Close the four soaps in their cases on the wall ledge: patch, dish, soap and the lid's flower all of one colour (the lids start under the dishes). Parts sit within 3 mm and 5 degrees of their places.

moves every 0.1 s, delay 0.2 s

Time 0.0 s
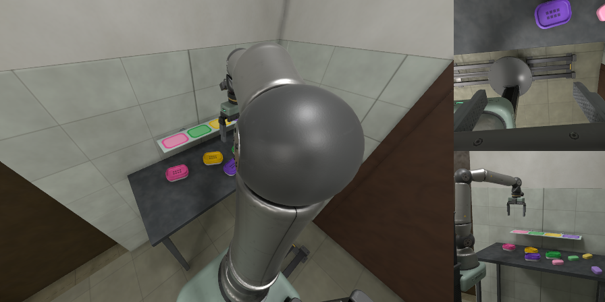C542 R509584365500600500580500560110e514521275 E463542

hold
R500497500
R500491500e500491500
R500483500e500482500
R500477500e500478500
R500474500e500479500
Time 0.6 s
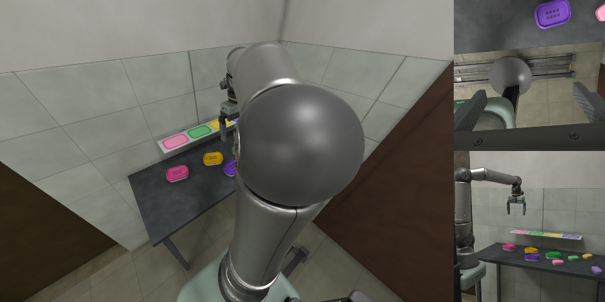C542 R509583365500600500580500560110e514523275 E463542

R500477500e500480500
R500481500e500480500
R500483500e500480500
R500488500e500481500
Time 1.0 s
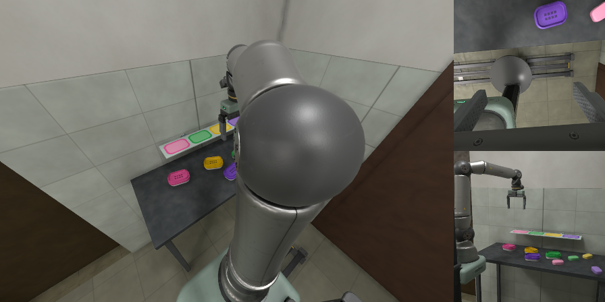C542 R509582365500600500580500560110e514522275 E463542

hold
hold
hold
hold
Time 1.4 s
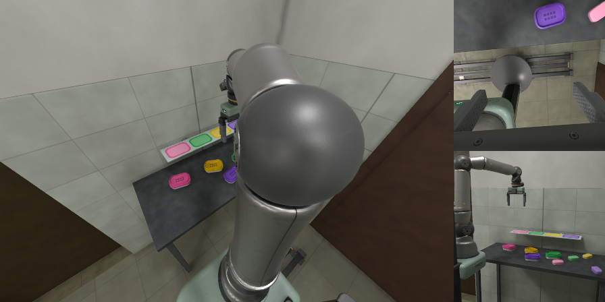C542 R509584365500600500580500560110e514521275 E463542

hold
B500498500
B500492500
B500481500
B500469500
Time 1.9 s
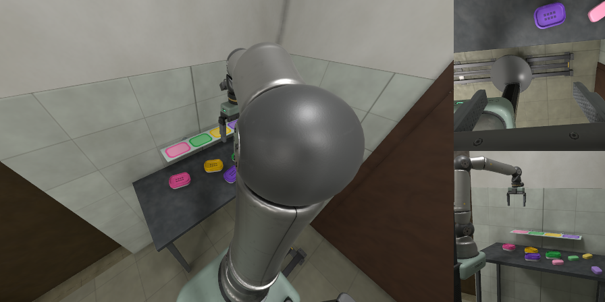C542 R509584365500600500580500560110e514521275 E463542

B500459500
B500451500
B500444501
B500439501
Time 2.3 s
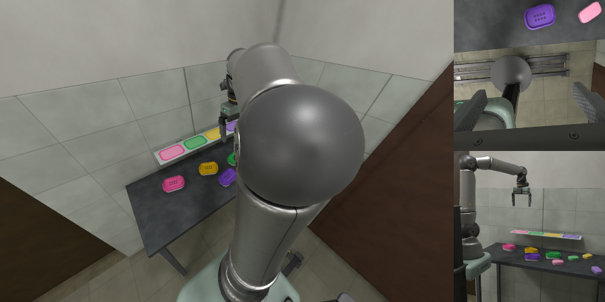C542 R509584365500600500580500560110e514521275 E463542

B500436500
B500436500
B500437500
B500440500
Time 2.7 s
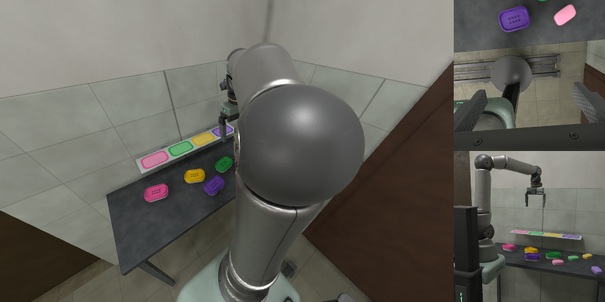C542 R509584365500600500580500560110e514521275 E463542

B500446500
B500453501
B500461501
B500470500
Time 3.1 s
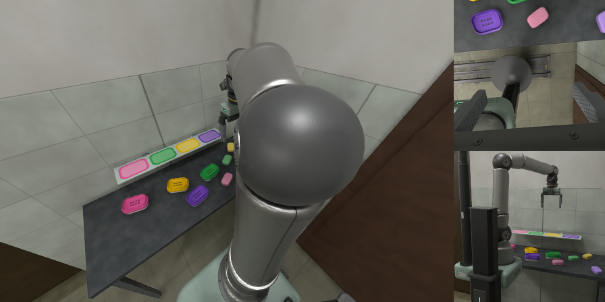C542 R509584365500600500580500560110e513521275 E463542

B500481500
hold
hold
hold
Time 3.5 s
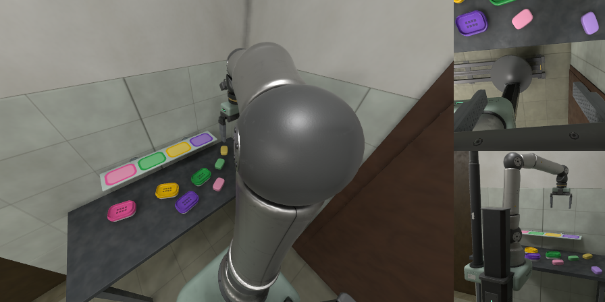C542 R509584365500600500580500560110e513521275 E463542

hold
hold
hold
E501500
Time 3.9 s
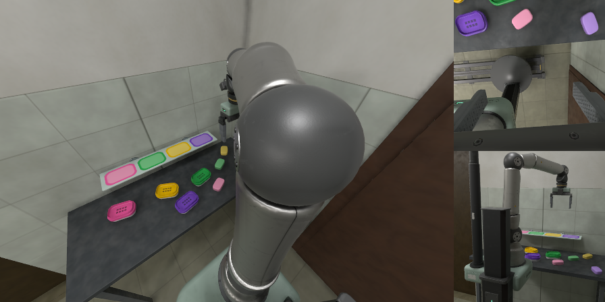C542 R509584365500600500580500560110e514521275 E463542

E516505
E544513
E574522
E590528
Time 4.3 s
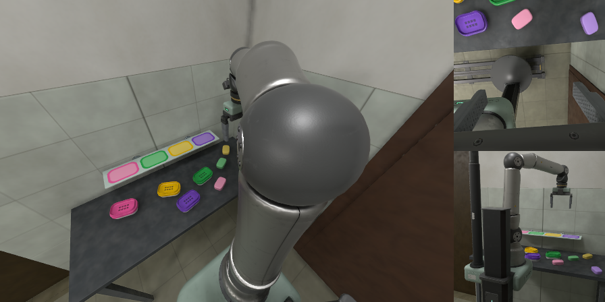C543 R514584365500600500582500558110e515521275 E465543

E586527
E562519
hold
hold
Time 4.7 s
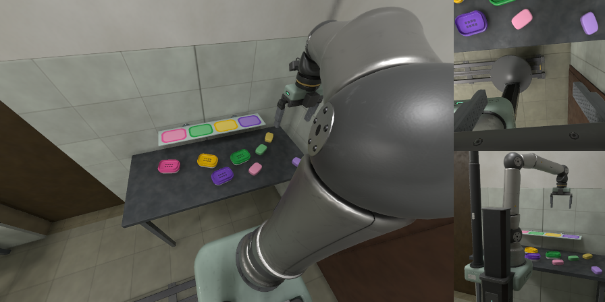C549 R561581353500600500597500525110e530519268 E485549

hold
hold
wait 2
R495507507501503501490
R490514516502507501500
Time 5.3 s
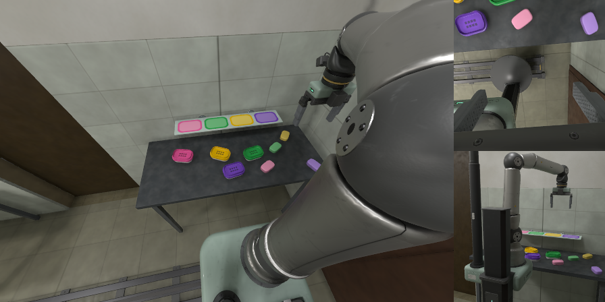C550 R571581348500600500598500517110e533518265 E490550

R484522525502511501500
R480528532503514502500
R478531535504515503500
R477532536504515504500
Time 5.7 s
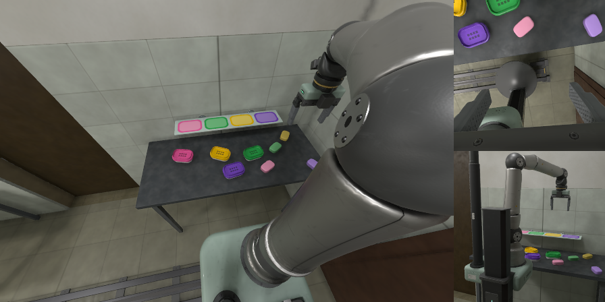C550 R567587354499600502600501507100e534519269 E490550

R477531535504515504500
R477531536504515503500
R477531536504515504500
R477532536504515504500
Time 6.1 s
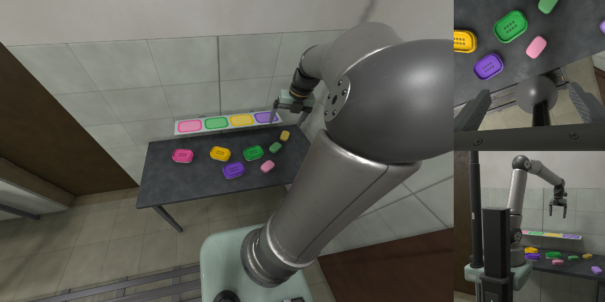C550 R557601370495600508599506484100e537520280 E490550

R478531535503515504500
R479528533503514504500
R484522526502511504500
R490515517502507503500
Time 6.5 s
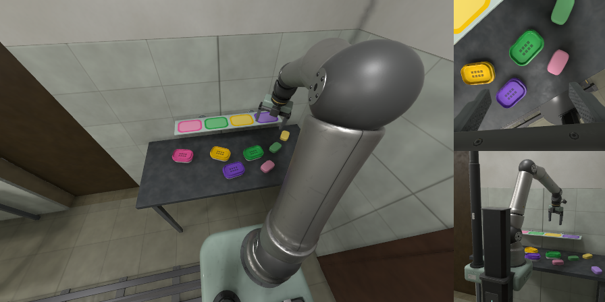C550 R547615386492599515592513462100e539524294 E490550

R495507508
R499501502501501500500
hold
hold
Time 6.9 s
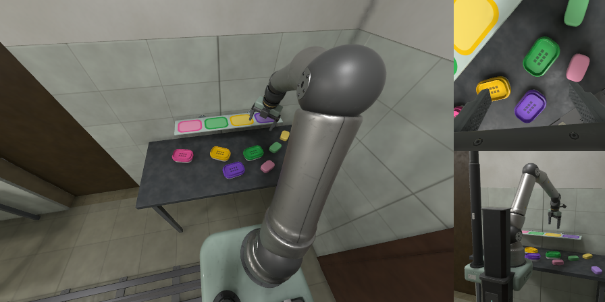C550 R541622394490598518586518452100e539527302 E490550

R495507496499503501492
R490516491497507502500
R484526486495510502500
R479533482494513502500
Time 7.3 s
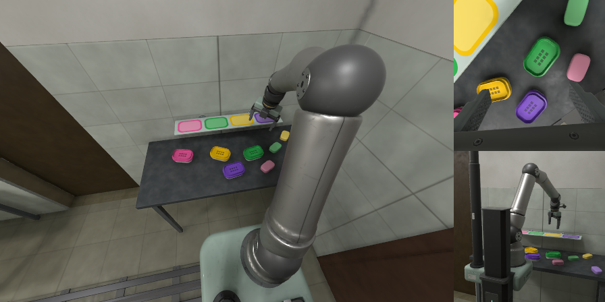C550 R541623393490598518585518450100e539527302 E490550

R477537480493515502500
R477538480493515503500
R476538480493515502500
R476538479493515502500
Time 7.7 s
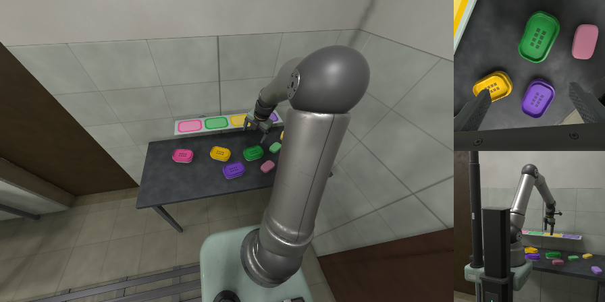C550 R532637386489599511573515433092e536528305 E490550

R476538479493515502500
R477537479493515501500
R477536480493515501500
R479534481494514500500
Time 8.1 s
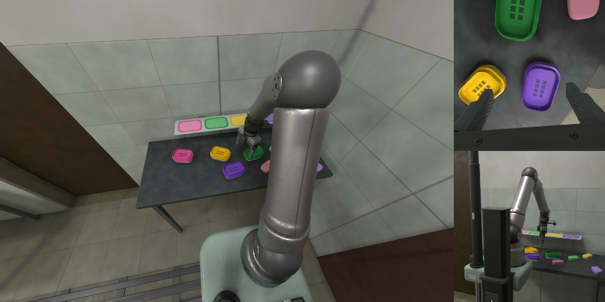C550 R522654377488599503555509417092e531531311 E490550

R484526486495510500500
R489516491497507500500
R495508496
R499502499
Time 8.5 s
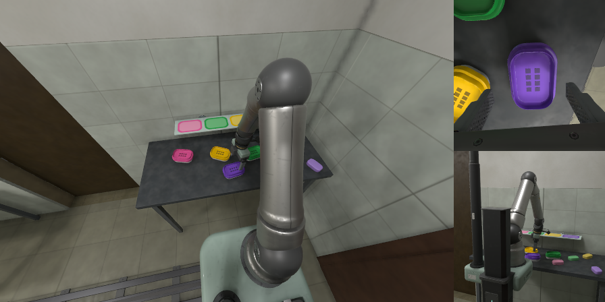C550 R513668369487599496537501407092e526537319 E490550

hold
hold
R498510498499500501500
R497519497
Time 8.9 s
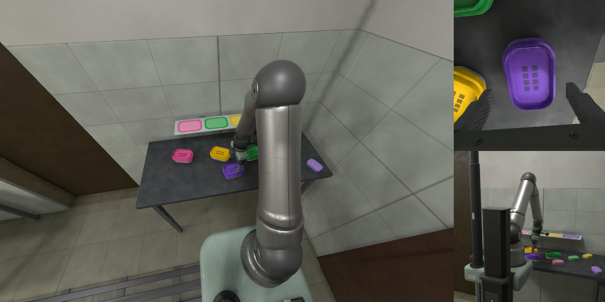C550 R511670368487599496534500406092e525537320 E490550

R497522498
R497519498
R498513499
R499507499
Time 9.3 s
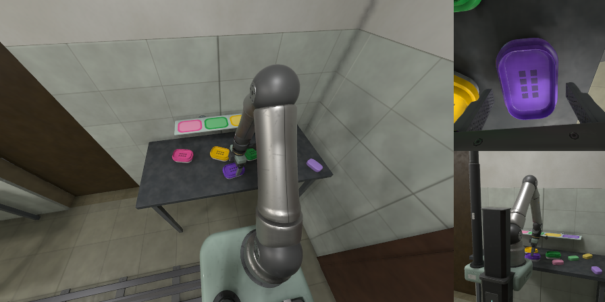C550 R510678367486599495534500406092e525541325 E490550

R500502500
hold
R500500500500500500469
hold
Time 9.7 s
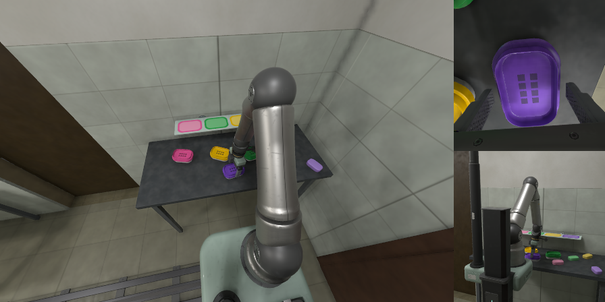C550 R510681367486599495534500406092e525543327 E490550

hold
hold
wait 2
R501491502504500501500
R501482504508501502500
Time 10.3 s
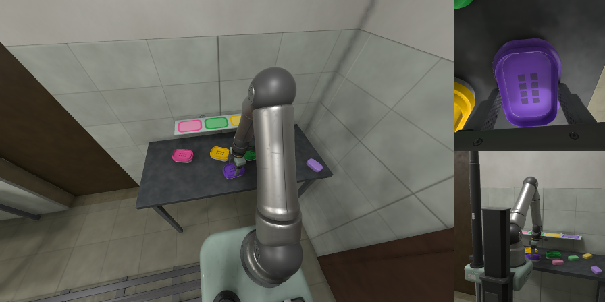C550 R510681367486599495534500406070e525543327 E490550

R501476507513502504500
R499476511516502505500
R498476513518502505500
R496476514518502505500
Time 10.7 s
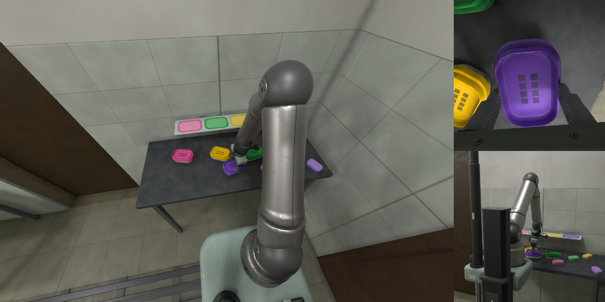C550 R510673369482598510532516406070e529538321 E490550

R496476515518502505500
R496477516518502505500
R496477516518502505500
R495477517518502506500e539506494
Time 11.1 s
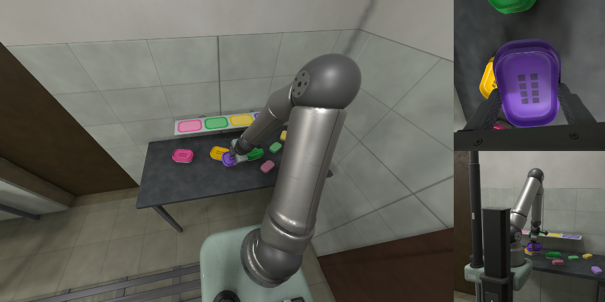C550 R508662375476590537527543414070e542533313 E490550

R494476518518502506500e533508497
R494477517518502505500e528509500
R495480514516502505500e521508501
R496484511512501504500e515507502
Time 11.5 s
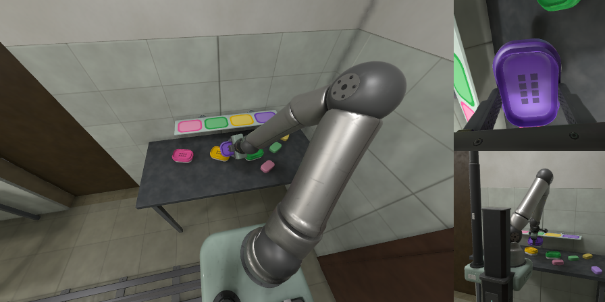C550 R506652383472574561520567428070e558534309 E490550

R498492505506500502500
R499498501
hold
hold
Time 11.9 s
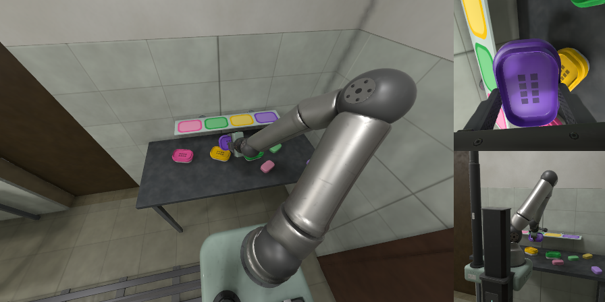C550 R505647387469563571516577438070e565537310 E490550

hold
hold
hold
R500501500
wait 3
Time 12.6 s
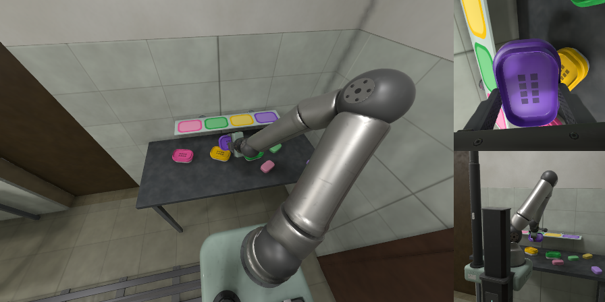C550 R505647387469563571516577438070e565537310 E490550

R498494505506501501500
R497487510511502503500
R496483513514502504500
R496481515516502504500
R496483519517502504500
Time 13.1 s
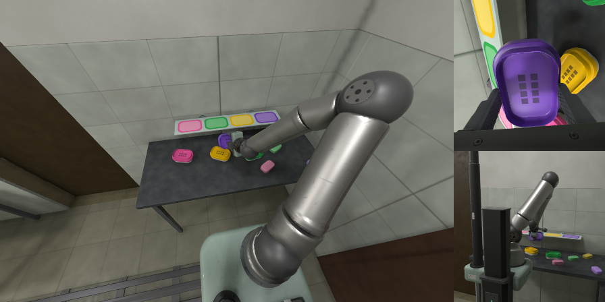C550 R504644389469557576513582445070e567539311 E490550

R495487522517502504500
R495495527515501504500
R494501532513500503500
R494504533513500502500
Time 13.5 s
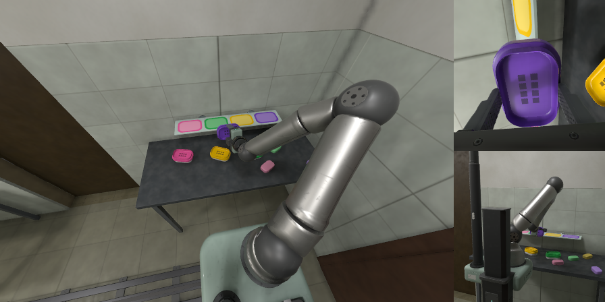C550 R502637397469534589507594466070e571547319 E490550

R495505530512500502500
R497506521509500502500
R498507511505500501500
R499508503
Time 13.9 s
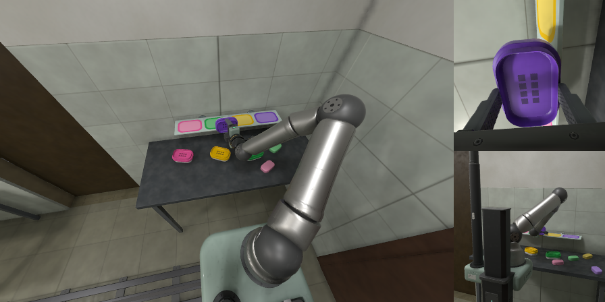C550 R500638411468515594503599485070e574562332 E490550

R500509500
R500510499
R500510499
R500509499493500499500
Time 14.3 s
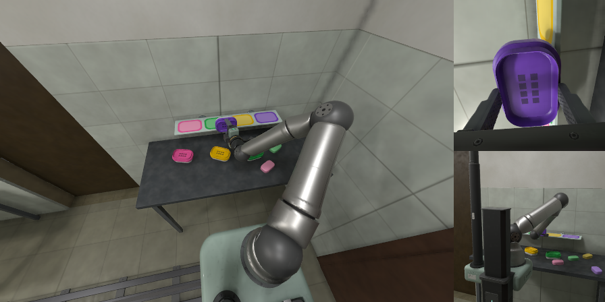C550 R499641414468510594502600490070e574569336 E490550

R501508497486500498500
R501507495482500497500
R501506495481500497500
R501505493480500496500
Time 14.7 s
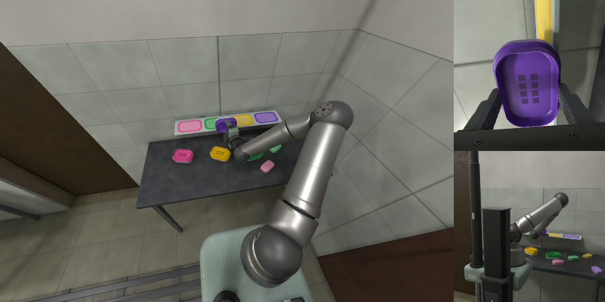C550 R499642413468514594503599486070e574566335 E490550

R502505493480500496500
R501505494480500496500
R501504495480500496500
R501505495482500497500
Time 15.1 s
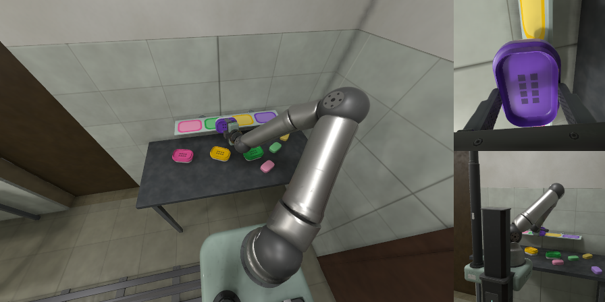C550 R500640412469536588506593465070e569552327 E490550

R501506495485500498500
R501507496
R500508498494500499500
hold
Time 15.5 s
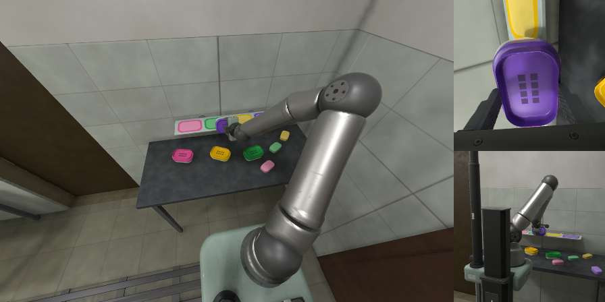C550 R500638410471553579510584447070e561542319 E490550

hold
R501500498
R501494496
R502492488498500500500
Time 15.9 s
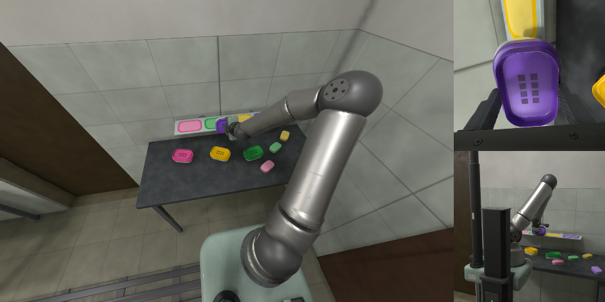C550 R500638410471554579510584446070e561541319 E490550

R504495477502500500500
R508504469503497501500
R509513465502494501500
R512524464501489501500
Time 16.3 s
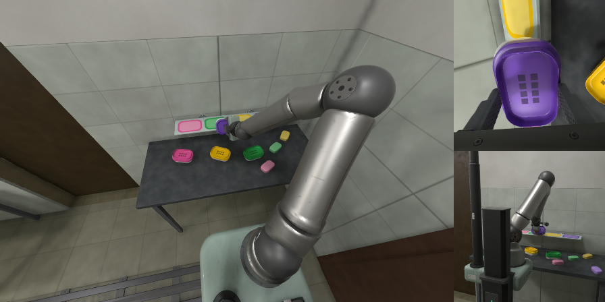C550 R501636404471557577510582444070e560537313 E490550

R513532464501484501500
R515536465501482501500
R515537464501481501500
R514537463501481501500
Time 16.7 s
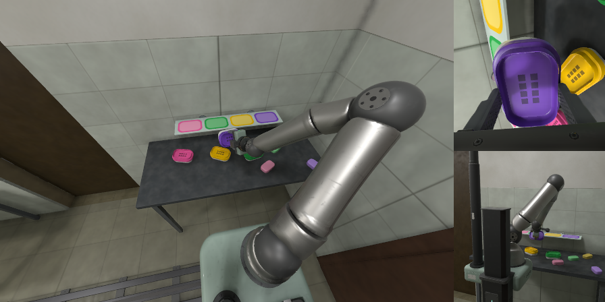C550 R506645388459554573518584448070e578545311 E490550

R515536466501483501500
R511537474501487500500
R507536483501491500500
R503532492500495500500
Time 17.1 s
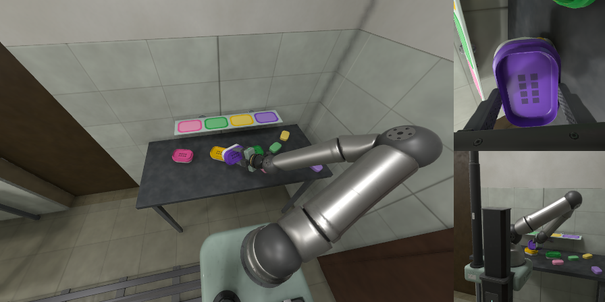C550 R513662373439552560530585456070e605568305 E490550

R502527497
R500520500
R501512500
R504506495
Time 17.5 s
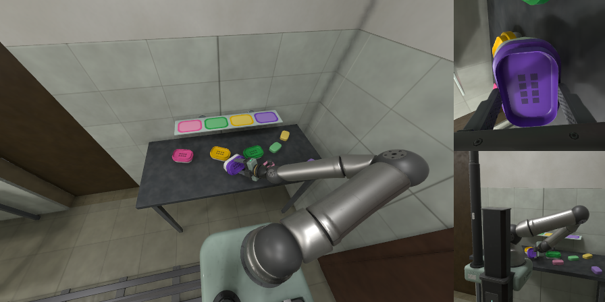C550 R515676368434552555534585460070e613585305 E490550

R510505489
R513505485497501498500
R514505483495501496500
R515504483492500493500
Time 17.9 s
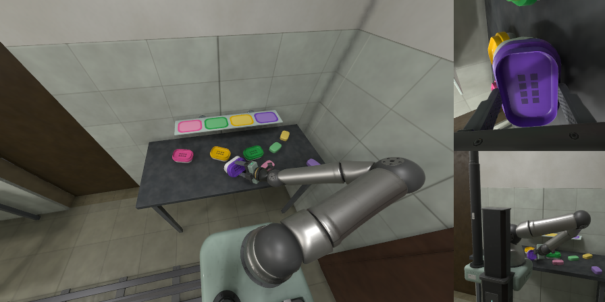C550 R516678366433549556532587462070e617591302 E490550

R515502483489500491500
R513501485487500489500
R512501486486500488500
R510502488485500488500
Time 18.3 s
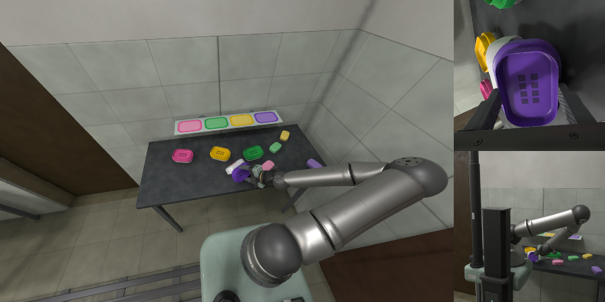C550 R523679358438560551539580454070e615580297 E490550

R509503489485500488500
R508504490485500488500
R507505492486500488500
R506505494486500488500
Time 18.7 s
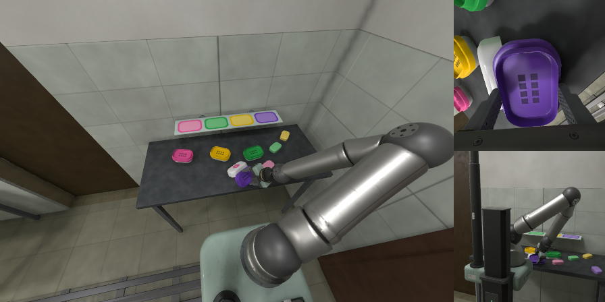C550 R527680353450579536551560439070e598558304 E490550

R505505495485500487500
R503505496485500487500
R502505497486500488500
R502504498486500488500
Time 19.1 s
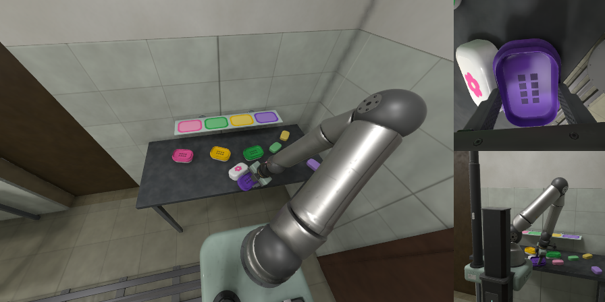C550 R530682350466593516560535428070e577546313 E490550

R501503499486500487500
R500499500486500487500
R499495502485500488500
R498495503485500488500
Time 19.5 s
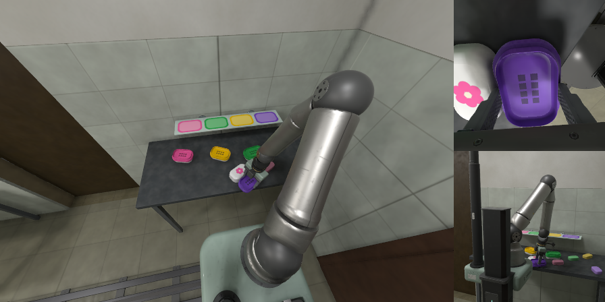C550 R531684349484599496564507423070e556542321 E490550

R498496502487500489500
R502497497491500492500
R507496492e500500499
R508486491502499502500e511487483
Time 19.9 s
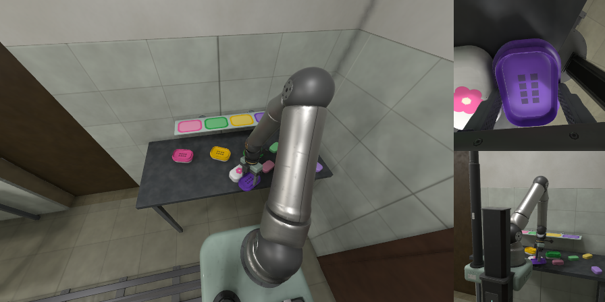C550 R530681350502597475562479425070e543543327 E490550

R506477492507500506500
R504477494508500507500
R503481496507500506500
R501489498504500504500
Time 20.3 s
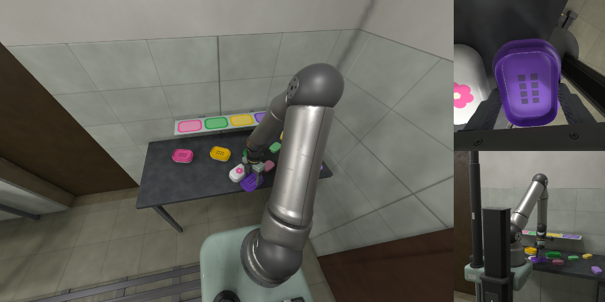C550 R533675346501597476563481424070e545538320 E490550

hold
R500501501
hold
R502500501
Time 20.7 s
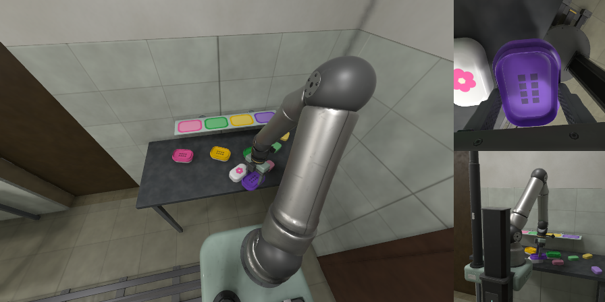C550 R534670345495598483564490424070e548533312 E490550

R511498506500503500500
R522497512501506500500
R534496518502508500500
R543496524502510500500
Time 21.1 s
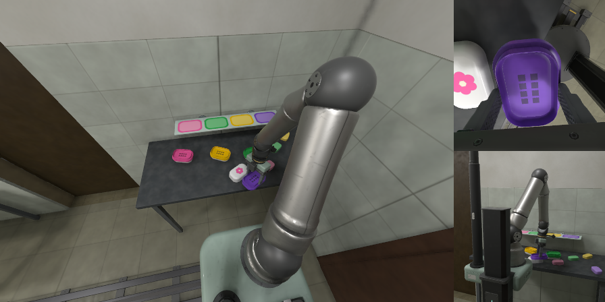C550 R536670346495598483562490422070e549534312 E490550

R548497526502511501500
R548500526502511501500e527511503
R548504526502511500500
R547509526502511500500
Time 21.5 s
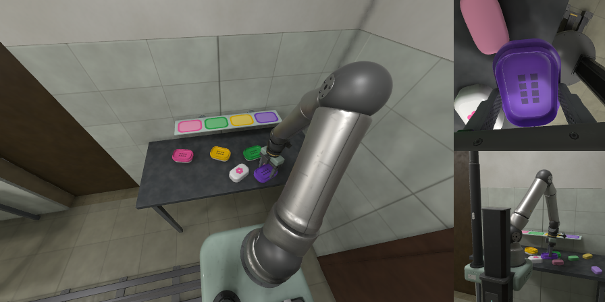C550 R553668356492599487550493414070e557536312 E490550

R546513525502511501500
R545517525503512501500
R544520524503512501500
R541521523502511501500
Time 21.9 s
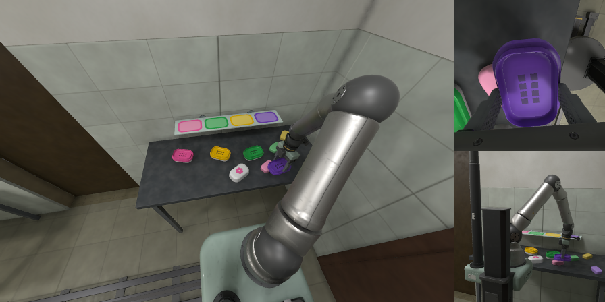C550 R575672367488599491535495406070e569544317 E490550

R532519517502508500500
R520515512502505500500e515518506
R510508506501503500500e510510502
hold
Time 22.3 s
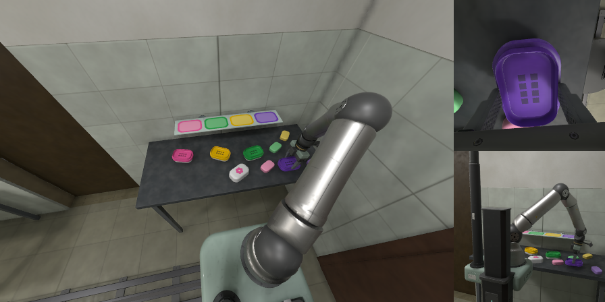C550 R592680377486599496520499402070e579555322 E490550

hold
hold
hold
hold
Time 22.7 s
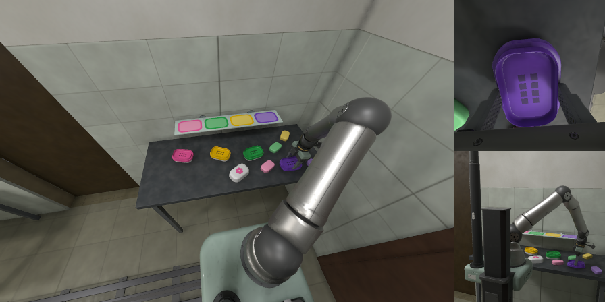C550 R595683378485599497517500401070e582558323 E490550

R499499500
hold
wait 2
R500504500
R500509500500500501500
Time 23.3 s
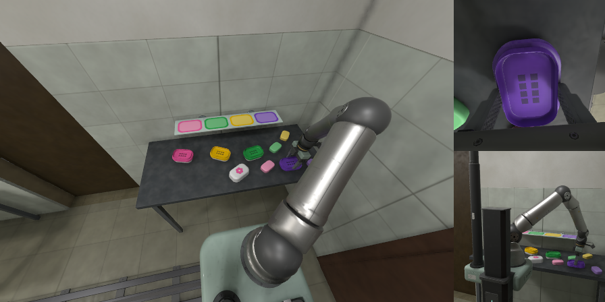C550 R595682378485599497517500401070e581558323 E490550

R500509500
R500506500
R500504500
hold
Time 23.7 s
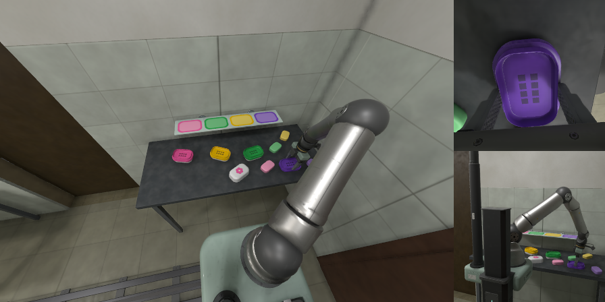C550 R594685378485599497517500401070e582560324 E490550

R500501500
R500501500500499500518
R500500500
R500500500500500500500
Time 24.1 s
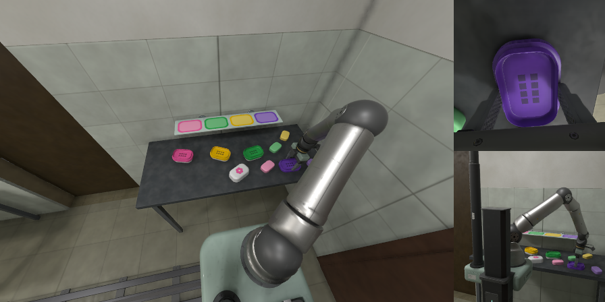C550 R595686378485599497517500401070e583560324 E490550

hold
hold
hold
R503490500500499500500
R508481501501497499519
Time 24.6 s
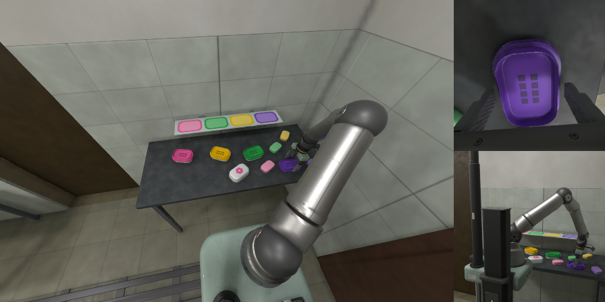C550 R595686378485599497517500402088e583560324 E490550

R519479500502493497500
R531482499502488496500
R543485499502485495500
R550489500502484495500
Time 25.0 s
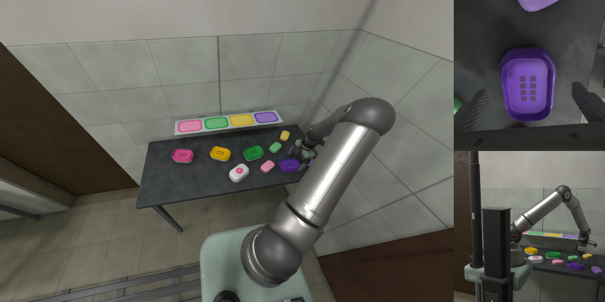C550 R601679378488599498525501403107e582557321 E490550

R552496499502484495500
R549500499502485494500e520513493
R538502499501488495500e516512494
R525502500501492497500e509508497
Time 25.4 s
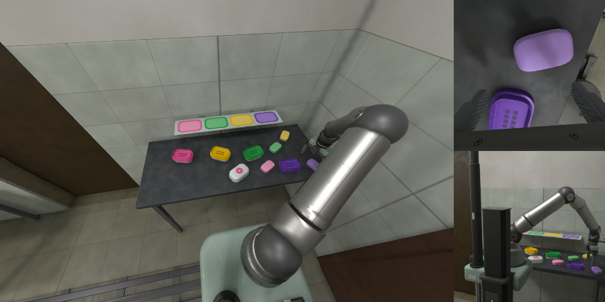C550 R622675378496600499548501412107e588559318 E490550

R512501500
R504500499500499499500
R500500500
hold
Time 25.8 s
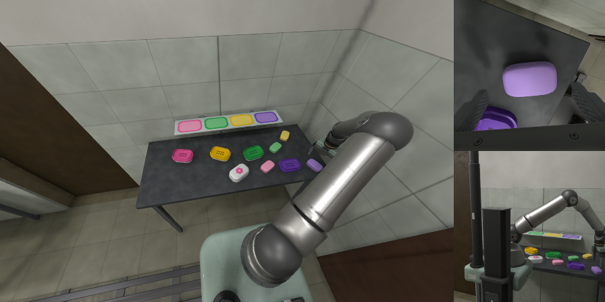C550 R632676378500600500557500418107e593563316 E490550

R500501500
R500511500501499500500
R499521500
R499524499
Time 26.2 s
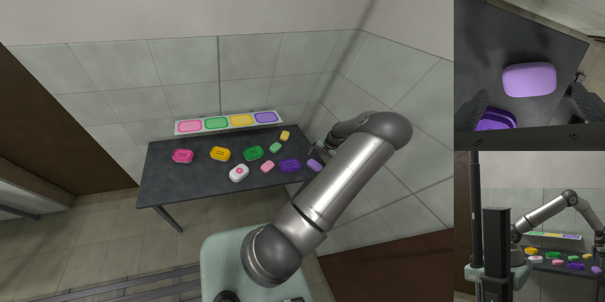C550 R632676378500600500557500418107e593563316 E490550

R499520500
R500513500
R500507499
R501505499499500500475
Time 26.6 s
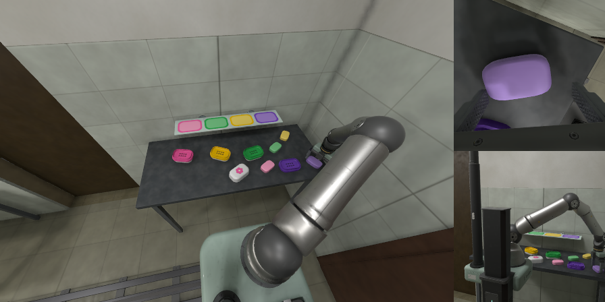C550 R631686378500600501558500419107e595568319 E490550

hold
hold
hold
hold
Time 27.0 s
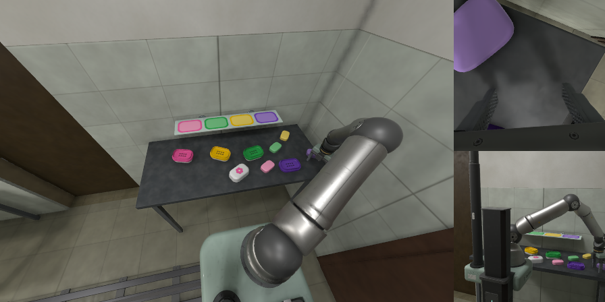C550 R632687378500600500558500419082e596569319 E490550

hold
R501496506500495500525
R504493513500490500500
R505490519500487500500
R506488523500484500500
R507487524500483500500
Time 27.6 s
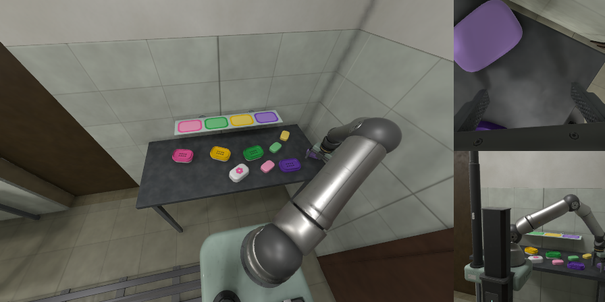C550 R632685380500600500564500423107e596571320 E490550

R508488524501483500500
R508488524501483500500
R508489523500483500500
R507492519500486500500
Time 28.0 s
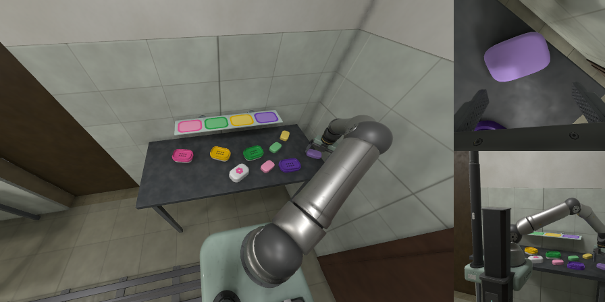C550 R636680391500600500581500442107e597576323 E490550

R506494514500491500500
R503497507500495500500
hold
hold
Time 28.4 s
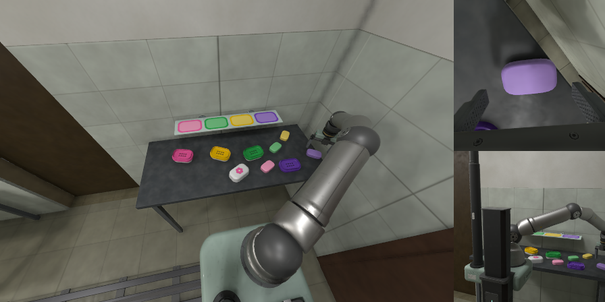C550 R639676399500600500592500460107e597583327 E490550

hold
R500511500
R500521499
R500524499
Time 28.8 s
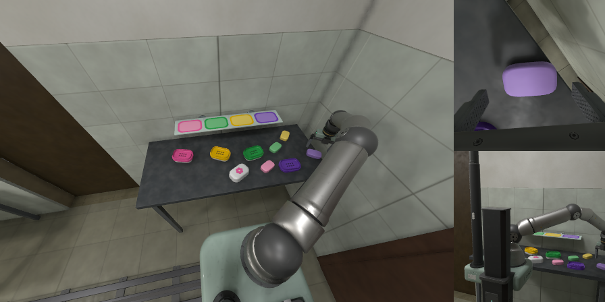C550 R639676400500600500592500461107e597584327 E490550

R500520500
R501513500
R500508500
hold
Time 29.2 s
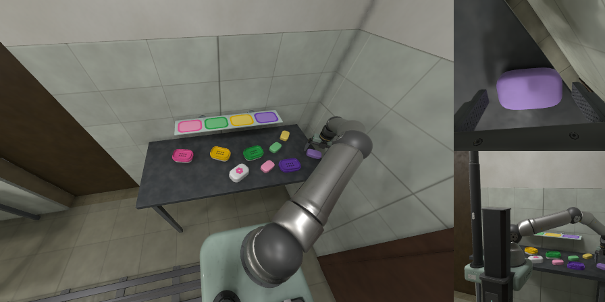C550 R639686399500600500592500461107e598589328 E490550

hold
R500500500500501500475
hold
hold
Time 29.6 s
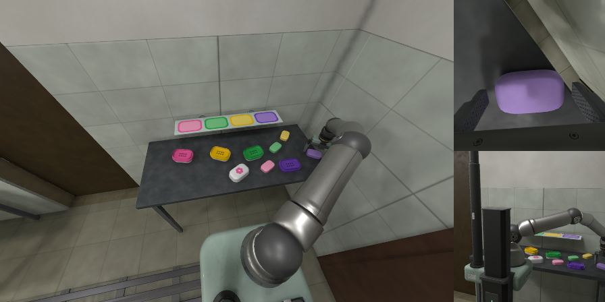C550 R639687399500600500592500461107e598590329 E490550

hold
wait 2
R498491499500498500500
R494483497500496500500
R483480491500492500500e499471487
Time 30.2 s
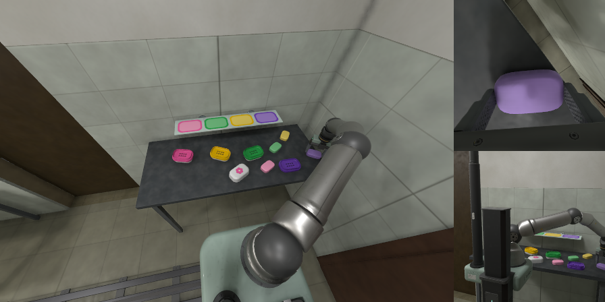C550 R639687399500600500592500461085e598590329 E490550

R470482485500488500500
R460483481500485500500
R455487479500483500500
R453492478500483500500
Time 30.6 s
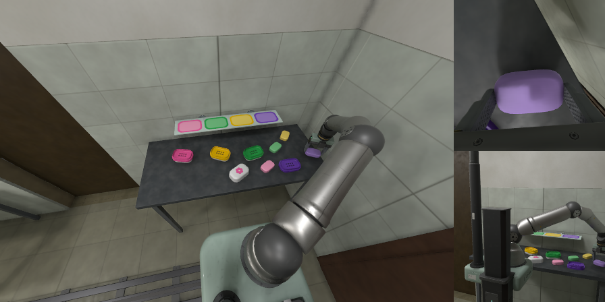C550 R631680396500600500596500472085e596578324 E490550

R453495477499483501500
R453498477499483501500
R457502479500485500500e490481491
R467505484500488500500
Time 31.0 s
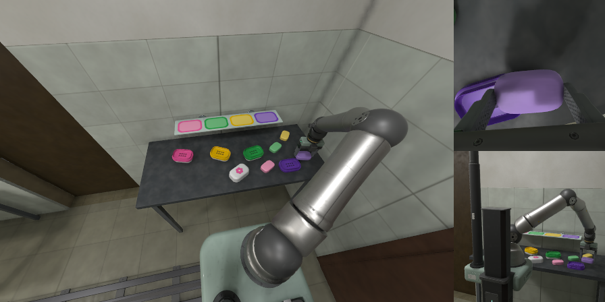C550 R611675386500600500600500498085e590561317 E490550

R479506490499492501500
R489504495
R497501499500499500500
hold
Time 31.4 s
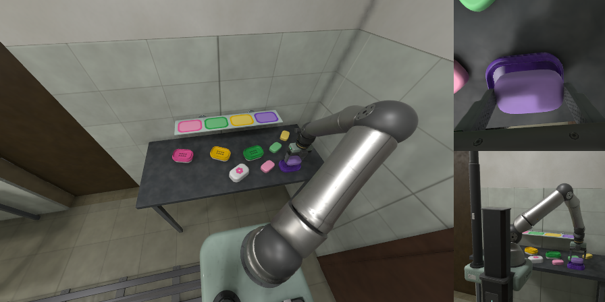C550 R596677379500600500599500517085e587555315 E490550

hold
R500500500
hold
R500502500
R500507500500501500500
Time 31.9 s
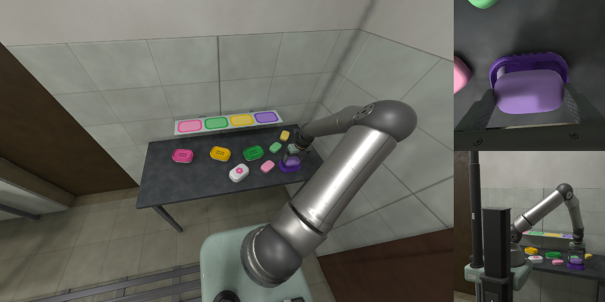C550 R595678378500600500598500518085e586555315 E490550

R500511500
R500512500
R500510500
R500506500
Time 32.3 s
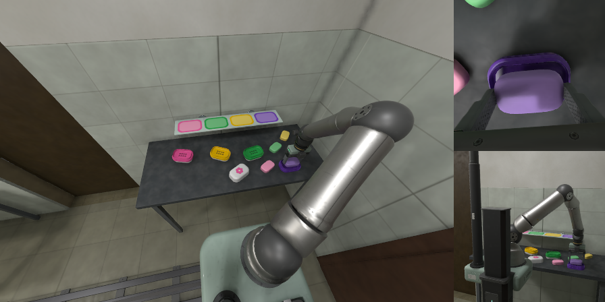C550 R595681378500600500599500517085e587556316 E490550

R500502500
hold
R500501500500500500518
hold
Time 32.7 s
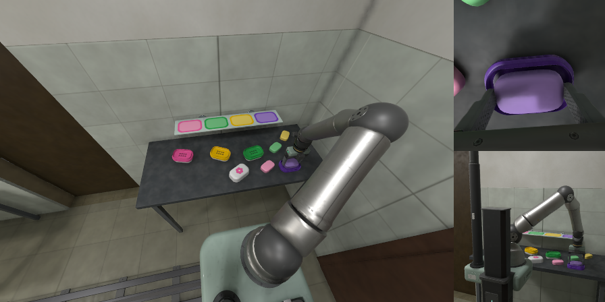C550 R595683378500600500599500517085e587558318 E490550

hold
hold
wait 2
R498490500500501501500
R494480500500503501489
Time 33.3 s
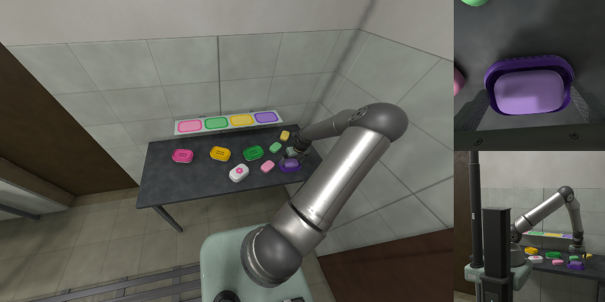C550 R595684378500600500599500517103e587558318 E490550

R483475501500508503500
R468476504500513505500
R458480504500516506500
R451484504499517507500
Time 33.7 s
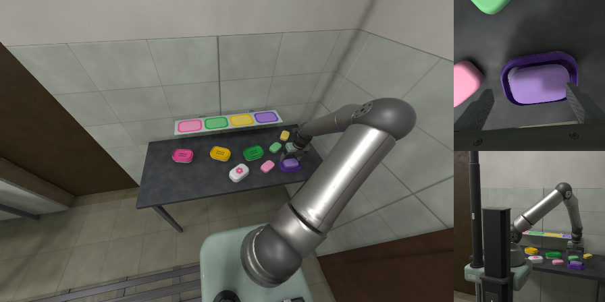C550 R589675379496600500600503508092e585554315 E490550

R447490505498517507500
R446494505498518507500e485494506
R446497505498518507500
R447498504498517507500
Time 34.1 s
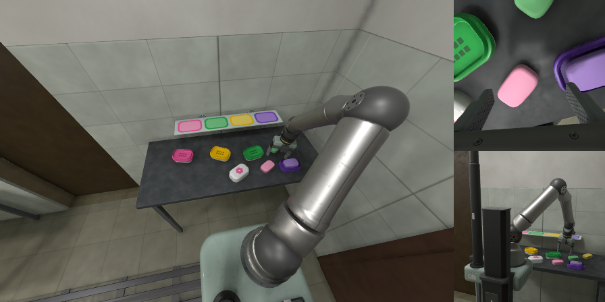C550 R567669381487599501597513481092e577548316 E490550

R446499505497517507500
R446499505497517508500
R447500505497517508500
R446501504496517507500
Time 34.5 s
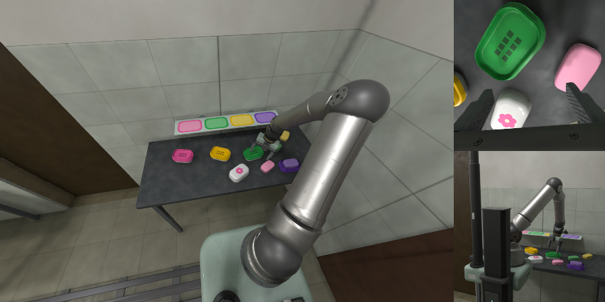C550 R543668383477597502587522455092e569546320 E490550

R446501505495516507500
R447501505495516508500e486506513
R447501505495516508500e487507513
R446502505494516508500e483508514
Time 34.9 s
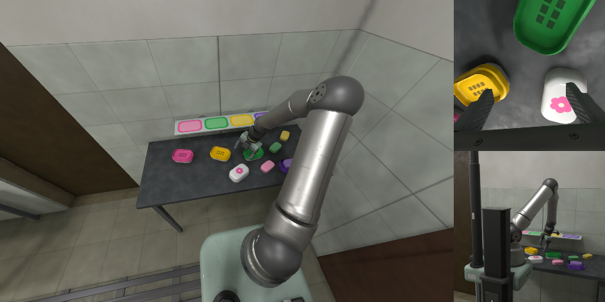C550 R519669385467594503570527433092e560547325 E490550

R446502505494516507500e481508514
R447502504494516507500e481508513
R447501504493516508500
R447501505492515508500
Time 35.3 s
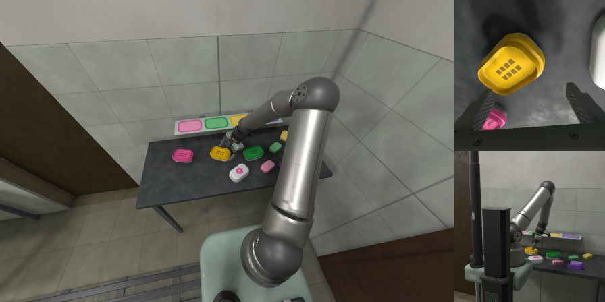C550 R495670387457590504547526416092e553550331 E490550

R447502505492515508500
R446502505492515508500
R447501505492515508500
R447501505491515507500
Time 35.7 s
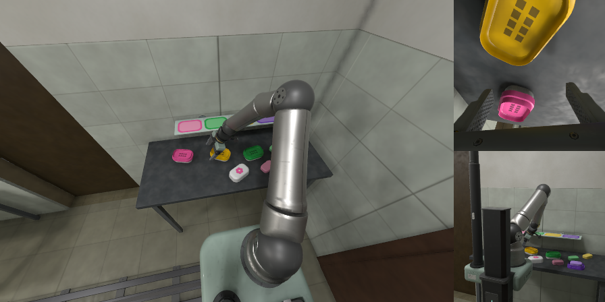C550 R471670390448585505523519404092e543555337 E490550

R447501504491514507500
R450502504492513507500
R462501504493510506500
R475500503495507505500
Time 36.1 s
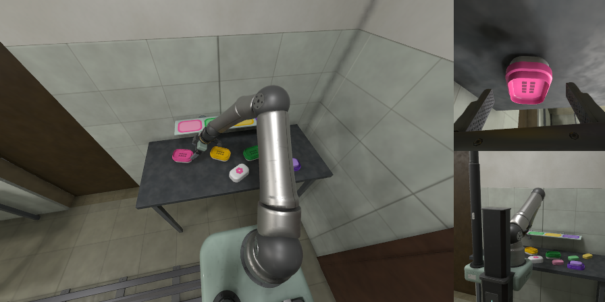C550 R448671392440580506499507400092e531561342 E490550

R488500501
R496500500
R499500500500500500500
hold
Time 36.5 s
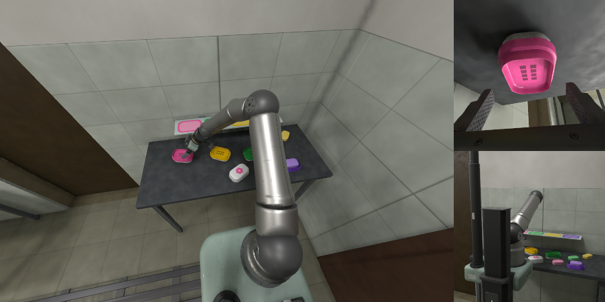C550 R438671393436577506491500400092e526565345 E490550

R500501500
R494508501
R487516501
R485518501
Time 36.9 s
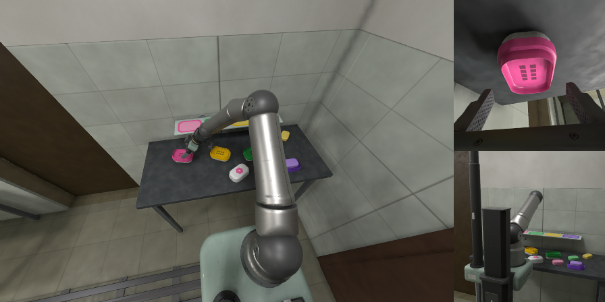C550 R437672393436577506490500400092e525565345 E490550

R487515501
R492510502
R496506500
hold
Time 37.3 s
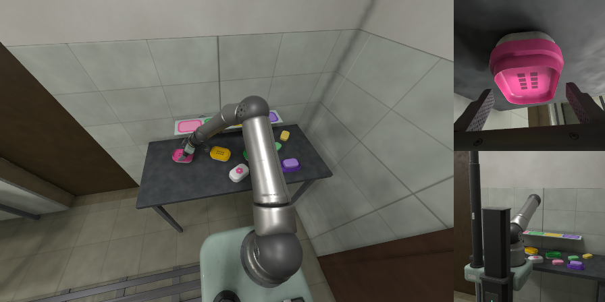C550 R431679393436577506491500400092e521571348 E490550

hold
R500500501500500500469
hold
hold
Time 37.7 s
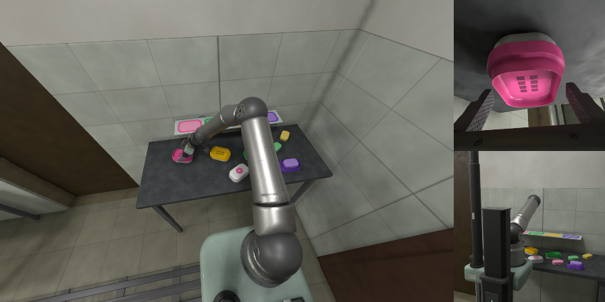C550 R431680393436577506491500400089e520573348 E490550

hold
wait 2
R505493499504499501500
R510485499508498503500
R511481498512496504500
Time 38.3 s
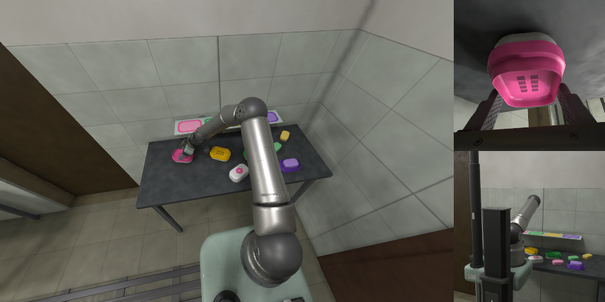C550 R431680393436577507491501400070e520573348 E490550

R509481497515495504500
R509479496517495505500
R509478495517495505500
R509479496517495504500
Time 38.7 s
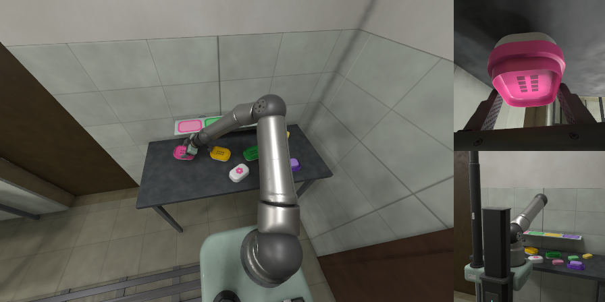C550 R436671392431570518496521402070e533570348 E490550

R508479495518495503500
R508478495518496503500
R508479495518497502500e527506496
R508479495518497502500e522504495
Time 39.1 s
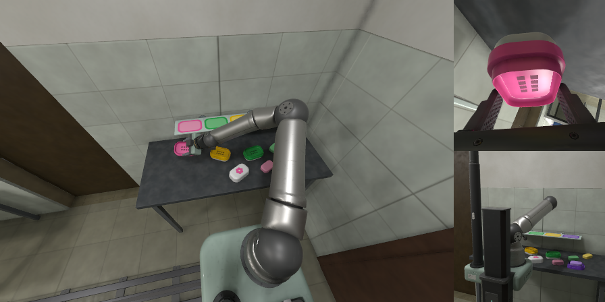C550 R440662390426560530501547412070e551574348 E490550

R508479495518498502500e520505495
R508479495519498501500e519503494
R508479495519498500500e516501494
R509479495518499500500
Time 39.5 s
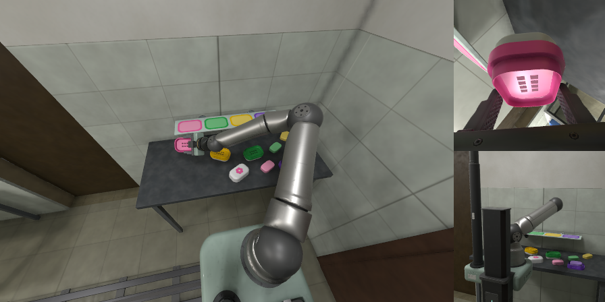C550 R443652388423548543503570428070e562576346 E490550

R509478496518500500500
R509478498519501499500
R508479500518501499500
R505483506514501499500
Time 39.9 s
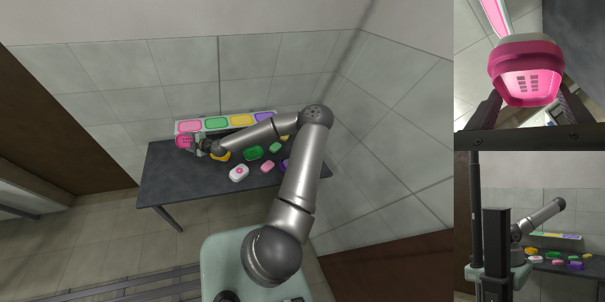C550 R447642386423534554504587451070e568575343 E490550

R502489510510500499500
R500495508506500499500
hold
hold
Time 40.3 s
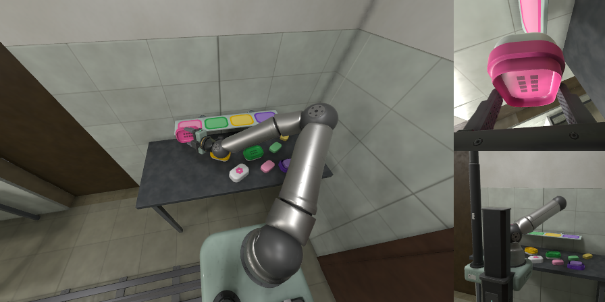C550 R449636389424524560506595469070e570573341 E490550

hold
R499502509504500501500
R497503520508500502500
R495505529510500502500
R495506530512500502500
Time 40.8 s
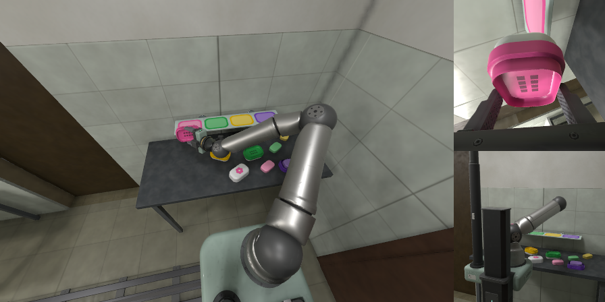C550 R449636390424522561505596472070e569575342 E490550

R496507522509500502500
R498507512505500501500
R499508505
R500510502
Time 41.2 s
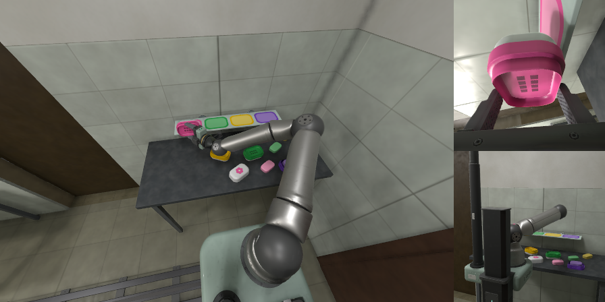C550 R447639402423510564502599487070e569588347 E490550

R500510500
R501510499
R501509498494500499500
R501507497487500498500
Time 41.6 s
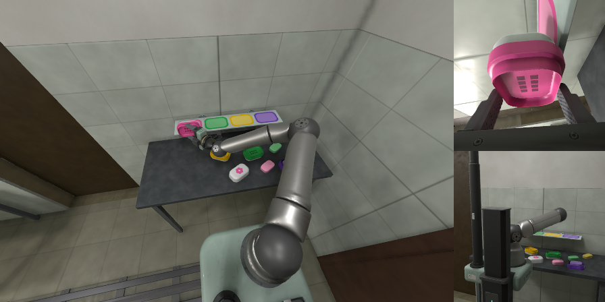C550 R447641404423507564502600491070e569593349 E490550

R501505495483500497500
R501504495481500497500
R501504494480500497500
R501503495480500497500
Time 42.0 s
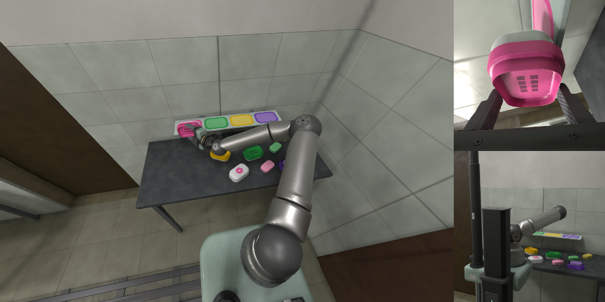C550 R447641402424515563504598481070e568587348 E490550

R501503495480500497500
R501503495480500497500
R501503496482500497500
R501504496485500498500
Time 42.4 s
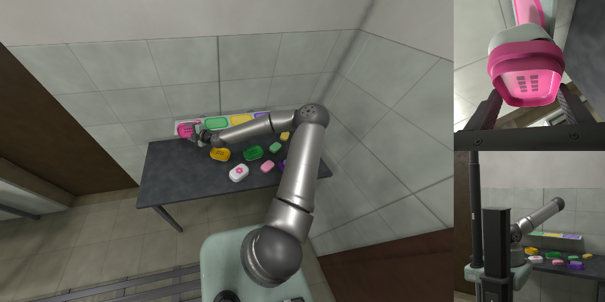C550 R447639401425532557508591458070e565574344 E490550

hold
R501507498494500499500
hold
hold
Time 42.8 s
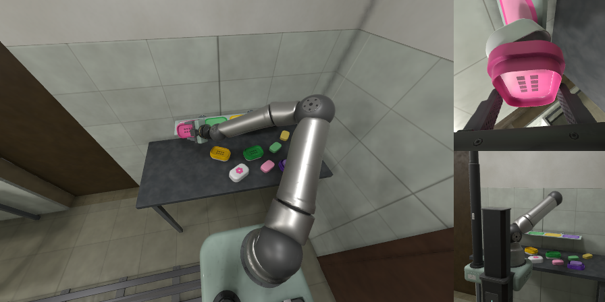C550 R447637400425542551510583446070e563566340 E490550

R501500499
R501493497
R502491488498501500500
R503495478502500501500
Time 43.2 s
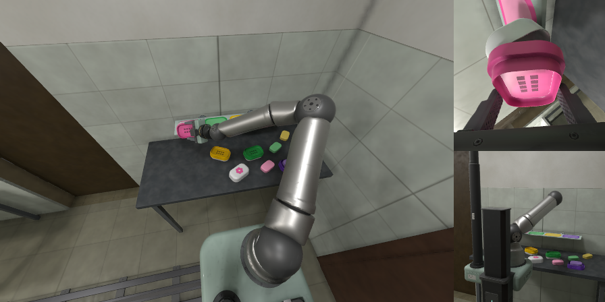C550 R448637399425544550510582444070e563565339 E490550

R505504475503500501500
R505513477502500500500
R502526483502500500500
R501539491
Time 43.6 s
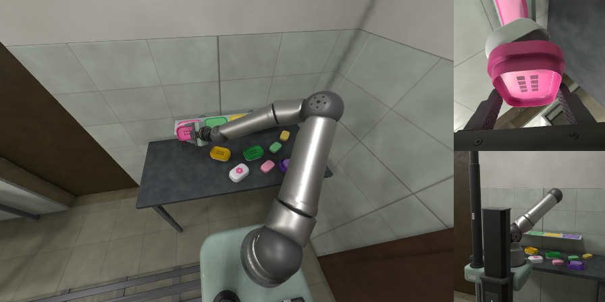C550 R449636391426543551510582444070e565561336 E490550

R501548495501500501500
R500552495502500500500
R501554496502500500500
R500551497
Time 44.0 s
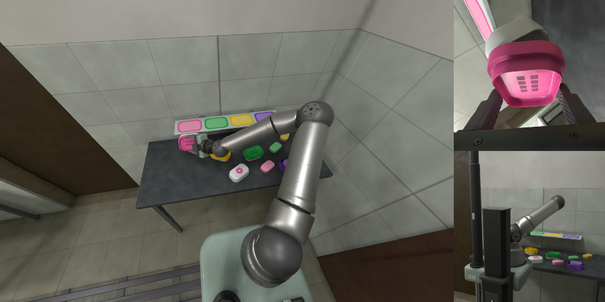C550 R450651386425542552509584446070e567575343 E490550

R501540499
R500527500
R500517500
R500512498
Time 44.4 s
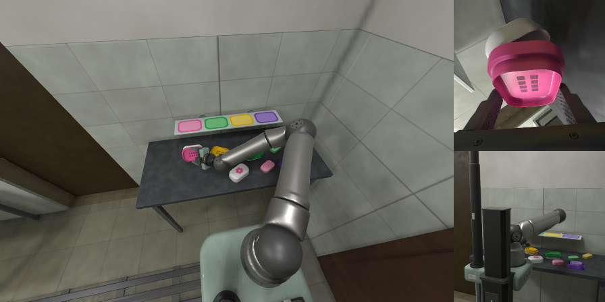C550 R450673385425541553509585448070e567596350 E490550

R502507491
R503505484
R504505479496500499500
R504504478493500499500
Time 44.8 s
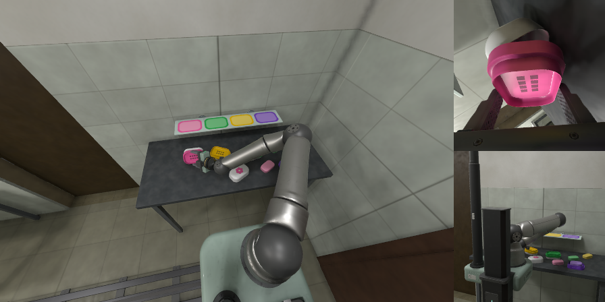C550 R450678384425539554509586450070e567602351 E490550

R504503478488500498500
R504501479485499498500
R504500481483499497500
R503499483482500497500
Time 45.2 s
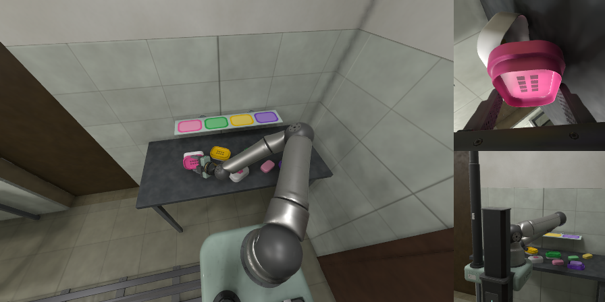C550 R452678374426544550510581443070e567598351 E490550

R502501485481500497500
R502503488481500497500
R502504490481500497500
R502504491481500496500
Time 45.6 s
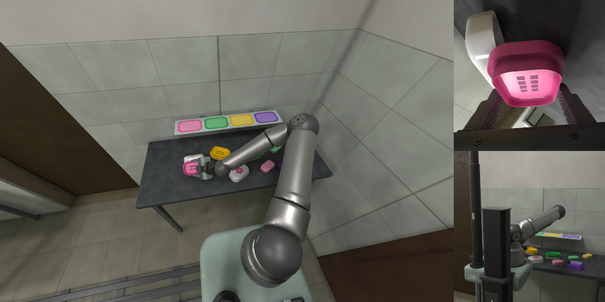C550 R453678366428559536513563423070e566587348 E490550

R502505492481499496500
R501505494481499496500
R501506496482500497500
R500505497482500497500
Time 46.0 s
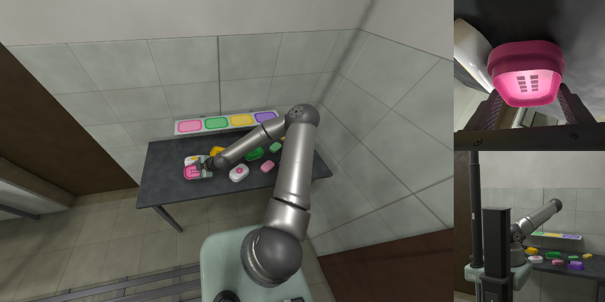C550 R454680362431571517516537409070e560576347 E490550

R500503499481500496500
R499500501481500496500
R499497502482500497500
R500495503482500497500e478495500
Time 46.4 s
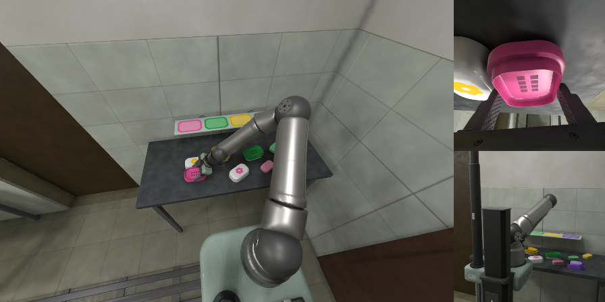C550 R454682361435576495517509402070e549569346 E490550

R500495504482500496500e481500502
R500496502485500496500e484502503
R501498493493500499500e495500500
R503501485502500501500e507497498
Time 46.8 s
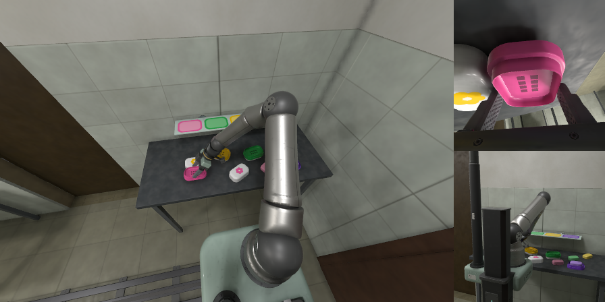C550 R454680362439575474517480403070e539567346 E490550

R503505484510500502500
R502509487515500503500
R502510490515500503500
R502507493512500502500
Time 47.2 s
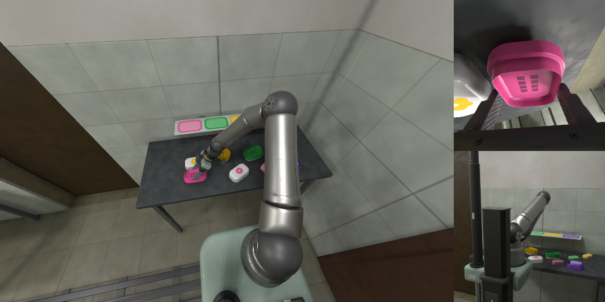C550 R455681357439575474517481403070e540566346 E490550

R501506496507500501500
R500506499
R500503500501500500500
R500501500500500500518
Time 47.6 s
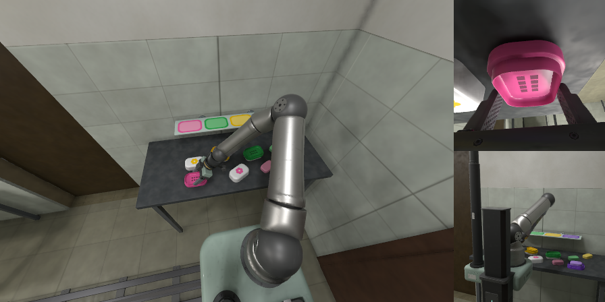C550 R455684354436576488517499401070e548569346 E490550

R500500500500500500500
R500499500
hold
hold
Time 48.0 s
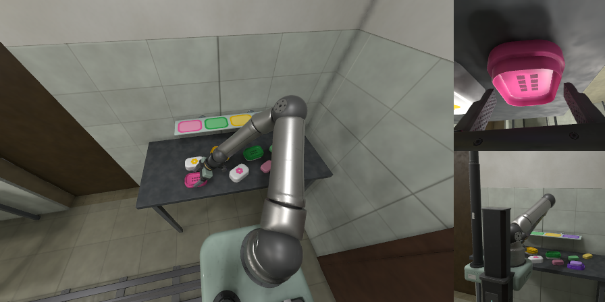C550 R455685354436576489517500401087e548570347 E490550

hold
hold
hold
R508491501501499499500
R518482503502498497487
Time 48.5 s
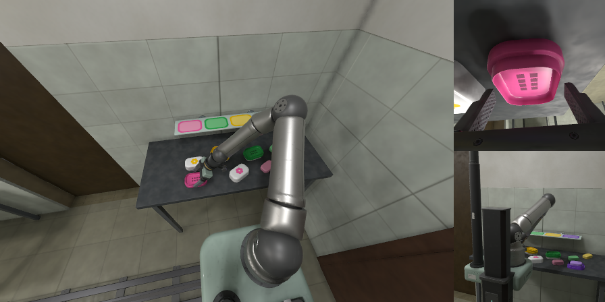C550 R455685354436576489517500402088e548570347 E490550

R531478506504497495500
R541479509505495492500
R549485510506493491500
R552492510506493490500
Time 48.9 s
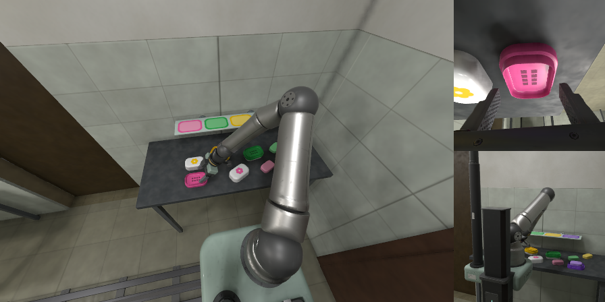C550 R466677356441580490521503402075e549560340 E490550

R555498512505493490500
R554500511505493490500
R555501512505493490500e505490487
R555502512505493490500e506492489
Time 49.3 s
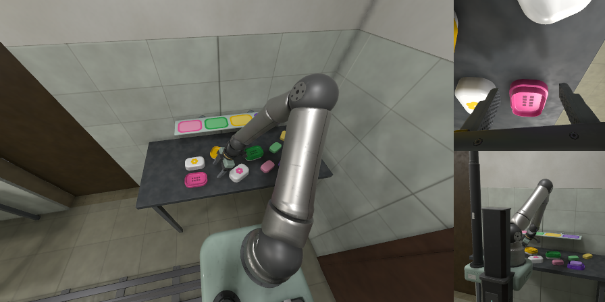C550 R489674361455589492532508406075e550548330 E490550

R555502512505493490500e504493491
R555502511504492489500e503494492
R556502511504492489500e503496494
R555502512504492490500
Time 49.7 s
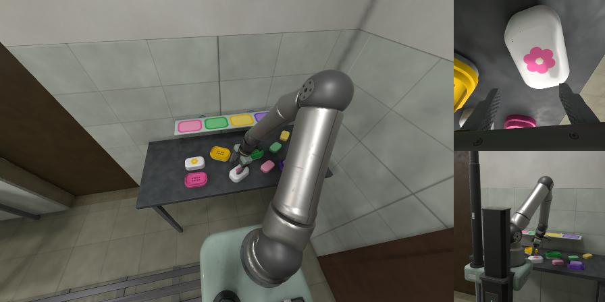C550 R514675366469595495543509410075e553543324 E490550

R555502512503492490500
R555502511503493489500
R555502512503493489500
R552501511503492490500
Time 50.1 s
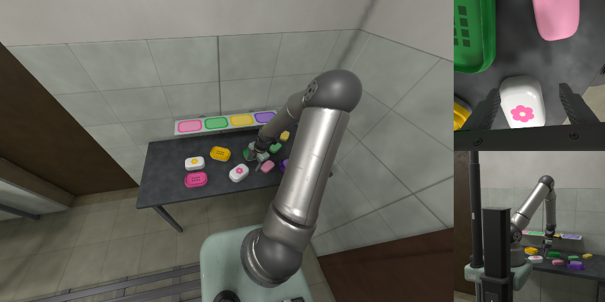C550 R539675371485599497555506417075e555542323 E490550

R541501508502494492500
R527501506501496495500
R513501503500498497500
hold
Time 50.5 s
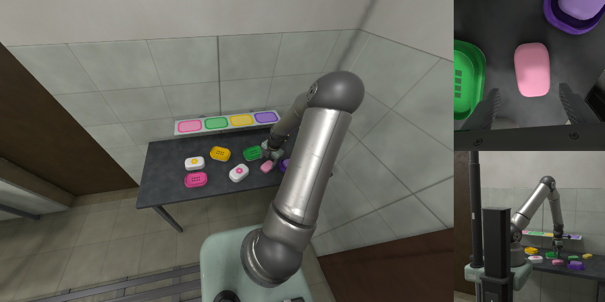C550 R559676375498600500564501423075e556543323 E490550

hold
hold
R500511500
R499521500501501500500
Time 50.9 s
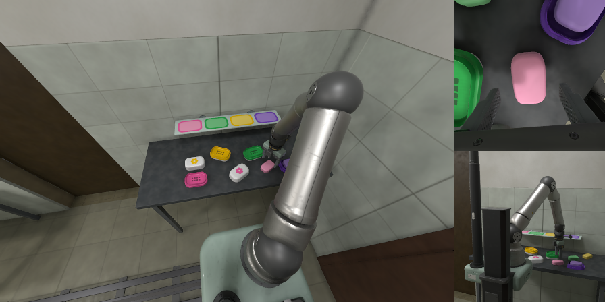C550 R561676375500600500565500424075e557544323 E490550

R499524501
R500520500
R500513500
R500507500
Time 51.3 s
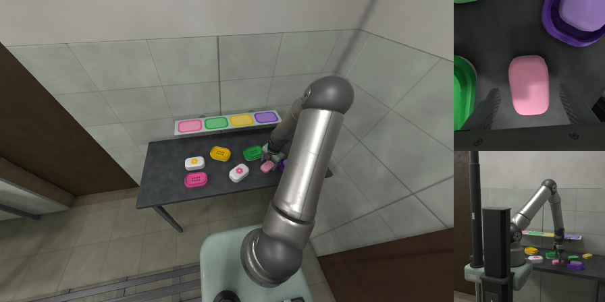C550 R561684376500600500564500423075e557548328 E490550

hold
hold
R500500500500500500475
hold
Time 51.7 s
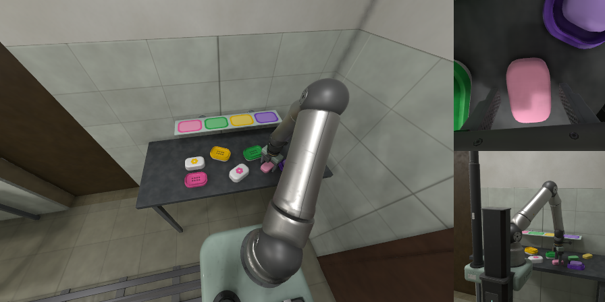C550 R561687376500600500564500423075e557550330 E490550

hold
hold
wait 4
R498491499
R493483498500502500500e498488489
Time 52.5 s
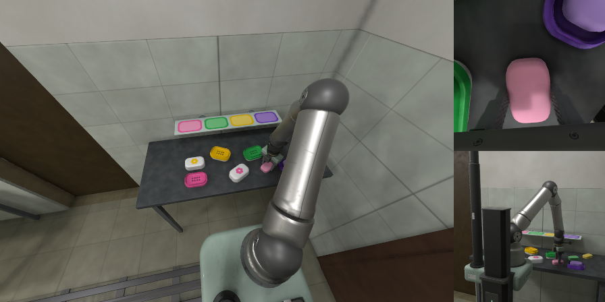C550 R561687376500600500564500423052e557550330 E490550

R481479495500504500500
R469480492500505500500
R458483490500506500500
R453486489500507500500
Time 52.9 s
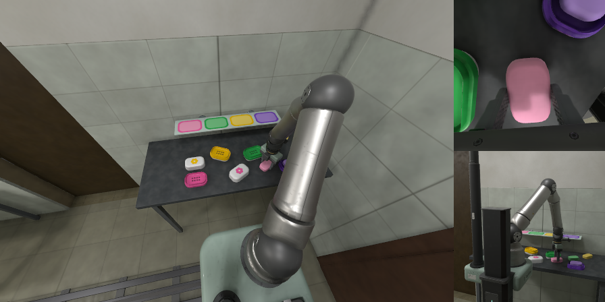C550 R557681374500600500562500421052e555546326 E490550

R451490489499507500500
R450494489499507500500
R450497489500507500500
R449498489500507500500
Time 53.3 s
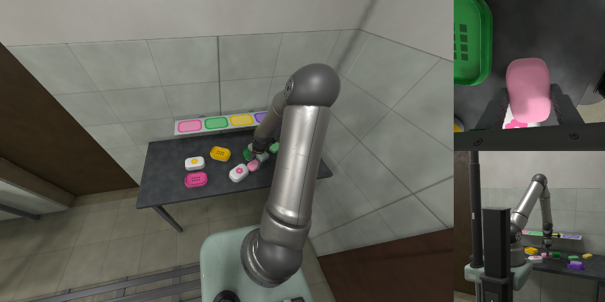C550 R537675370500600500553500415052e541539322 E490550

R449499490500507500500
R450500490500507500500
R450500490500507501500e472501496
R449501491500507501500e473503497
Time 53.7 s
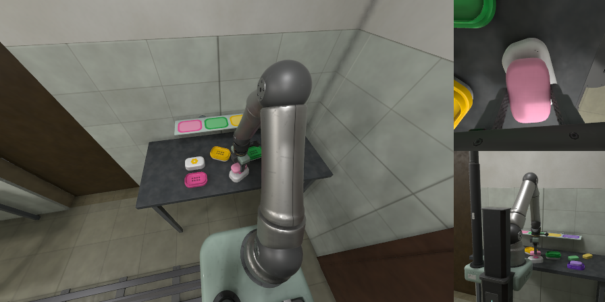C550 R514674365500600500544500410052e526538320 E490550

R449502491500507500500e470504497
R449502490500507500500e468505495
R450502490500507500500e469506494
R450503491500507500500
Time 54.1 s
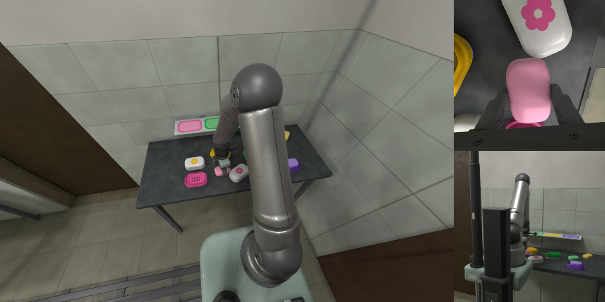C550 R491675361500600500533500406052e512539319 E490550

R450503491500507500500
R453503491500507500500
R463505493500505501500
R475505496500503501500
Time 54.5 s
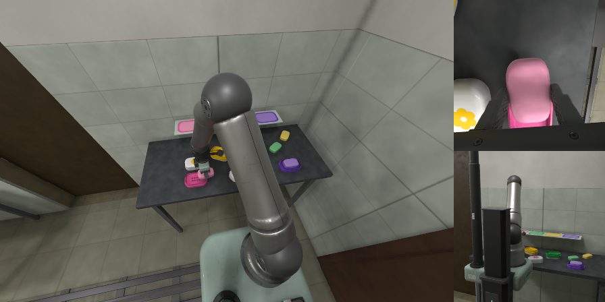C550 R469676357501600500523500403052e498542316 E490550

R488502498
R496500499
hold
hold
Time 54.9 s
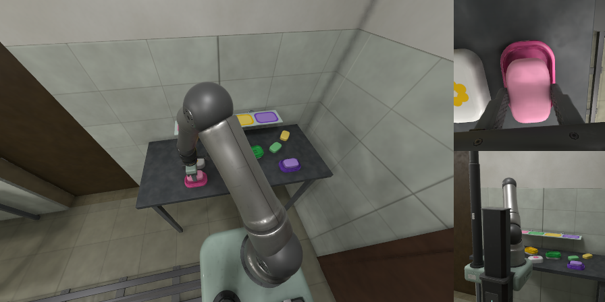C550 R457678354500600500517500402052e491545315 E490550

R500505500501501500500
R500510500
R500512500500500499500
R500511501
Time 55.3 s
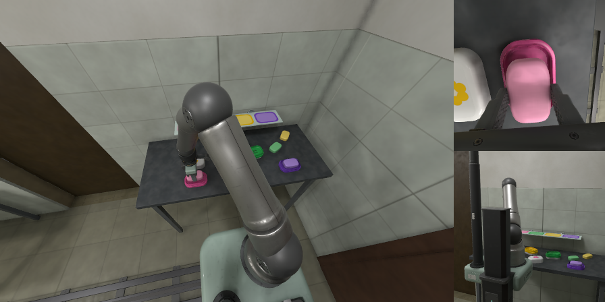C550 R457679354500600501517501401052e490545315 E490550

R500508501
R500504500
R500501500
R500501500500500500518
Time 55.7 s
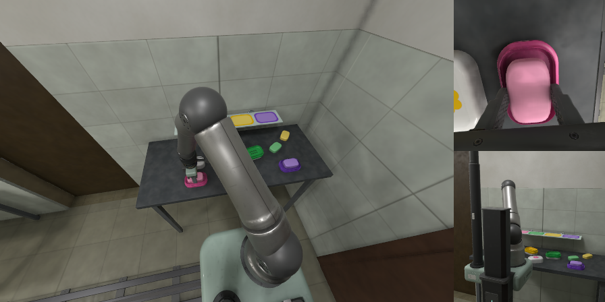C550 R457683355501600501517500401052e488549317 E490550

hold
hold
hold
hold
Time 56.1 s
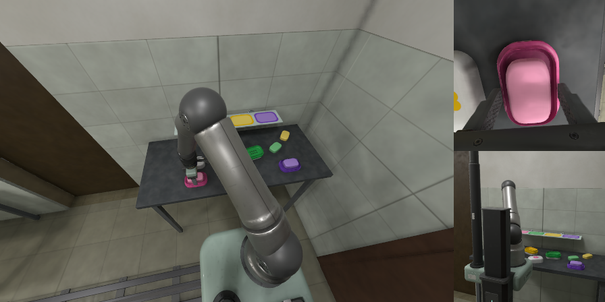C550 R457684355501600500517500401070e488549317 E490550

hold
R502492500
R506484501500498500525
R517485503500495500500
R530490505500492500500
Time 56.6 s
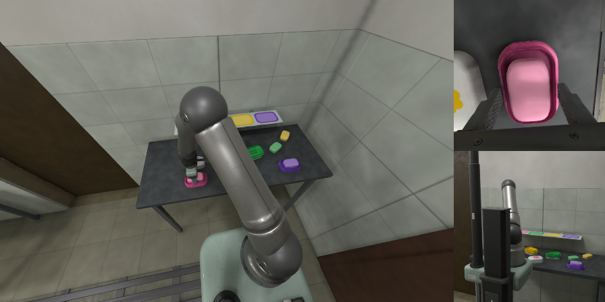C550 R457681355500600501517501401070e488548316 E490550

R543494507500490500500e532489508
R550495509500488500500
R553497509499487500500
R553499509499487500500
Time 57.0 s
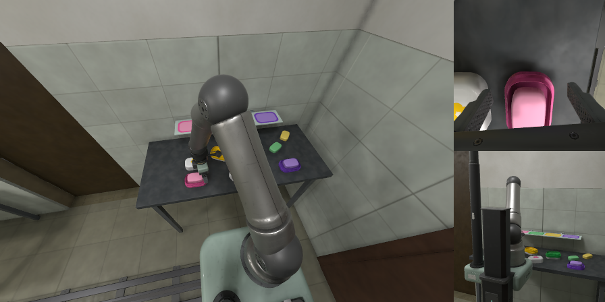C550 R473677357500600501530501405095e498543317 E490550

R554500509500488500500
R554499510500488500500
R552499509500487500500
R550499509500488500500
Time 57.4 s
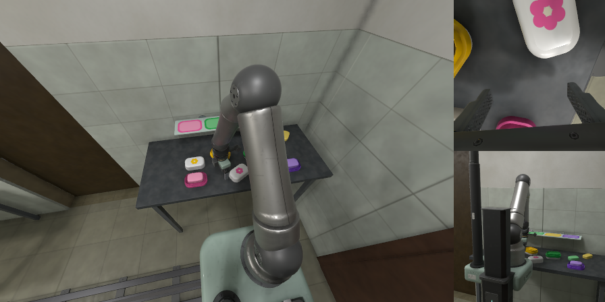C550 R496677361500600501548500412095e514540320 E490550

R539499506499491500500
R527499504499494500500
R513500503500497500500
R504500501
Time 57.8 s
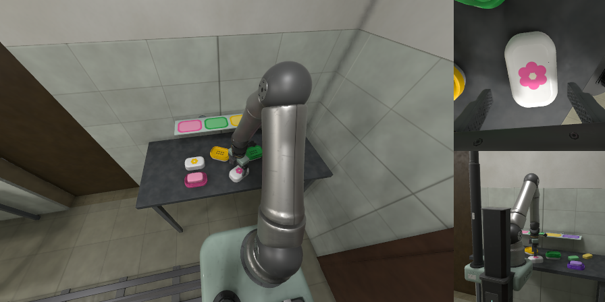C550 R516676365500600500562500421095e529539322 E490550

hold
R500500500500500499500
hold
hold
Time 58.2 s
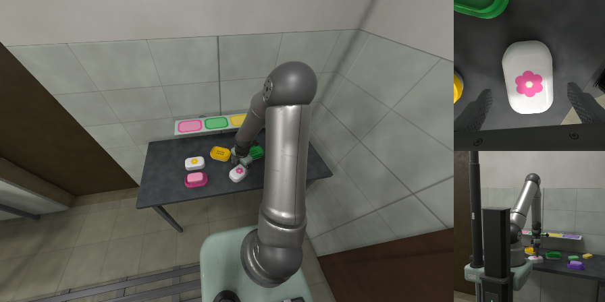C550 R518676365500600500563500422095e531539322 E490550

R500511500
R499522500500499500500
R499524500
R500520500
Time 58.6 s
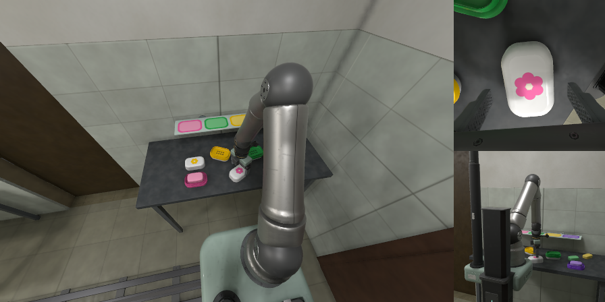C550 R518680365500600500563500423095e530540324 E490550

R500513500
R500507500
hold
hold
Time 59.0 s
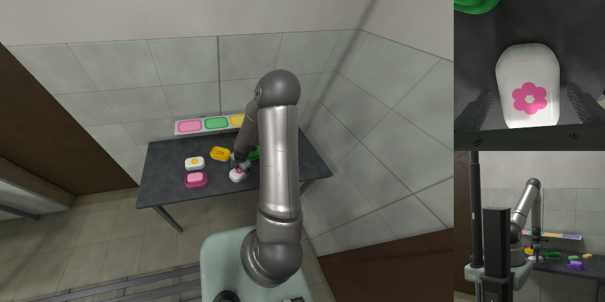C550 R518687365500600500564500423095e529545330 E490550

R500500500500500500473
hold
hold
hold
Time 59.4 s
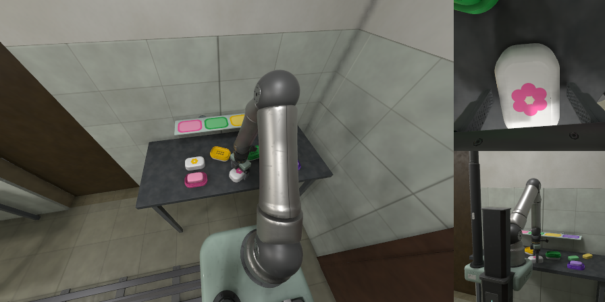C550 R518687365500600500564500423078e528546330 E490550

hold
hold
R498491500
R495481498e505488487
R486479495
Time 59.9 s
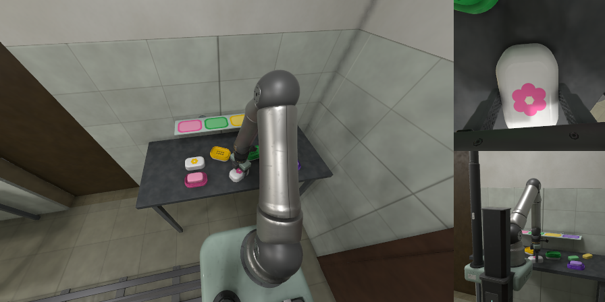C550 R518687365500600500564500423070e528546330 E490550

R475482491
R462487488
R455490485500501500500
R452493484500507500500
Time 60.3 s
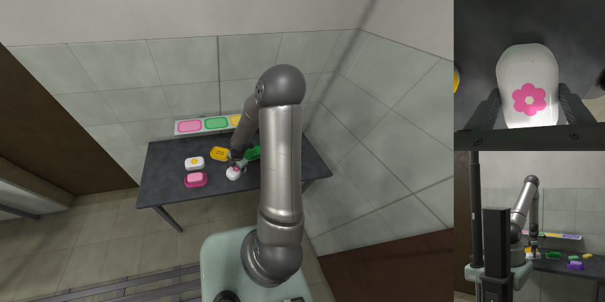C550 R511679363500600500564500423070e527540324 E490550

R451494483500512500500
R451495484500515501500
R451496484500516501500
R451496484500516500500
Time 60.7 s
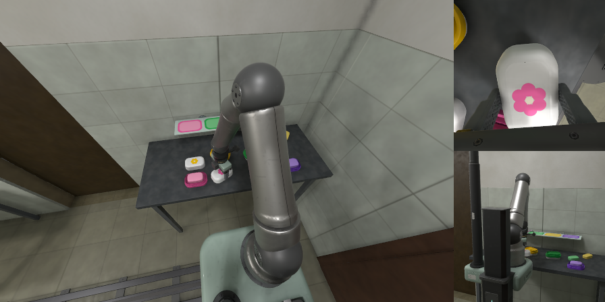C550 R491676356501600500556500417070e513538318 E490550

R452497484500516500500
R454498487500515500500e474505490
R458499490500514500500
R469501496500510500500
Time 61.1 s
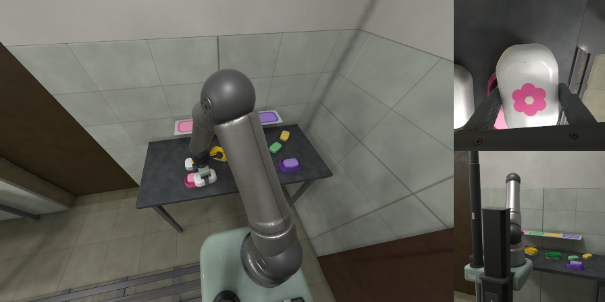C550 R469674349500600500534500406070e499538312 E490550

R481504501500506500500
R492503503
hold
R500500500500500501500
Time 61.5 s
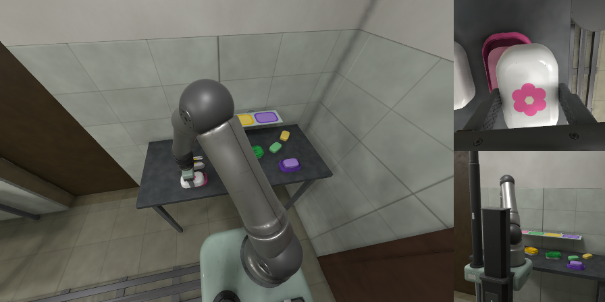C550 R455674347500600500518500402070e491541309 E490550

hold
R500500502
R503502510
R507505518
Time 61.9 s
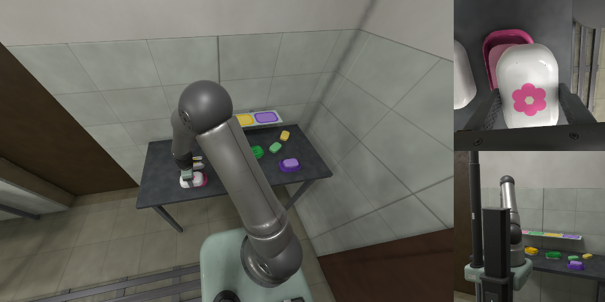C550 R454675347500600500518500402070e490542310 E490550

R507508518
R504510513
R502510507
R501508502
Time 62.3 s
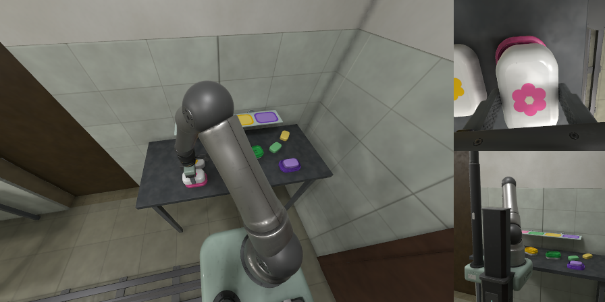C550 R456677353500600500518500402070e491544314 E490550

R500508500
R500508500
R500507500
R500509500500500500496
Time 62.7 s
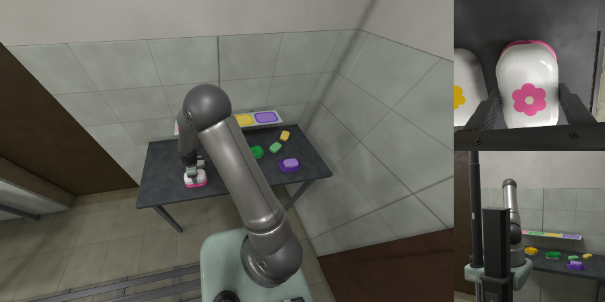C550 R457681355500600500518500402071e490547317 E490550

R500512500
R500514499
R500517500
R500518500
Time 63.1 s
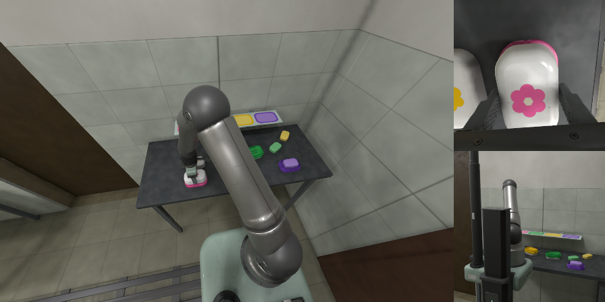C550 R456682355500600499518499402071e489548318 E490550

R500516500
R500514500
R500508500500500499504
R500502500
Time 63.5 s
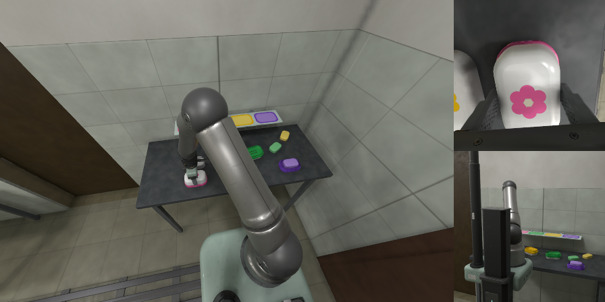C550 R456685355500600500518500402073e488550319 E490550

R500500500
hold
hold
hold
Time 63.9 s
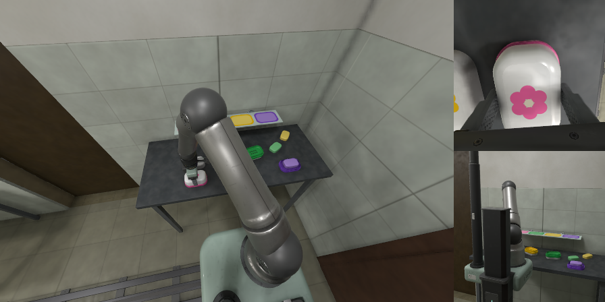C550 R457685355500600500518500402074e488550318 E490550

hold
hold
hold
R501501499
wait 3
R500494500
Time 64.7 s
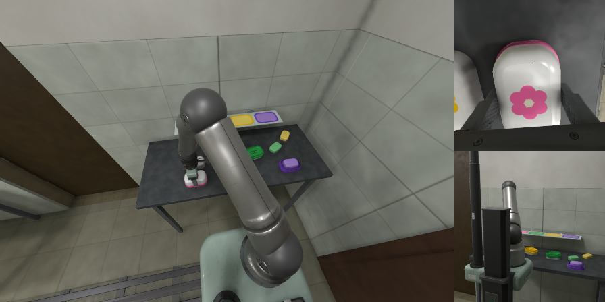C550 R457685355500600500518500402074e488550318 E490550

R500487500
R500484501
R500486500
R500492500
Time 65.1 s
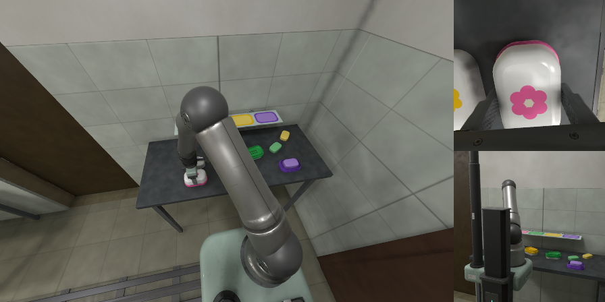C550 R457682354500600500518500402074e488548317 E490550

hold
hold
R500499500 B500502500
R500499500 B500510500
B500524500
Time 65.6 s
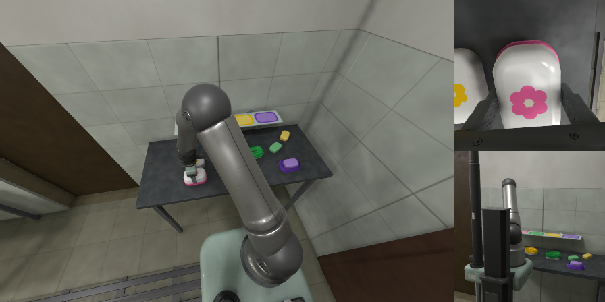C550 R457679354500600500518500402074e490546315 E490550

B500539500
B500548500
B500550500
B500543500
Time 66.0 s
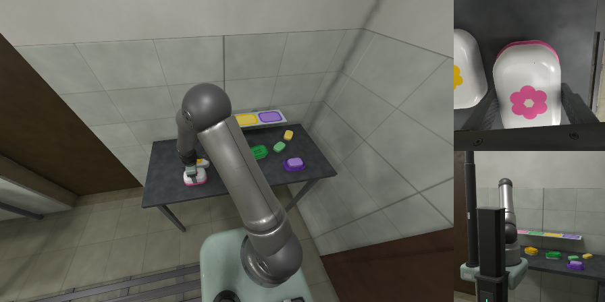C550 R457679354500600500518500402074e490546315 E490550

B500530500
B500513500
hold
R501499500500500501500
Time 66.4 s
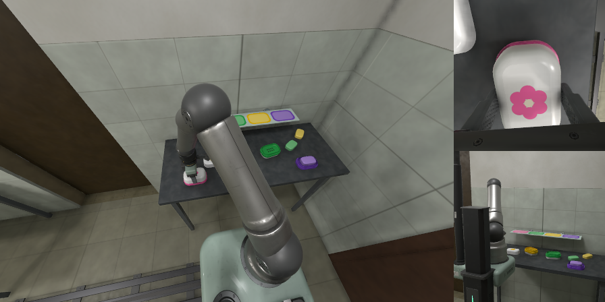C550 R457679355501600500518500402074e490546315 E490550

hold
hold
R500500500
hold
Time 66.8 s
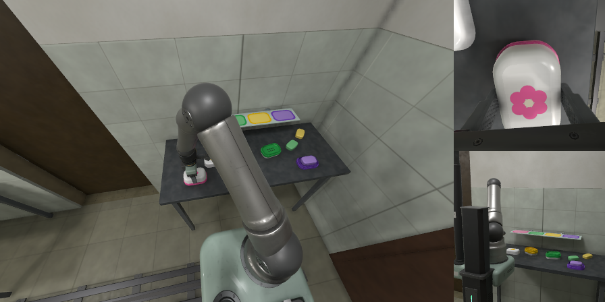C550 R457679354500600500518500402074e490546315 E490550

hold
R502494506
R505488513
R508481521
R510475527
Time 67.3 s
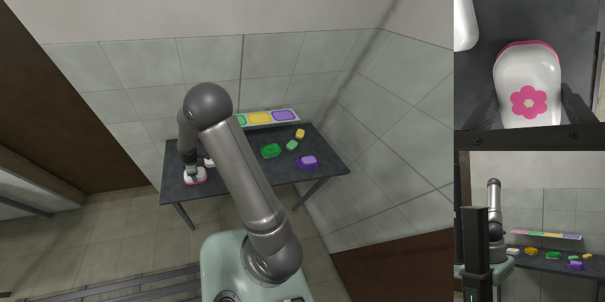C550 R457677356500600500518500402074e491545315 E490550

R512470533
R513467536
R513466538
R513467538
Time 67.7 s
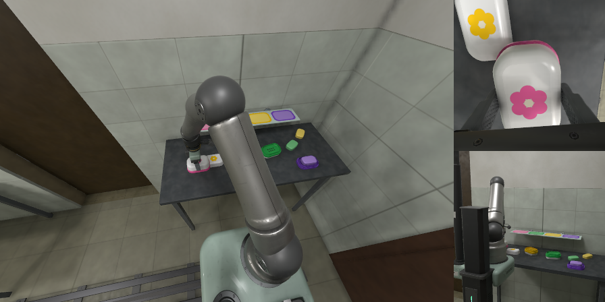C550 R462666369500600500518500402074e497543316 E490550

R512467538
R511468539
R510470541
R507473542
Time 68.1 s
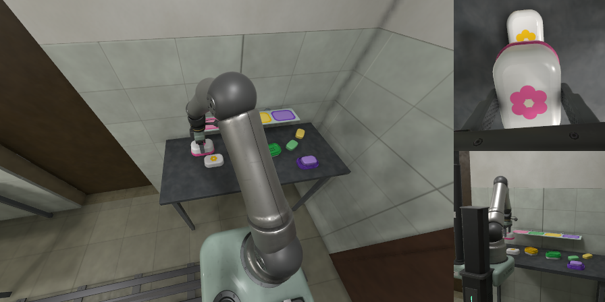C550 R468651386500600500518500402074e503542319 E490550

R504480545
R501487548
R500494545
R500498538
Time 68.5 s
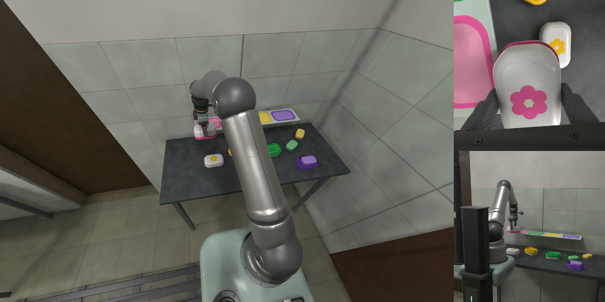C550 R470640406500600500518500402074e504548326 E490550

R500500527
R499501518
R499500509
hold
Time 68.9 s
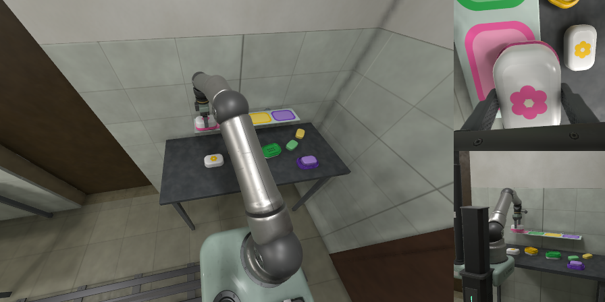C550 R470640420500600499518499402074e503561337 E490550

hold
R500499499
hold
R501500503
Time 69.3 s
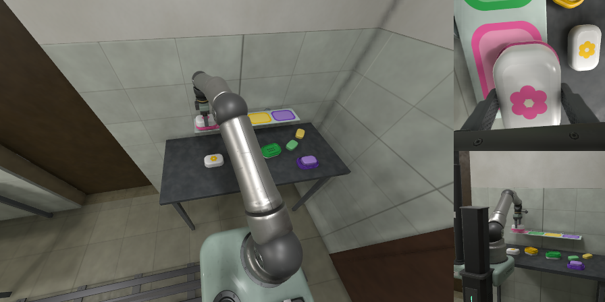C550 R470640422500600500518500402074e502564339 E490550

R503502508
R505504513501500501500
R505504517
R504505515501500501500
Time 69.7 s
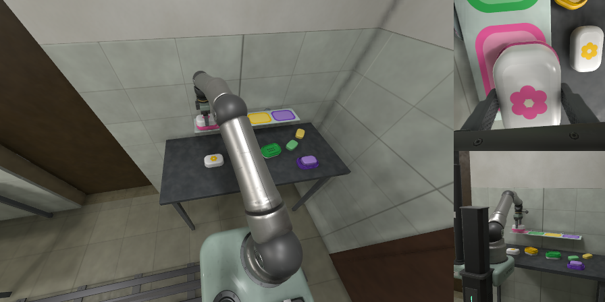C550 R471640424500600500518500402074e502566340 E490550

R502508509
R501507503
R501505501
R501505500
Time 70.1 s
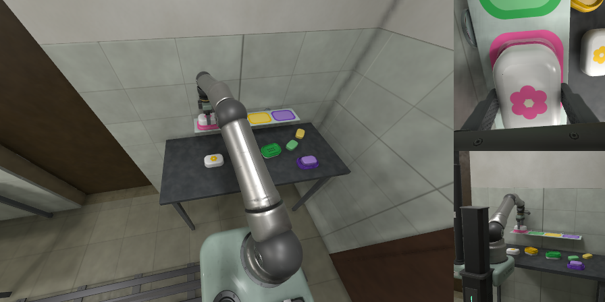C550 R473643429499600501518501402074e503572344 E490550

R500503500
R499501500
hold
R500501500500500500514
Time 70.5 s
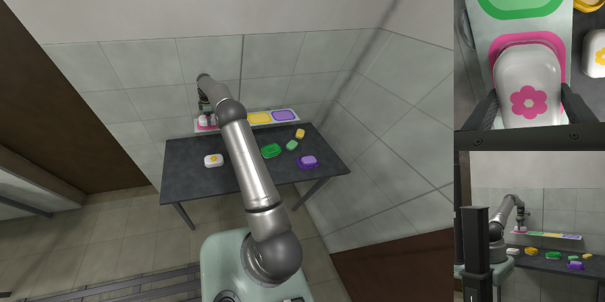C550 R473645429499600501518501402074e503573344 E490550

R500500500
hold
R500499500
hold
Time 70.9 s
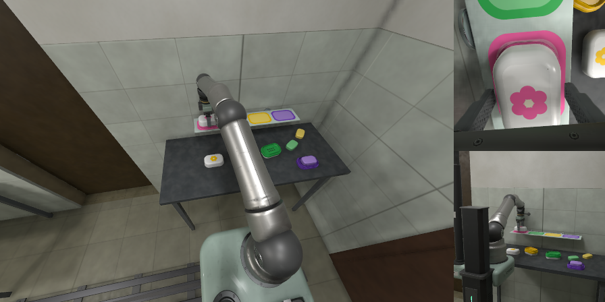C550 R473645429499600501518501402088e503573344 E490550

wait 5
R501500500
hold
hold
hold
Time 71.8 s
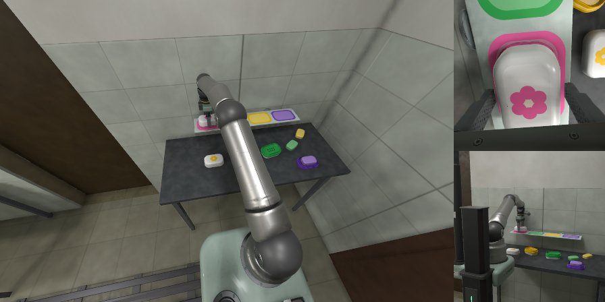C550 R473645429499600501518501402088e503573344 E490550

R500490500
R501480498
R503479490500502501500
R505484480500504501504
R511486468500506501500e513455474
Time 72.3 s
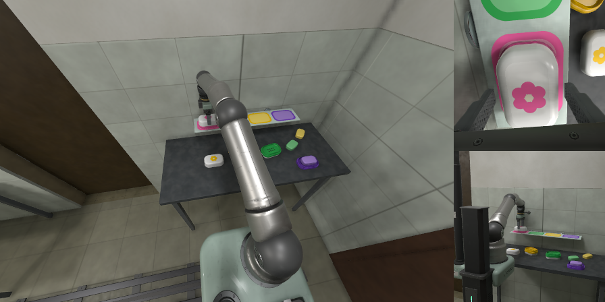C550 R473641429499600501518501402088e503571343 E490550

R516489461500507502500
R522498461500508503500
R526509465500508502500
R531519471500509502500
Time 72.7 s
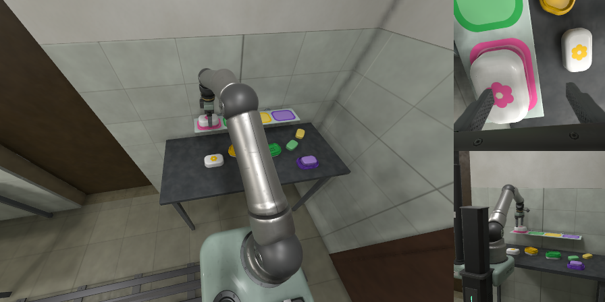C550 R478634416496600502509502400092e509553333 E490550

R534526476499510503500
R536531481499509503500
R537533487499509502500
R537535493499509502500
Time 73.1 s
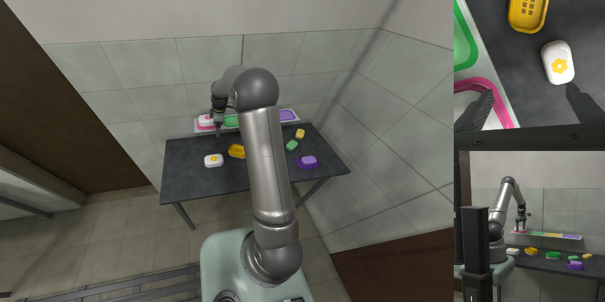C550 R491642403493600503495503400092e516542324 E490550

R536536498500509503500
R536536503500509503500
R533533506499509502500
R526527506499507502500
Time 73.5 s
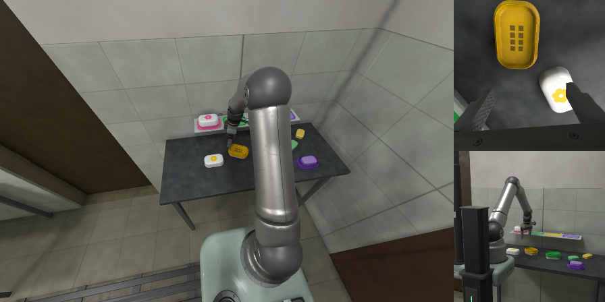C550 R507657399489599504481502402092e523543327 E490550

R518518504500505501500
R509509502
hold
hold
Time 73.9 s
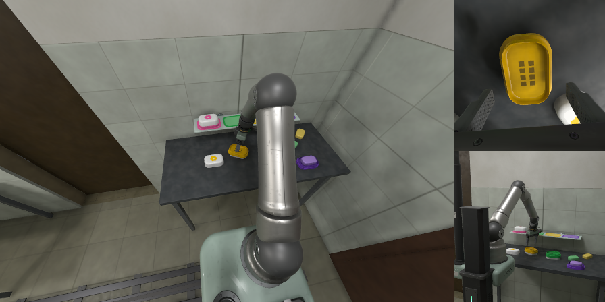C550 R519669402486599504471500404092e528549333 E490550

hold
R498511500
R497521501
R496524501
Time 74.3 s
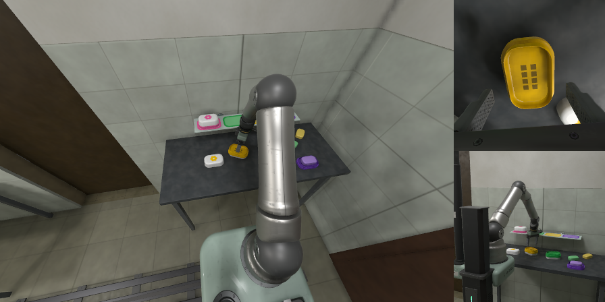C550 R520670402487599504470500405092e529550334 E490550

R497519501
R498513500
R499507500
hold
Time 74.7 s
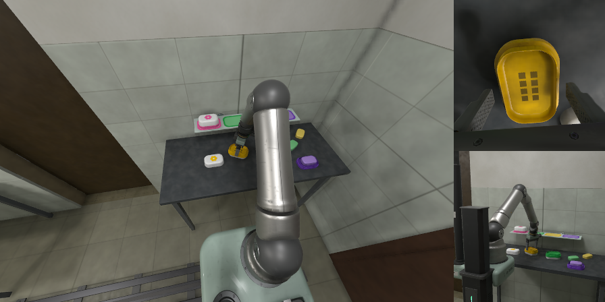C550 R518680402487599504470500405092e528555338 E490550

hold
R500500500500500500469
hold
hold
hold
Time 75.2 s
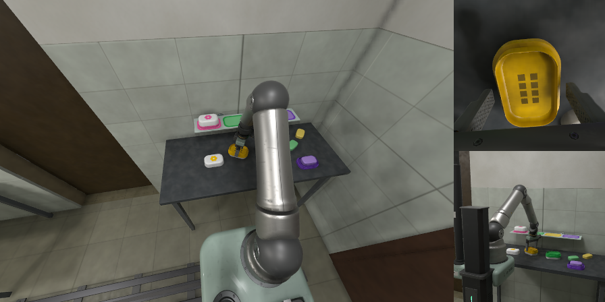C550 R518681402487599504470500405087e528556339 E490550

hold
hold
R501492501504499501500
R502484501508497502500
R503480500512495503500
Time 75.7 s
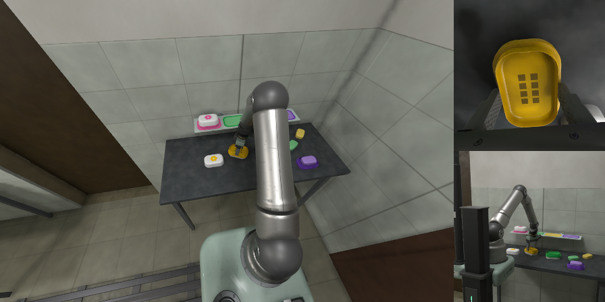C550 R518681402487599505470501404070e528556339 E490550

R502480500515493503500
R502480500517493503500
R502480499517494502500
R502481499517494502500
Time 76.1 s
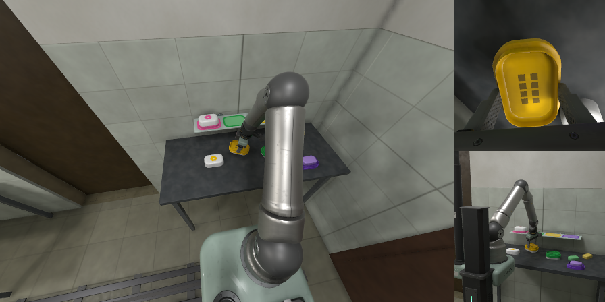C550 R519672402481595523478519404070e535548332 E490550

R502481499517493501500
R503480499517494501500
R503479498518494501500
R503479498518494500500e541502483
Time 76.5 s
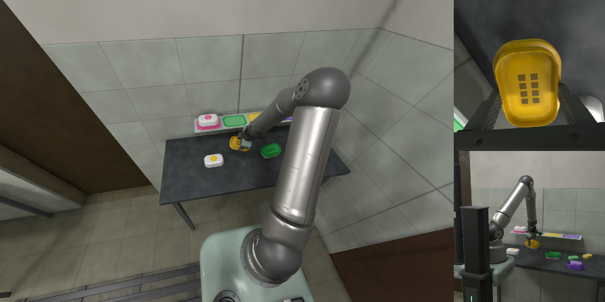C550 R520663402477586545487543411070e549542324 E490550

R502479498518495500500
R501479498518495499500
R503479498518496499500
R503479498518496499500
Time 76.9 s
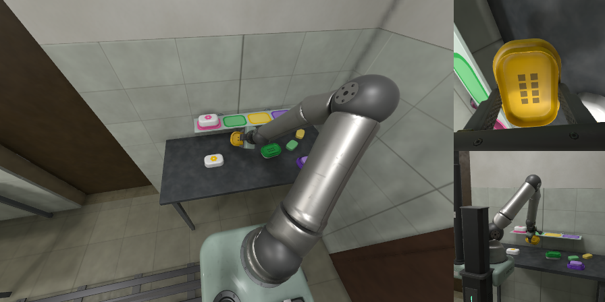C550 R521654401473571565494567426070e567542316 E490550

R503479498518497498500
R503479499518497497500
R502479500518497497500
R502482503516498498500
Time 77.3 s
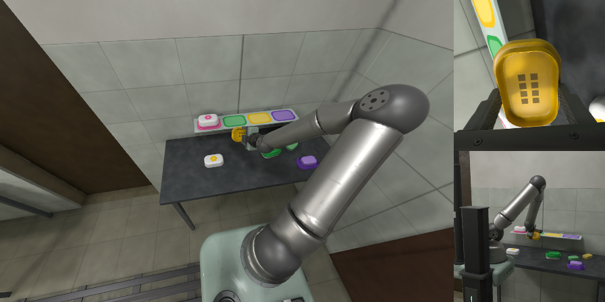C550 R523644400470551581500584447070e577544310 E490550

R501486505512499498500
R500493504507500499500
R500498501
R500500500
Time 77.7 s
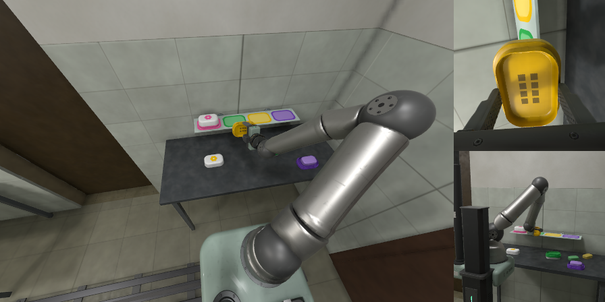C550 R523637401470534589505594466070e581546309 E490550

hold
R499500502501500500500
R498501511504500500500
R497502521508499501500
R495503530512500501500
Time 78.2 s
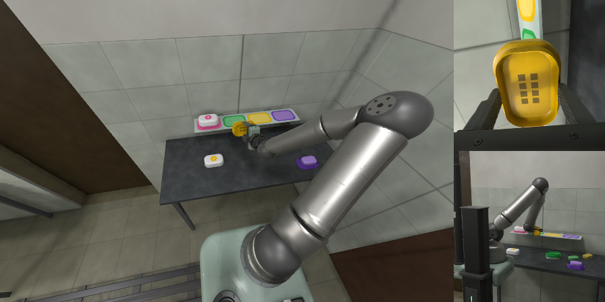C550 R523637402470532590504594467070e582547310 E490550

R494504533514500502500
R495506526511500501500
R498506515507500501500
R499507506
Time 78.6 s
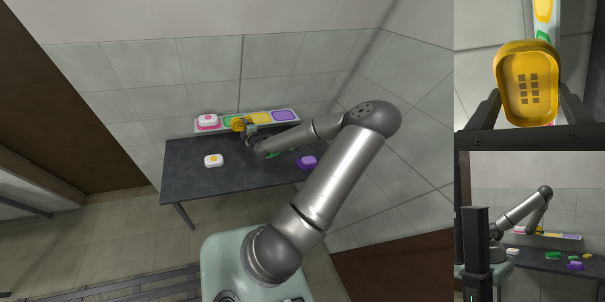C550 R521638414469517594503599483070e586560321 E490550

R499510502501500500500
R500510500
R500510499499500500500
R501509498493500499500
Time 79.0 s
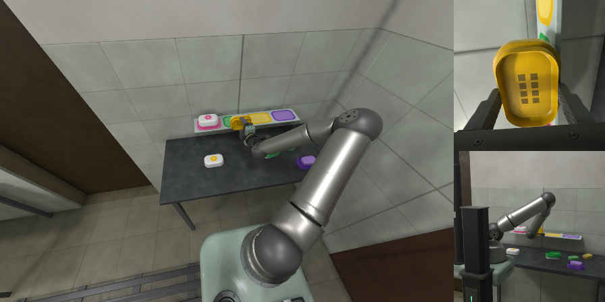C550 R520642418469510595502599490070e587568327 E490550

R501508497487500498500
R501507495482500497500
R502506494480500497500
R502505493480500496500
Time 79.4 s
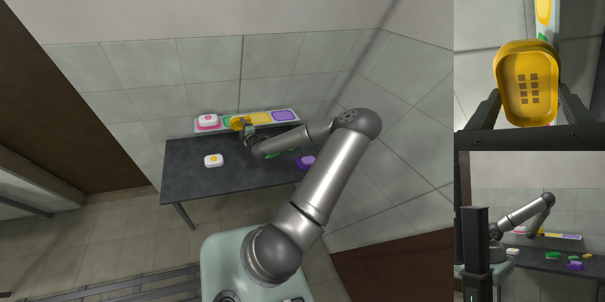C550 R520642418469514594503599487070e586566326 E490550

R502505494480500496500
R502505494480500496500
R501504494480500497500
R501504495482500497500
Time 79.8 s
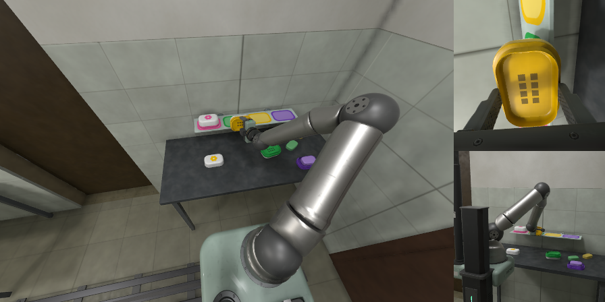C550 R521640416470536588507593464070e579552319 E490550

R501505495485501497500
hold
R501508497494500499500
hold
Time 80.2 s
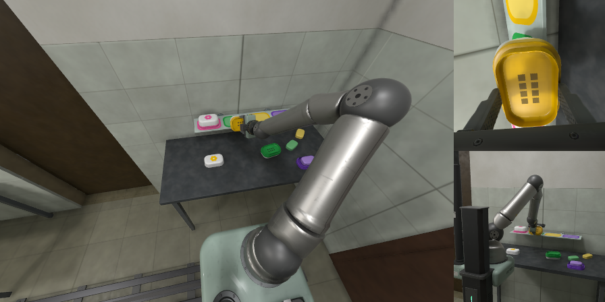C550 R521638414472554579510584446070e570542314 E490550

hold
R501500498
R501494496
R502492487499500500500
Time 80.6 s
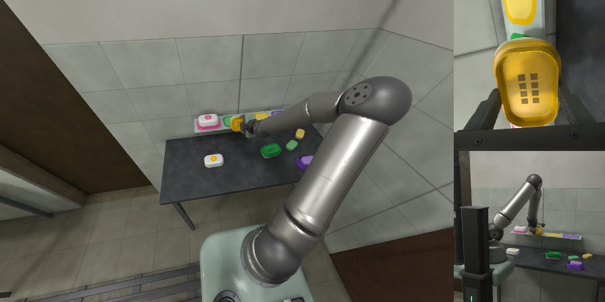C550 R521638414472555579510583446070e570542313 E490550

R504495477
R507504475502500500500
R506513478503500500500
R506526485502500501500
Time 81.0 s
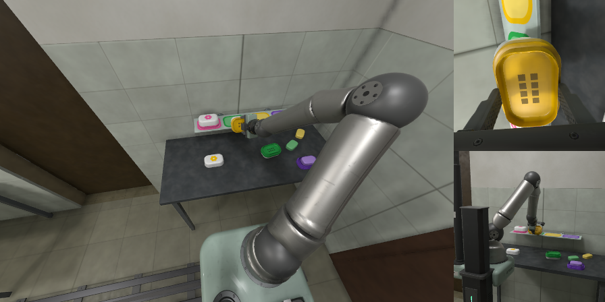C550 R522636408472557577510582443070e569538307 E490550

R508538492502500501500
R509548496
R509552497501500500500
R507553498501500500500
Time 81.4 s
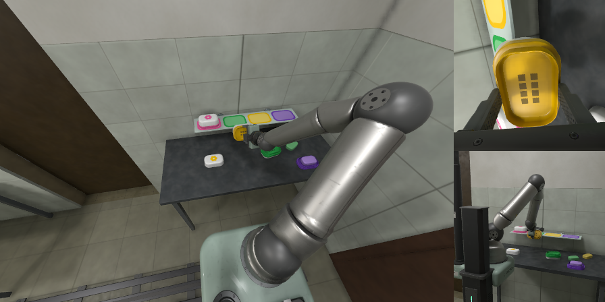C550 R525647401472554579510584446070e577544311 E490550

R506551499501500500500
R503540498
R501528499
R500518500
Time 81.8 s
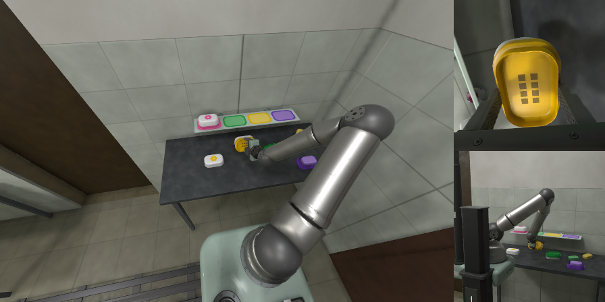C550 R528670400471553580510585448070e588565323 E490550

R500512498
R501506492
R503505484
R504505479495500499500
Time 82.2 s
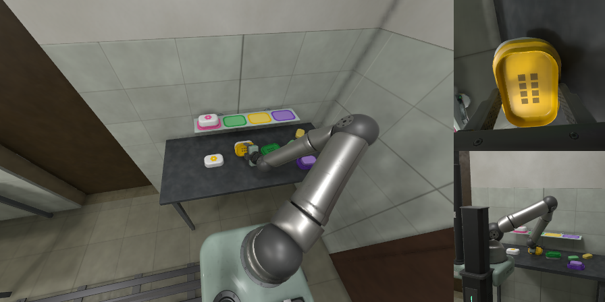C550 R529678400471551581509586449070e590574328 E490550

R504505477493500499500
R504504477489500498500
R504502478485500497500
R503501480482500497500
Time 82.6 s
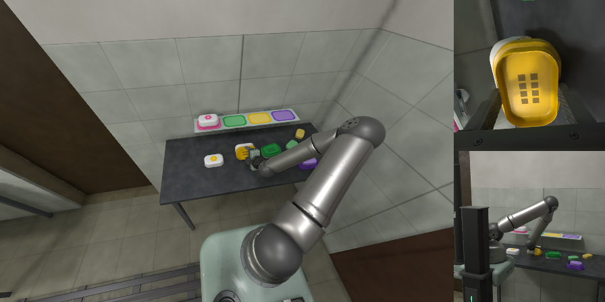C550 R530679392472552580510585448070e592573325 E490550

R503501482481500497500
R503502485481500497500
R503503487481500496500
R502504488481500496500
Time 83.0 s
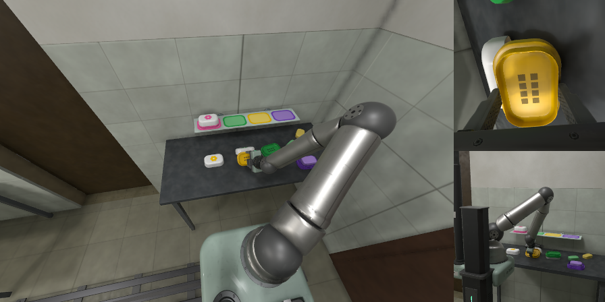C550 R532679383474572565513569429070e584558321 E490550

R501505490481500497500
R502505492481500497500
R502505493481500496500
R500505495481500496500
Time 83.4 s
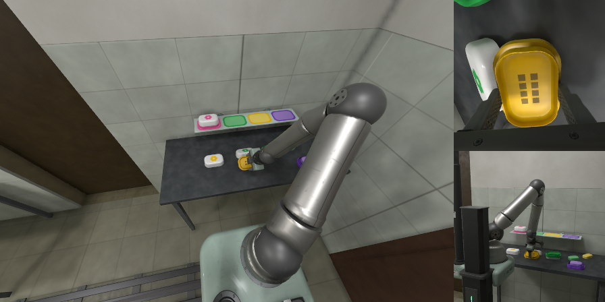C550 R533681378478588541516545412070e569548322 E490550

R500505497481500496500
R501503498481500496500
R500500499481500496500
R500497501481500496500e479511514
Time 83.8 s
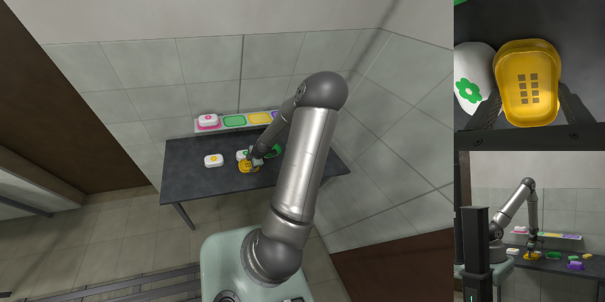C550 R533683376483598514517517403070e549545327 E490550

R500495503481500497500
R500496502482500497500
R499497501485500497500
R501499493
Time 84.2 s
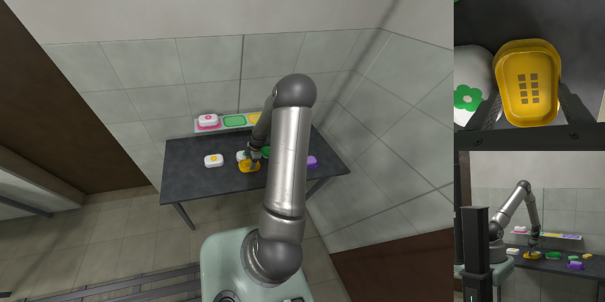C550 R533682376488598485517488402070e539550334 E490550

R503502485501500501500
R503506484511500502500
R502509487516500503500
R502509490515500503500
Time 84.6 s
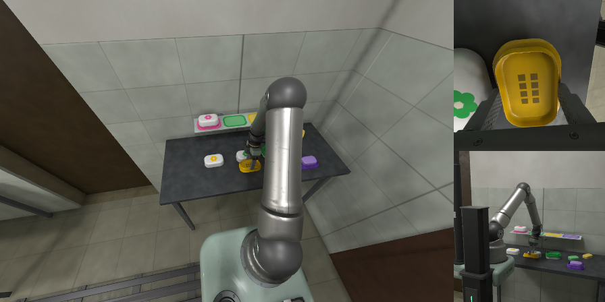C550 R533681373490596474517476404070e537551335 E490550

R502507494511500502500
R500506497506500501500
R500505499503500501500
R500504500
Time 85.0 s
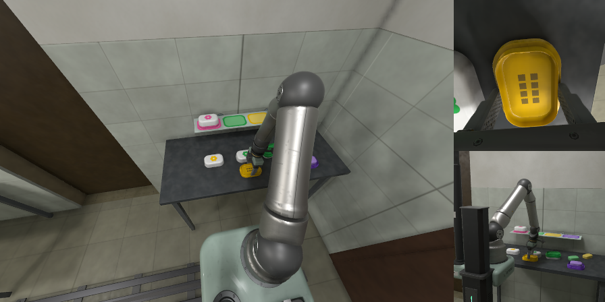C550 R534685369487599495517497402070e543547330 E490550

R500502499500500500517
R500500500
R500499500
hold
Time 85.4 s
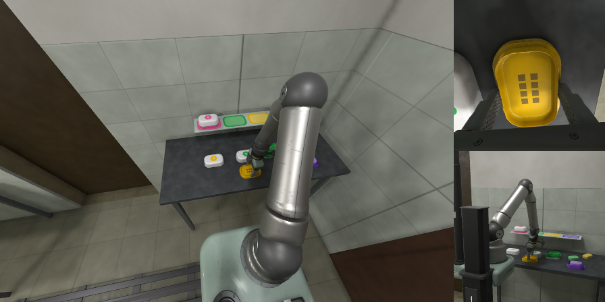C550 R534687368486599497517500401086e544547330 E490550

hold
hold
R502489501501502499500
R505477502502506499488
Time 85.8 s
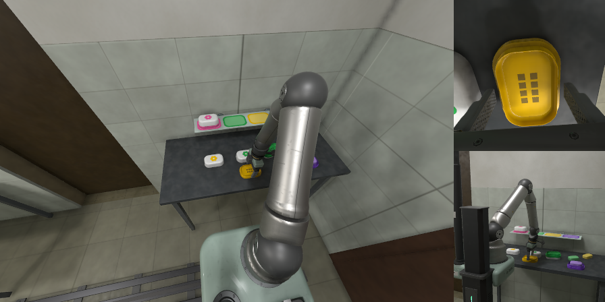C550 R534686368486599497517500401087e544547330 E490550

R509472505503512498500
R514472509503516497500
R518475513504518496500
R522479516505518497500
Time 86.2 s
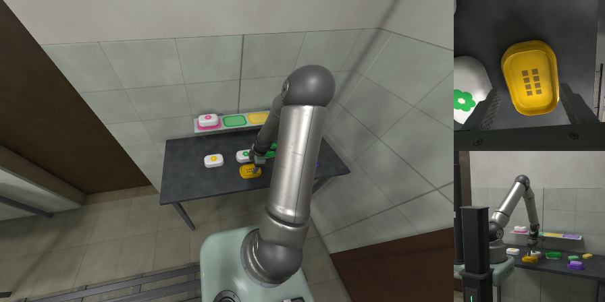C550 R537677370489599503504503400075e542541324 E490550

R525484520505518498500
R527489521505518498500
R527493521506518498500
R528495522506518498500
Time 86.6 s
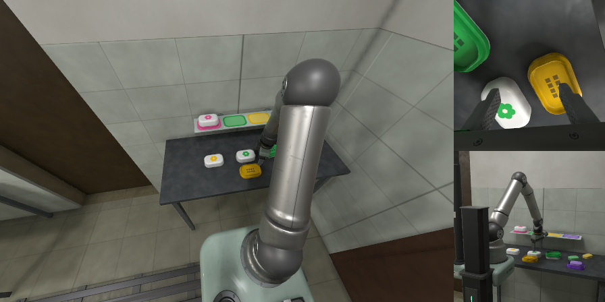C550 R548668378495599512477510403075e539536319 E490550

R529497522506518499500
R528499523507518499500
R529500523507518500500
R528501522507518500500
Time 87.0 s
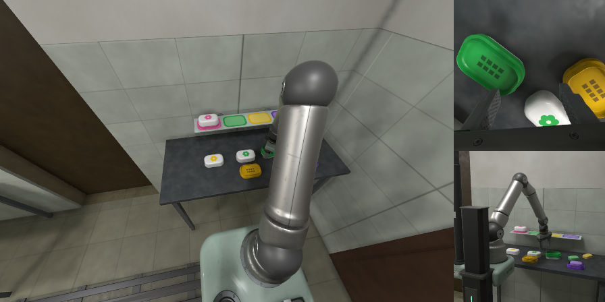C550 R560666387501598521451519415075e540538321 E490550

R528502522508517500500
R528502522508517501500
R529502522508517502500
R528502522508517502500
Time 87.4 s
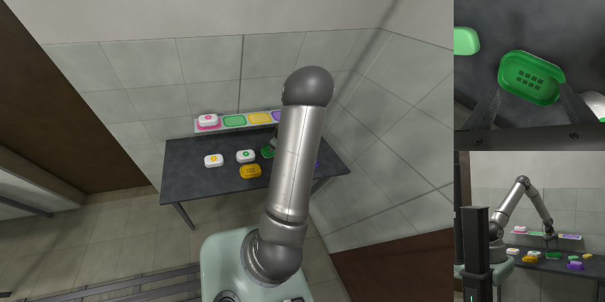C550 R573666397508595531430528434075e542542325 E490550

R527504522509517502500
R527504522509517502500
R528504522509516503500
R528505522510516504500
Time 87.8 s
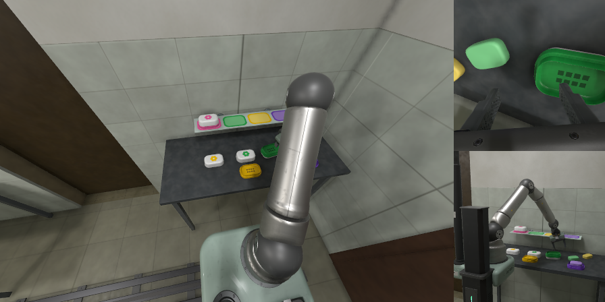C550 R585668407514591540415532459075e547547330 E490550

R528505522510516504500
R527505522510516504500
R527506522510516504500
R528507521510515505500
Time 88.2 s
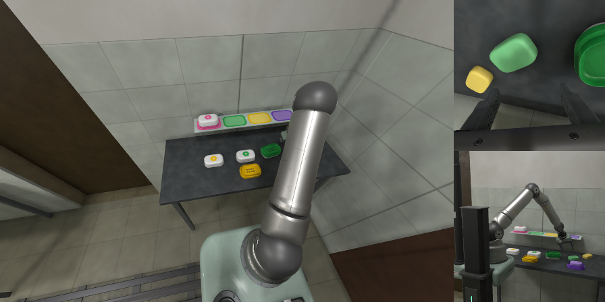C550 R598670417520585548406530486075e555553334 E490550

R527507521511514505500
R527507521512515505500
R527506522512515506500
R527506522511514506500
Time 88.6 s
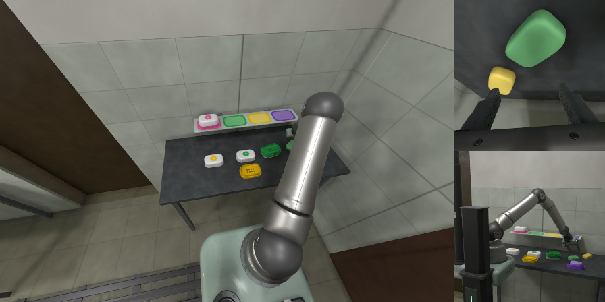C550 R610673427526579556404523513075e565562336 E490550

R527507521512513506500
R526507521512512507500e529528498
R524505517510511506500e520524500
R515504514507508504500e515519499
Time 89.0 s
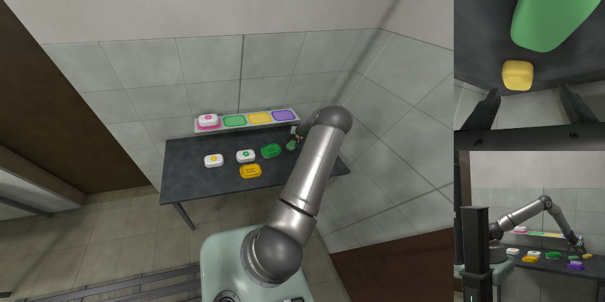C550 R622676436532571563407509537075e577573337 E490550

R508502506504504502500e510511498
R502500502e504503498
Re502500499
R500500500
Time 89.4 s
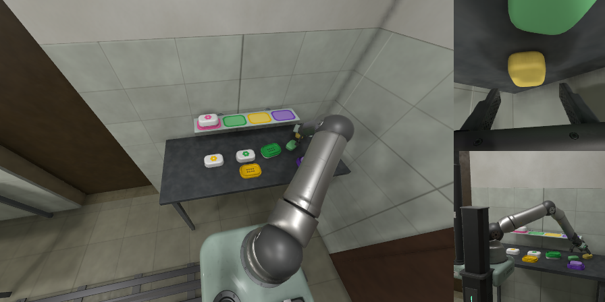C550 R628678441534567566411500546075e583580337 E490550

R501502501
R504508506
R507514511
R508516514
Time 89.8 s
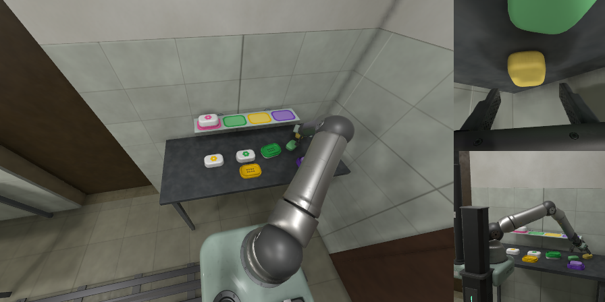C550 R628678441534567566411500546075e584581337 E490550

R506514513
R504509509
R502504505
R501501502
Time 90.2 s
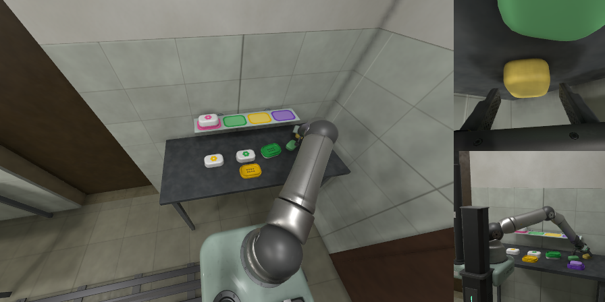C550 R631685447534567566411500546075e580590342 E490550

hold
hold
R500499500500500500475
hold
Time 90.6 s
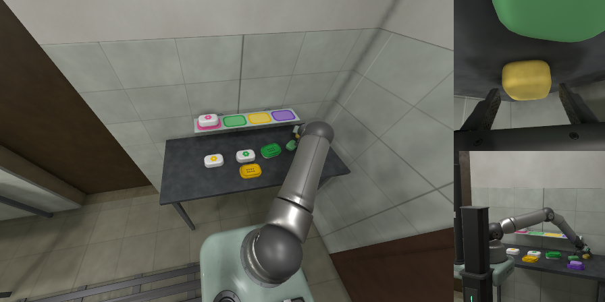C550 R632685447534567566411500546075e578593344 E490550

hold
hold
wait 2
R495493493500502500500
R489485485500504500500
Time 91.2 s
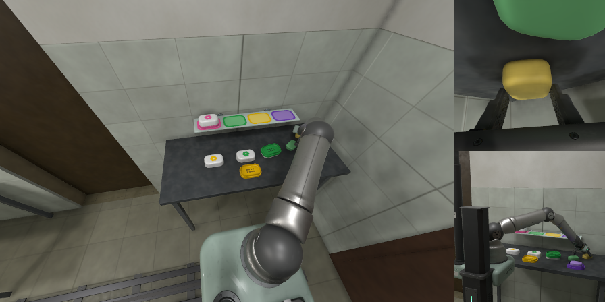C550 R632685447534567566411500546052e578592344 E490550

R481476477501507500500e501461485
R472475472500509500500e491455486
R465477470500511500500e483457489
R463481470500512501500
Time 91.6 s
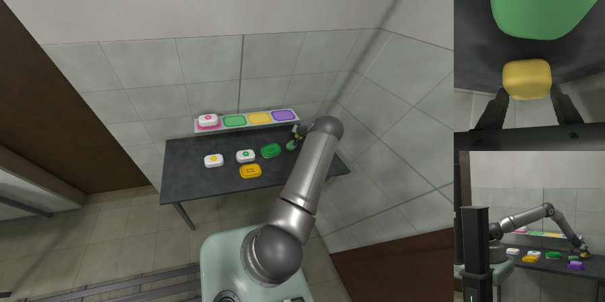C550 R627679441538567564414500551052e579582340 E490550

R461486471500511501500
R459488471499511500500
R457491472499512500500
R456494473500512500500
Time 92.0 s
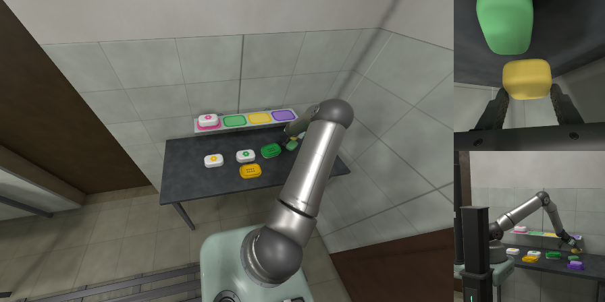C550 R611671428548567557424499565052e572565335 E490550

R457496472500512500500
R457497472499511500500
R456499472499511500500
R456501472500512500500
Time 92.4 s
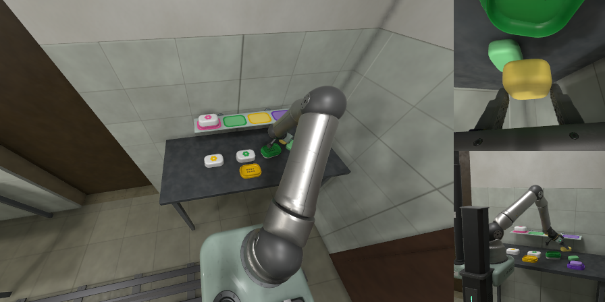C550 R592667416557567548436499577052e560556334 E490550

R456503472500512500500
R456503472499512500500
R456504471499512500500
R456506471500512500500
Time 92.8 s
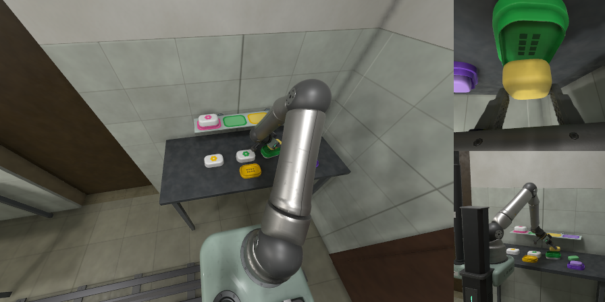C550 R572667404564567538450500587052e549552334 E490550

R457507471500512500500
R457508471500511500500
R458509470500511500500e479509508
R462509470499511500500
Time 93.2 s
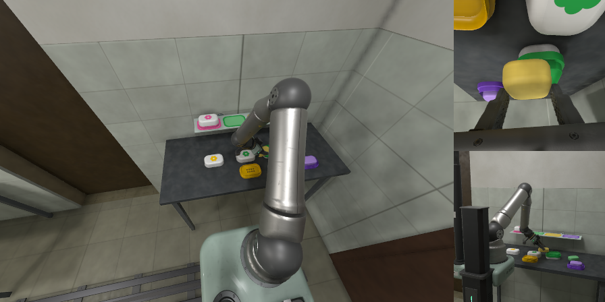C550 R553670391570567525466500594052e538553337 E490550

R474509475499508500500
R484508481500505500500
R493505490
hold
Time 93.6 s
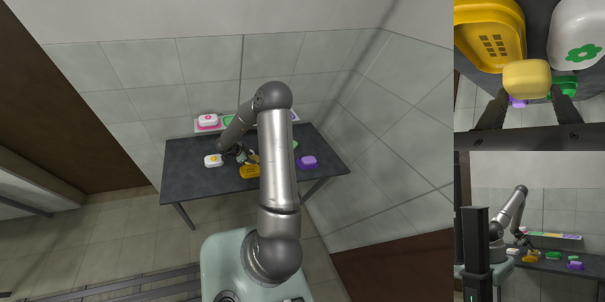C550 R538673378573567515480500598052e530556339 E490550

R501500500
hold
R500500499
R501501491
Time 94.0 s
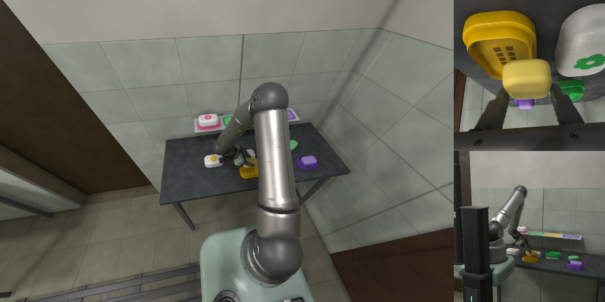C550 R536675376573567513482500598052e528557340 E490550

R503504483
R503507484500501500500
R502510489
R501512494
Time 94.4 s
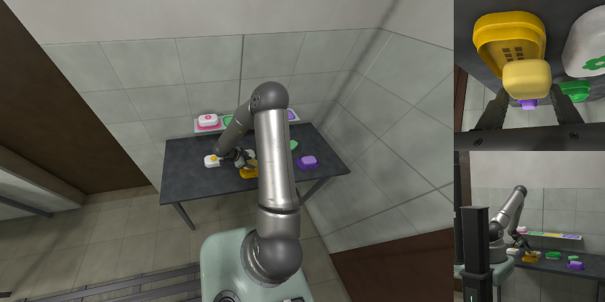C550 R536676372573567513482500598052e528556339 E490550

R500512498
R499509500
R499504500
R500501500
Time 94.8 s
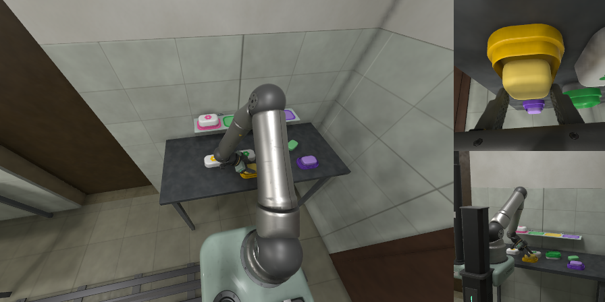C550 R537681369573567513483500599052e527559342 E490550

R500500500500500500518
hold
hold
hold
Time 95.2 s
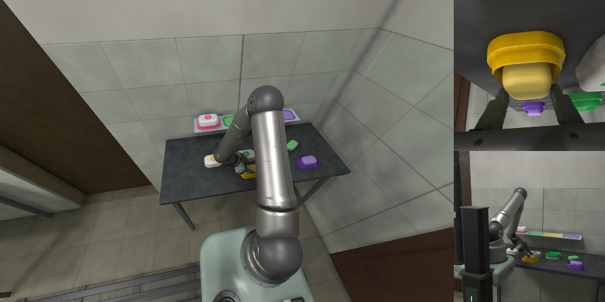C550 R537682369573567513483500599054e527560342 E490550

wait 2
R493494499499500502500
R484488499499500504525e503489493
R472485501499500508500e505486490
R463485504498499513500e506485488
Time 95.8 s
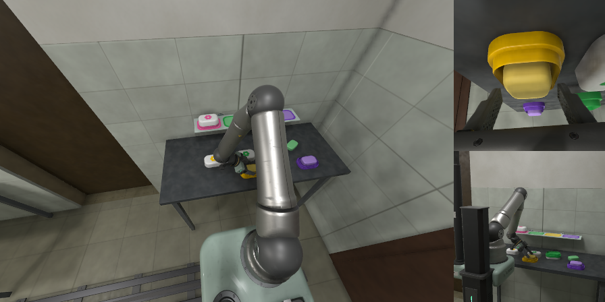C550 R536681368572568512483500599070e527559341 E490550

R457489510497499515500e507489492
R455494514497500516500
R454498517497500517500
R454500518497500517500
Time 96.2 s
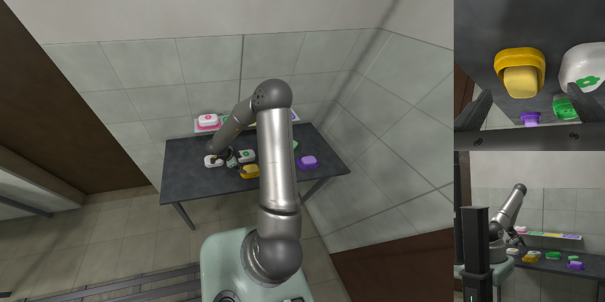C550 R520674371560580511482500598095e529554338 E490550

R454502519497500516500
R454504519497499516500
R455504517497499516500e507518513
R459504516497500515500
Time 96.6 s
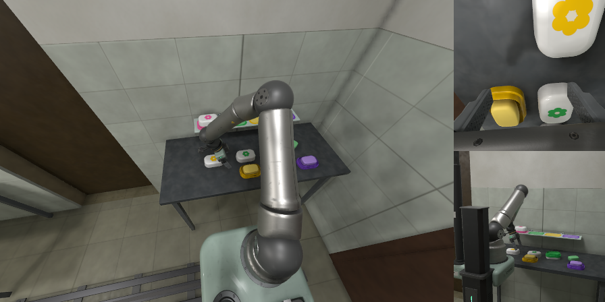C550 R500674379538592507482500598095e531556339 E490550

R469504513498500512500
R479503508499500508500
R490501504500500504500
hold
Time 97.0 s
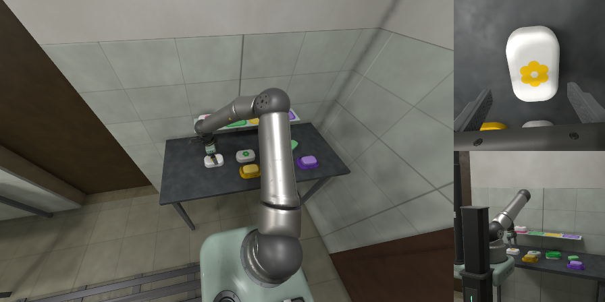C550 R482676385517598502481501598095e533564344 E490550

hold
R500500500
R500502500
R502511500
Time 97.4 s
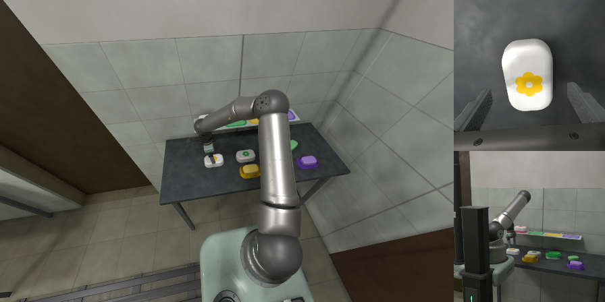C550 R479676387514599502481500598095e533565345 E490550

R503520500
R503523500
R503520500
R502513500
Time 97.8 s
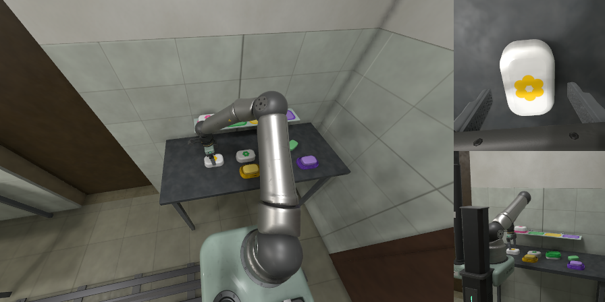C550 R480681387514599502481500598095e532567347 E490550

R501507500
R500503500
hold
hold
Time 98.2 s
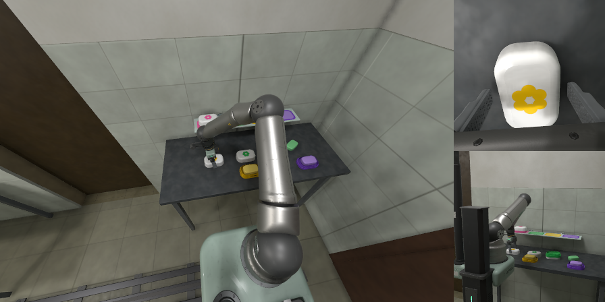C550 R481687386514599502481500598095e531571348 E490550

R500500500500500500473
hold
hold
hold
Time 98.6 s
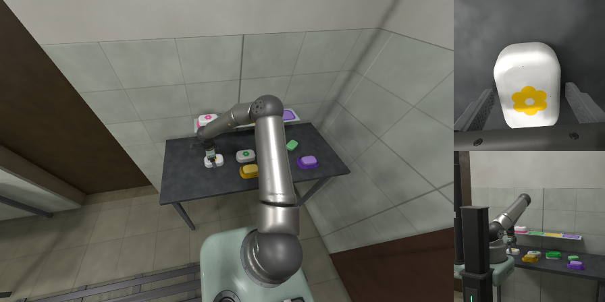C550 R481687387514599502481500598076e531571348 E490550

hold
hold
R501492499
R505484498
R516480496
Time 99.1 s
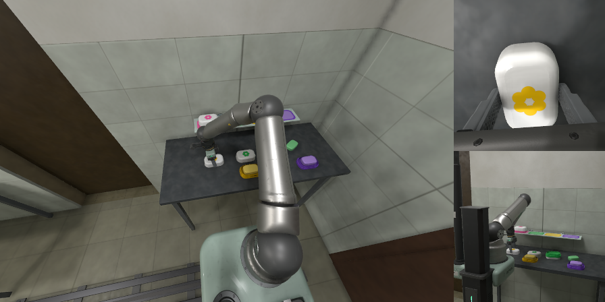C550 R481688387514599502481500598070e531571349 E490550

R528481494
R538483491e530479485
R543485489500501500500e533479482
R547487489
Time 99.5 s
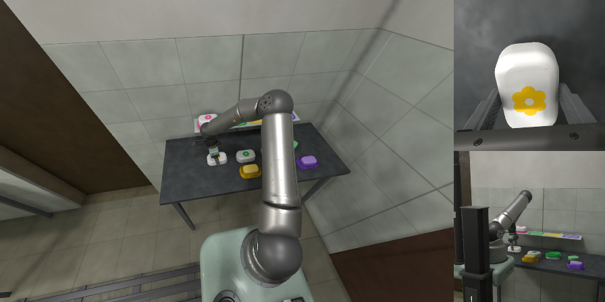C550 R488680385514599503481500598070e537564344 E490550

R548490489
R548494489
R548497488
R547500488500501500500
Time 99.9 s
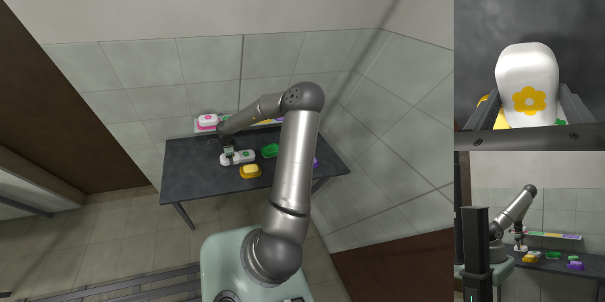C550 R508674380514599503482500598070e551554336 E490550

R544503488e525494484
R533505489
R521506491
R510504495
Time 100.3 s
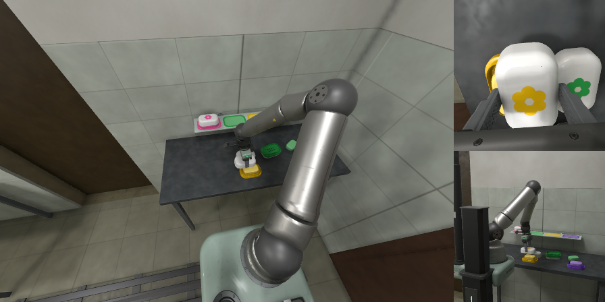C550 R529674375513599503483500599070e562549327 E490550

hold
hold
hold
hold
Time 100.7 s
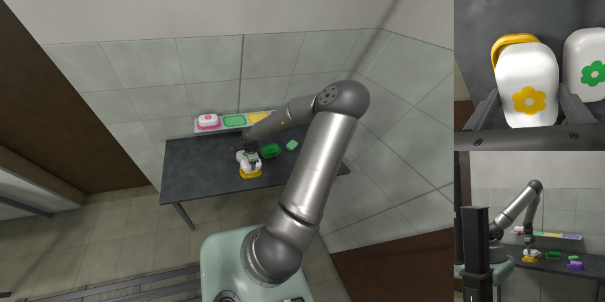C550 R535676372514599503483500599070e565549325 E490550

R501502495
R502504490499500500500
R501506491
R501508495
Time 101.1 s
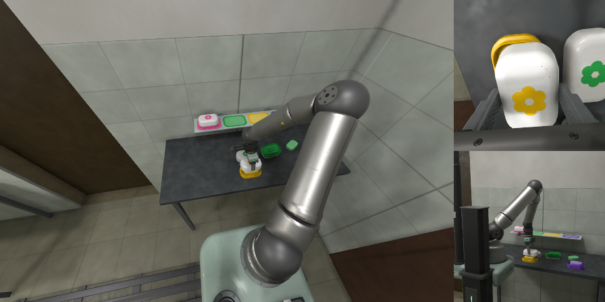C550 R535676371514599503483500599070e565549325 E490550

R501509498
R500508500
R499507501
R500508500
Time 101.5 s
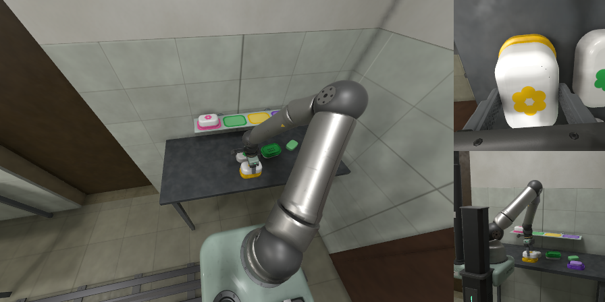C550 R535679368514599502483501599070e564550326 E490550

R500507500
R500509499500500500496
R500511499
R500513499
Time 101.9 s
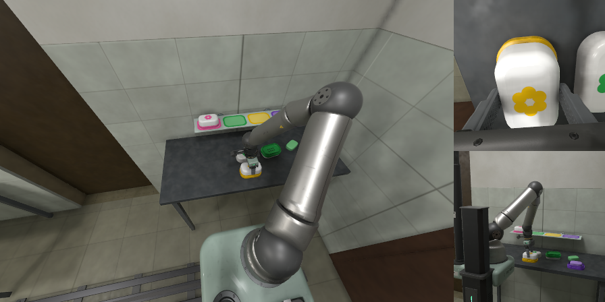C550 R535682369514599502483501599071e564551328 E490550

R500513500
R500514500
R500514500
hold
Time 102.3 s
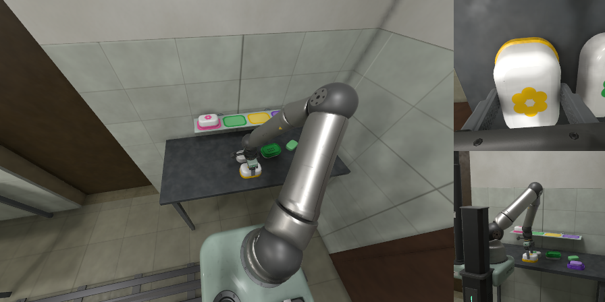C550 R535684369514599502483500598073e563553330 E490550

R500507500
R500503500
R500502500
hold
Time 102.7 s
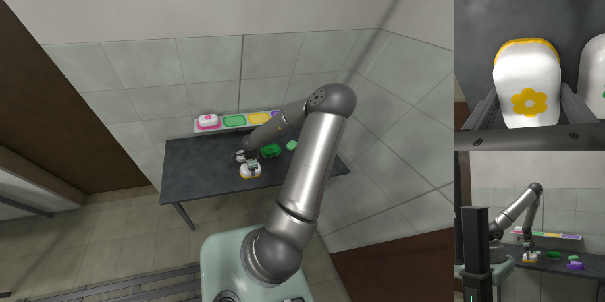C550 R535685369514599503483500598073e563553330 E490550

hold
R499494500
R498487499
R498484499
R498486500e503493492
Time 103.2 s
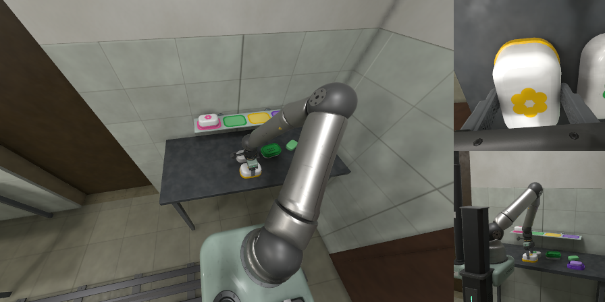C550 R535684368514599502483500598074e563552329 E490550

R499492500
R500497500
hold
hold
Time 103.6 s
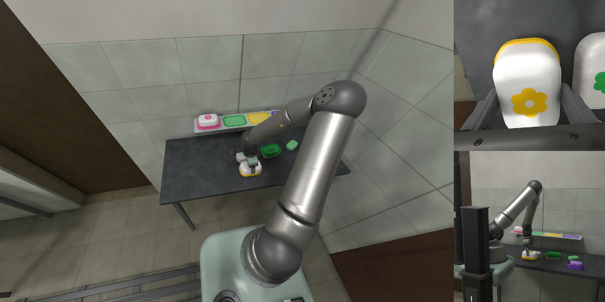C550 R534678368514599502483500599074e564549326 E490550

B500499500
B500490500
B500476500
B500461500
B500451500
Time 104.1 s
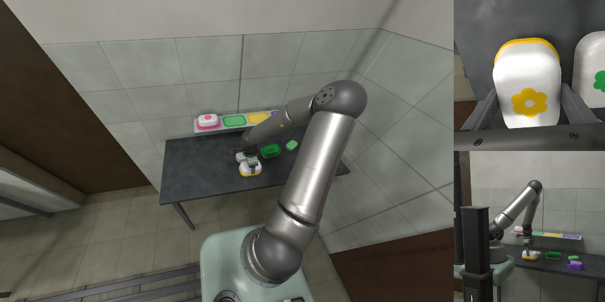C550 R534678368514599502483500599074e565549326 E490550

B500449500
B500453500
B500464500
B500479500
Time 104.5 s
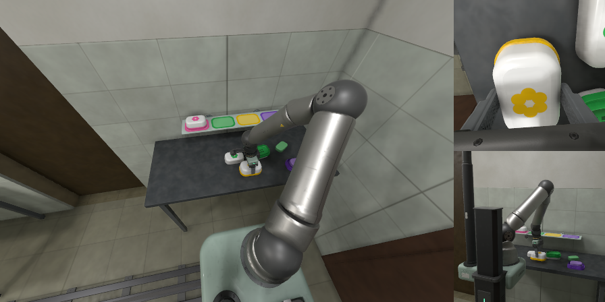C550 R534678368514599502483501599074e564549326 E490550

hold
hold
hold
hold
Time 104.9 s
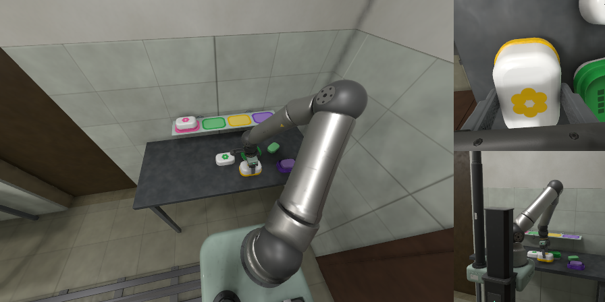C550 R534678368513599502483500599074e564549326 E490550

hold
hold
R499495500500496500500
R499491501500491500500
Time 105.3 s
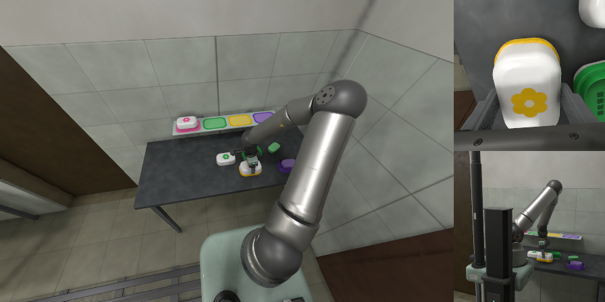C550 R534678368514599502483500599074e564549326 E490550

R499487503500486500500
R498485505500483500500
R497484506500482500500
R497484508500482500500
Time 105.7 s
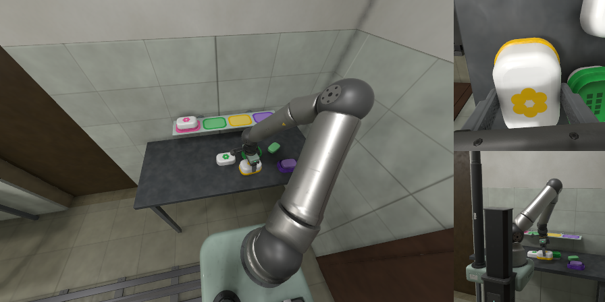C550 R534674369513599504467501594074e565547324 E490550

R498485509500482500500
R498485509500481500500
R497485510500481500500e510501494
R497486511500482500500
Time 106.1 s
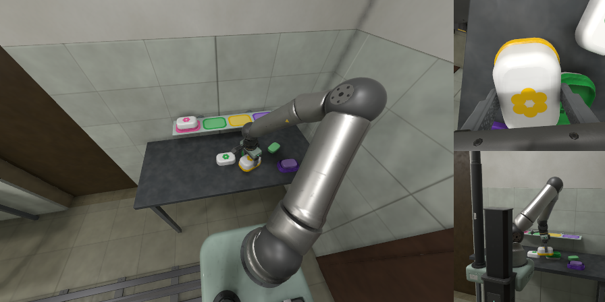C550 R533667373512599508442501581074e567545320 E490550

R498487511500482500500
R498486511500482500500
R498486512500482501500
R498487513500481501500
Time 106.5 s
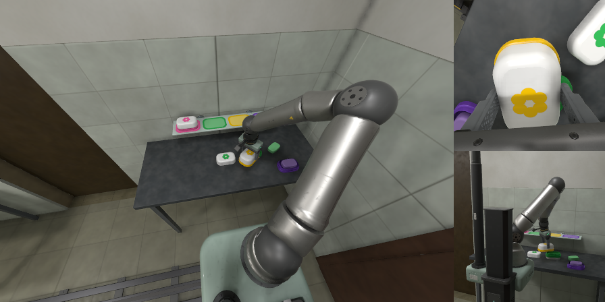C550 R531661378509599510421501561074e571546318 E490550

R498488512500481500500
R497487512500482500500
R497487512500482500500
R498488513501481500500
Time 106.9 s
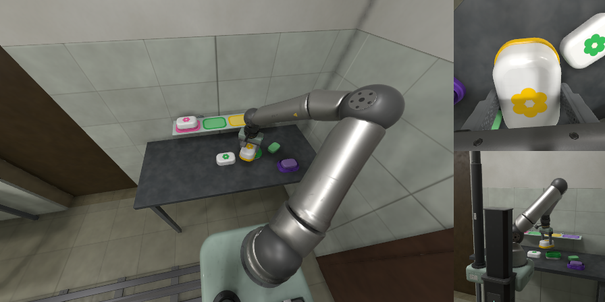C550 R530655383505599512407501536074e575547317 E490550

R498489513500481500500e511510503
R498489513500482500500e511511505
R497489514500482500500
R497489514500482500500
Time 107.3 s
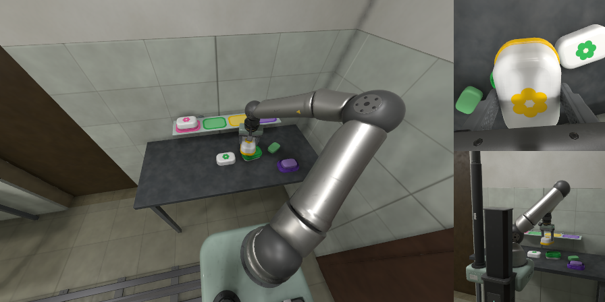C550 R529650389502599513400500508074e579551318 E490550

R497490514500481500500
R497490514500481501500
R497491515500482501500
R497492515501482500500
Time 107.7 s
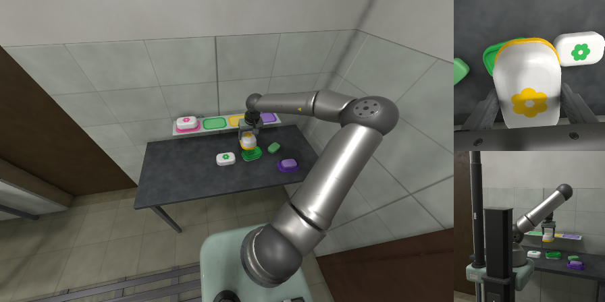C550 R528645395498599513402500479074e582556320 E490550

R497492515501482500500
R498493515500482500500
R497494516500481500500
R497495517500481500500
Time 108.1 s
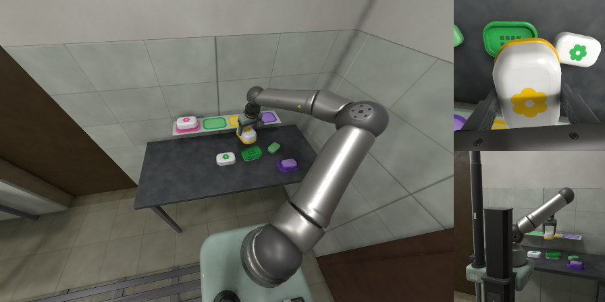C550 R527642402494599512412500453074e583561324 E490550

R497496516500482500500
R497496516500482500500
R497497516500482500500
R497498517501482500500
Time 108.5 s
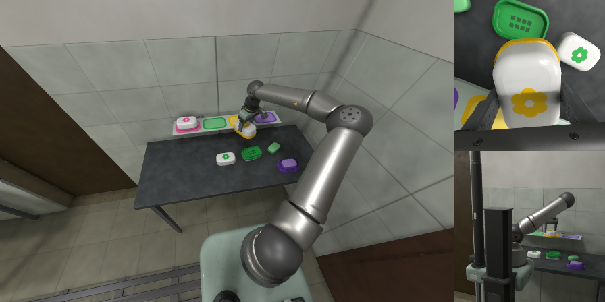C550 R526640409490599509429500430074e583567329 E490550

R497498517501481500500
R497499517500481500500
R497499517500482500500
R497499516500482500500
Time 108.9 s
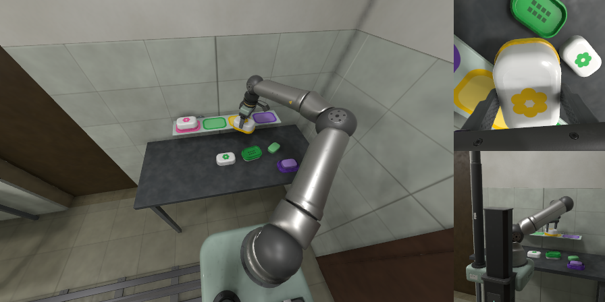C550 R524639416488599507452500412074e580573335 E490550

R497499516500482501500
R497500517500482501500
R497501517500481500500
R497501516501481500500
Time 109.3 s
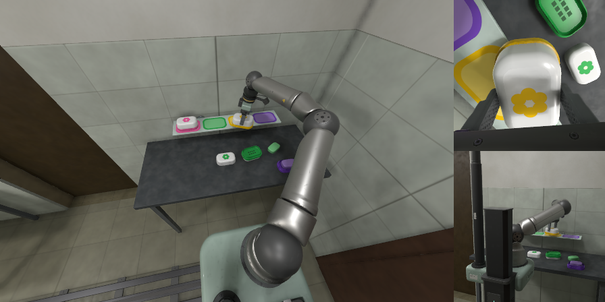C550 R523639424486599502478499402074e575580342 E490550

R497501516501482500500
R498501515500483500500
R497502513500487500500
R498501509501492499500
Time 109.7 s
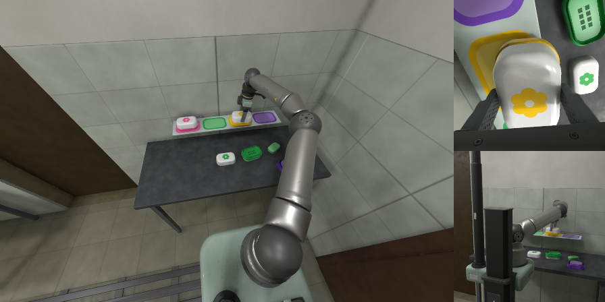C550 R522639431485599499507500400074e566586348 E490550

R500500504
R500500502500499500500
hold
R500499500
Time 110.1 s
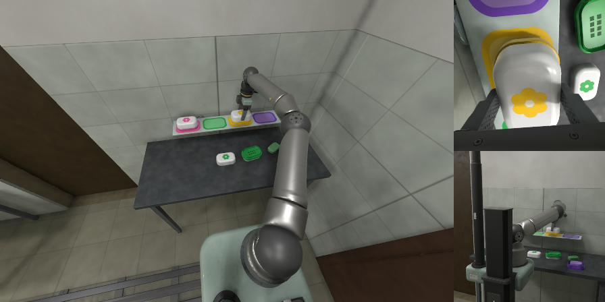C550 R521640434486599498517500402074e560588351 E490550

hold
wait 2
R499499500
hold
hold
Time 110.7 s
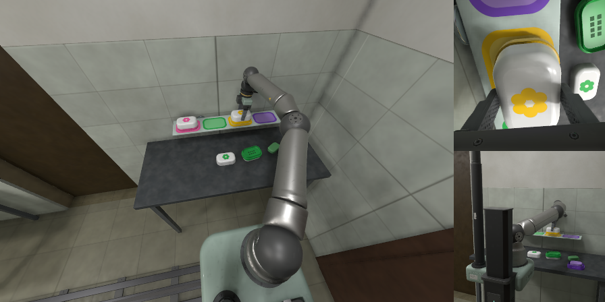C550 R521640434486599497518500402074e560589351 E490550

hold
R499501504500500501500
R499504509
R498507508499500501500
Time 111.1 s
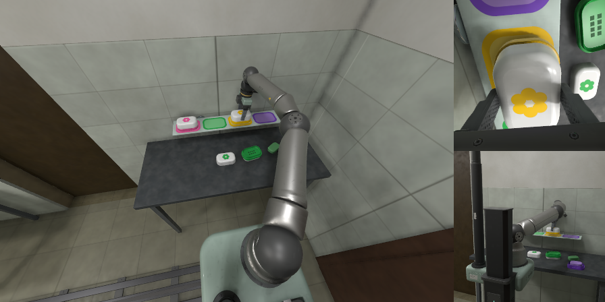C550 R521640435486599497518500402074e559589351 E490550

R499508503
R500507501
R501505500
R500503500
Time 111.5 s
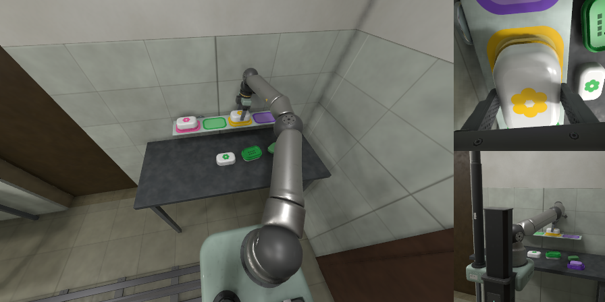C550 R520643437484599496517499402074e556592353 E490550

R500502500
hold
R500500500500501500514
hold
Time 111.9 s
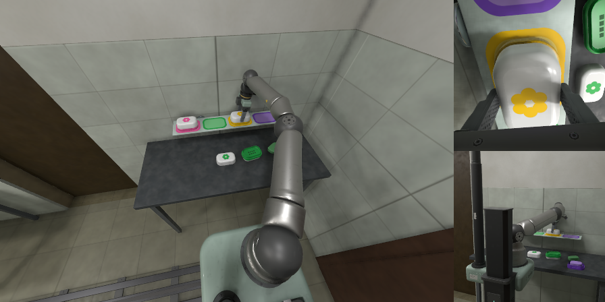C550 R520645437485599496517499402074e556592353 E490550

R500499500500500500500
hold
hold
hold
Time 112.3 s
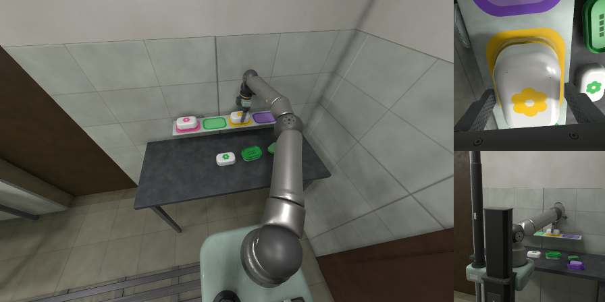C550 R520644437485599497517499401088e556592353 E490550

R501490500
R503481499
R505480491501499499500
R508484481501498497504
R512486468502497494500e538478479
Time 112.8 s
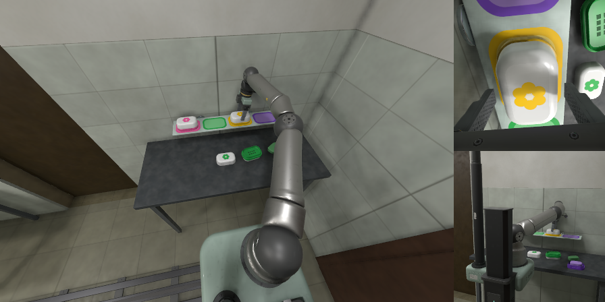C550 R521640437485599497517499401088e556590353 E490550

R514491458503497492500e544474472
R516500456503497491500e540477471
R515511458502496491500
R514524462502496491500
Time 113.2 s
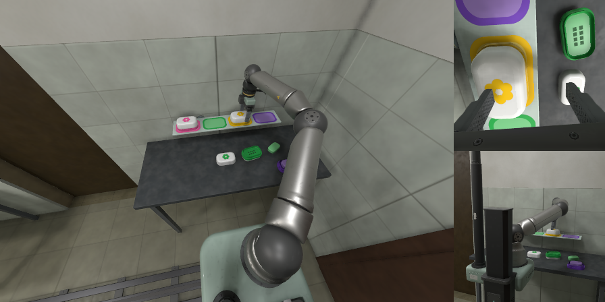C550 R526634424493600500521501402092e571580344 E490550

R514532465502496491500
R513539470502496491500
R511543475502496491500
R508546481502496490500e503508502
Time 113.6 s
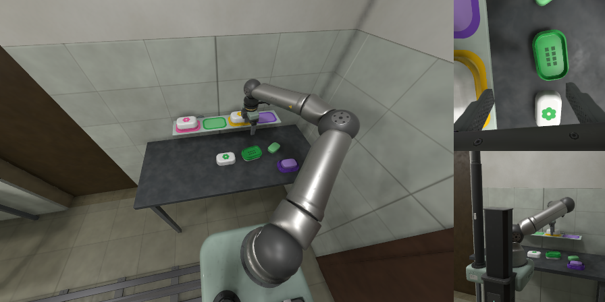C550 R532643407507600504527502404092e583574334 E490550

R506545487502496490500e498512508
R504536493501496493500
R503524496501498496500
R501513498500499498500
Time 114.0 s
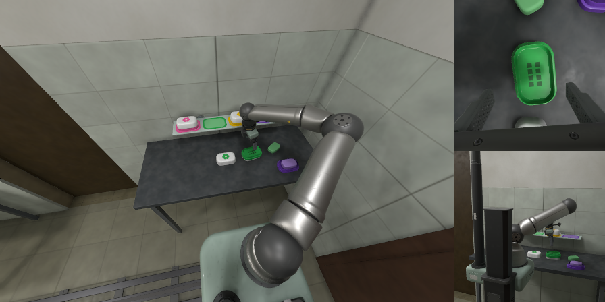C550 R536663398522597509533501406092e585577334 E490550

hold
hold
hold
R503510501
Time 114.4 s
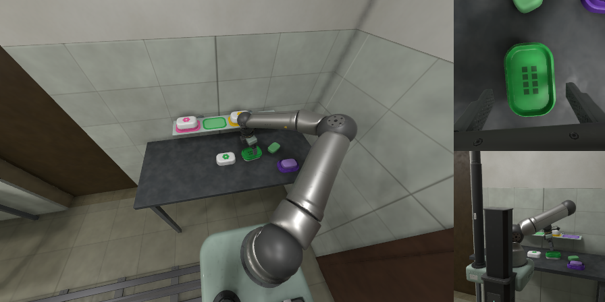C550 R537670397525596510535500406092e584579336 E490550

R506520501501501499500
R507523501
R505519501500500500500
R503513501e503510502
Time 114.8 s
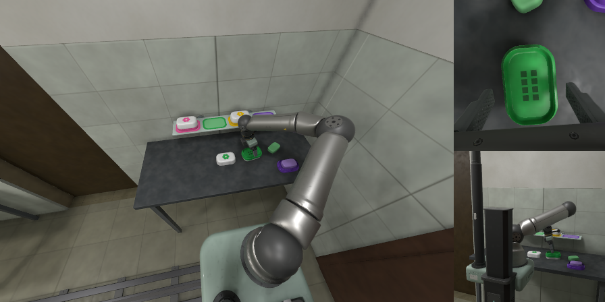C550 R539676397526596510535500406092e584581336 E490550

R501507501
hold
hold
R500500500500500500470
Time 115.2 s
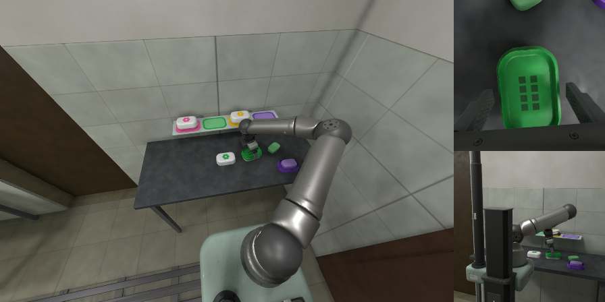C550 R540681398526596510535500406092e585585337 E490550

hold
hold
hold
hold
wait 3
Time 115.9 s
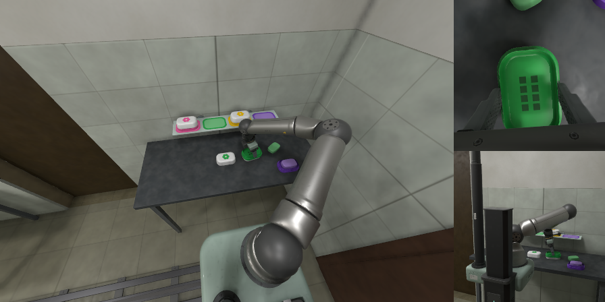C550 R540681398526596510535500406070e585585337 E490550

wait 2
R499491501504501500500
R499482501509502500500
R503477501513502501500
R507477503517503502500e513481480
R510478504518503502500e515484479
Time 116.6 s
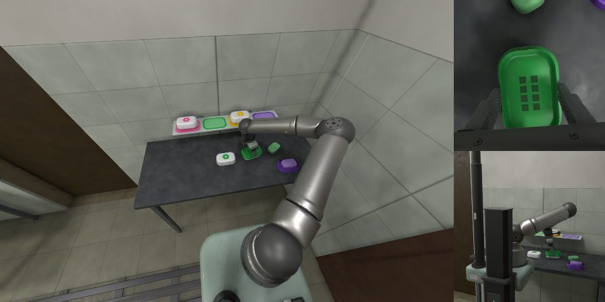C550 R540677398526595516533506406070e585581336 E490550

R511479504518503502500e514485479
R512479504519503503500e514487478
R513478505519503503500e515490477
R513478505518503504500e517494477
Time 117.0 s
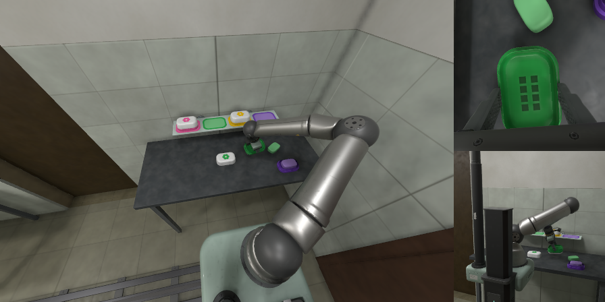C550 R544667400525588539529532410070e591573326 E490550

R513479504518502504500e518498477
R512478503519502504500e519502478
R512479503518502505500e520507478
R511481503515501505500
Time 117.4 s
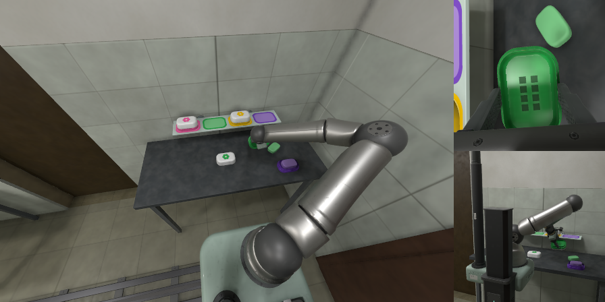C550 R549657402522575562523558422070e599570316 E490550

R508485503512500504500
R504492502507500502500
hold
R500500500
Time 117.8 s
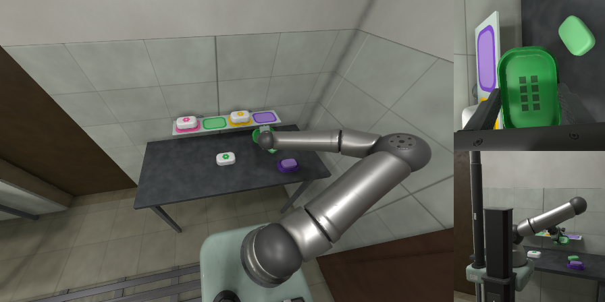C550 R554649403519560578517576437070e606573307 E490550

hold
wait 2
R500501500
hold
R500501500
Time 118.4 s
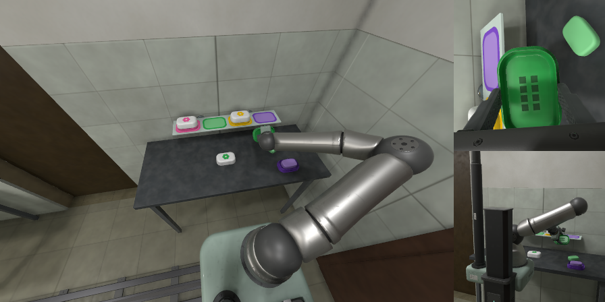C550 R554648403519559579516577439070e607574307 E490550

hold
hold
hold
R504493501506500501500
R508486502511500503500
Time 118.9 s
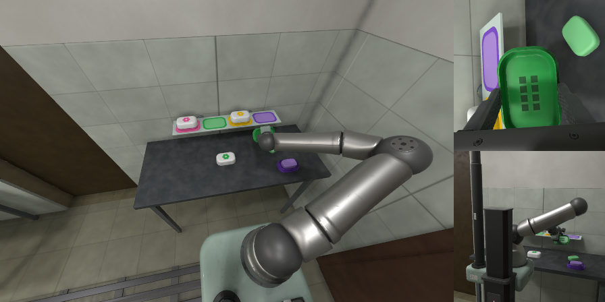C550 R554649403519559579516577439070e607574307 E490550

R510481502514500505500
R510478503516500506500e521524479
R509480507516499507500
R507484513516499506500
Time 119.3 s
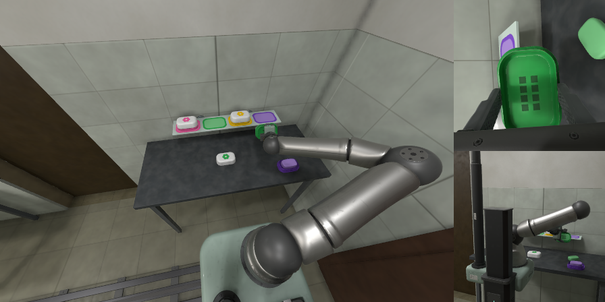C550 R557642404516546588512587452070e612577302 E490550

R501491522514499504500
R496499529512500503500
R494503533513500503500e499544523
R494505532513500502500
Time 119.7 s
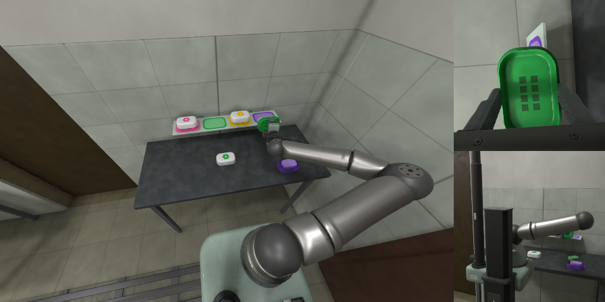C550 R559636411512526596505596473070e618591299 E490550

R496507523510500501500
R497508513506500501500
R499509505
R500510501
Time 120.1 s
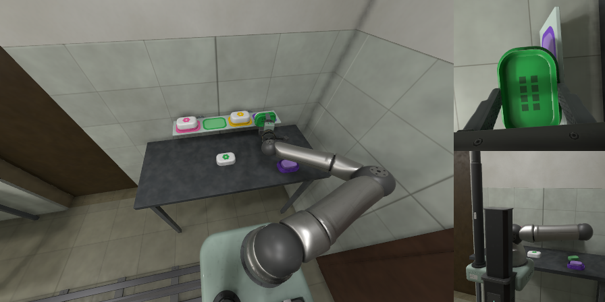C550 R557640423511511599502599489070e617608308 E490550

R500510499
R501510499
R501509498493500499500
R501508497487500498500
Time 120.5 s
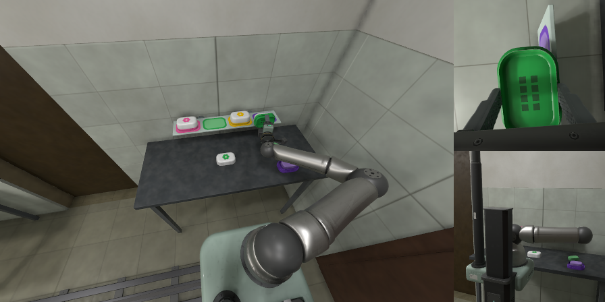C550 R557642424511507599501600493070e616613309 E490550

R501506496483500497500
R502505495481500497500
R502505493480500496500e491454500
R502505495481500497500
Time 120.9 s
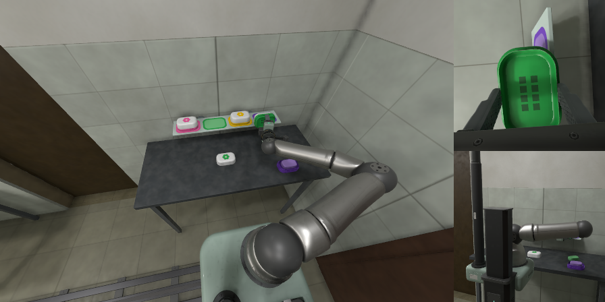C550 R557641423512521597504598478070e616605309 E490550

R501504495481500496500
R501504495481500496500
R501504495483500497500
R501505496486500498500
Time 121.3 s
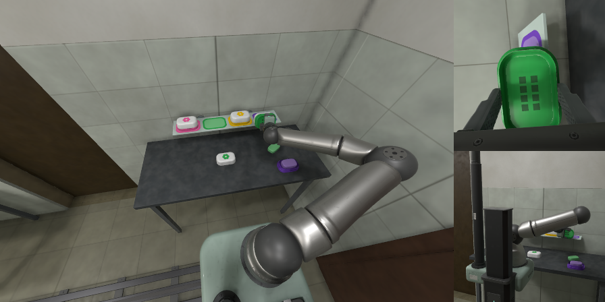C550 R557639421513543589508590456070e611585309 E490550

hold
R500507498494500499500
hold
hold
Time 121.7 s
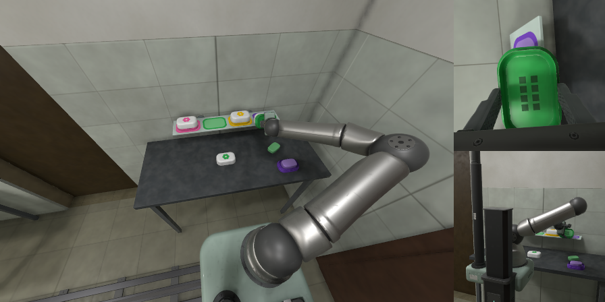C550 R558638420514552584509584446070e606573309 E490550

R501501498
R501494496e496489496
R502492488498500500500
R503495479502500500500
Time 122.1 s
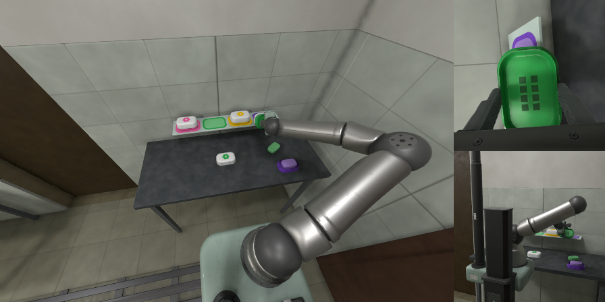C550 R558638419514555582510582443070e605572308 E490550

R502502475503500500500
R497509476502500501500
R488520482502500501500e509518503
R480530487e506529517
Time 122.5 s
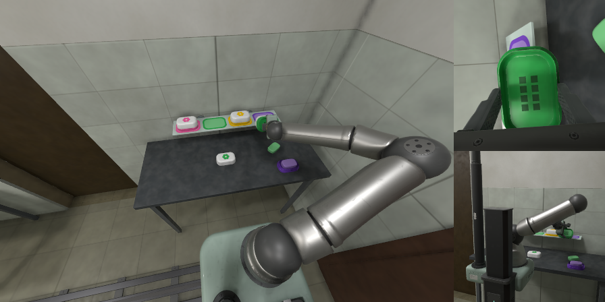C550 R558637410514554583510583445070e607569302 E490550

R474538491501500500500e501534527
R471541491e495536533
R469543491501500500500e492540535
R472544492502500500500e490542533
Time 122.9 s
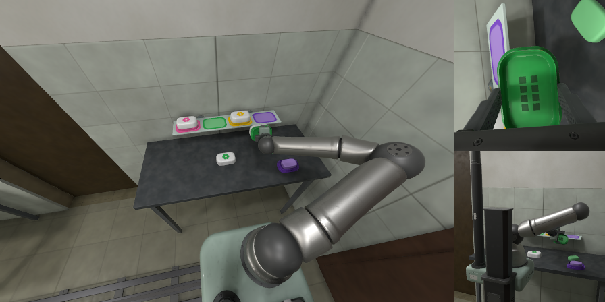C550 R549651405513552584509584447070e610580308 E490550

R481544494e492540525
R490541497e495536516
R496531499
R499521499
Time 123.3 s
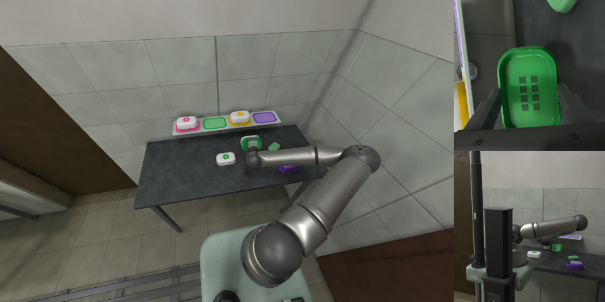C550 R539670402513550585509585448070e606598321 E490550

R500514498
R501510497
R502506490
R504505482
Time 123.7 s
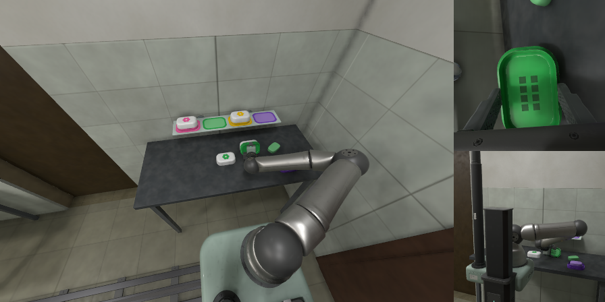C550 R538678401513549586509586450070e605607324 E490550

R504505477494500499500
R504505477491500499500e505491492
R504504478487500498500
R504502480484500497500
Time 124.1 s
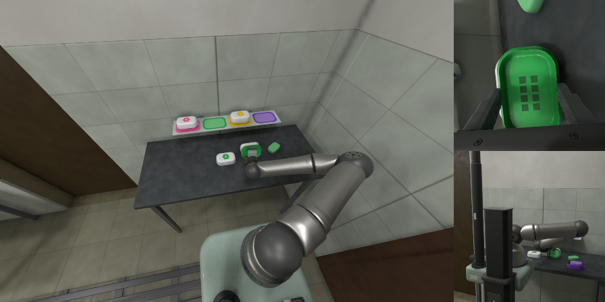C550 R539678394513550585509585448070e608607322 E490550

R503500482482500497500
R503500483481500497500e493470499
R503502485481500497500
R502503488482500497500
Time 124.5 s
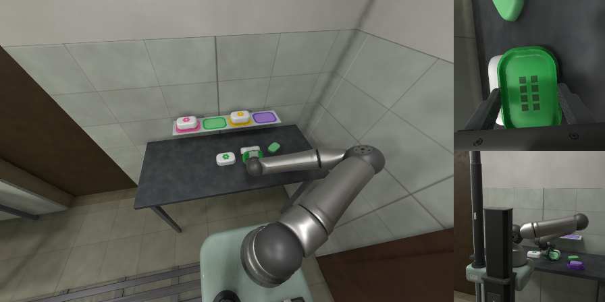C550 R541679385516569571512570430070e607596320 E490550

R502504490482500496500e488479506
R502505491481500496500e488484508
R502506492481500497500e487488509
R501505494481500497500e487492510
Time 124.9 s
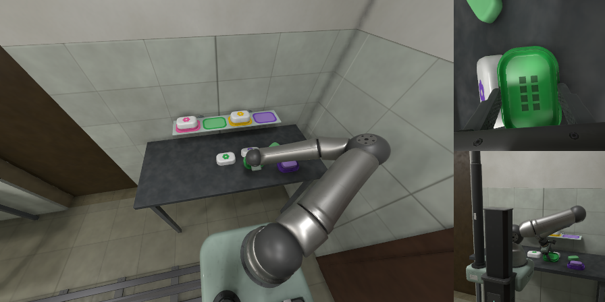C550 R542681380520585549516547413070e603586321 E490550

R500505495481500497500e486497513
R500505497482501497500e485500515
R501503499482501496500e486503515
R501500500481500496500
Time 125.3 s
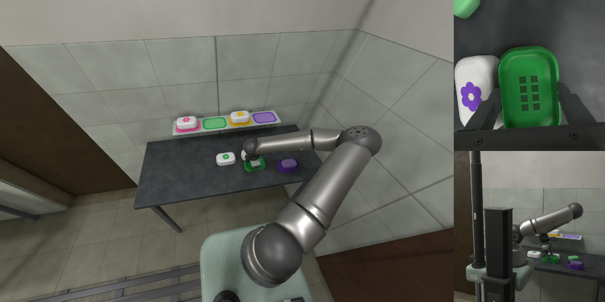C550 R542683377524594523517519403070e597582325 E490550

R500496502481500497500
R499496502482500497500
R500496502483500497500
R500496500486500497500e489510513
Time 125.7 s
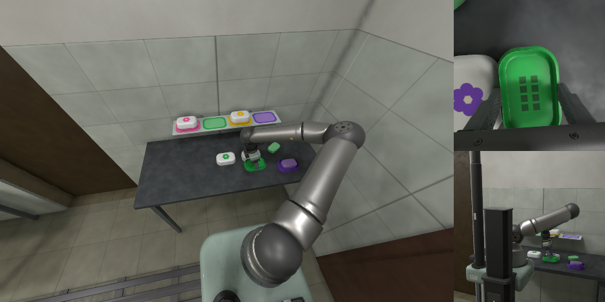C550 R542682378529596496517491402070e591583332 E490550

R501498493
R503501486503500500500
R504506485512500502500
R503509488516500503500
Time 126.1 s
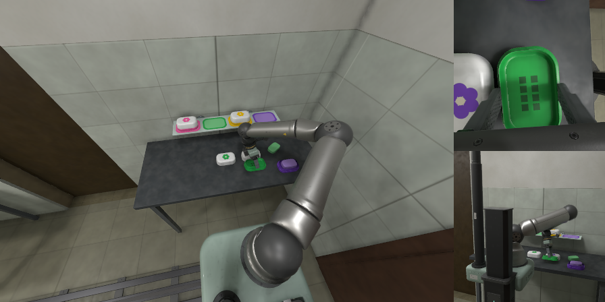C550 R542681376532593481517475405070e586586337 E490550

R501508490514500503500
R500507493510500502500
R500507497506500501500e507503495
R500506499503500501500
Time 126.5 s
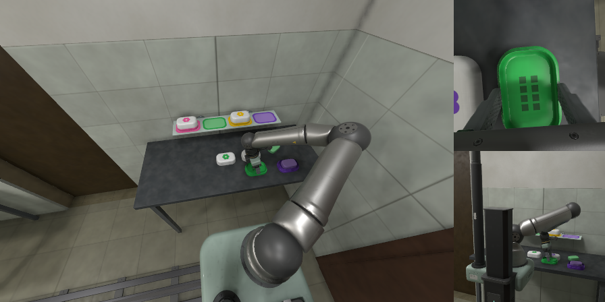C550 R543685371528596501517496402070e593582330 E490550

hold
R500501500500500500517
R500500500
hold
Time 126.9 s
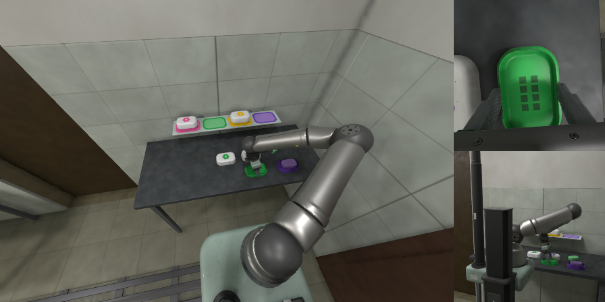C550 R543686370527596505517500401070e594583329 E490550

R501499500
hold
hold
hold
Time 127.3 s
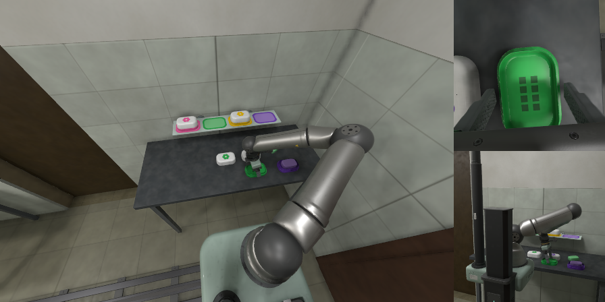C550 R544686370527596505517500401087e594583329 E490550

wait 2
R497492500
R495485501500500501508
R494484507500500502500
R494487516500501503500
R493490529499501504500e497506506
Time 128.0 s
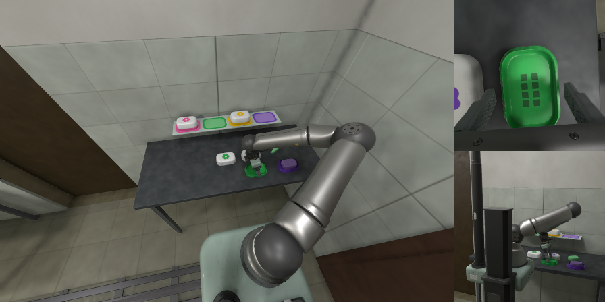C550 R543683370527596505517500401088e594580328 E490550

R493493539499501505500e495513511
R493495543499501506500e493515513
R493495541499501506500e492514513
R495497532499501504500e493512511
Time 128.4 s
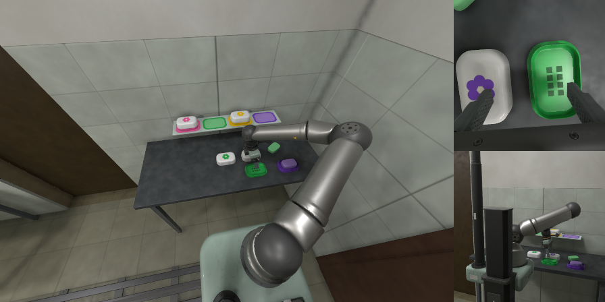C550 R540678382521598504516500401095e592582330 E490550

R497498522500501503500
R498499511
R499499503
hold
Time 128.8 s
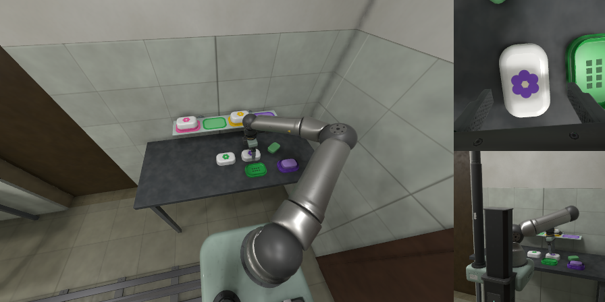C550 R537677396514599502514500401095e589588335 E490550

hold
hold
hold
R502511500
R503522500500499500500
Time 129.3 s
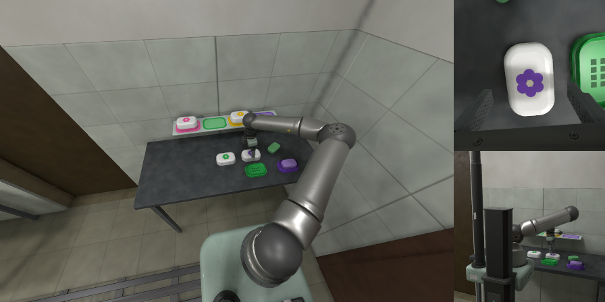C550 R537676397514599502514500401095e589588335 E490550

R503524500
R503520500
R502513500
R501507500
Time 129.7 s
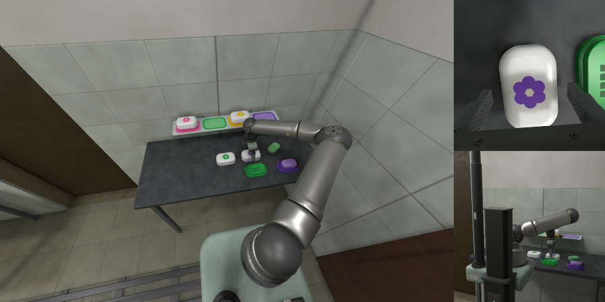C550 R538685397514599502515500401095e589591337 E490550

hold
hold
R500500500500500500473
hold
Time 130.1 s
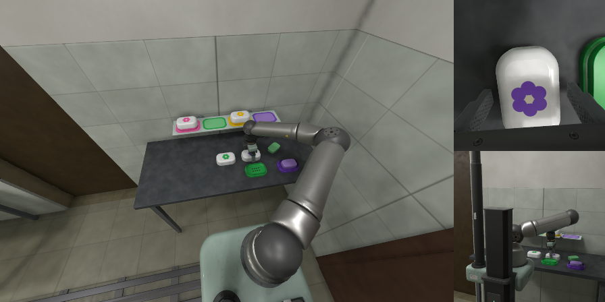C550 R539688397514599502515500401095e589593337 E490550

hold
hold
hold
hold
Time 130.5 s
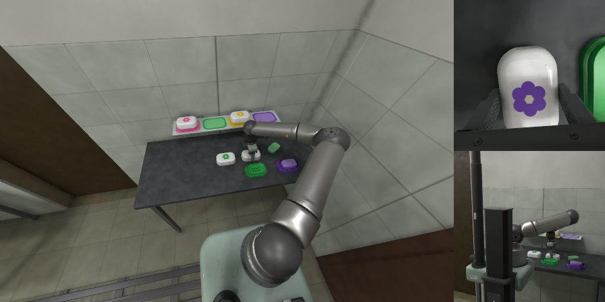C550 R539688397514599502515500401070e589593337 E490550

R502491499
R506482498e505490493
R519477496e513487485
R533477493e521486477
R543479490500499500500e525486471
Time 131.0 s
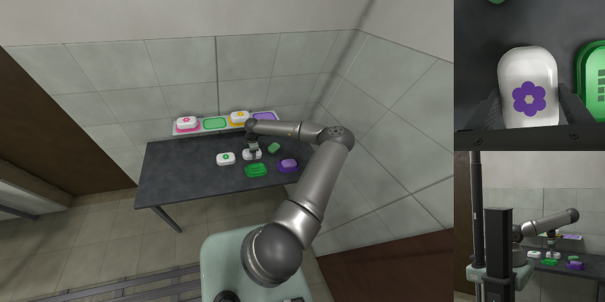C550 R541682397514599502515500401070e590591336 E490550

R549482490e526488468
R551487490500499500500e525492468
R553492489e523495468
R553498488500499500500e521498469
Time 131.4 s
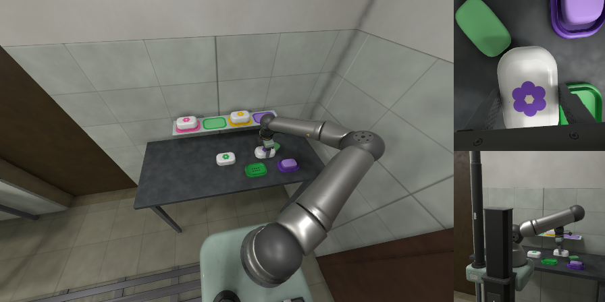C550 R561674393514599503516501401070e600585323 E490550

R550502487e519500471
R538506486e515502477
R525507488
R512505493
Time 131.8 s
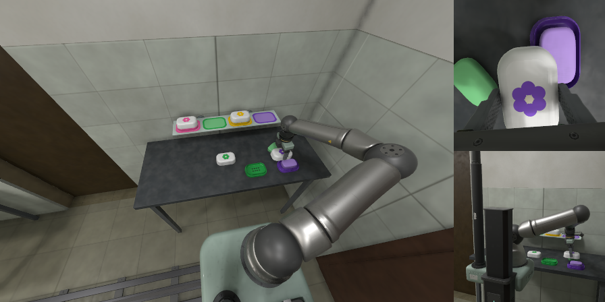C550 R583673387514599503517501401070e610584310 E490550

hold
R500500500
hold
hold
hold
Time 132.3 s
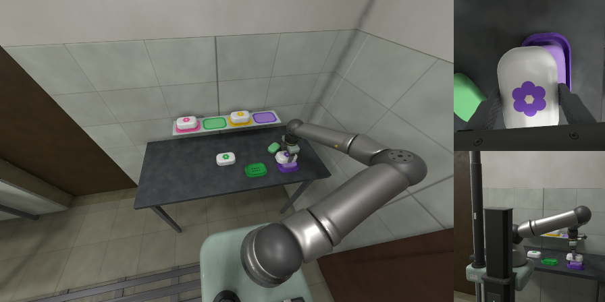C550 R588675384514599503517501401070e613584305 E490550

R506502492
R513504484
R513507484500499500500
R508510490
R504511495499500500500
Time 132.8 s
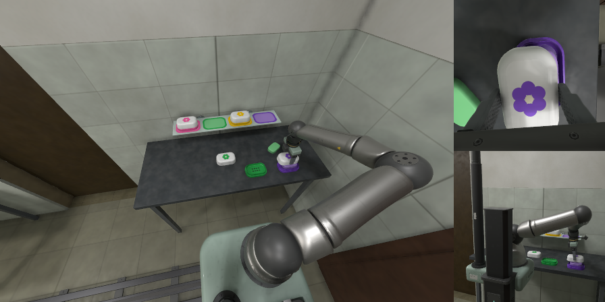C550 R590676381514599503517501401070e614584302 E490550

R502509498
R500508500
R500507500
R500507500
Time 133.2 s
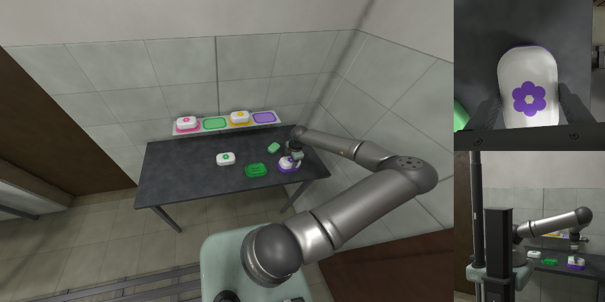C550 R593680378514599502518500402070e616585300 E490550

R500509500500500500496e502508501
R500511500
R500514500
R500518500
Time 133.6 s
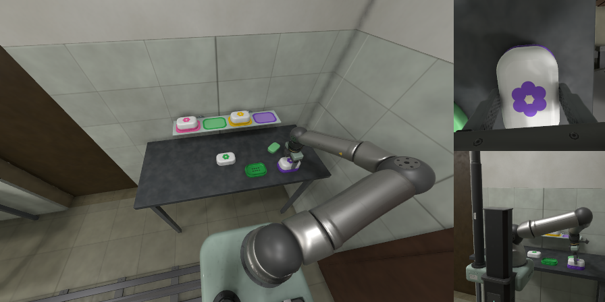C550 R593682378514599503518500402071e616587300 E490550

R500518500
R500517500
R500516500
R500509500500500501504
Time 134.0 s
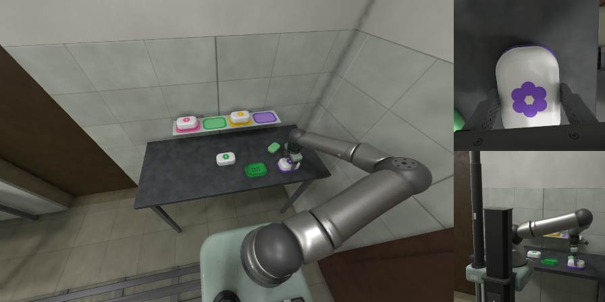C550 R593684378515599503518500402073e616588301 E490550

R500503500500500501500
R500502500
hold
hold
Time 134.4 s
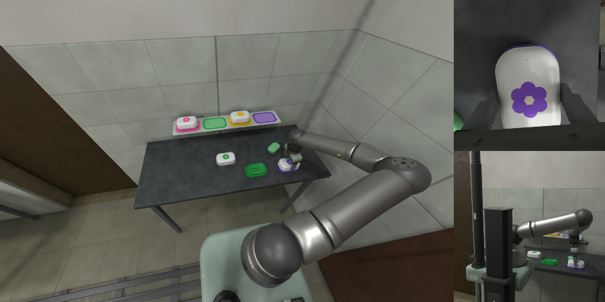C550 R593684378515599503518500402073e616588301 E490550

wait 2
R499494500
R498487499
R498484499e500494495
R498486500
R499491500
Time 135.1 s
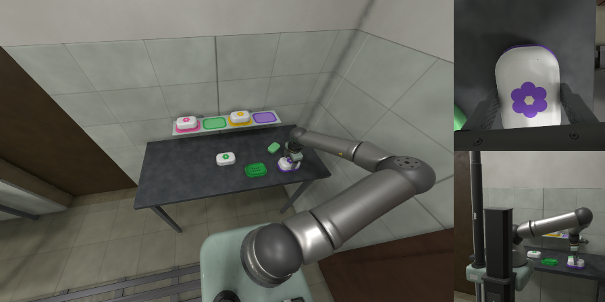C550 R592681378514599503518500402073e616586300 E490550

R499496500
hold
hold
hold
B500496500
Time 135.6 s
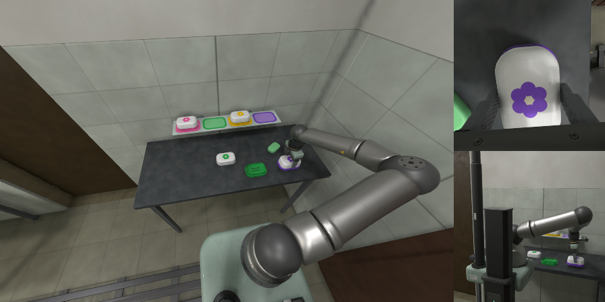C550 R592678378514599503518500402073e616584299 E490550

B500484500
B500468500
B500457501
B500456501
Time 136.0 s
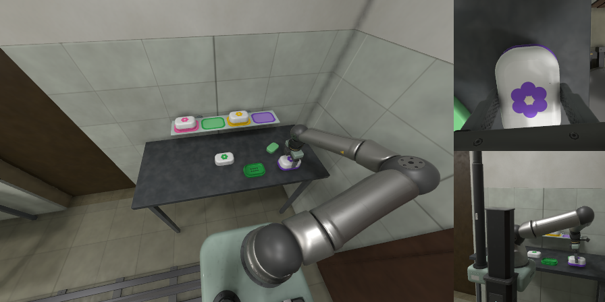C550 R592678378514599503518500402073e614584299 E490550

B500465500
B500481500
hold
hold
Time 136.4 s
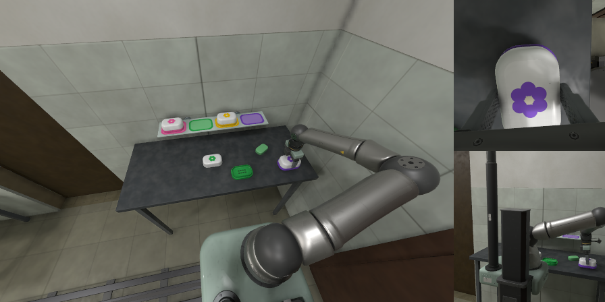C550 R591678378514599503518500402073e614584299 E490550

hold
hold
hold
R499499501
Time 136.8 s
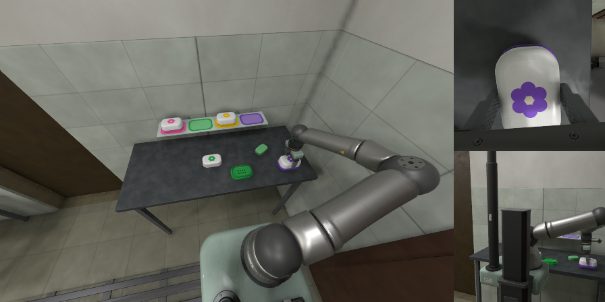C550 R592678378514599503518500402073e616584299 E490550

R495495504
R489489508
R482483512
R476479517
R472474521
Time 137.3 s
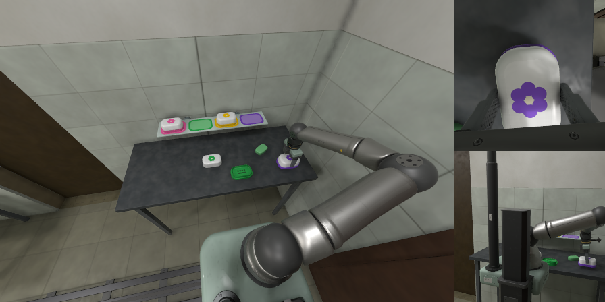C550 R589676379514599503518500402073e614583301 E490550

R469471523e483491523
R468470524e482492523
R468470524e479491524
R467470525e477491524
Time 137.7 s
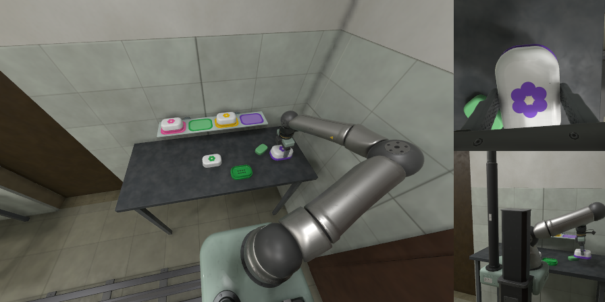C550 R577665388514599503518500402073e608579310 E490550

R467471525e476493525
R467473527
R468474529
R469477531500500499500
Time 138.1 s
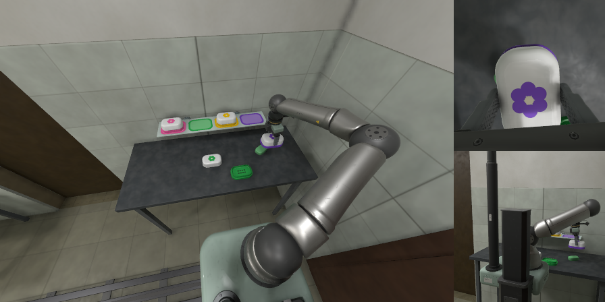C550 R563651399514599502518500402073e598575321 E490550

R470481534
R472488538
R475494540
R479496537
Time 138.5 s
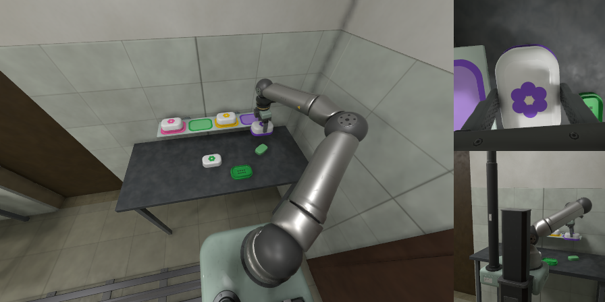C550 R549641413515599502517499402073e584574333 E490550

R483497531
R488498523
R492500515
R497499507
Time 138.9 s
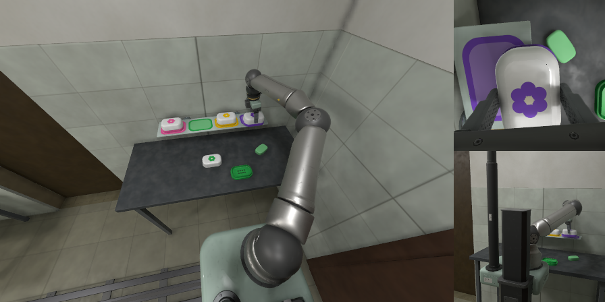C550 R539639429514599502517499402073e567580345 E490550

R499499502
hold
hold
R502501505
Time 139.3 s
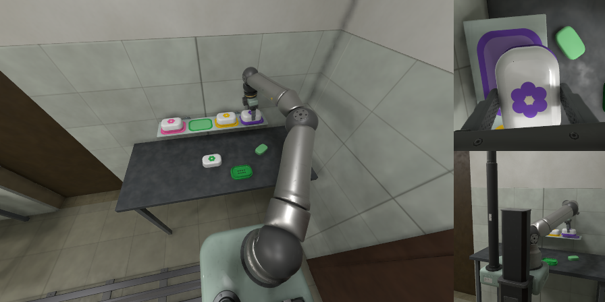C550 R537639433515599502518500402073e562582348 E490550

R504502511
R505504515
R506505515500500500500
R505506511
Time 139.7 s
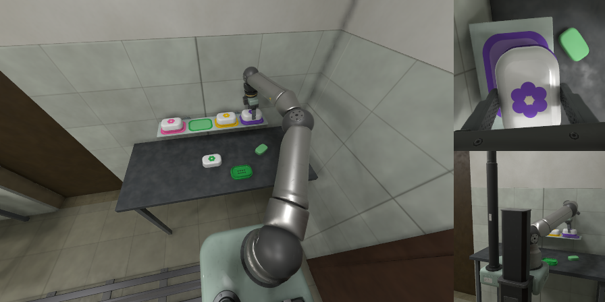C550 R538640437514599502518500402073e560584349 E490550

R502508505
R500506502
R500504500
R500503500
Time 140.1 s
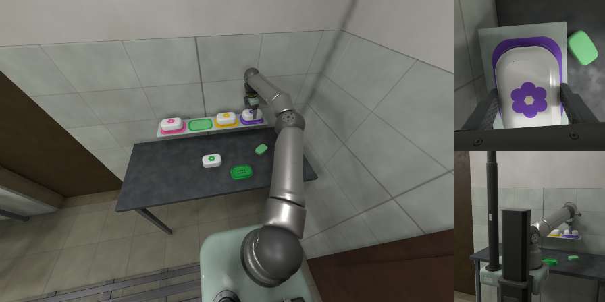C550 R539643441514599502518500402073e555588352 E490550

R501502500
R500501500
R500501499500500500514
R500500500
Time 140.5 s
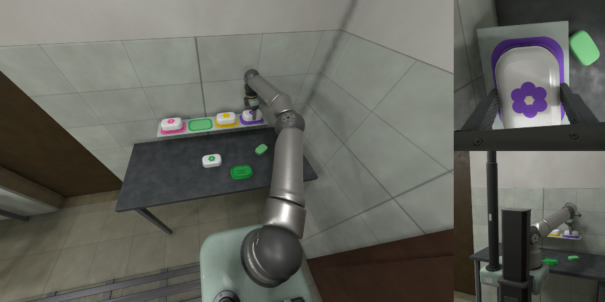C550 R540644441514599502518500402073e556589352 E490550

R500499500
hold
hold
hold
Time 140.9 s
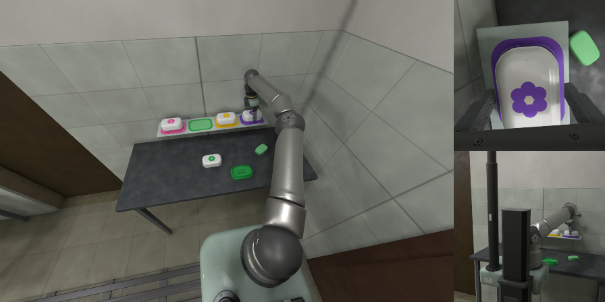C550 R540644441514599502518500402087e556589352 E490550

R498490500
R497480498
R499479488500498500500
R503483477501495500487
R507487465501492499500e544476475
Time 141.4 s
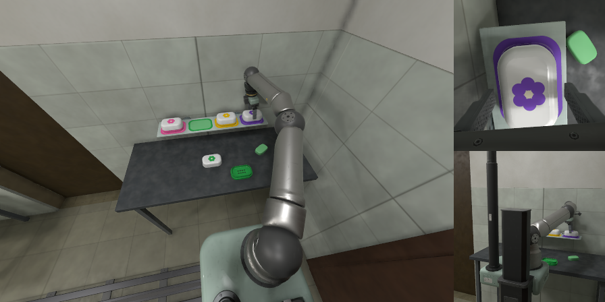C550 R539640440514599502518500402087e555587352 E490550

R508493457501489498500e547477470
R510505458502488498500
R512517461501488498500
R514530466501488498500
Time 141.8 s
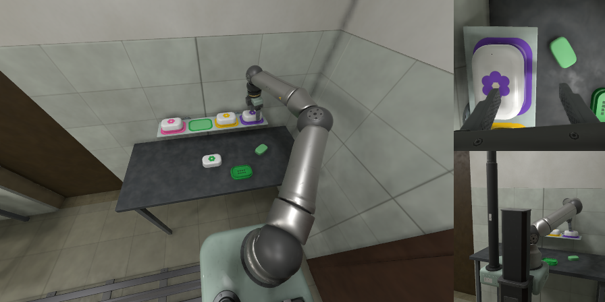C550 R541634426516599506529501404074e572576342 E490550

R515540471501487498500
R515546477501486497500e526513486
R514549484501486497500e521519492
R513551493501487497500e515522498
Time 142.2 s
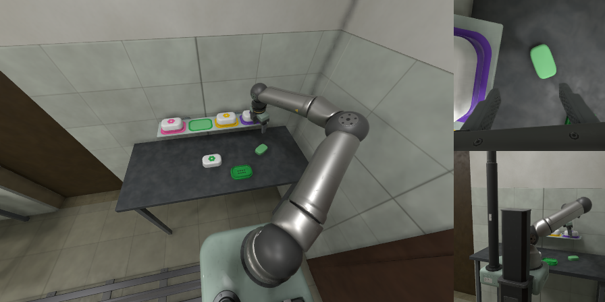C550 R547646411518598512547502412074e587574330 E490550

R512549499501488497500e510523503
R509539502500490498500
R506526502500493499500
R503513501
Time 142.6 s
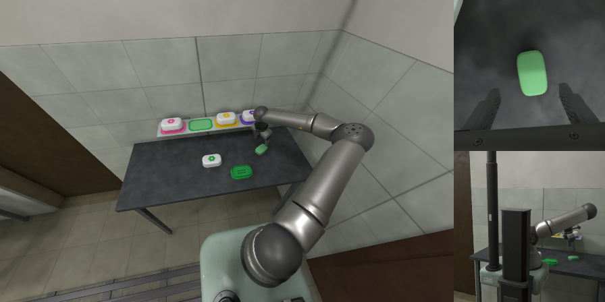C550 R553668407520596518564501423074e594583329 E490550

R501504500500499500500
hold
hold
hold
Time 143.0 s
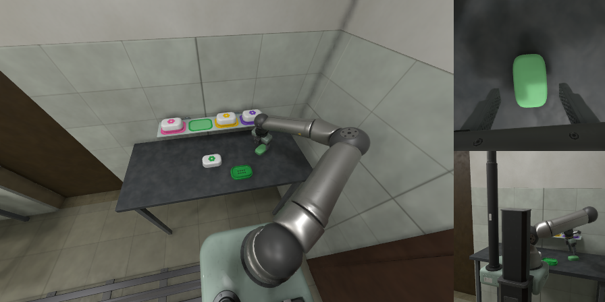C550 R555676407519596519569500428074e595587330 E490550

hold
R500499500
hold
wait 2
R502511502500501499500
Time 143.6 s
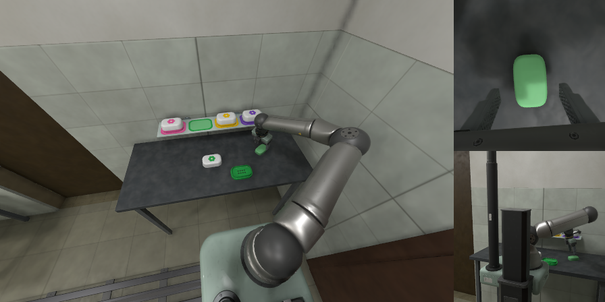C550 R555676407519596519569500428074e595587330 E490550

R505521503
R505523504
R504519503e502515503
R502513503501500500500
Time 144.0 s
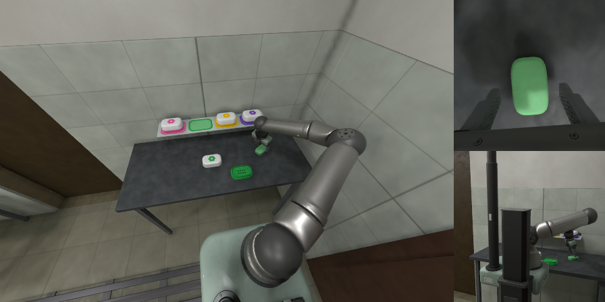C550 R556681408520596518568499427074e595589331 E490550

R501507501
R501502500
R500501500
R500500500500500500475
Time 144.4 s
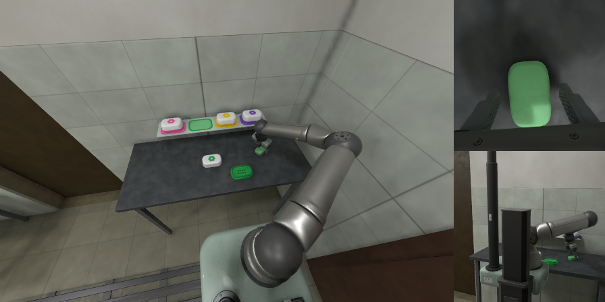C550 R557686409520596519568500427074e595593332 E490550

hold
hold
hold
hold
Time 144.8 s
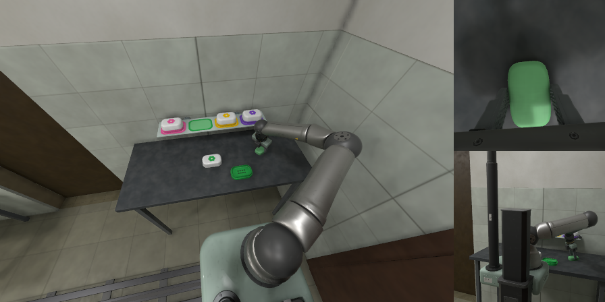C550 R557686409520596519568500427052e595594332 E490550

hold
R497491497500502500500
R493483492500505500500
R486478484500510500500
R480477476500514500500
R475479470500516500500e494482498
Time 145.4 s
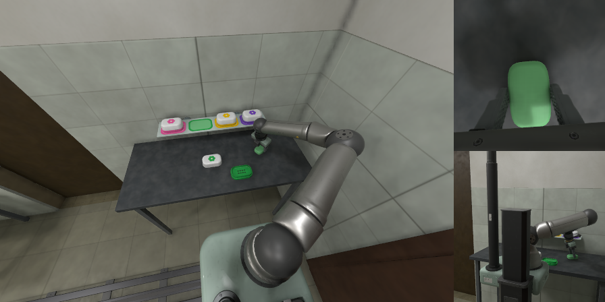C550 R555682406521596518564500423052e595591331 E490550

R473484466499517500500e493486500
R472490465499517500500
R471495464500517500500
R471500464500516500500
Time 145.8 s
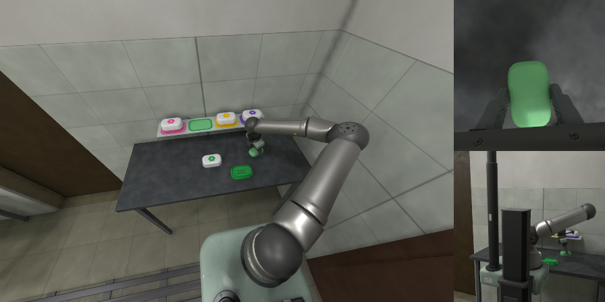C550 R544673393525596512543500410052e592582331 E490550

R473504467500515500500e488500509
R479506475500512500500
R486506483499507500500
R494504491
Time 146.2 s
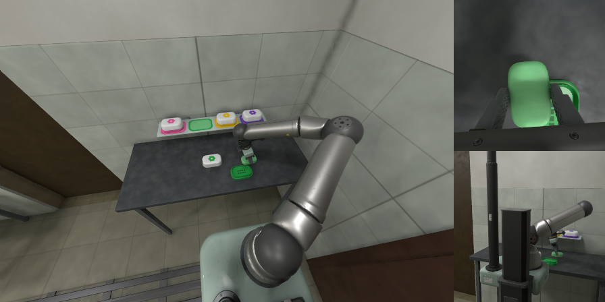C550 R531674378528596507521501402052e587579333 E490550

hold
hold
hold
R495501494
R490502488
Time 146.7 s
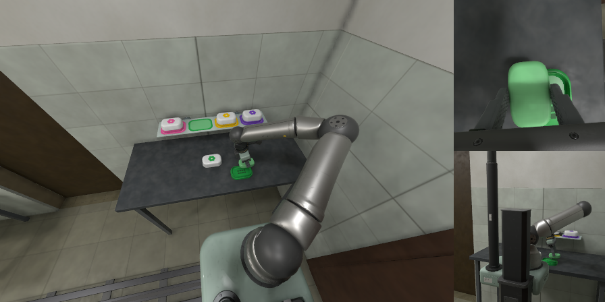C550 R529675375528596505517500401052e585579335 E490550

R487503485501500500500
R487505484
R489507487
R493509493
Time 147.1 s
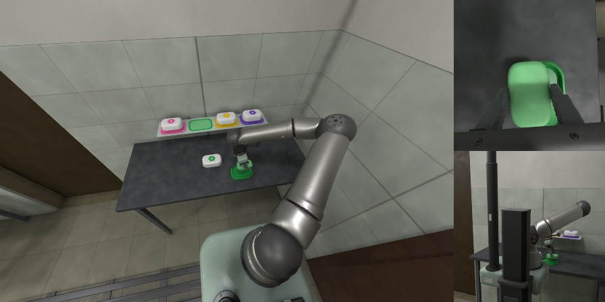C550 R525676370528596505517500401052e583579336 E490550

R498511497e501509504
R500512499e502511504
R500509500
R499504501
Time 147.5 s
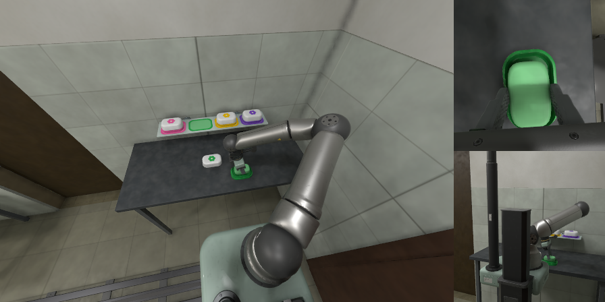C550 R522680366528596505517501401052e582581338 E490550

R500501500
R500501500500500500518
hold
R500500500
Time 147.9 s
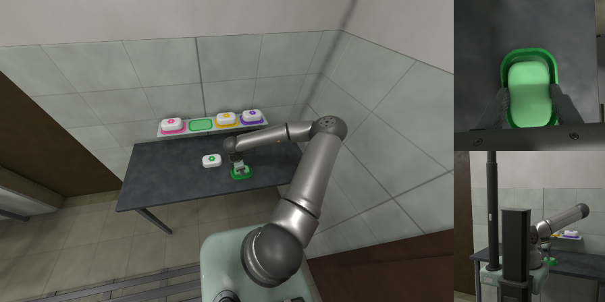C550 R522683367528596505517501401052e581583339 E490550

hold
hold
hold
R497492500500500501500
R492485501500500502525
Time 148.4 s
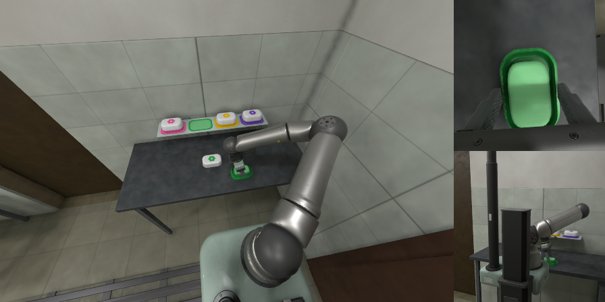C550 R522683366528596505517501401070e581583339 E490550

R482486506499500503500
R471490512499500505500e488505509
R461495517498500507500e484512514
R455497521498500508500e480515517
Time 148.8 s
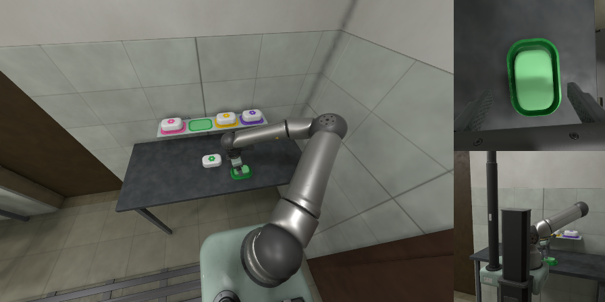C550 R516678368524597505517500401095e580581339 E490550

R452499523499500509500e476516518
R453499522499500509500e475517517
R454500522499499508500e474518516
R456500521499499508500
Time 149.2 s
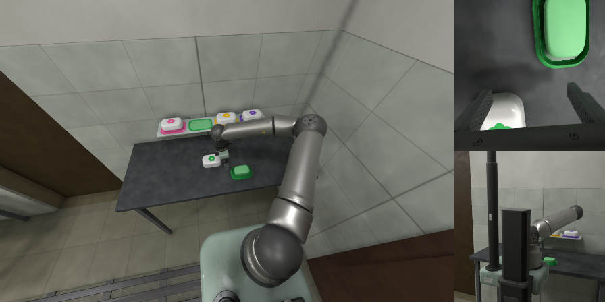C550 R496676378512599502517500401095e571587346 E490550

R465499516499500507500
R477499511499500505500
R489500506
hold
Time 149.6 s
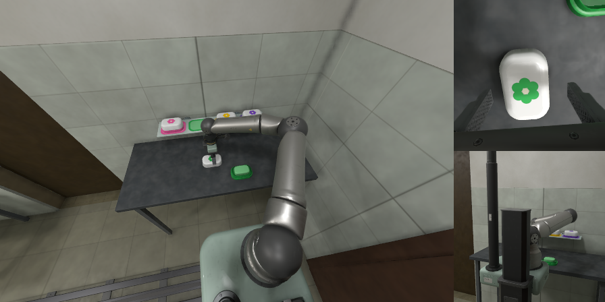C550 R479676386501600500517500402095e560594352 E490550

hold
hold
R500511500
R500522499
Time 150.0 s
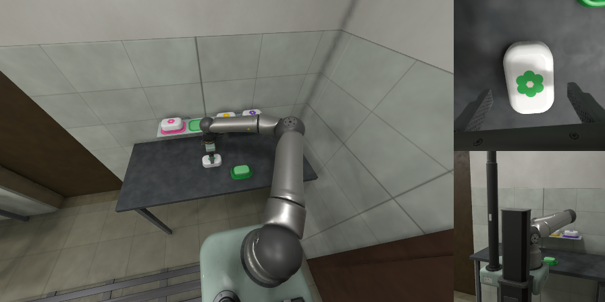C550 R478676387500600500517500402095e558595353 E490550

R500524499
R500520500
R500514500e501509501
R500507500e501508501
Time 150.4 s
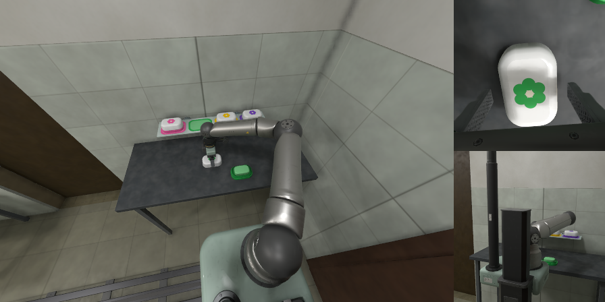C550 R478685386500600500517500402095e558598354 E490550

Re501503500
hold
hold
R500500500501500500473
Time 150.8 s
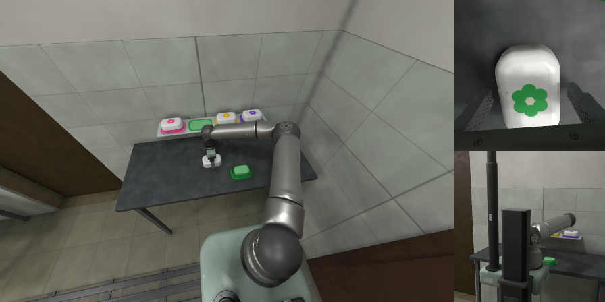C550 R478687387500600500517500402095e558601354 E490550

hold
hold
hold
hold
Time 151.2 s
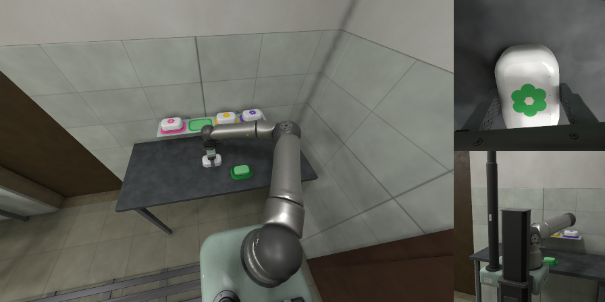C550 R478687387500600501517501402072e558601354 E490550

hold
R501492499
R505483498
R515478496
R525477493
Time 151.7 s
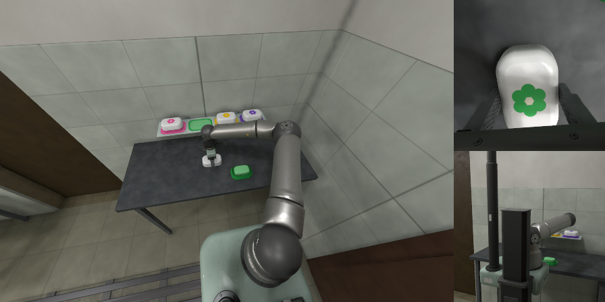C550 R478686386500600501517501402070e558600354 E490550

R534479490e534485484
R539481488e538487481
R543486487e539488478
R544492487
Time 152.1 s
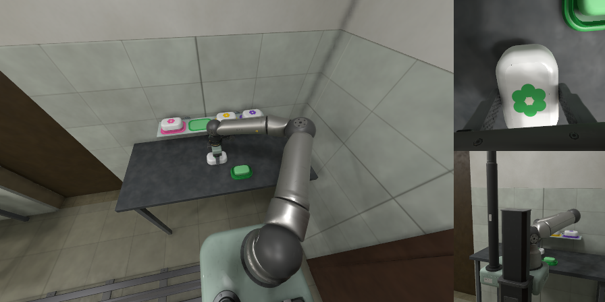C550 R488676383500600501517501402070e568593349 E490550

R543499486
R540502485
R530505486
R518507489e516503488
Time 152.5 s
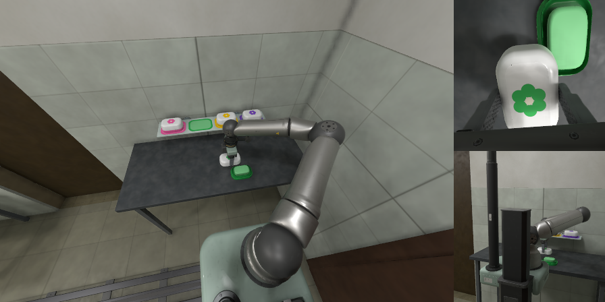C550 R507673377500600501517501402070e585588338 E490550

R508505494
hold
hold
R500500500
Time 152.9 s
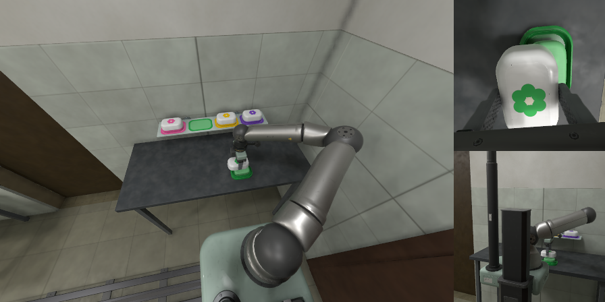C550 R516675373500600501518501402070e593588332 E490550

R502500498
R507502491
R512505485
R512508486
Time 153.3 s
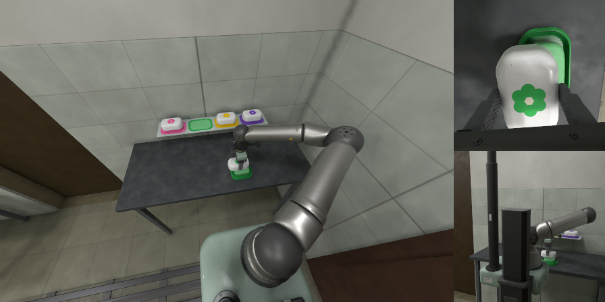C550 R517675372500600501517501402070e593588332 E490550

R509510490
R504509495
R502508499
R500508500e503508501
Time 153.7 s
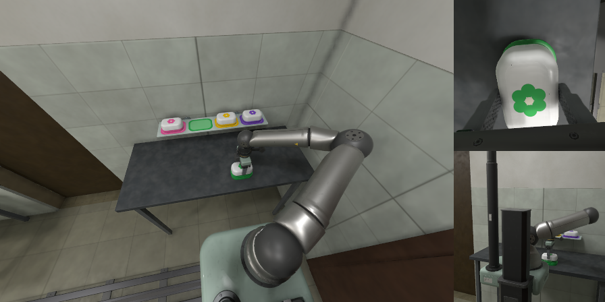C550 R522679366500600501517501402070e597588328 E490550

R500508500
R500507500
R500508500500500500495
R500511500
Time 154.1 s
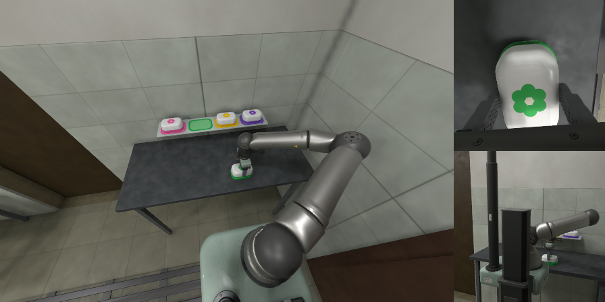C550 R522681366500600501517501402071e598590329 E490550

R500511500
R500512500
R501514500
R501514500
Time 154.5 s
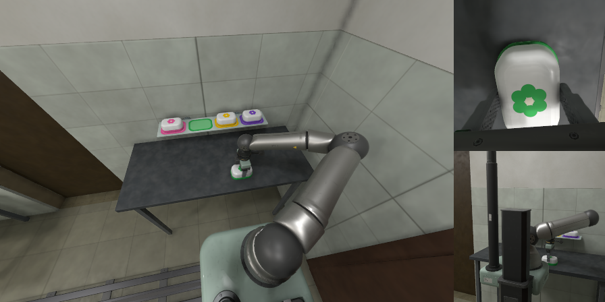C550 R522684366500600501518501402073e597591330 E490550

R501514500500500500504
R501510500
R501505500
R500504500
hold
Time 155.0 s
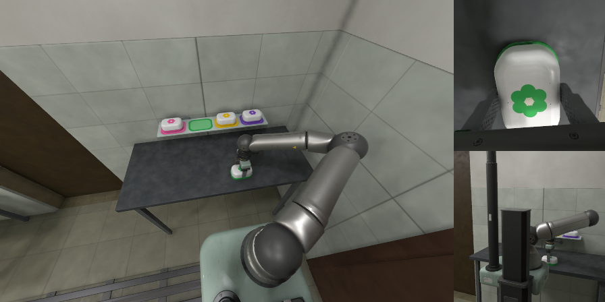C550 R522684367500600501518501402073e597591330 E490550

hold
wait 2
R500496500e501500499
R499487501e502496497
R494474504
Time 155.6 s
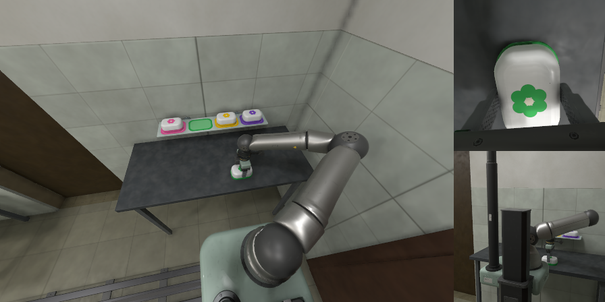C550 R522684366500600501518501402073e597591329 E490550

R488466509
R481463515
R477462520e480486512
R473463522e477490515
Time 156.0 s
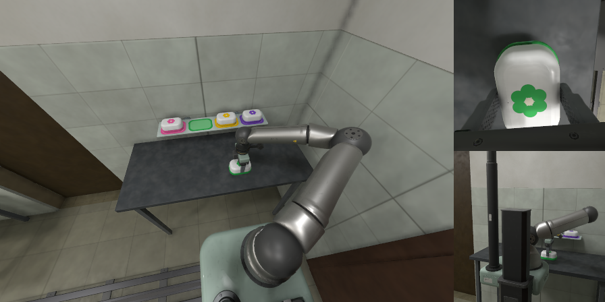C550 R518672369500600501517501402073e596586329 E490550

R472465524
R470468526
R469470527
R467473529
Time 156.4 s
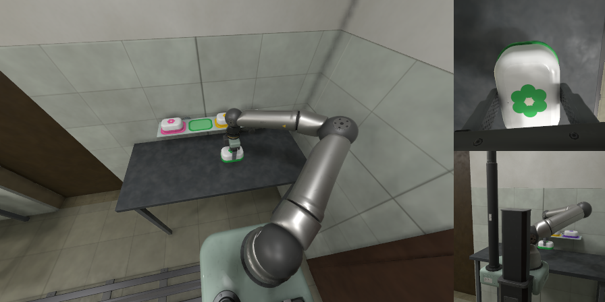C550 R506656379500600501518501402073e586581335 E490550

R466476530e464500519
R465480531
R465484532
R464487533
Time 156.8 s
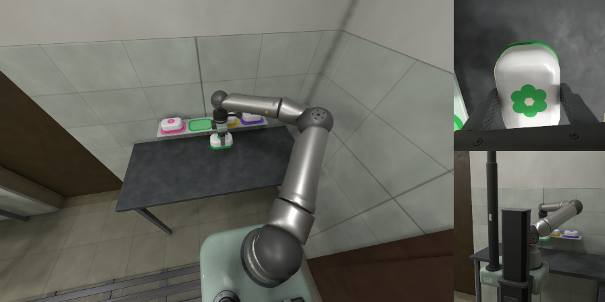C550 R491644392500600500518500402073e570578343 E490550

R463489534
R462492533
R462495531
R466498527
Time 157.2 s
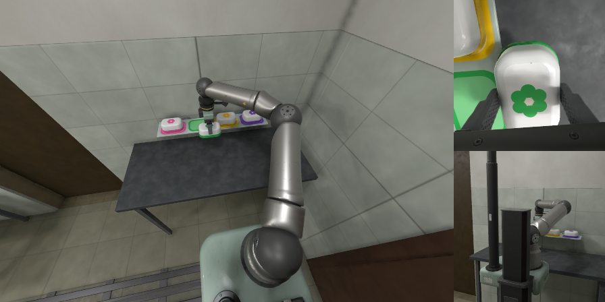C550 R475639407500600500518500402073e549580351 E490550

R471500522
R479501515
R486502510
R494501505
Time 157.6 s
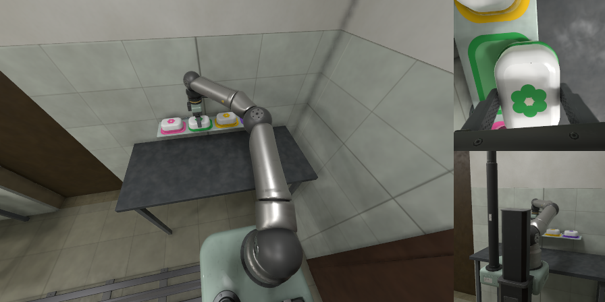C550 R460638418500600500518500402073e527585354 E490550

hold
R501500500
hold
hold
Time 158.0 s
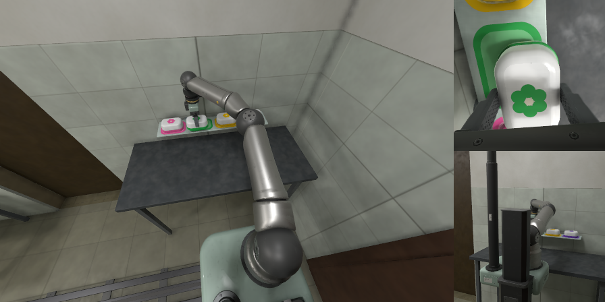C550 R458638419500600501518501402073e521587354 E490550

hold
R501501506
R503502512
R505504515
R506505516499501500500
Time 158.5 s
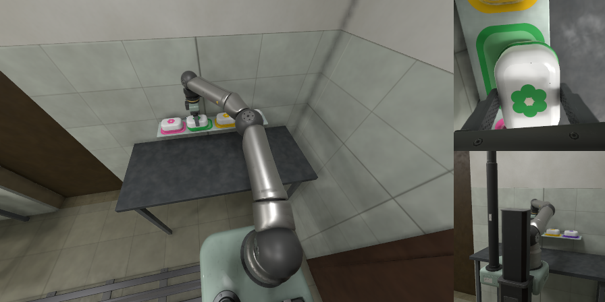C550 R458639421500600501518501402073e520588354 E490550

R504506512
R501508505500500500500
R501506501
R501504501
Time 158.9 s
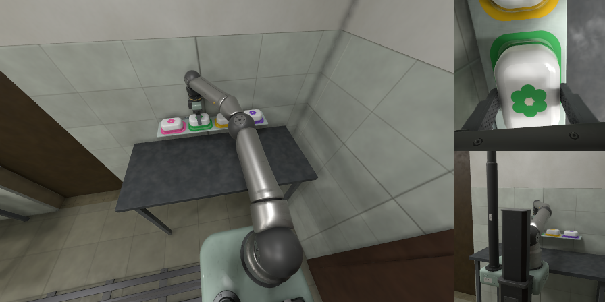C550 R460642427500600499517500401073e514592354 E490550

R500503500
R500502500
R500501500
R500501500500500500514
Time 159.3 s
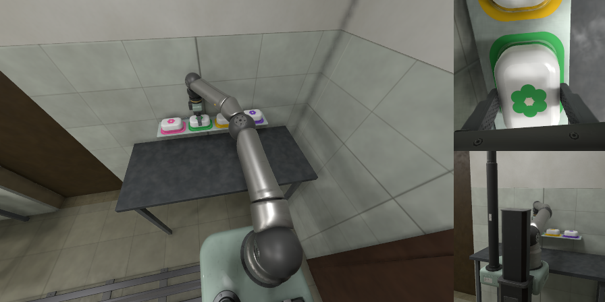C550 R460644427499600500517500401073e514593355 E490550

hold
R500499500
hold
hold
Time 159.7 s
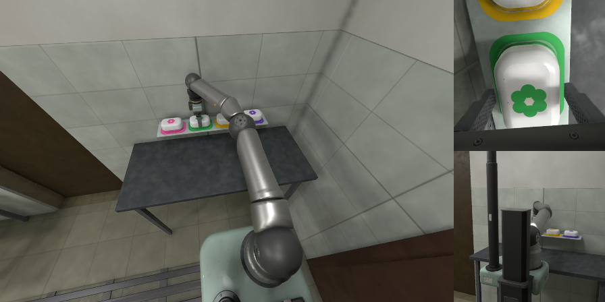C550 R460644427500600500517500401087e514593355 E490550

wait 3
R500493500
R500486500
R500482499
R500482499500500500460
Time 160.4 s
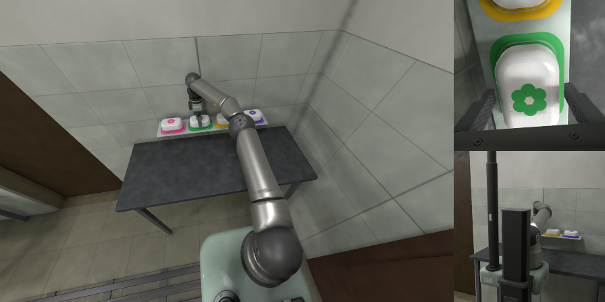C550 R460643427500600500517500401087e514592354 E490550

R500487500500500500460
R500493500500500500460
R500497501500500500477
hold
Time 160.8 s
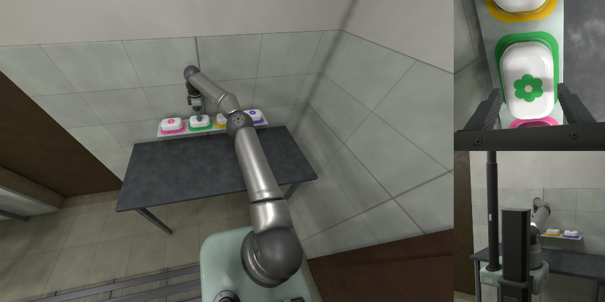C550 R460635427499600500517500401055e511590353 E490550

hold
hold
hold
hold
B500504500
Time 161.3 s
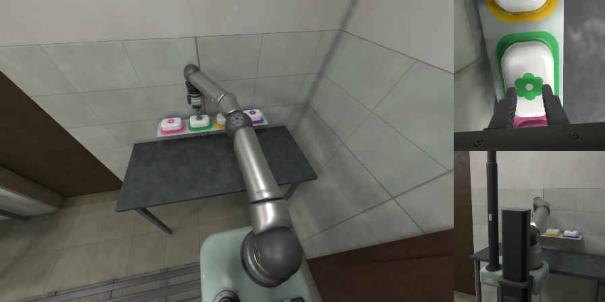C550 R460635427499600500517500401032e511589353 E490550

B500515500
B500530500
B500543500
B500552500
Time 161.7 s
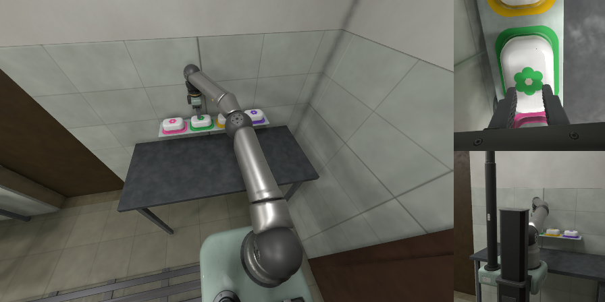C550 R460635427499600500517500401032e512590353 E490550

B500556500
B500554500
B500547500
B501536500
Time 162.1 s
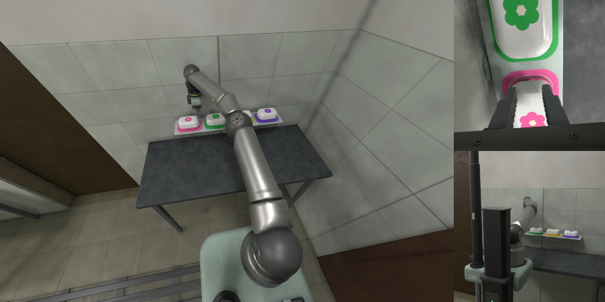C550 R460635427499600500517500401032e514589354 E490550

B501522500
hold
hold
hold
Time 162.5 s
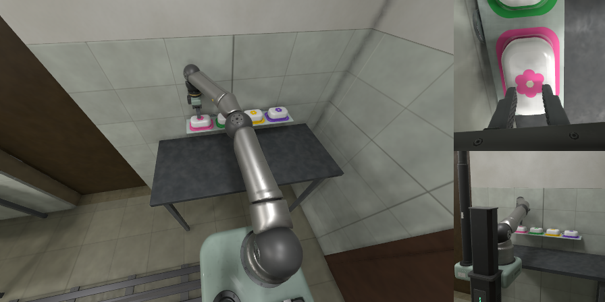C550 R461635427500600500517500401032e512589353 E490550

hold
R499500499
hold
hold
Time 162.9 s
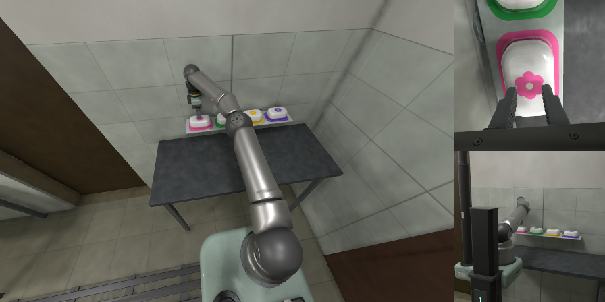C550 R460635427499600500517500401032e511589353 E490550

R500505500
R501510500
R501510500
R500507500
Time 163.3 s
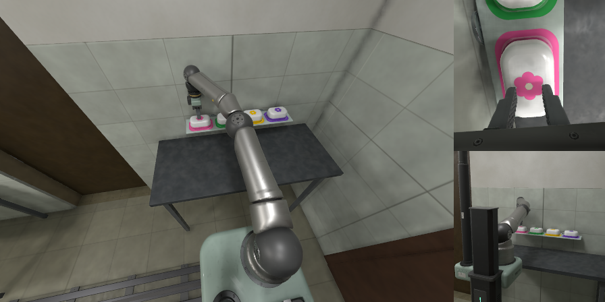C550 R460636427499600500517500401032e511590353 E490550

R500507500
R501509500
R501512500
R501515500
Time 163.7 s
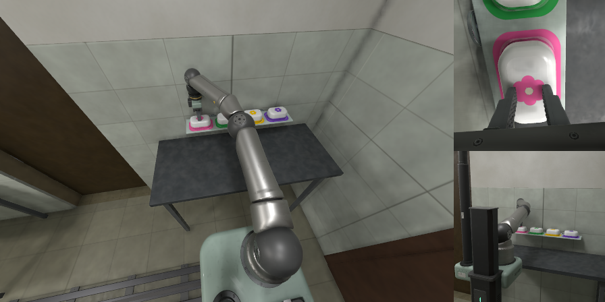C550 R460639427499600500517500401032e513591354 E490550

R501518500
R501519500
R501519500
hold
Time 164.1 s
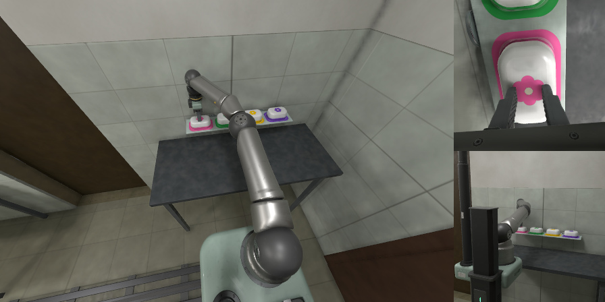C550 R460640427499600501517501401031e514591355 E490550

hold
R501513501
R500508501
R500502501
R500496500500500500540
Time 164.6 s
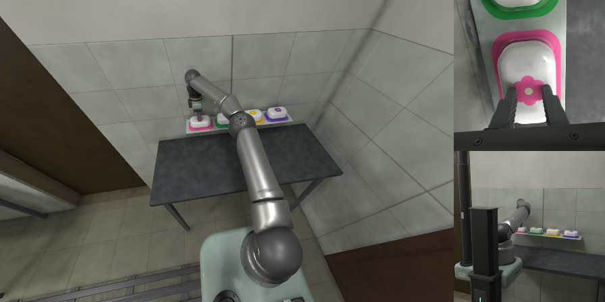C550 R461640427499600500517500401031e514591355 E490550

R501489497500500500540
R502483490500500500540
R504480477500500500520
R507481464
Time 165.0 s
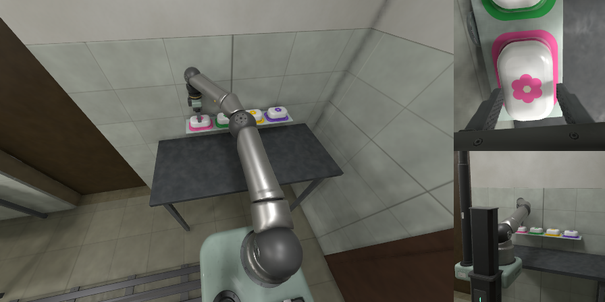C550 R461636426499600500517500401077e514590354 E490550

R508484456
R508487453
R508488453
R508489455
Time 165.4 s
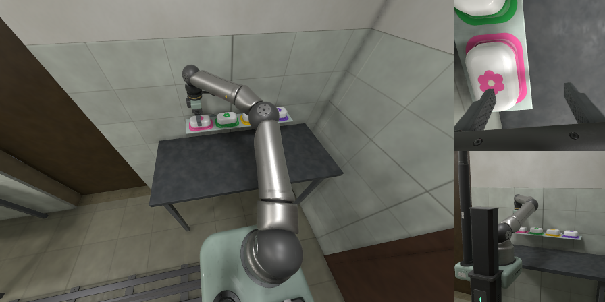C550 R464629409500600500517501401087e531579352 E490550

R506492464e523487491
R504495475e515494495
R502498488
hold
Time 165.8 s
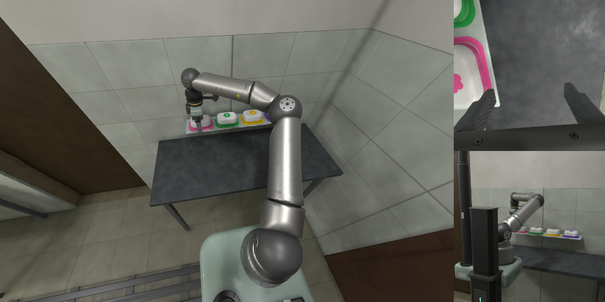C550 R467625392499600501517501401087e545570347 E490550

hold
hold
R500500500
hold
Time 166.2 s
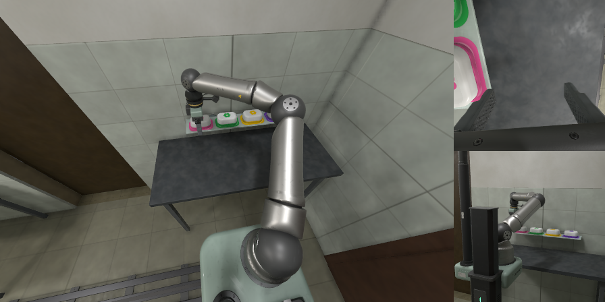C550 R467624390499600500517500401087e547570347 E490550

hold
hold
hold
hold
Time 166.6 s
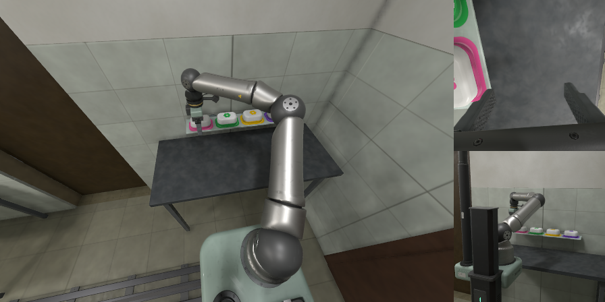C550 R467624390499600500517500401087e547570347 E490550

hold
hold
hold
hold
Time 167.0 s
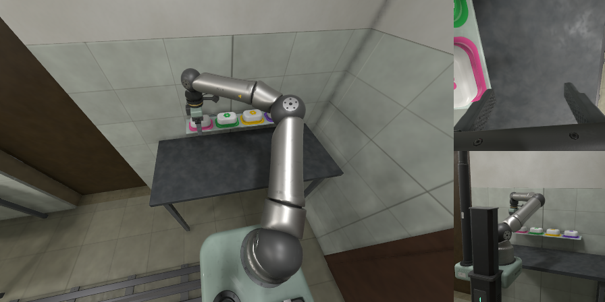C550 R467624390499600500517500401087e547570347 E490550

done
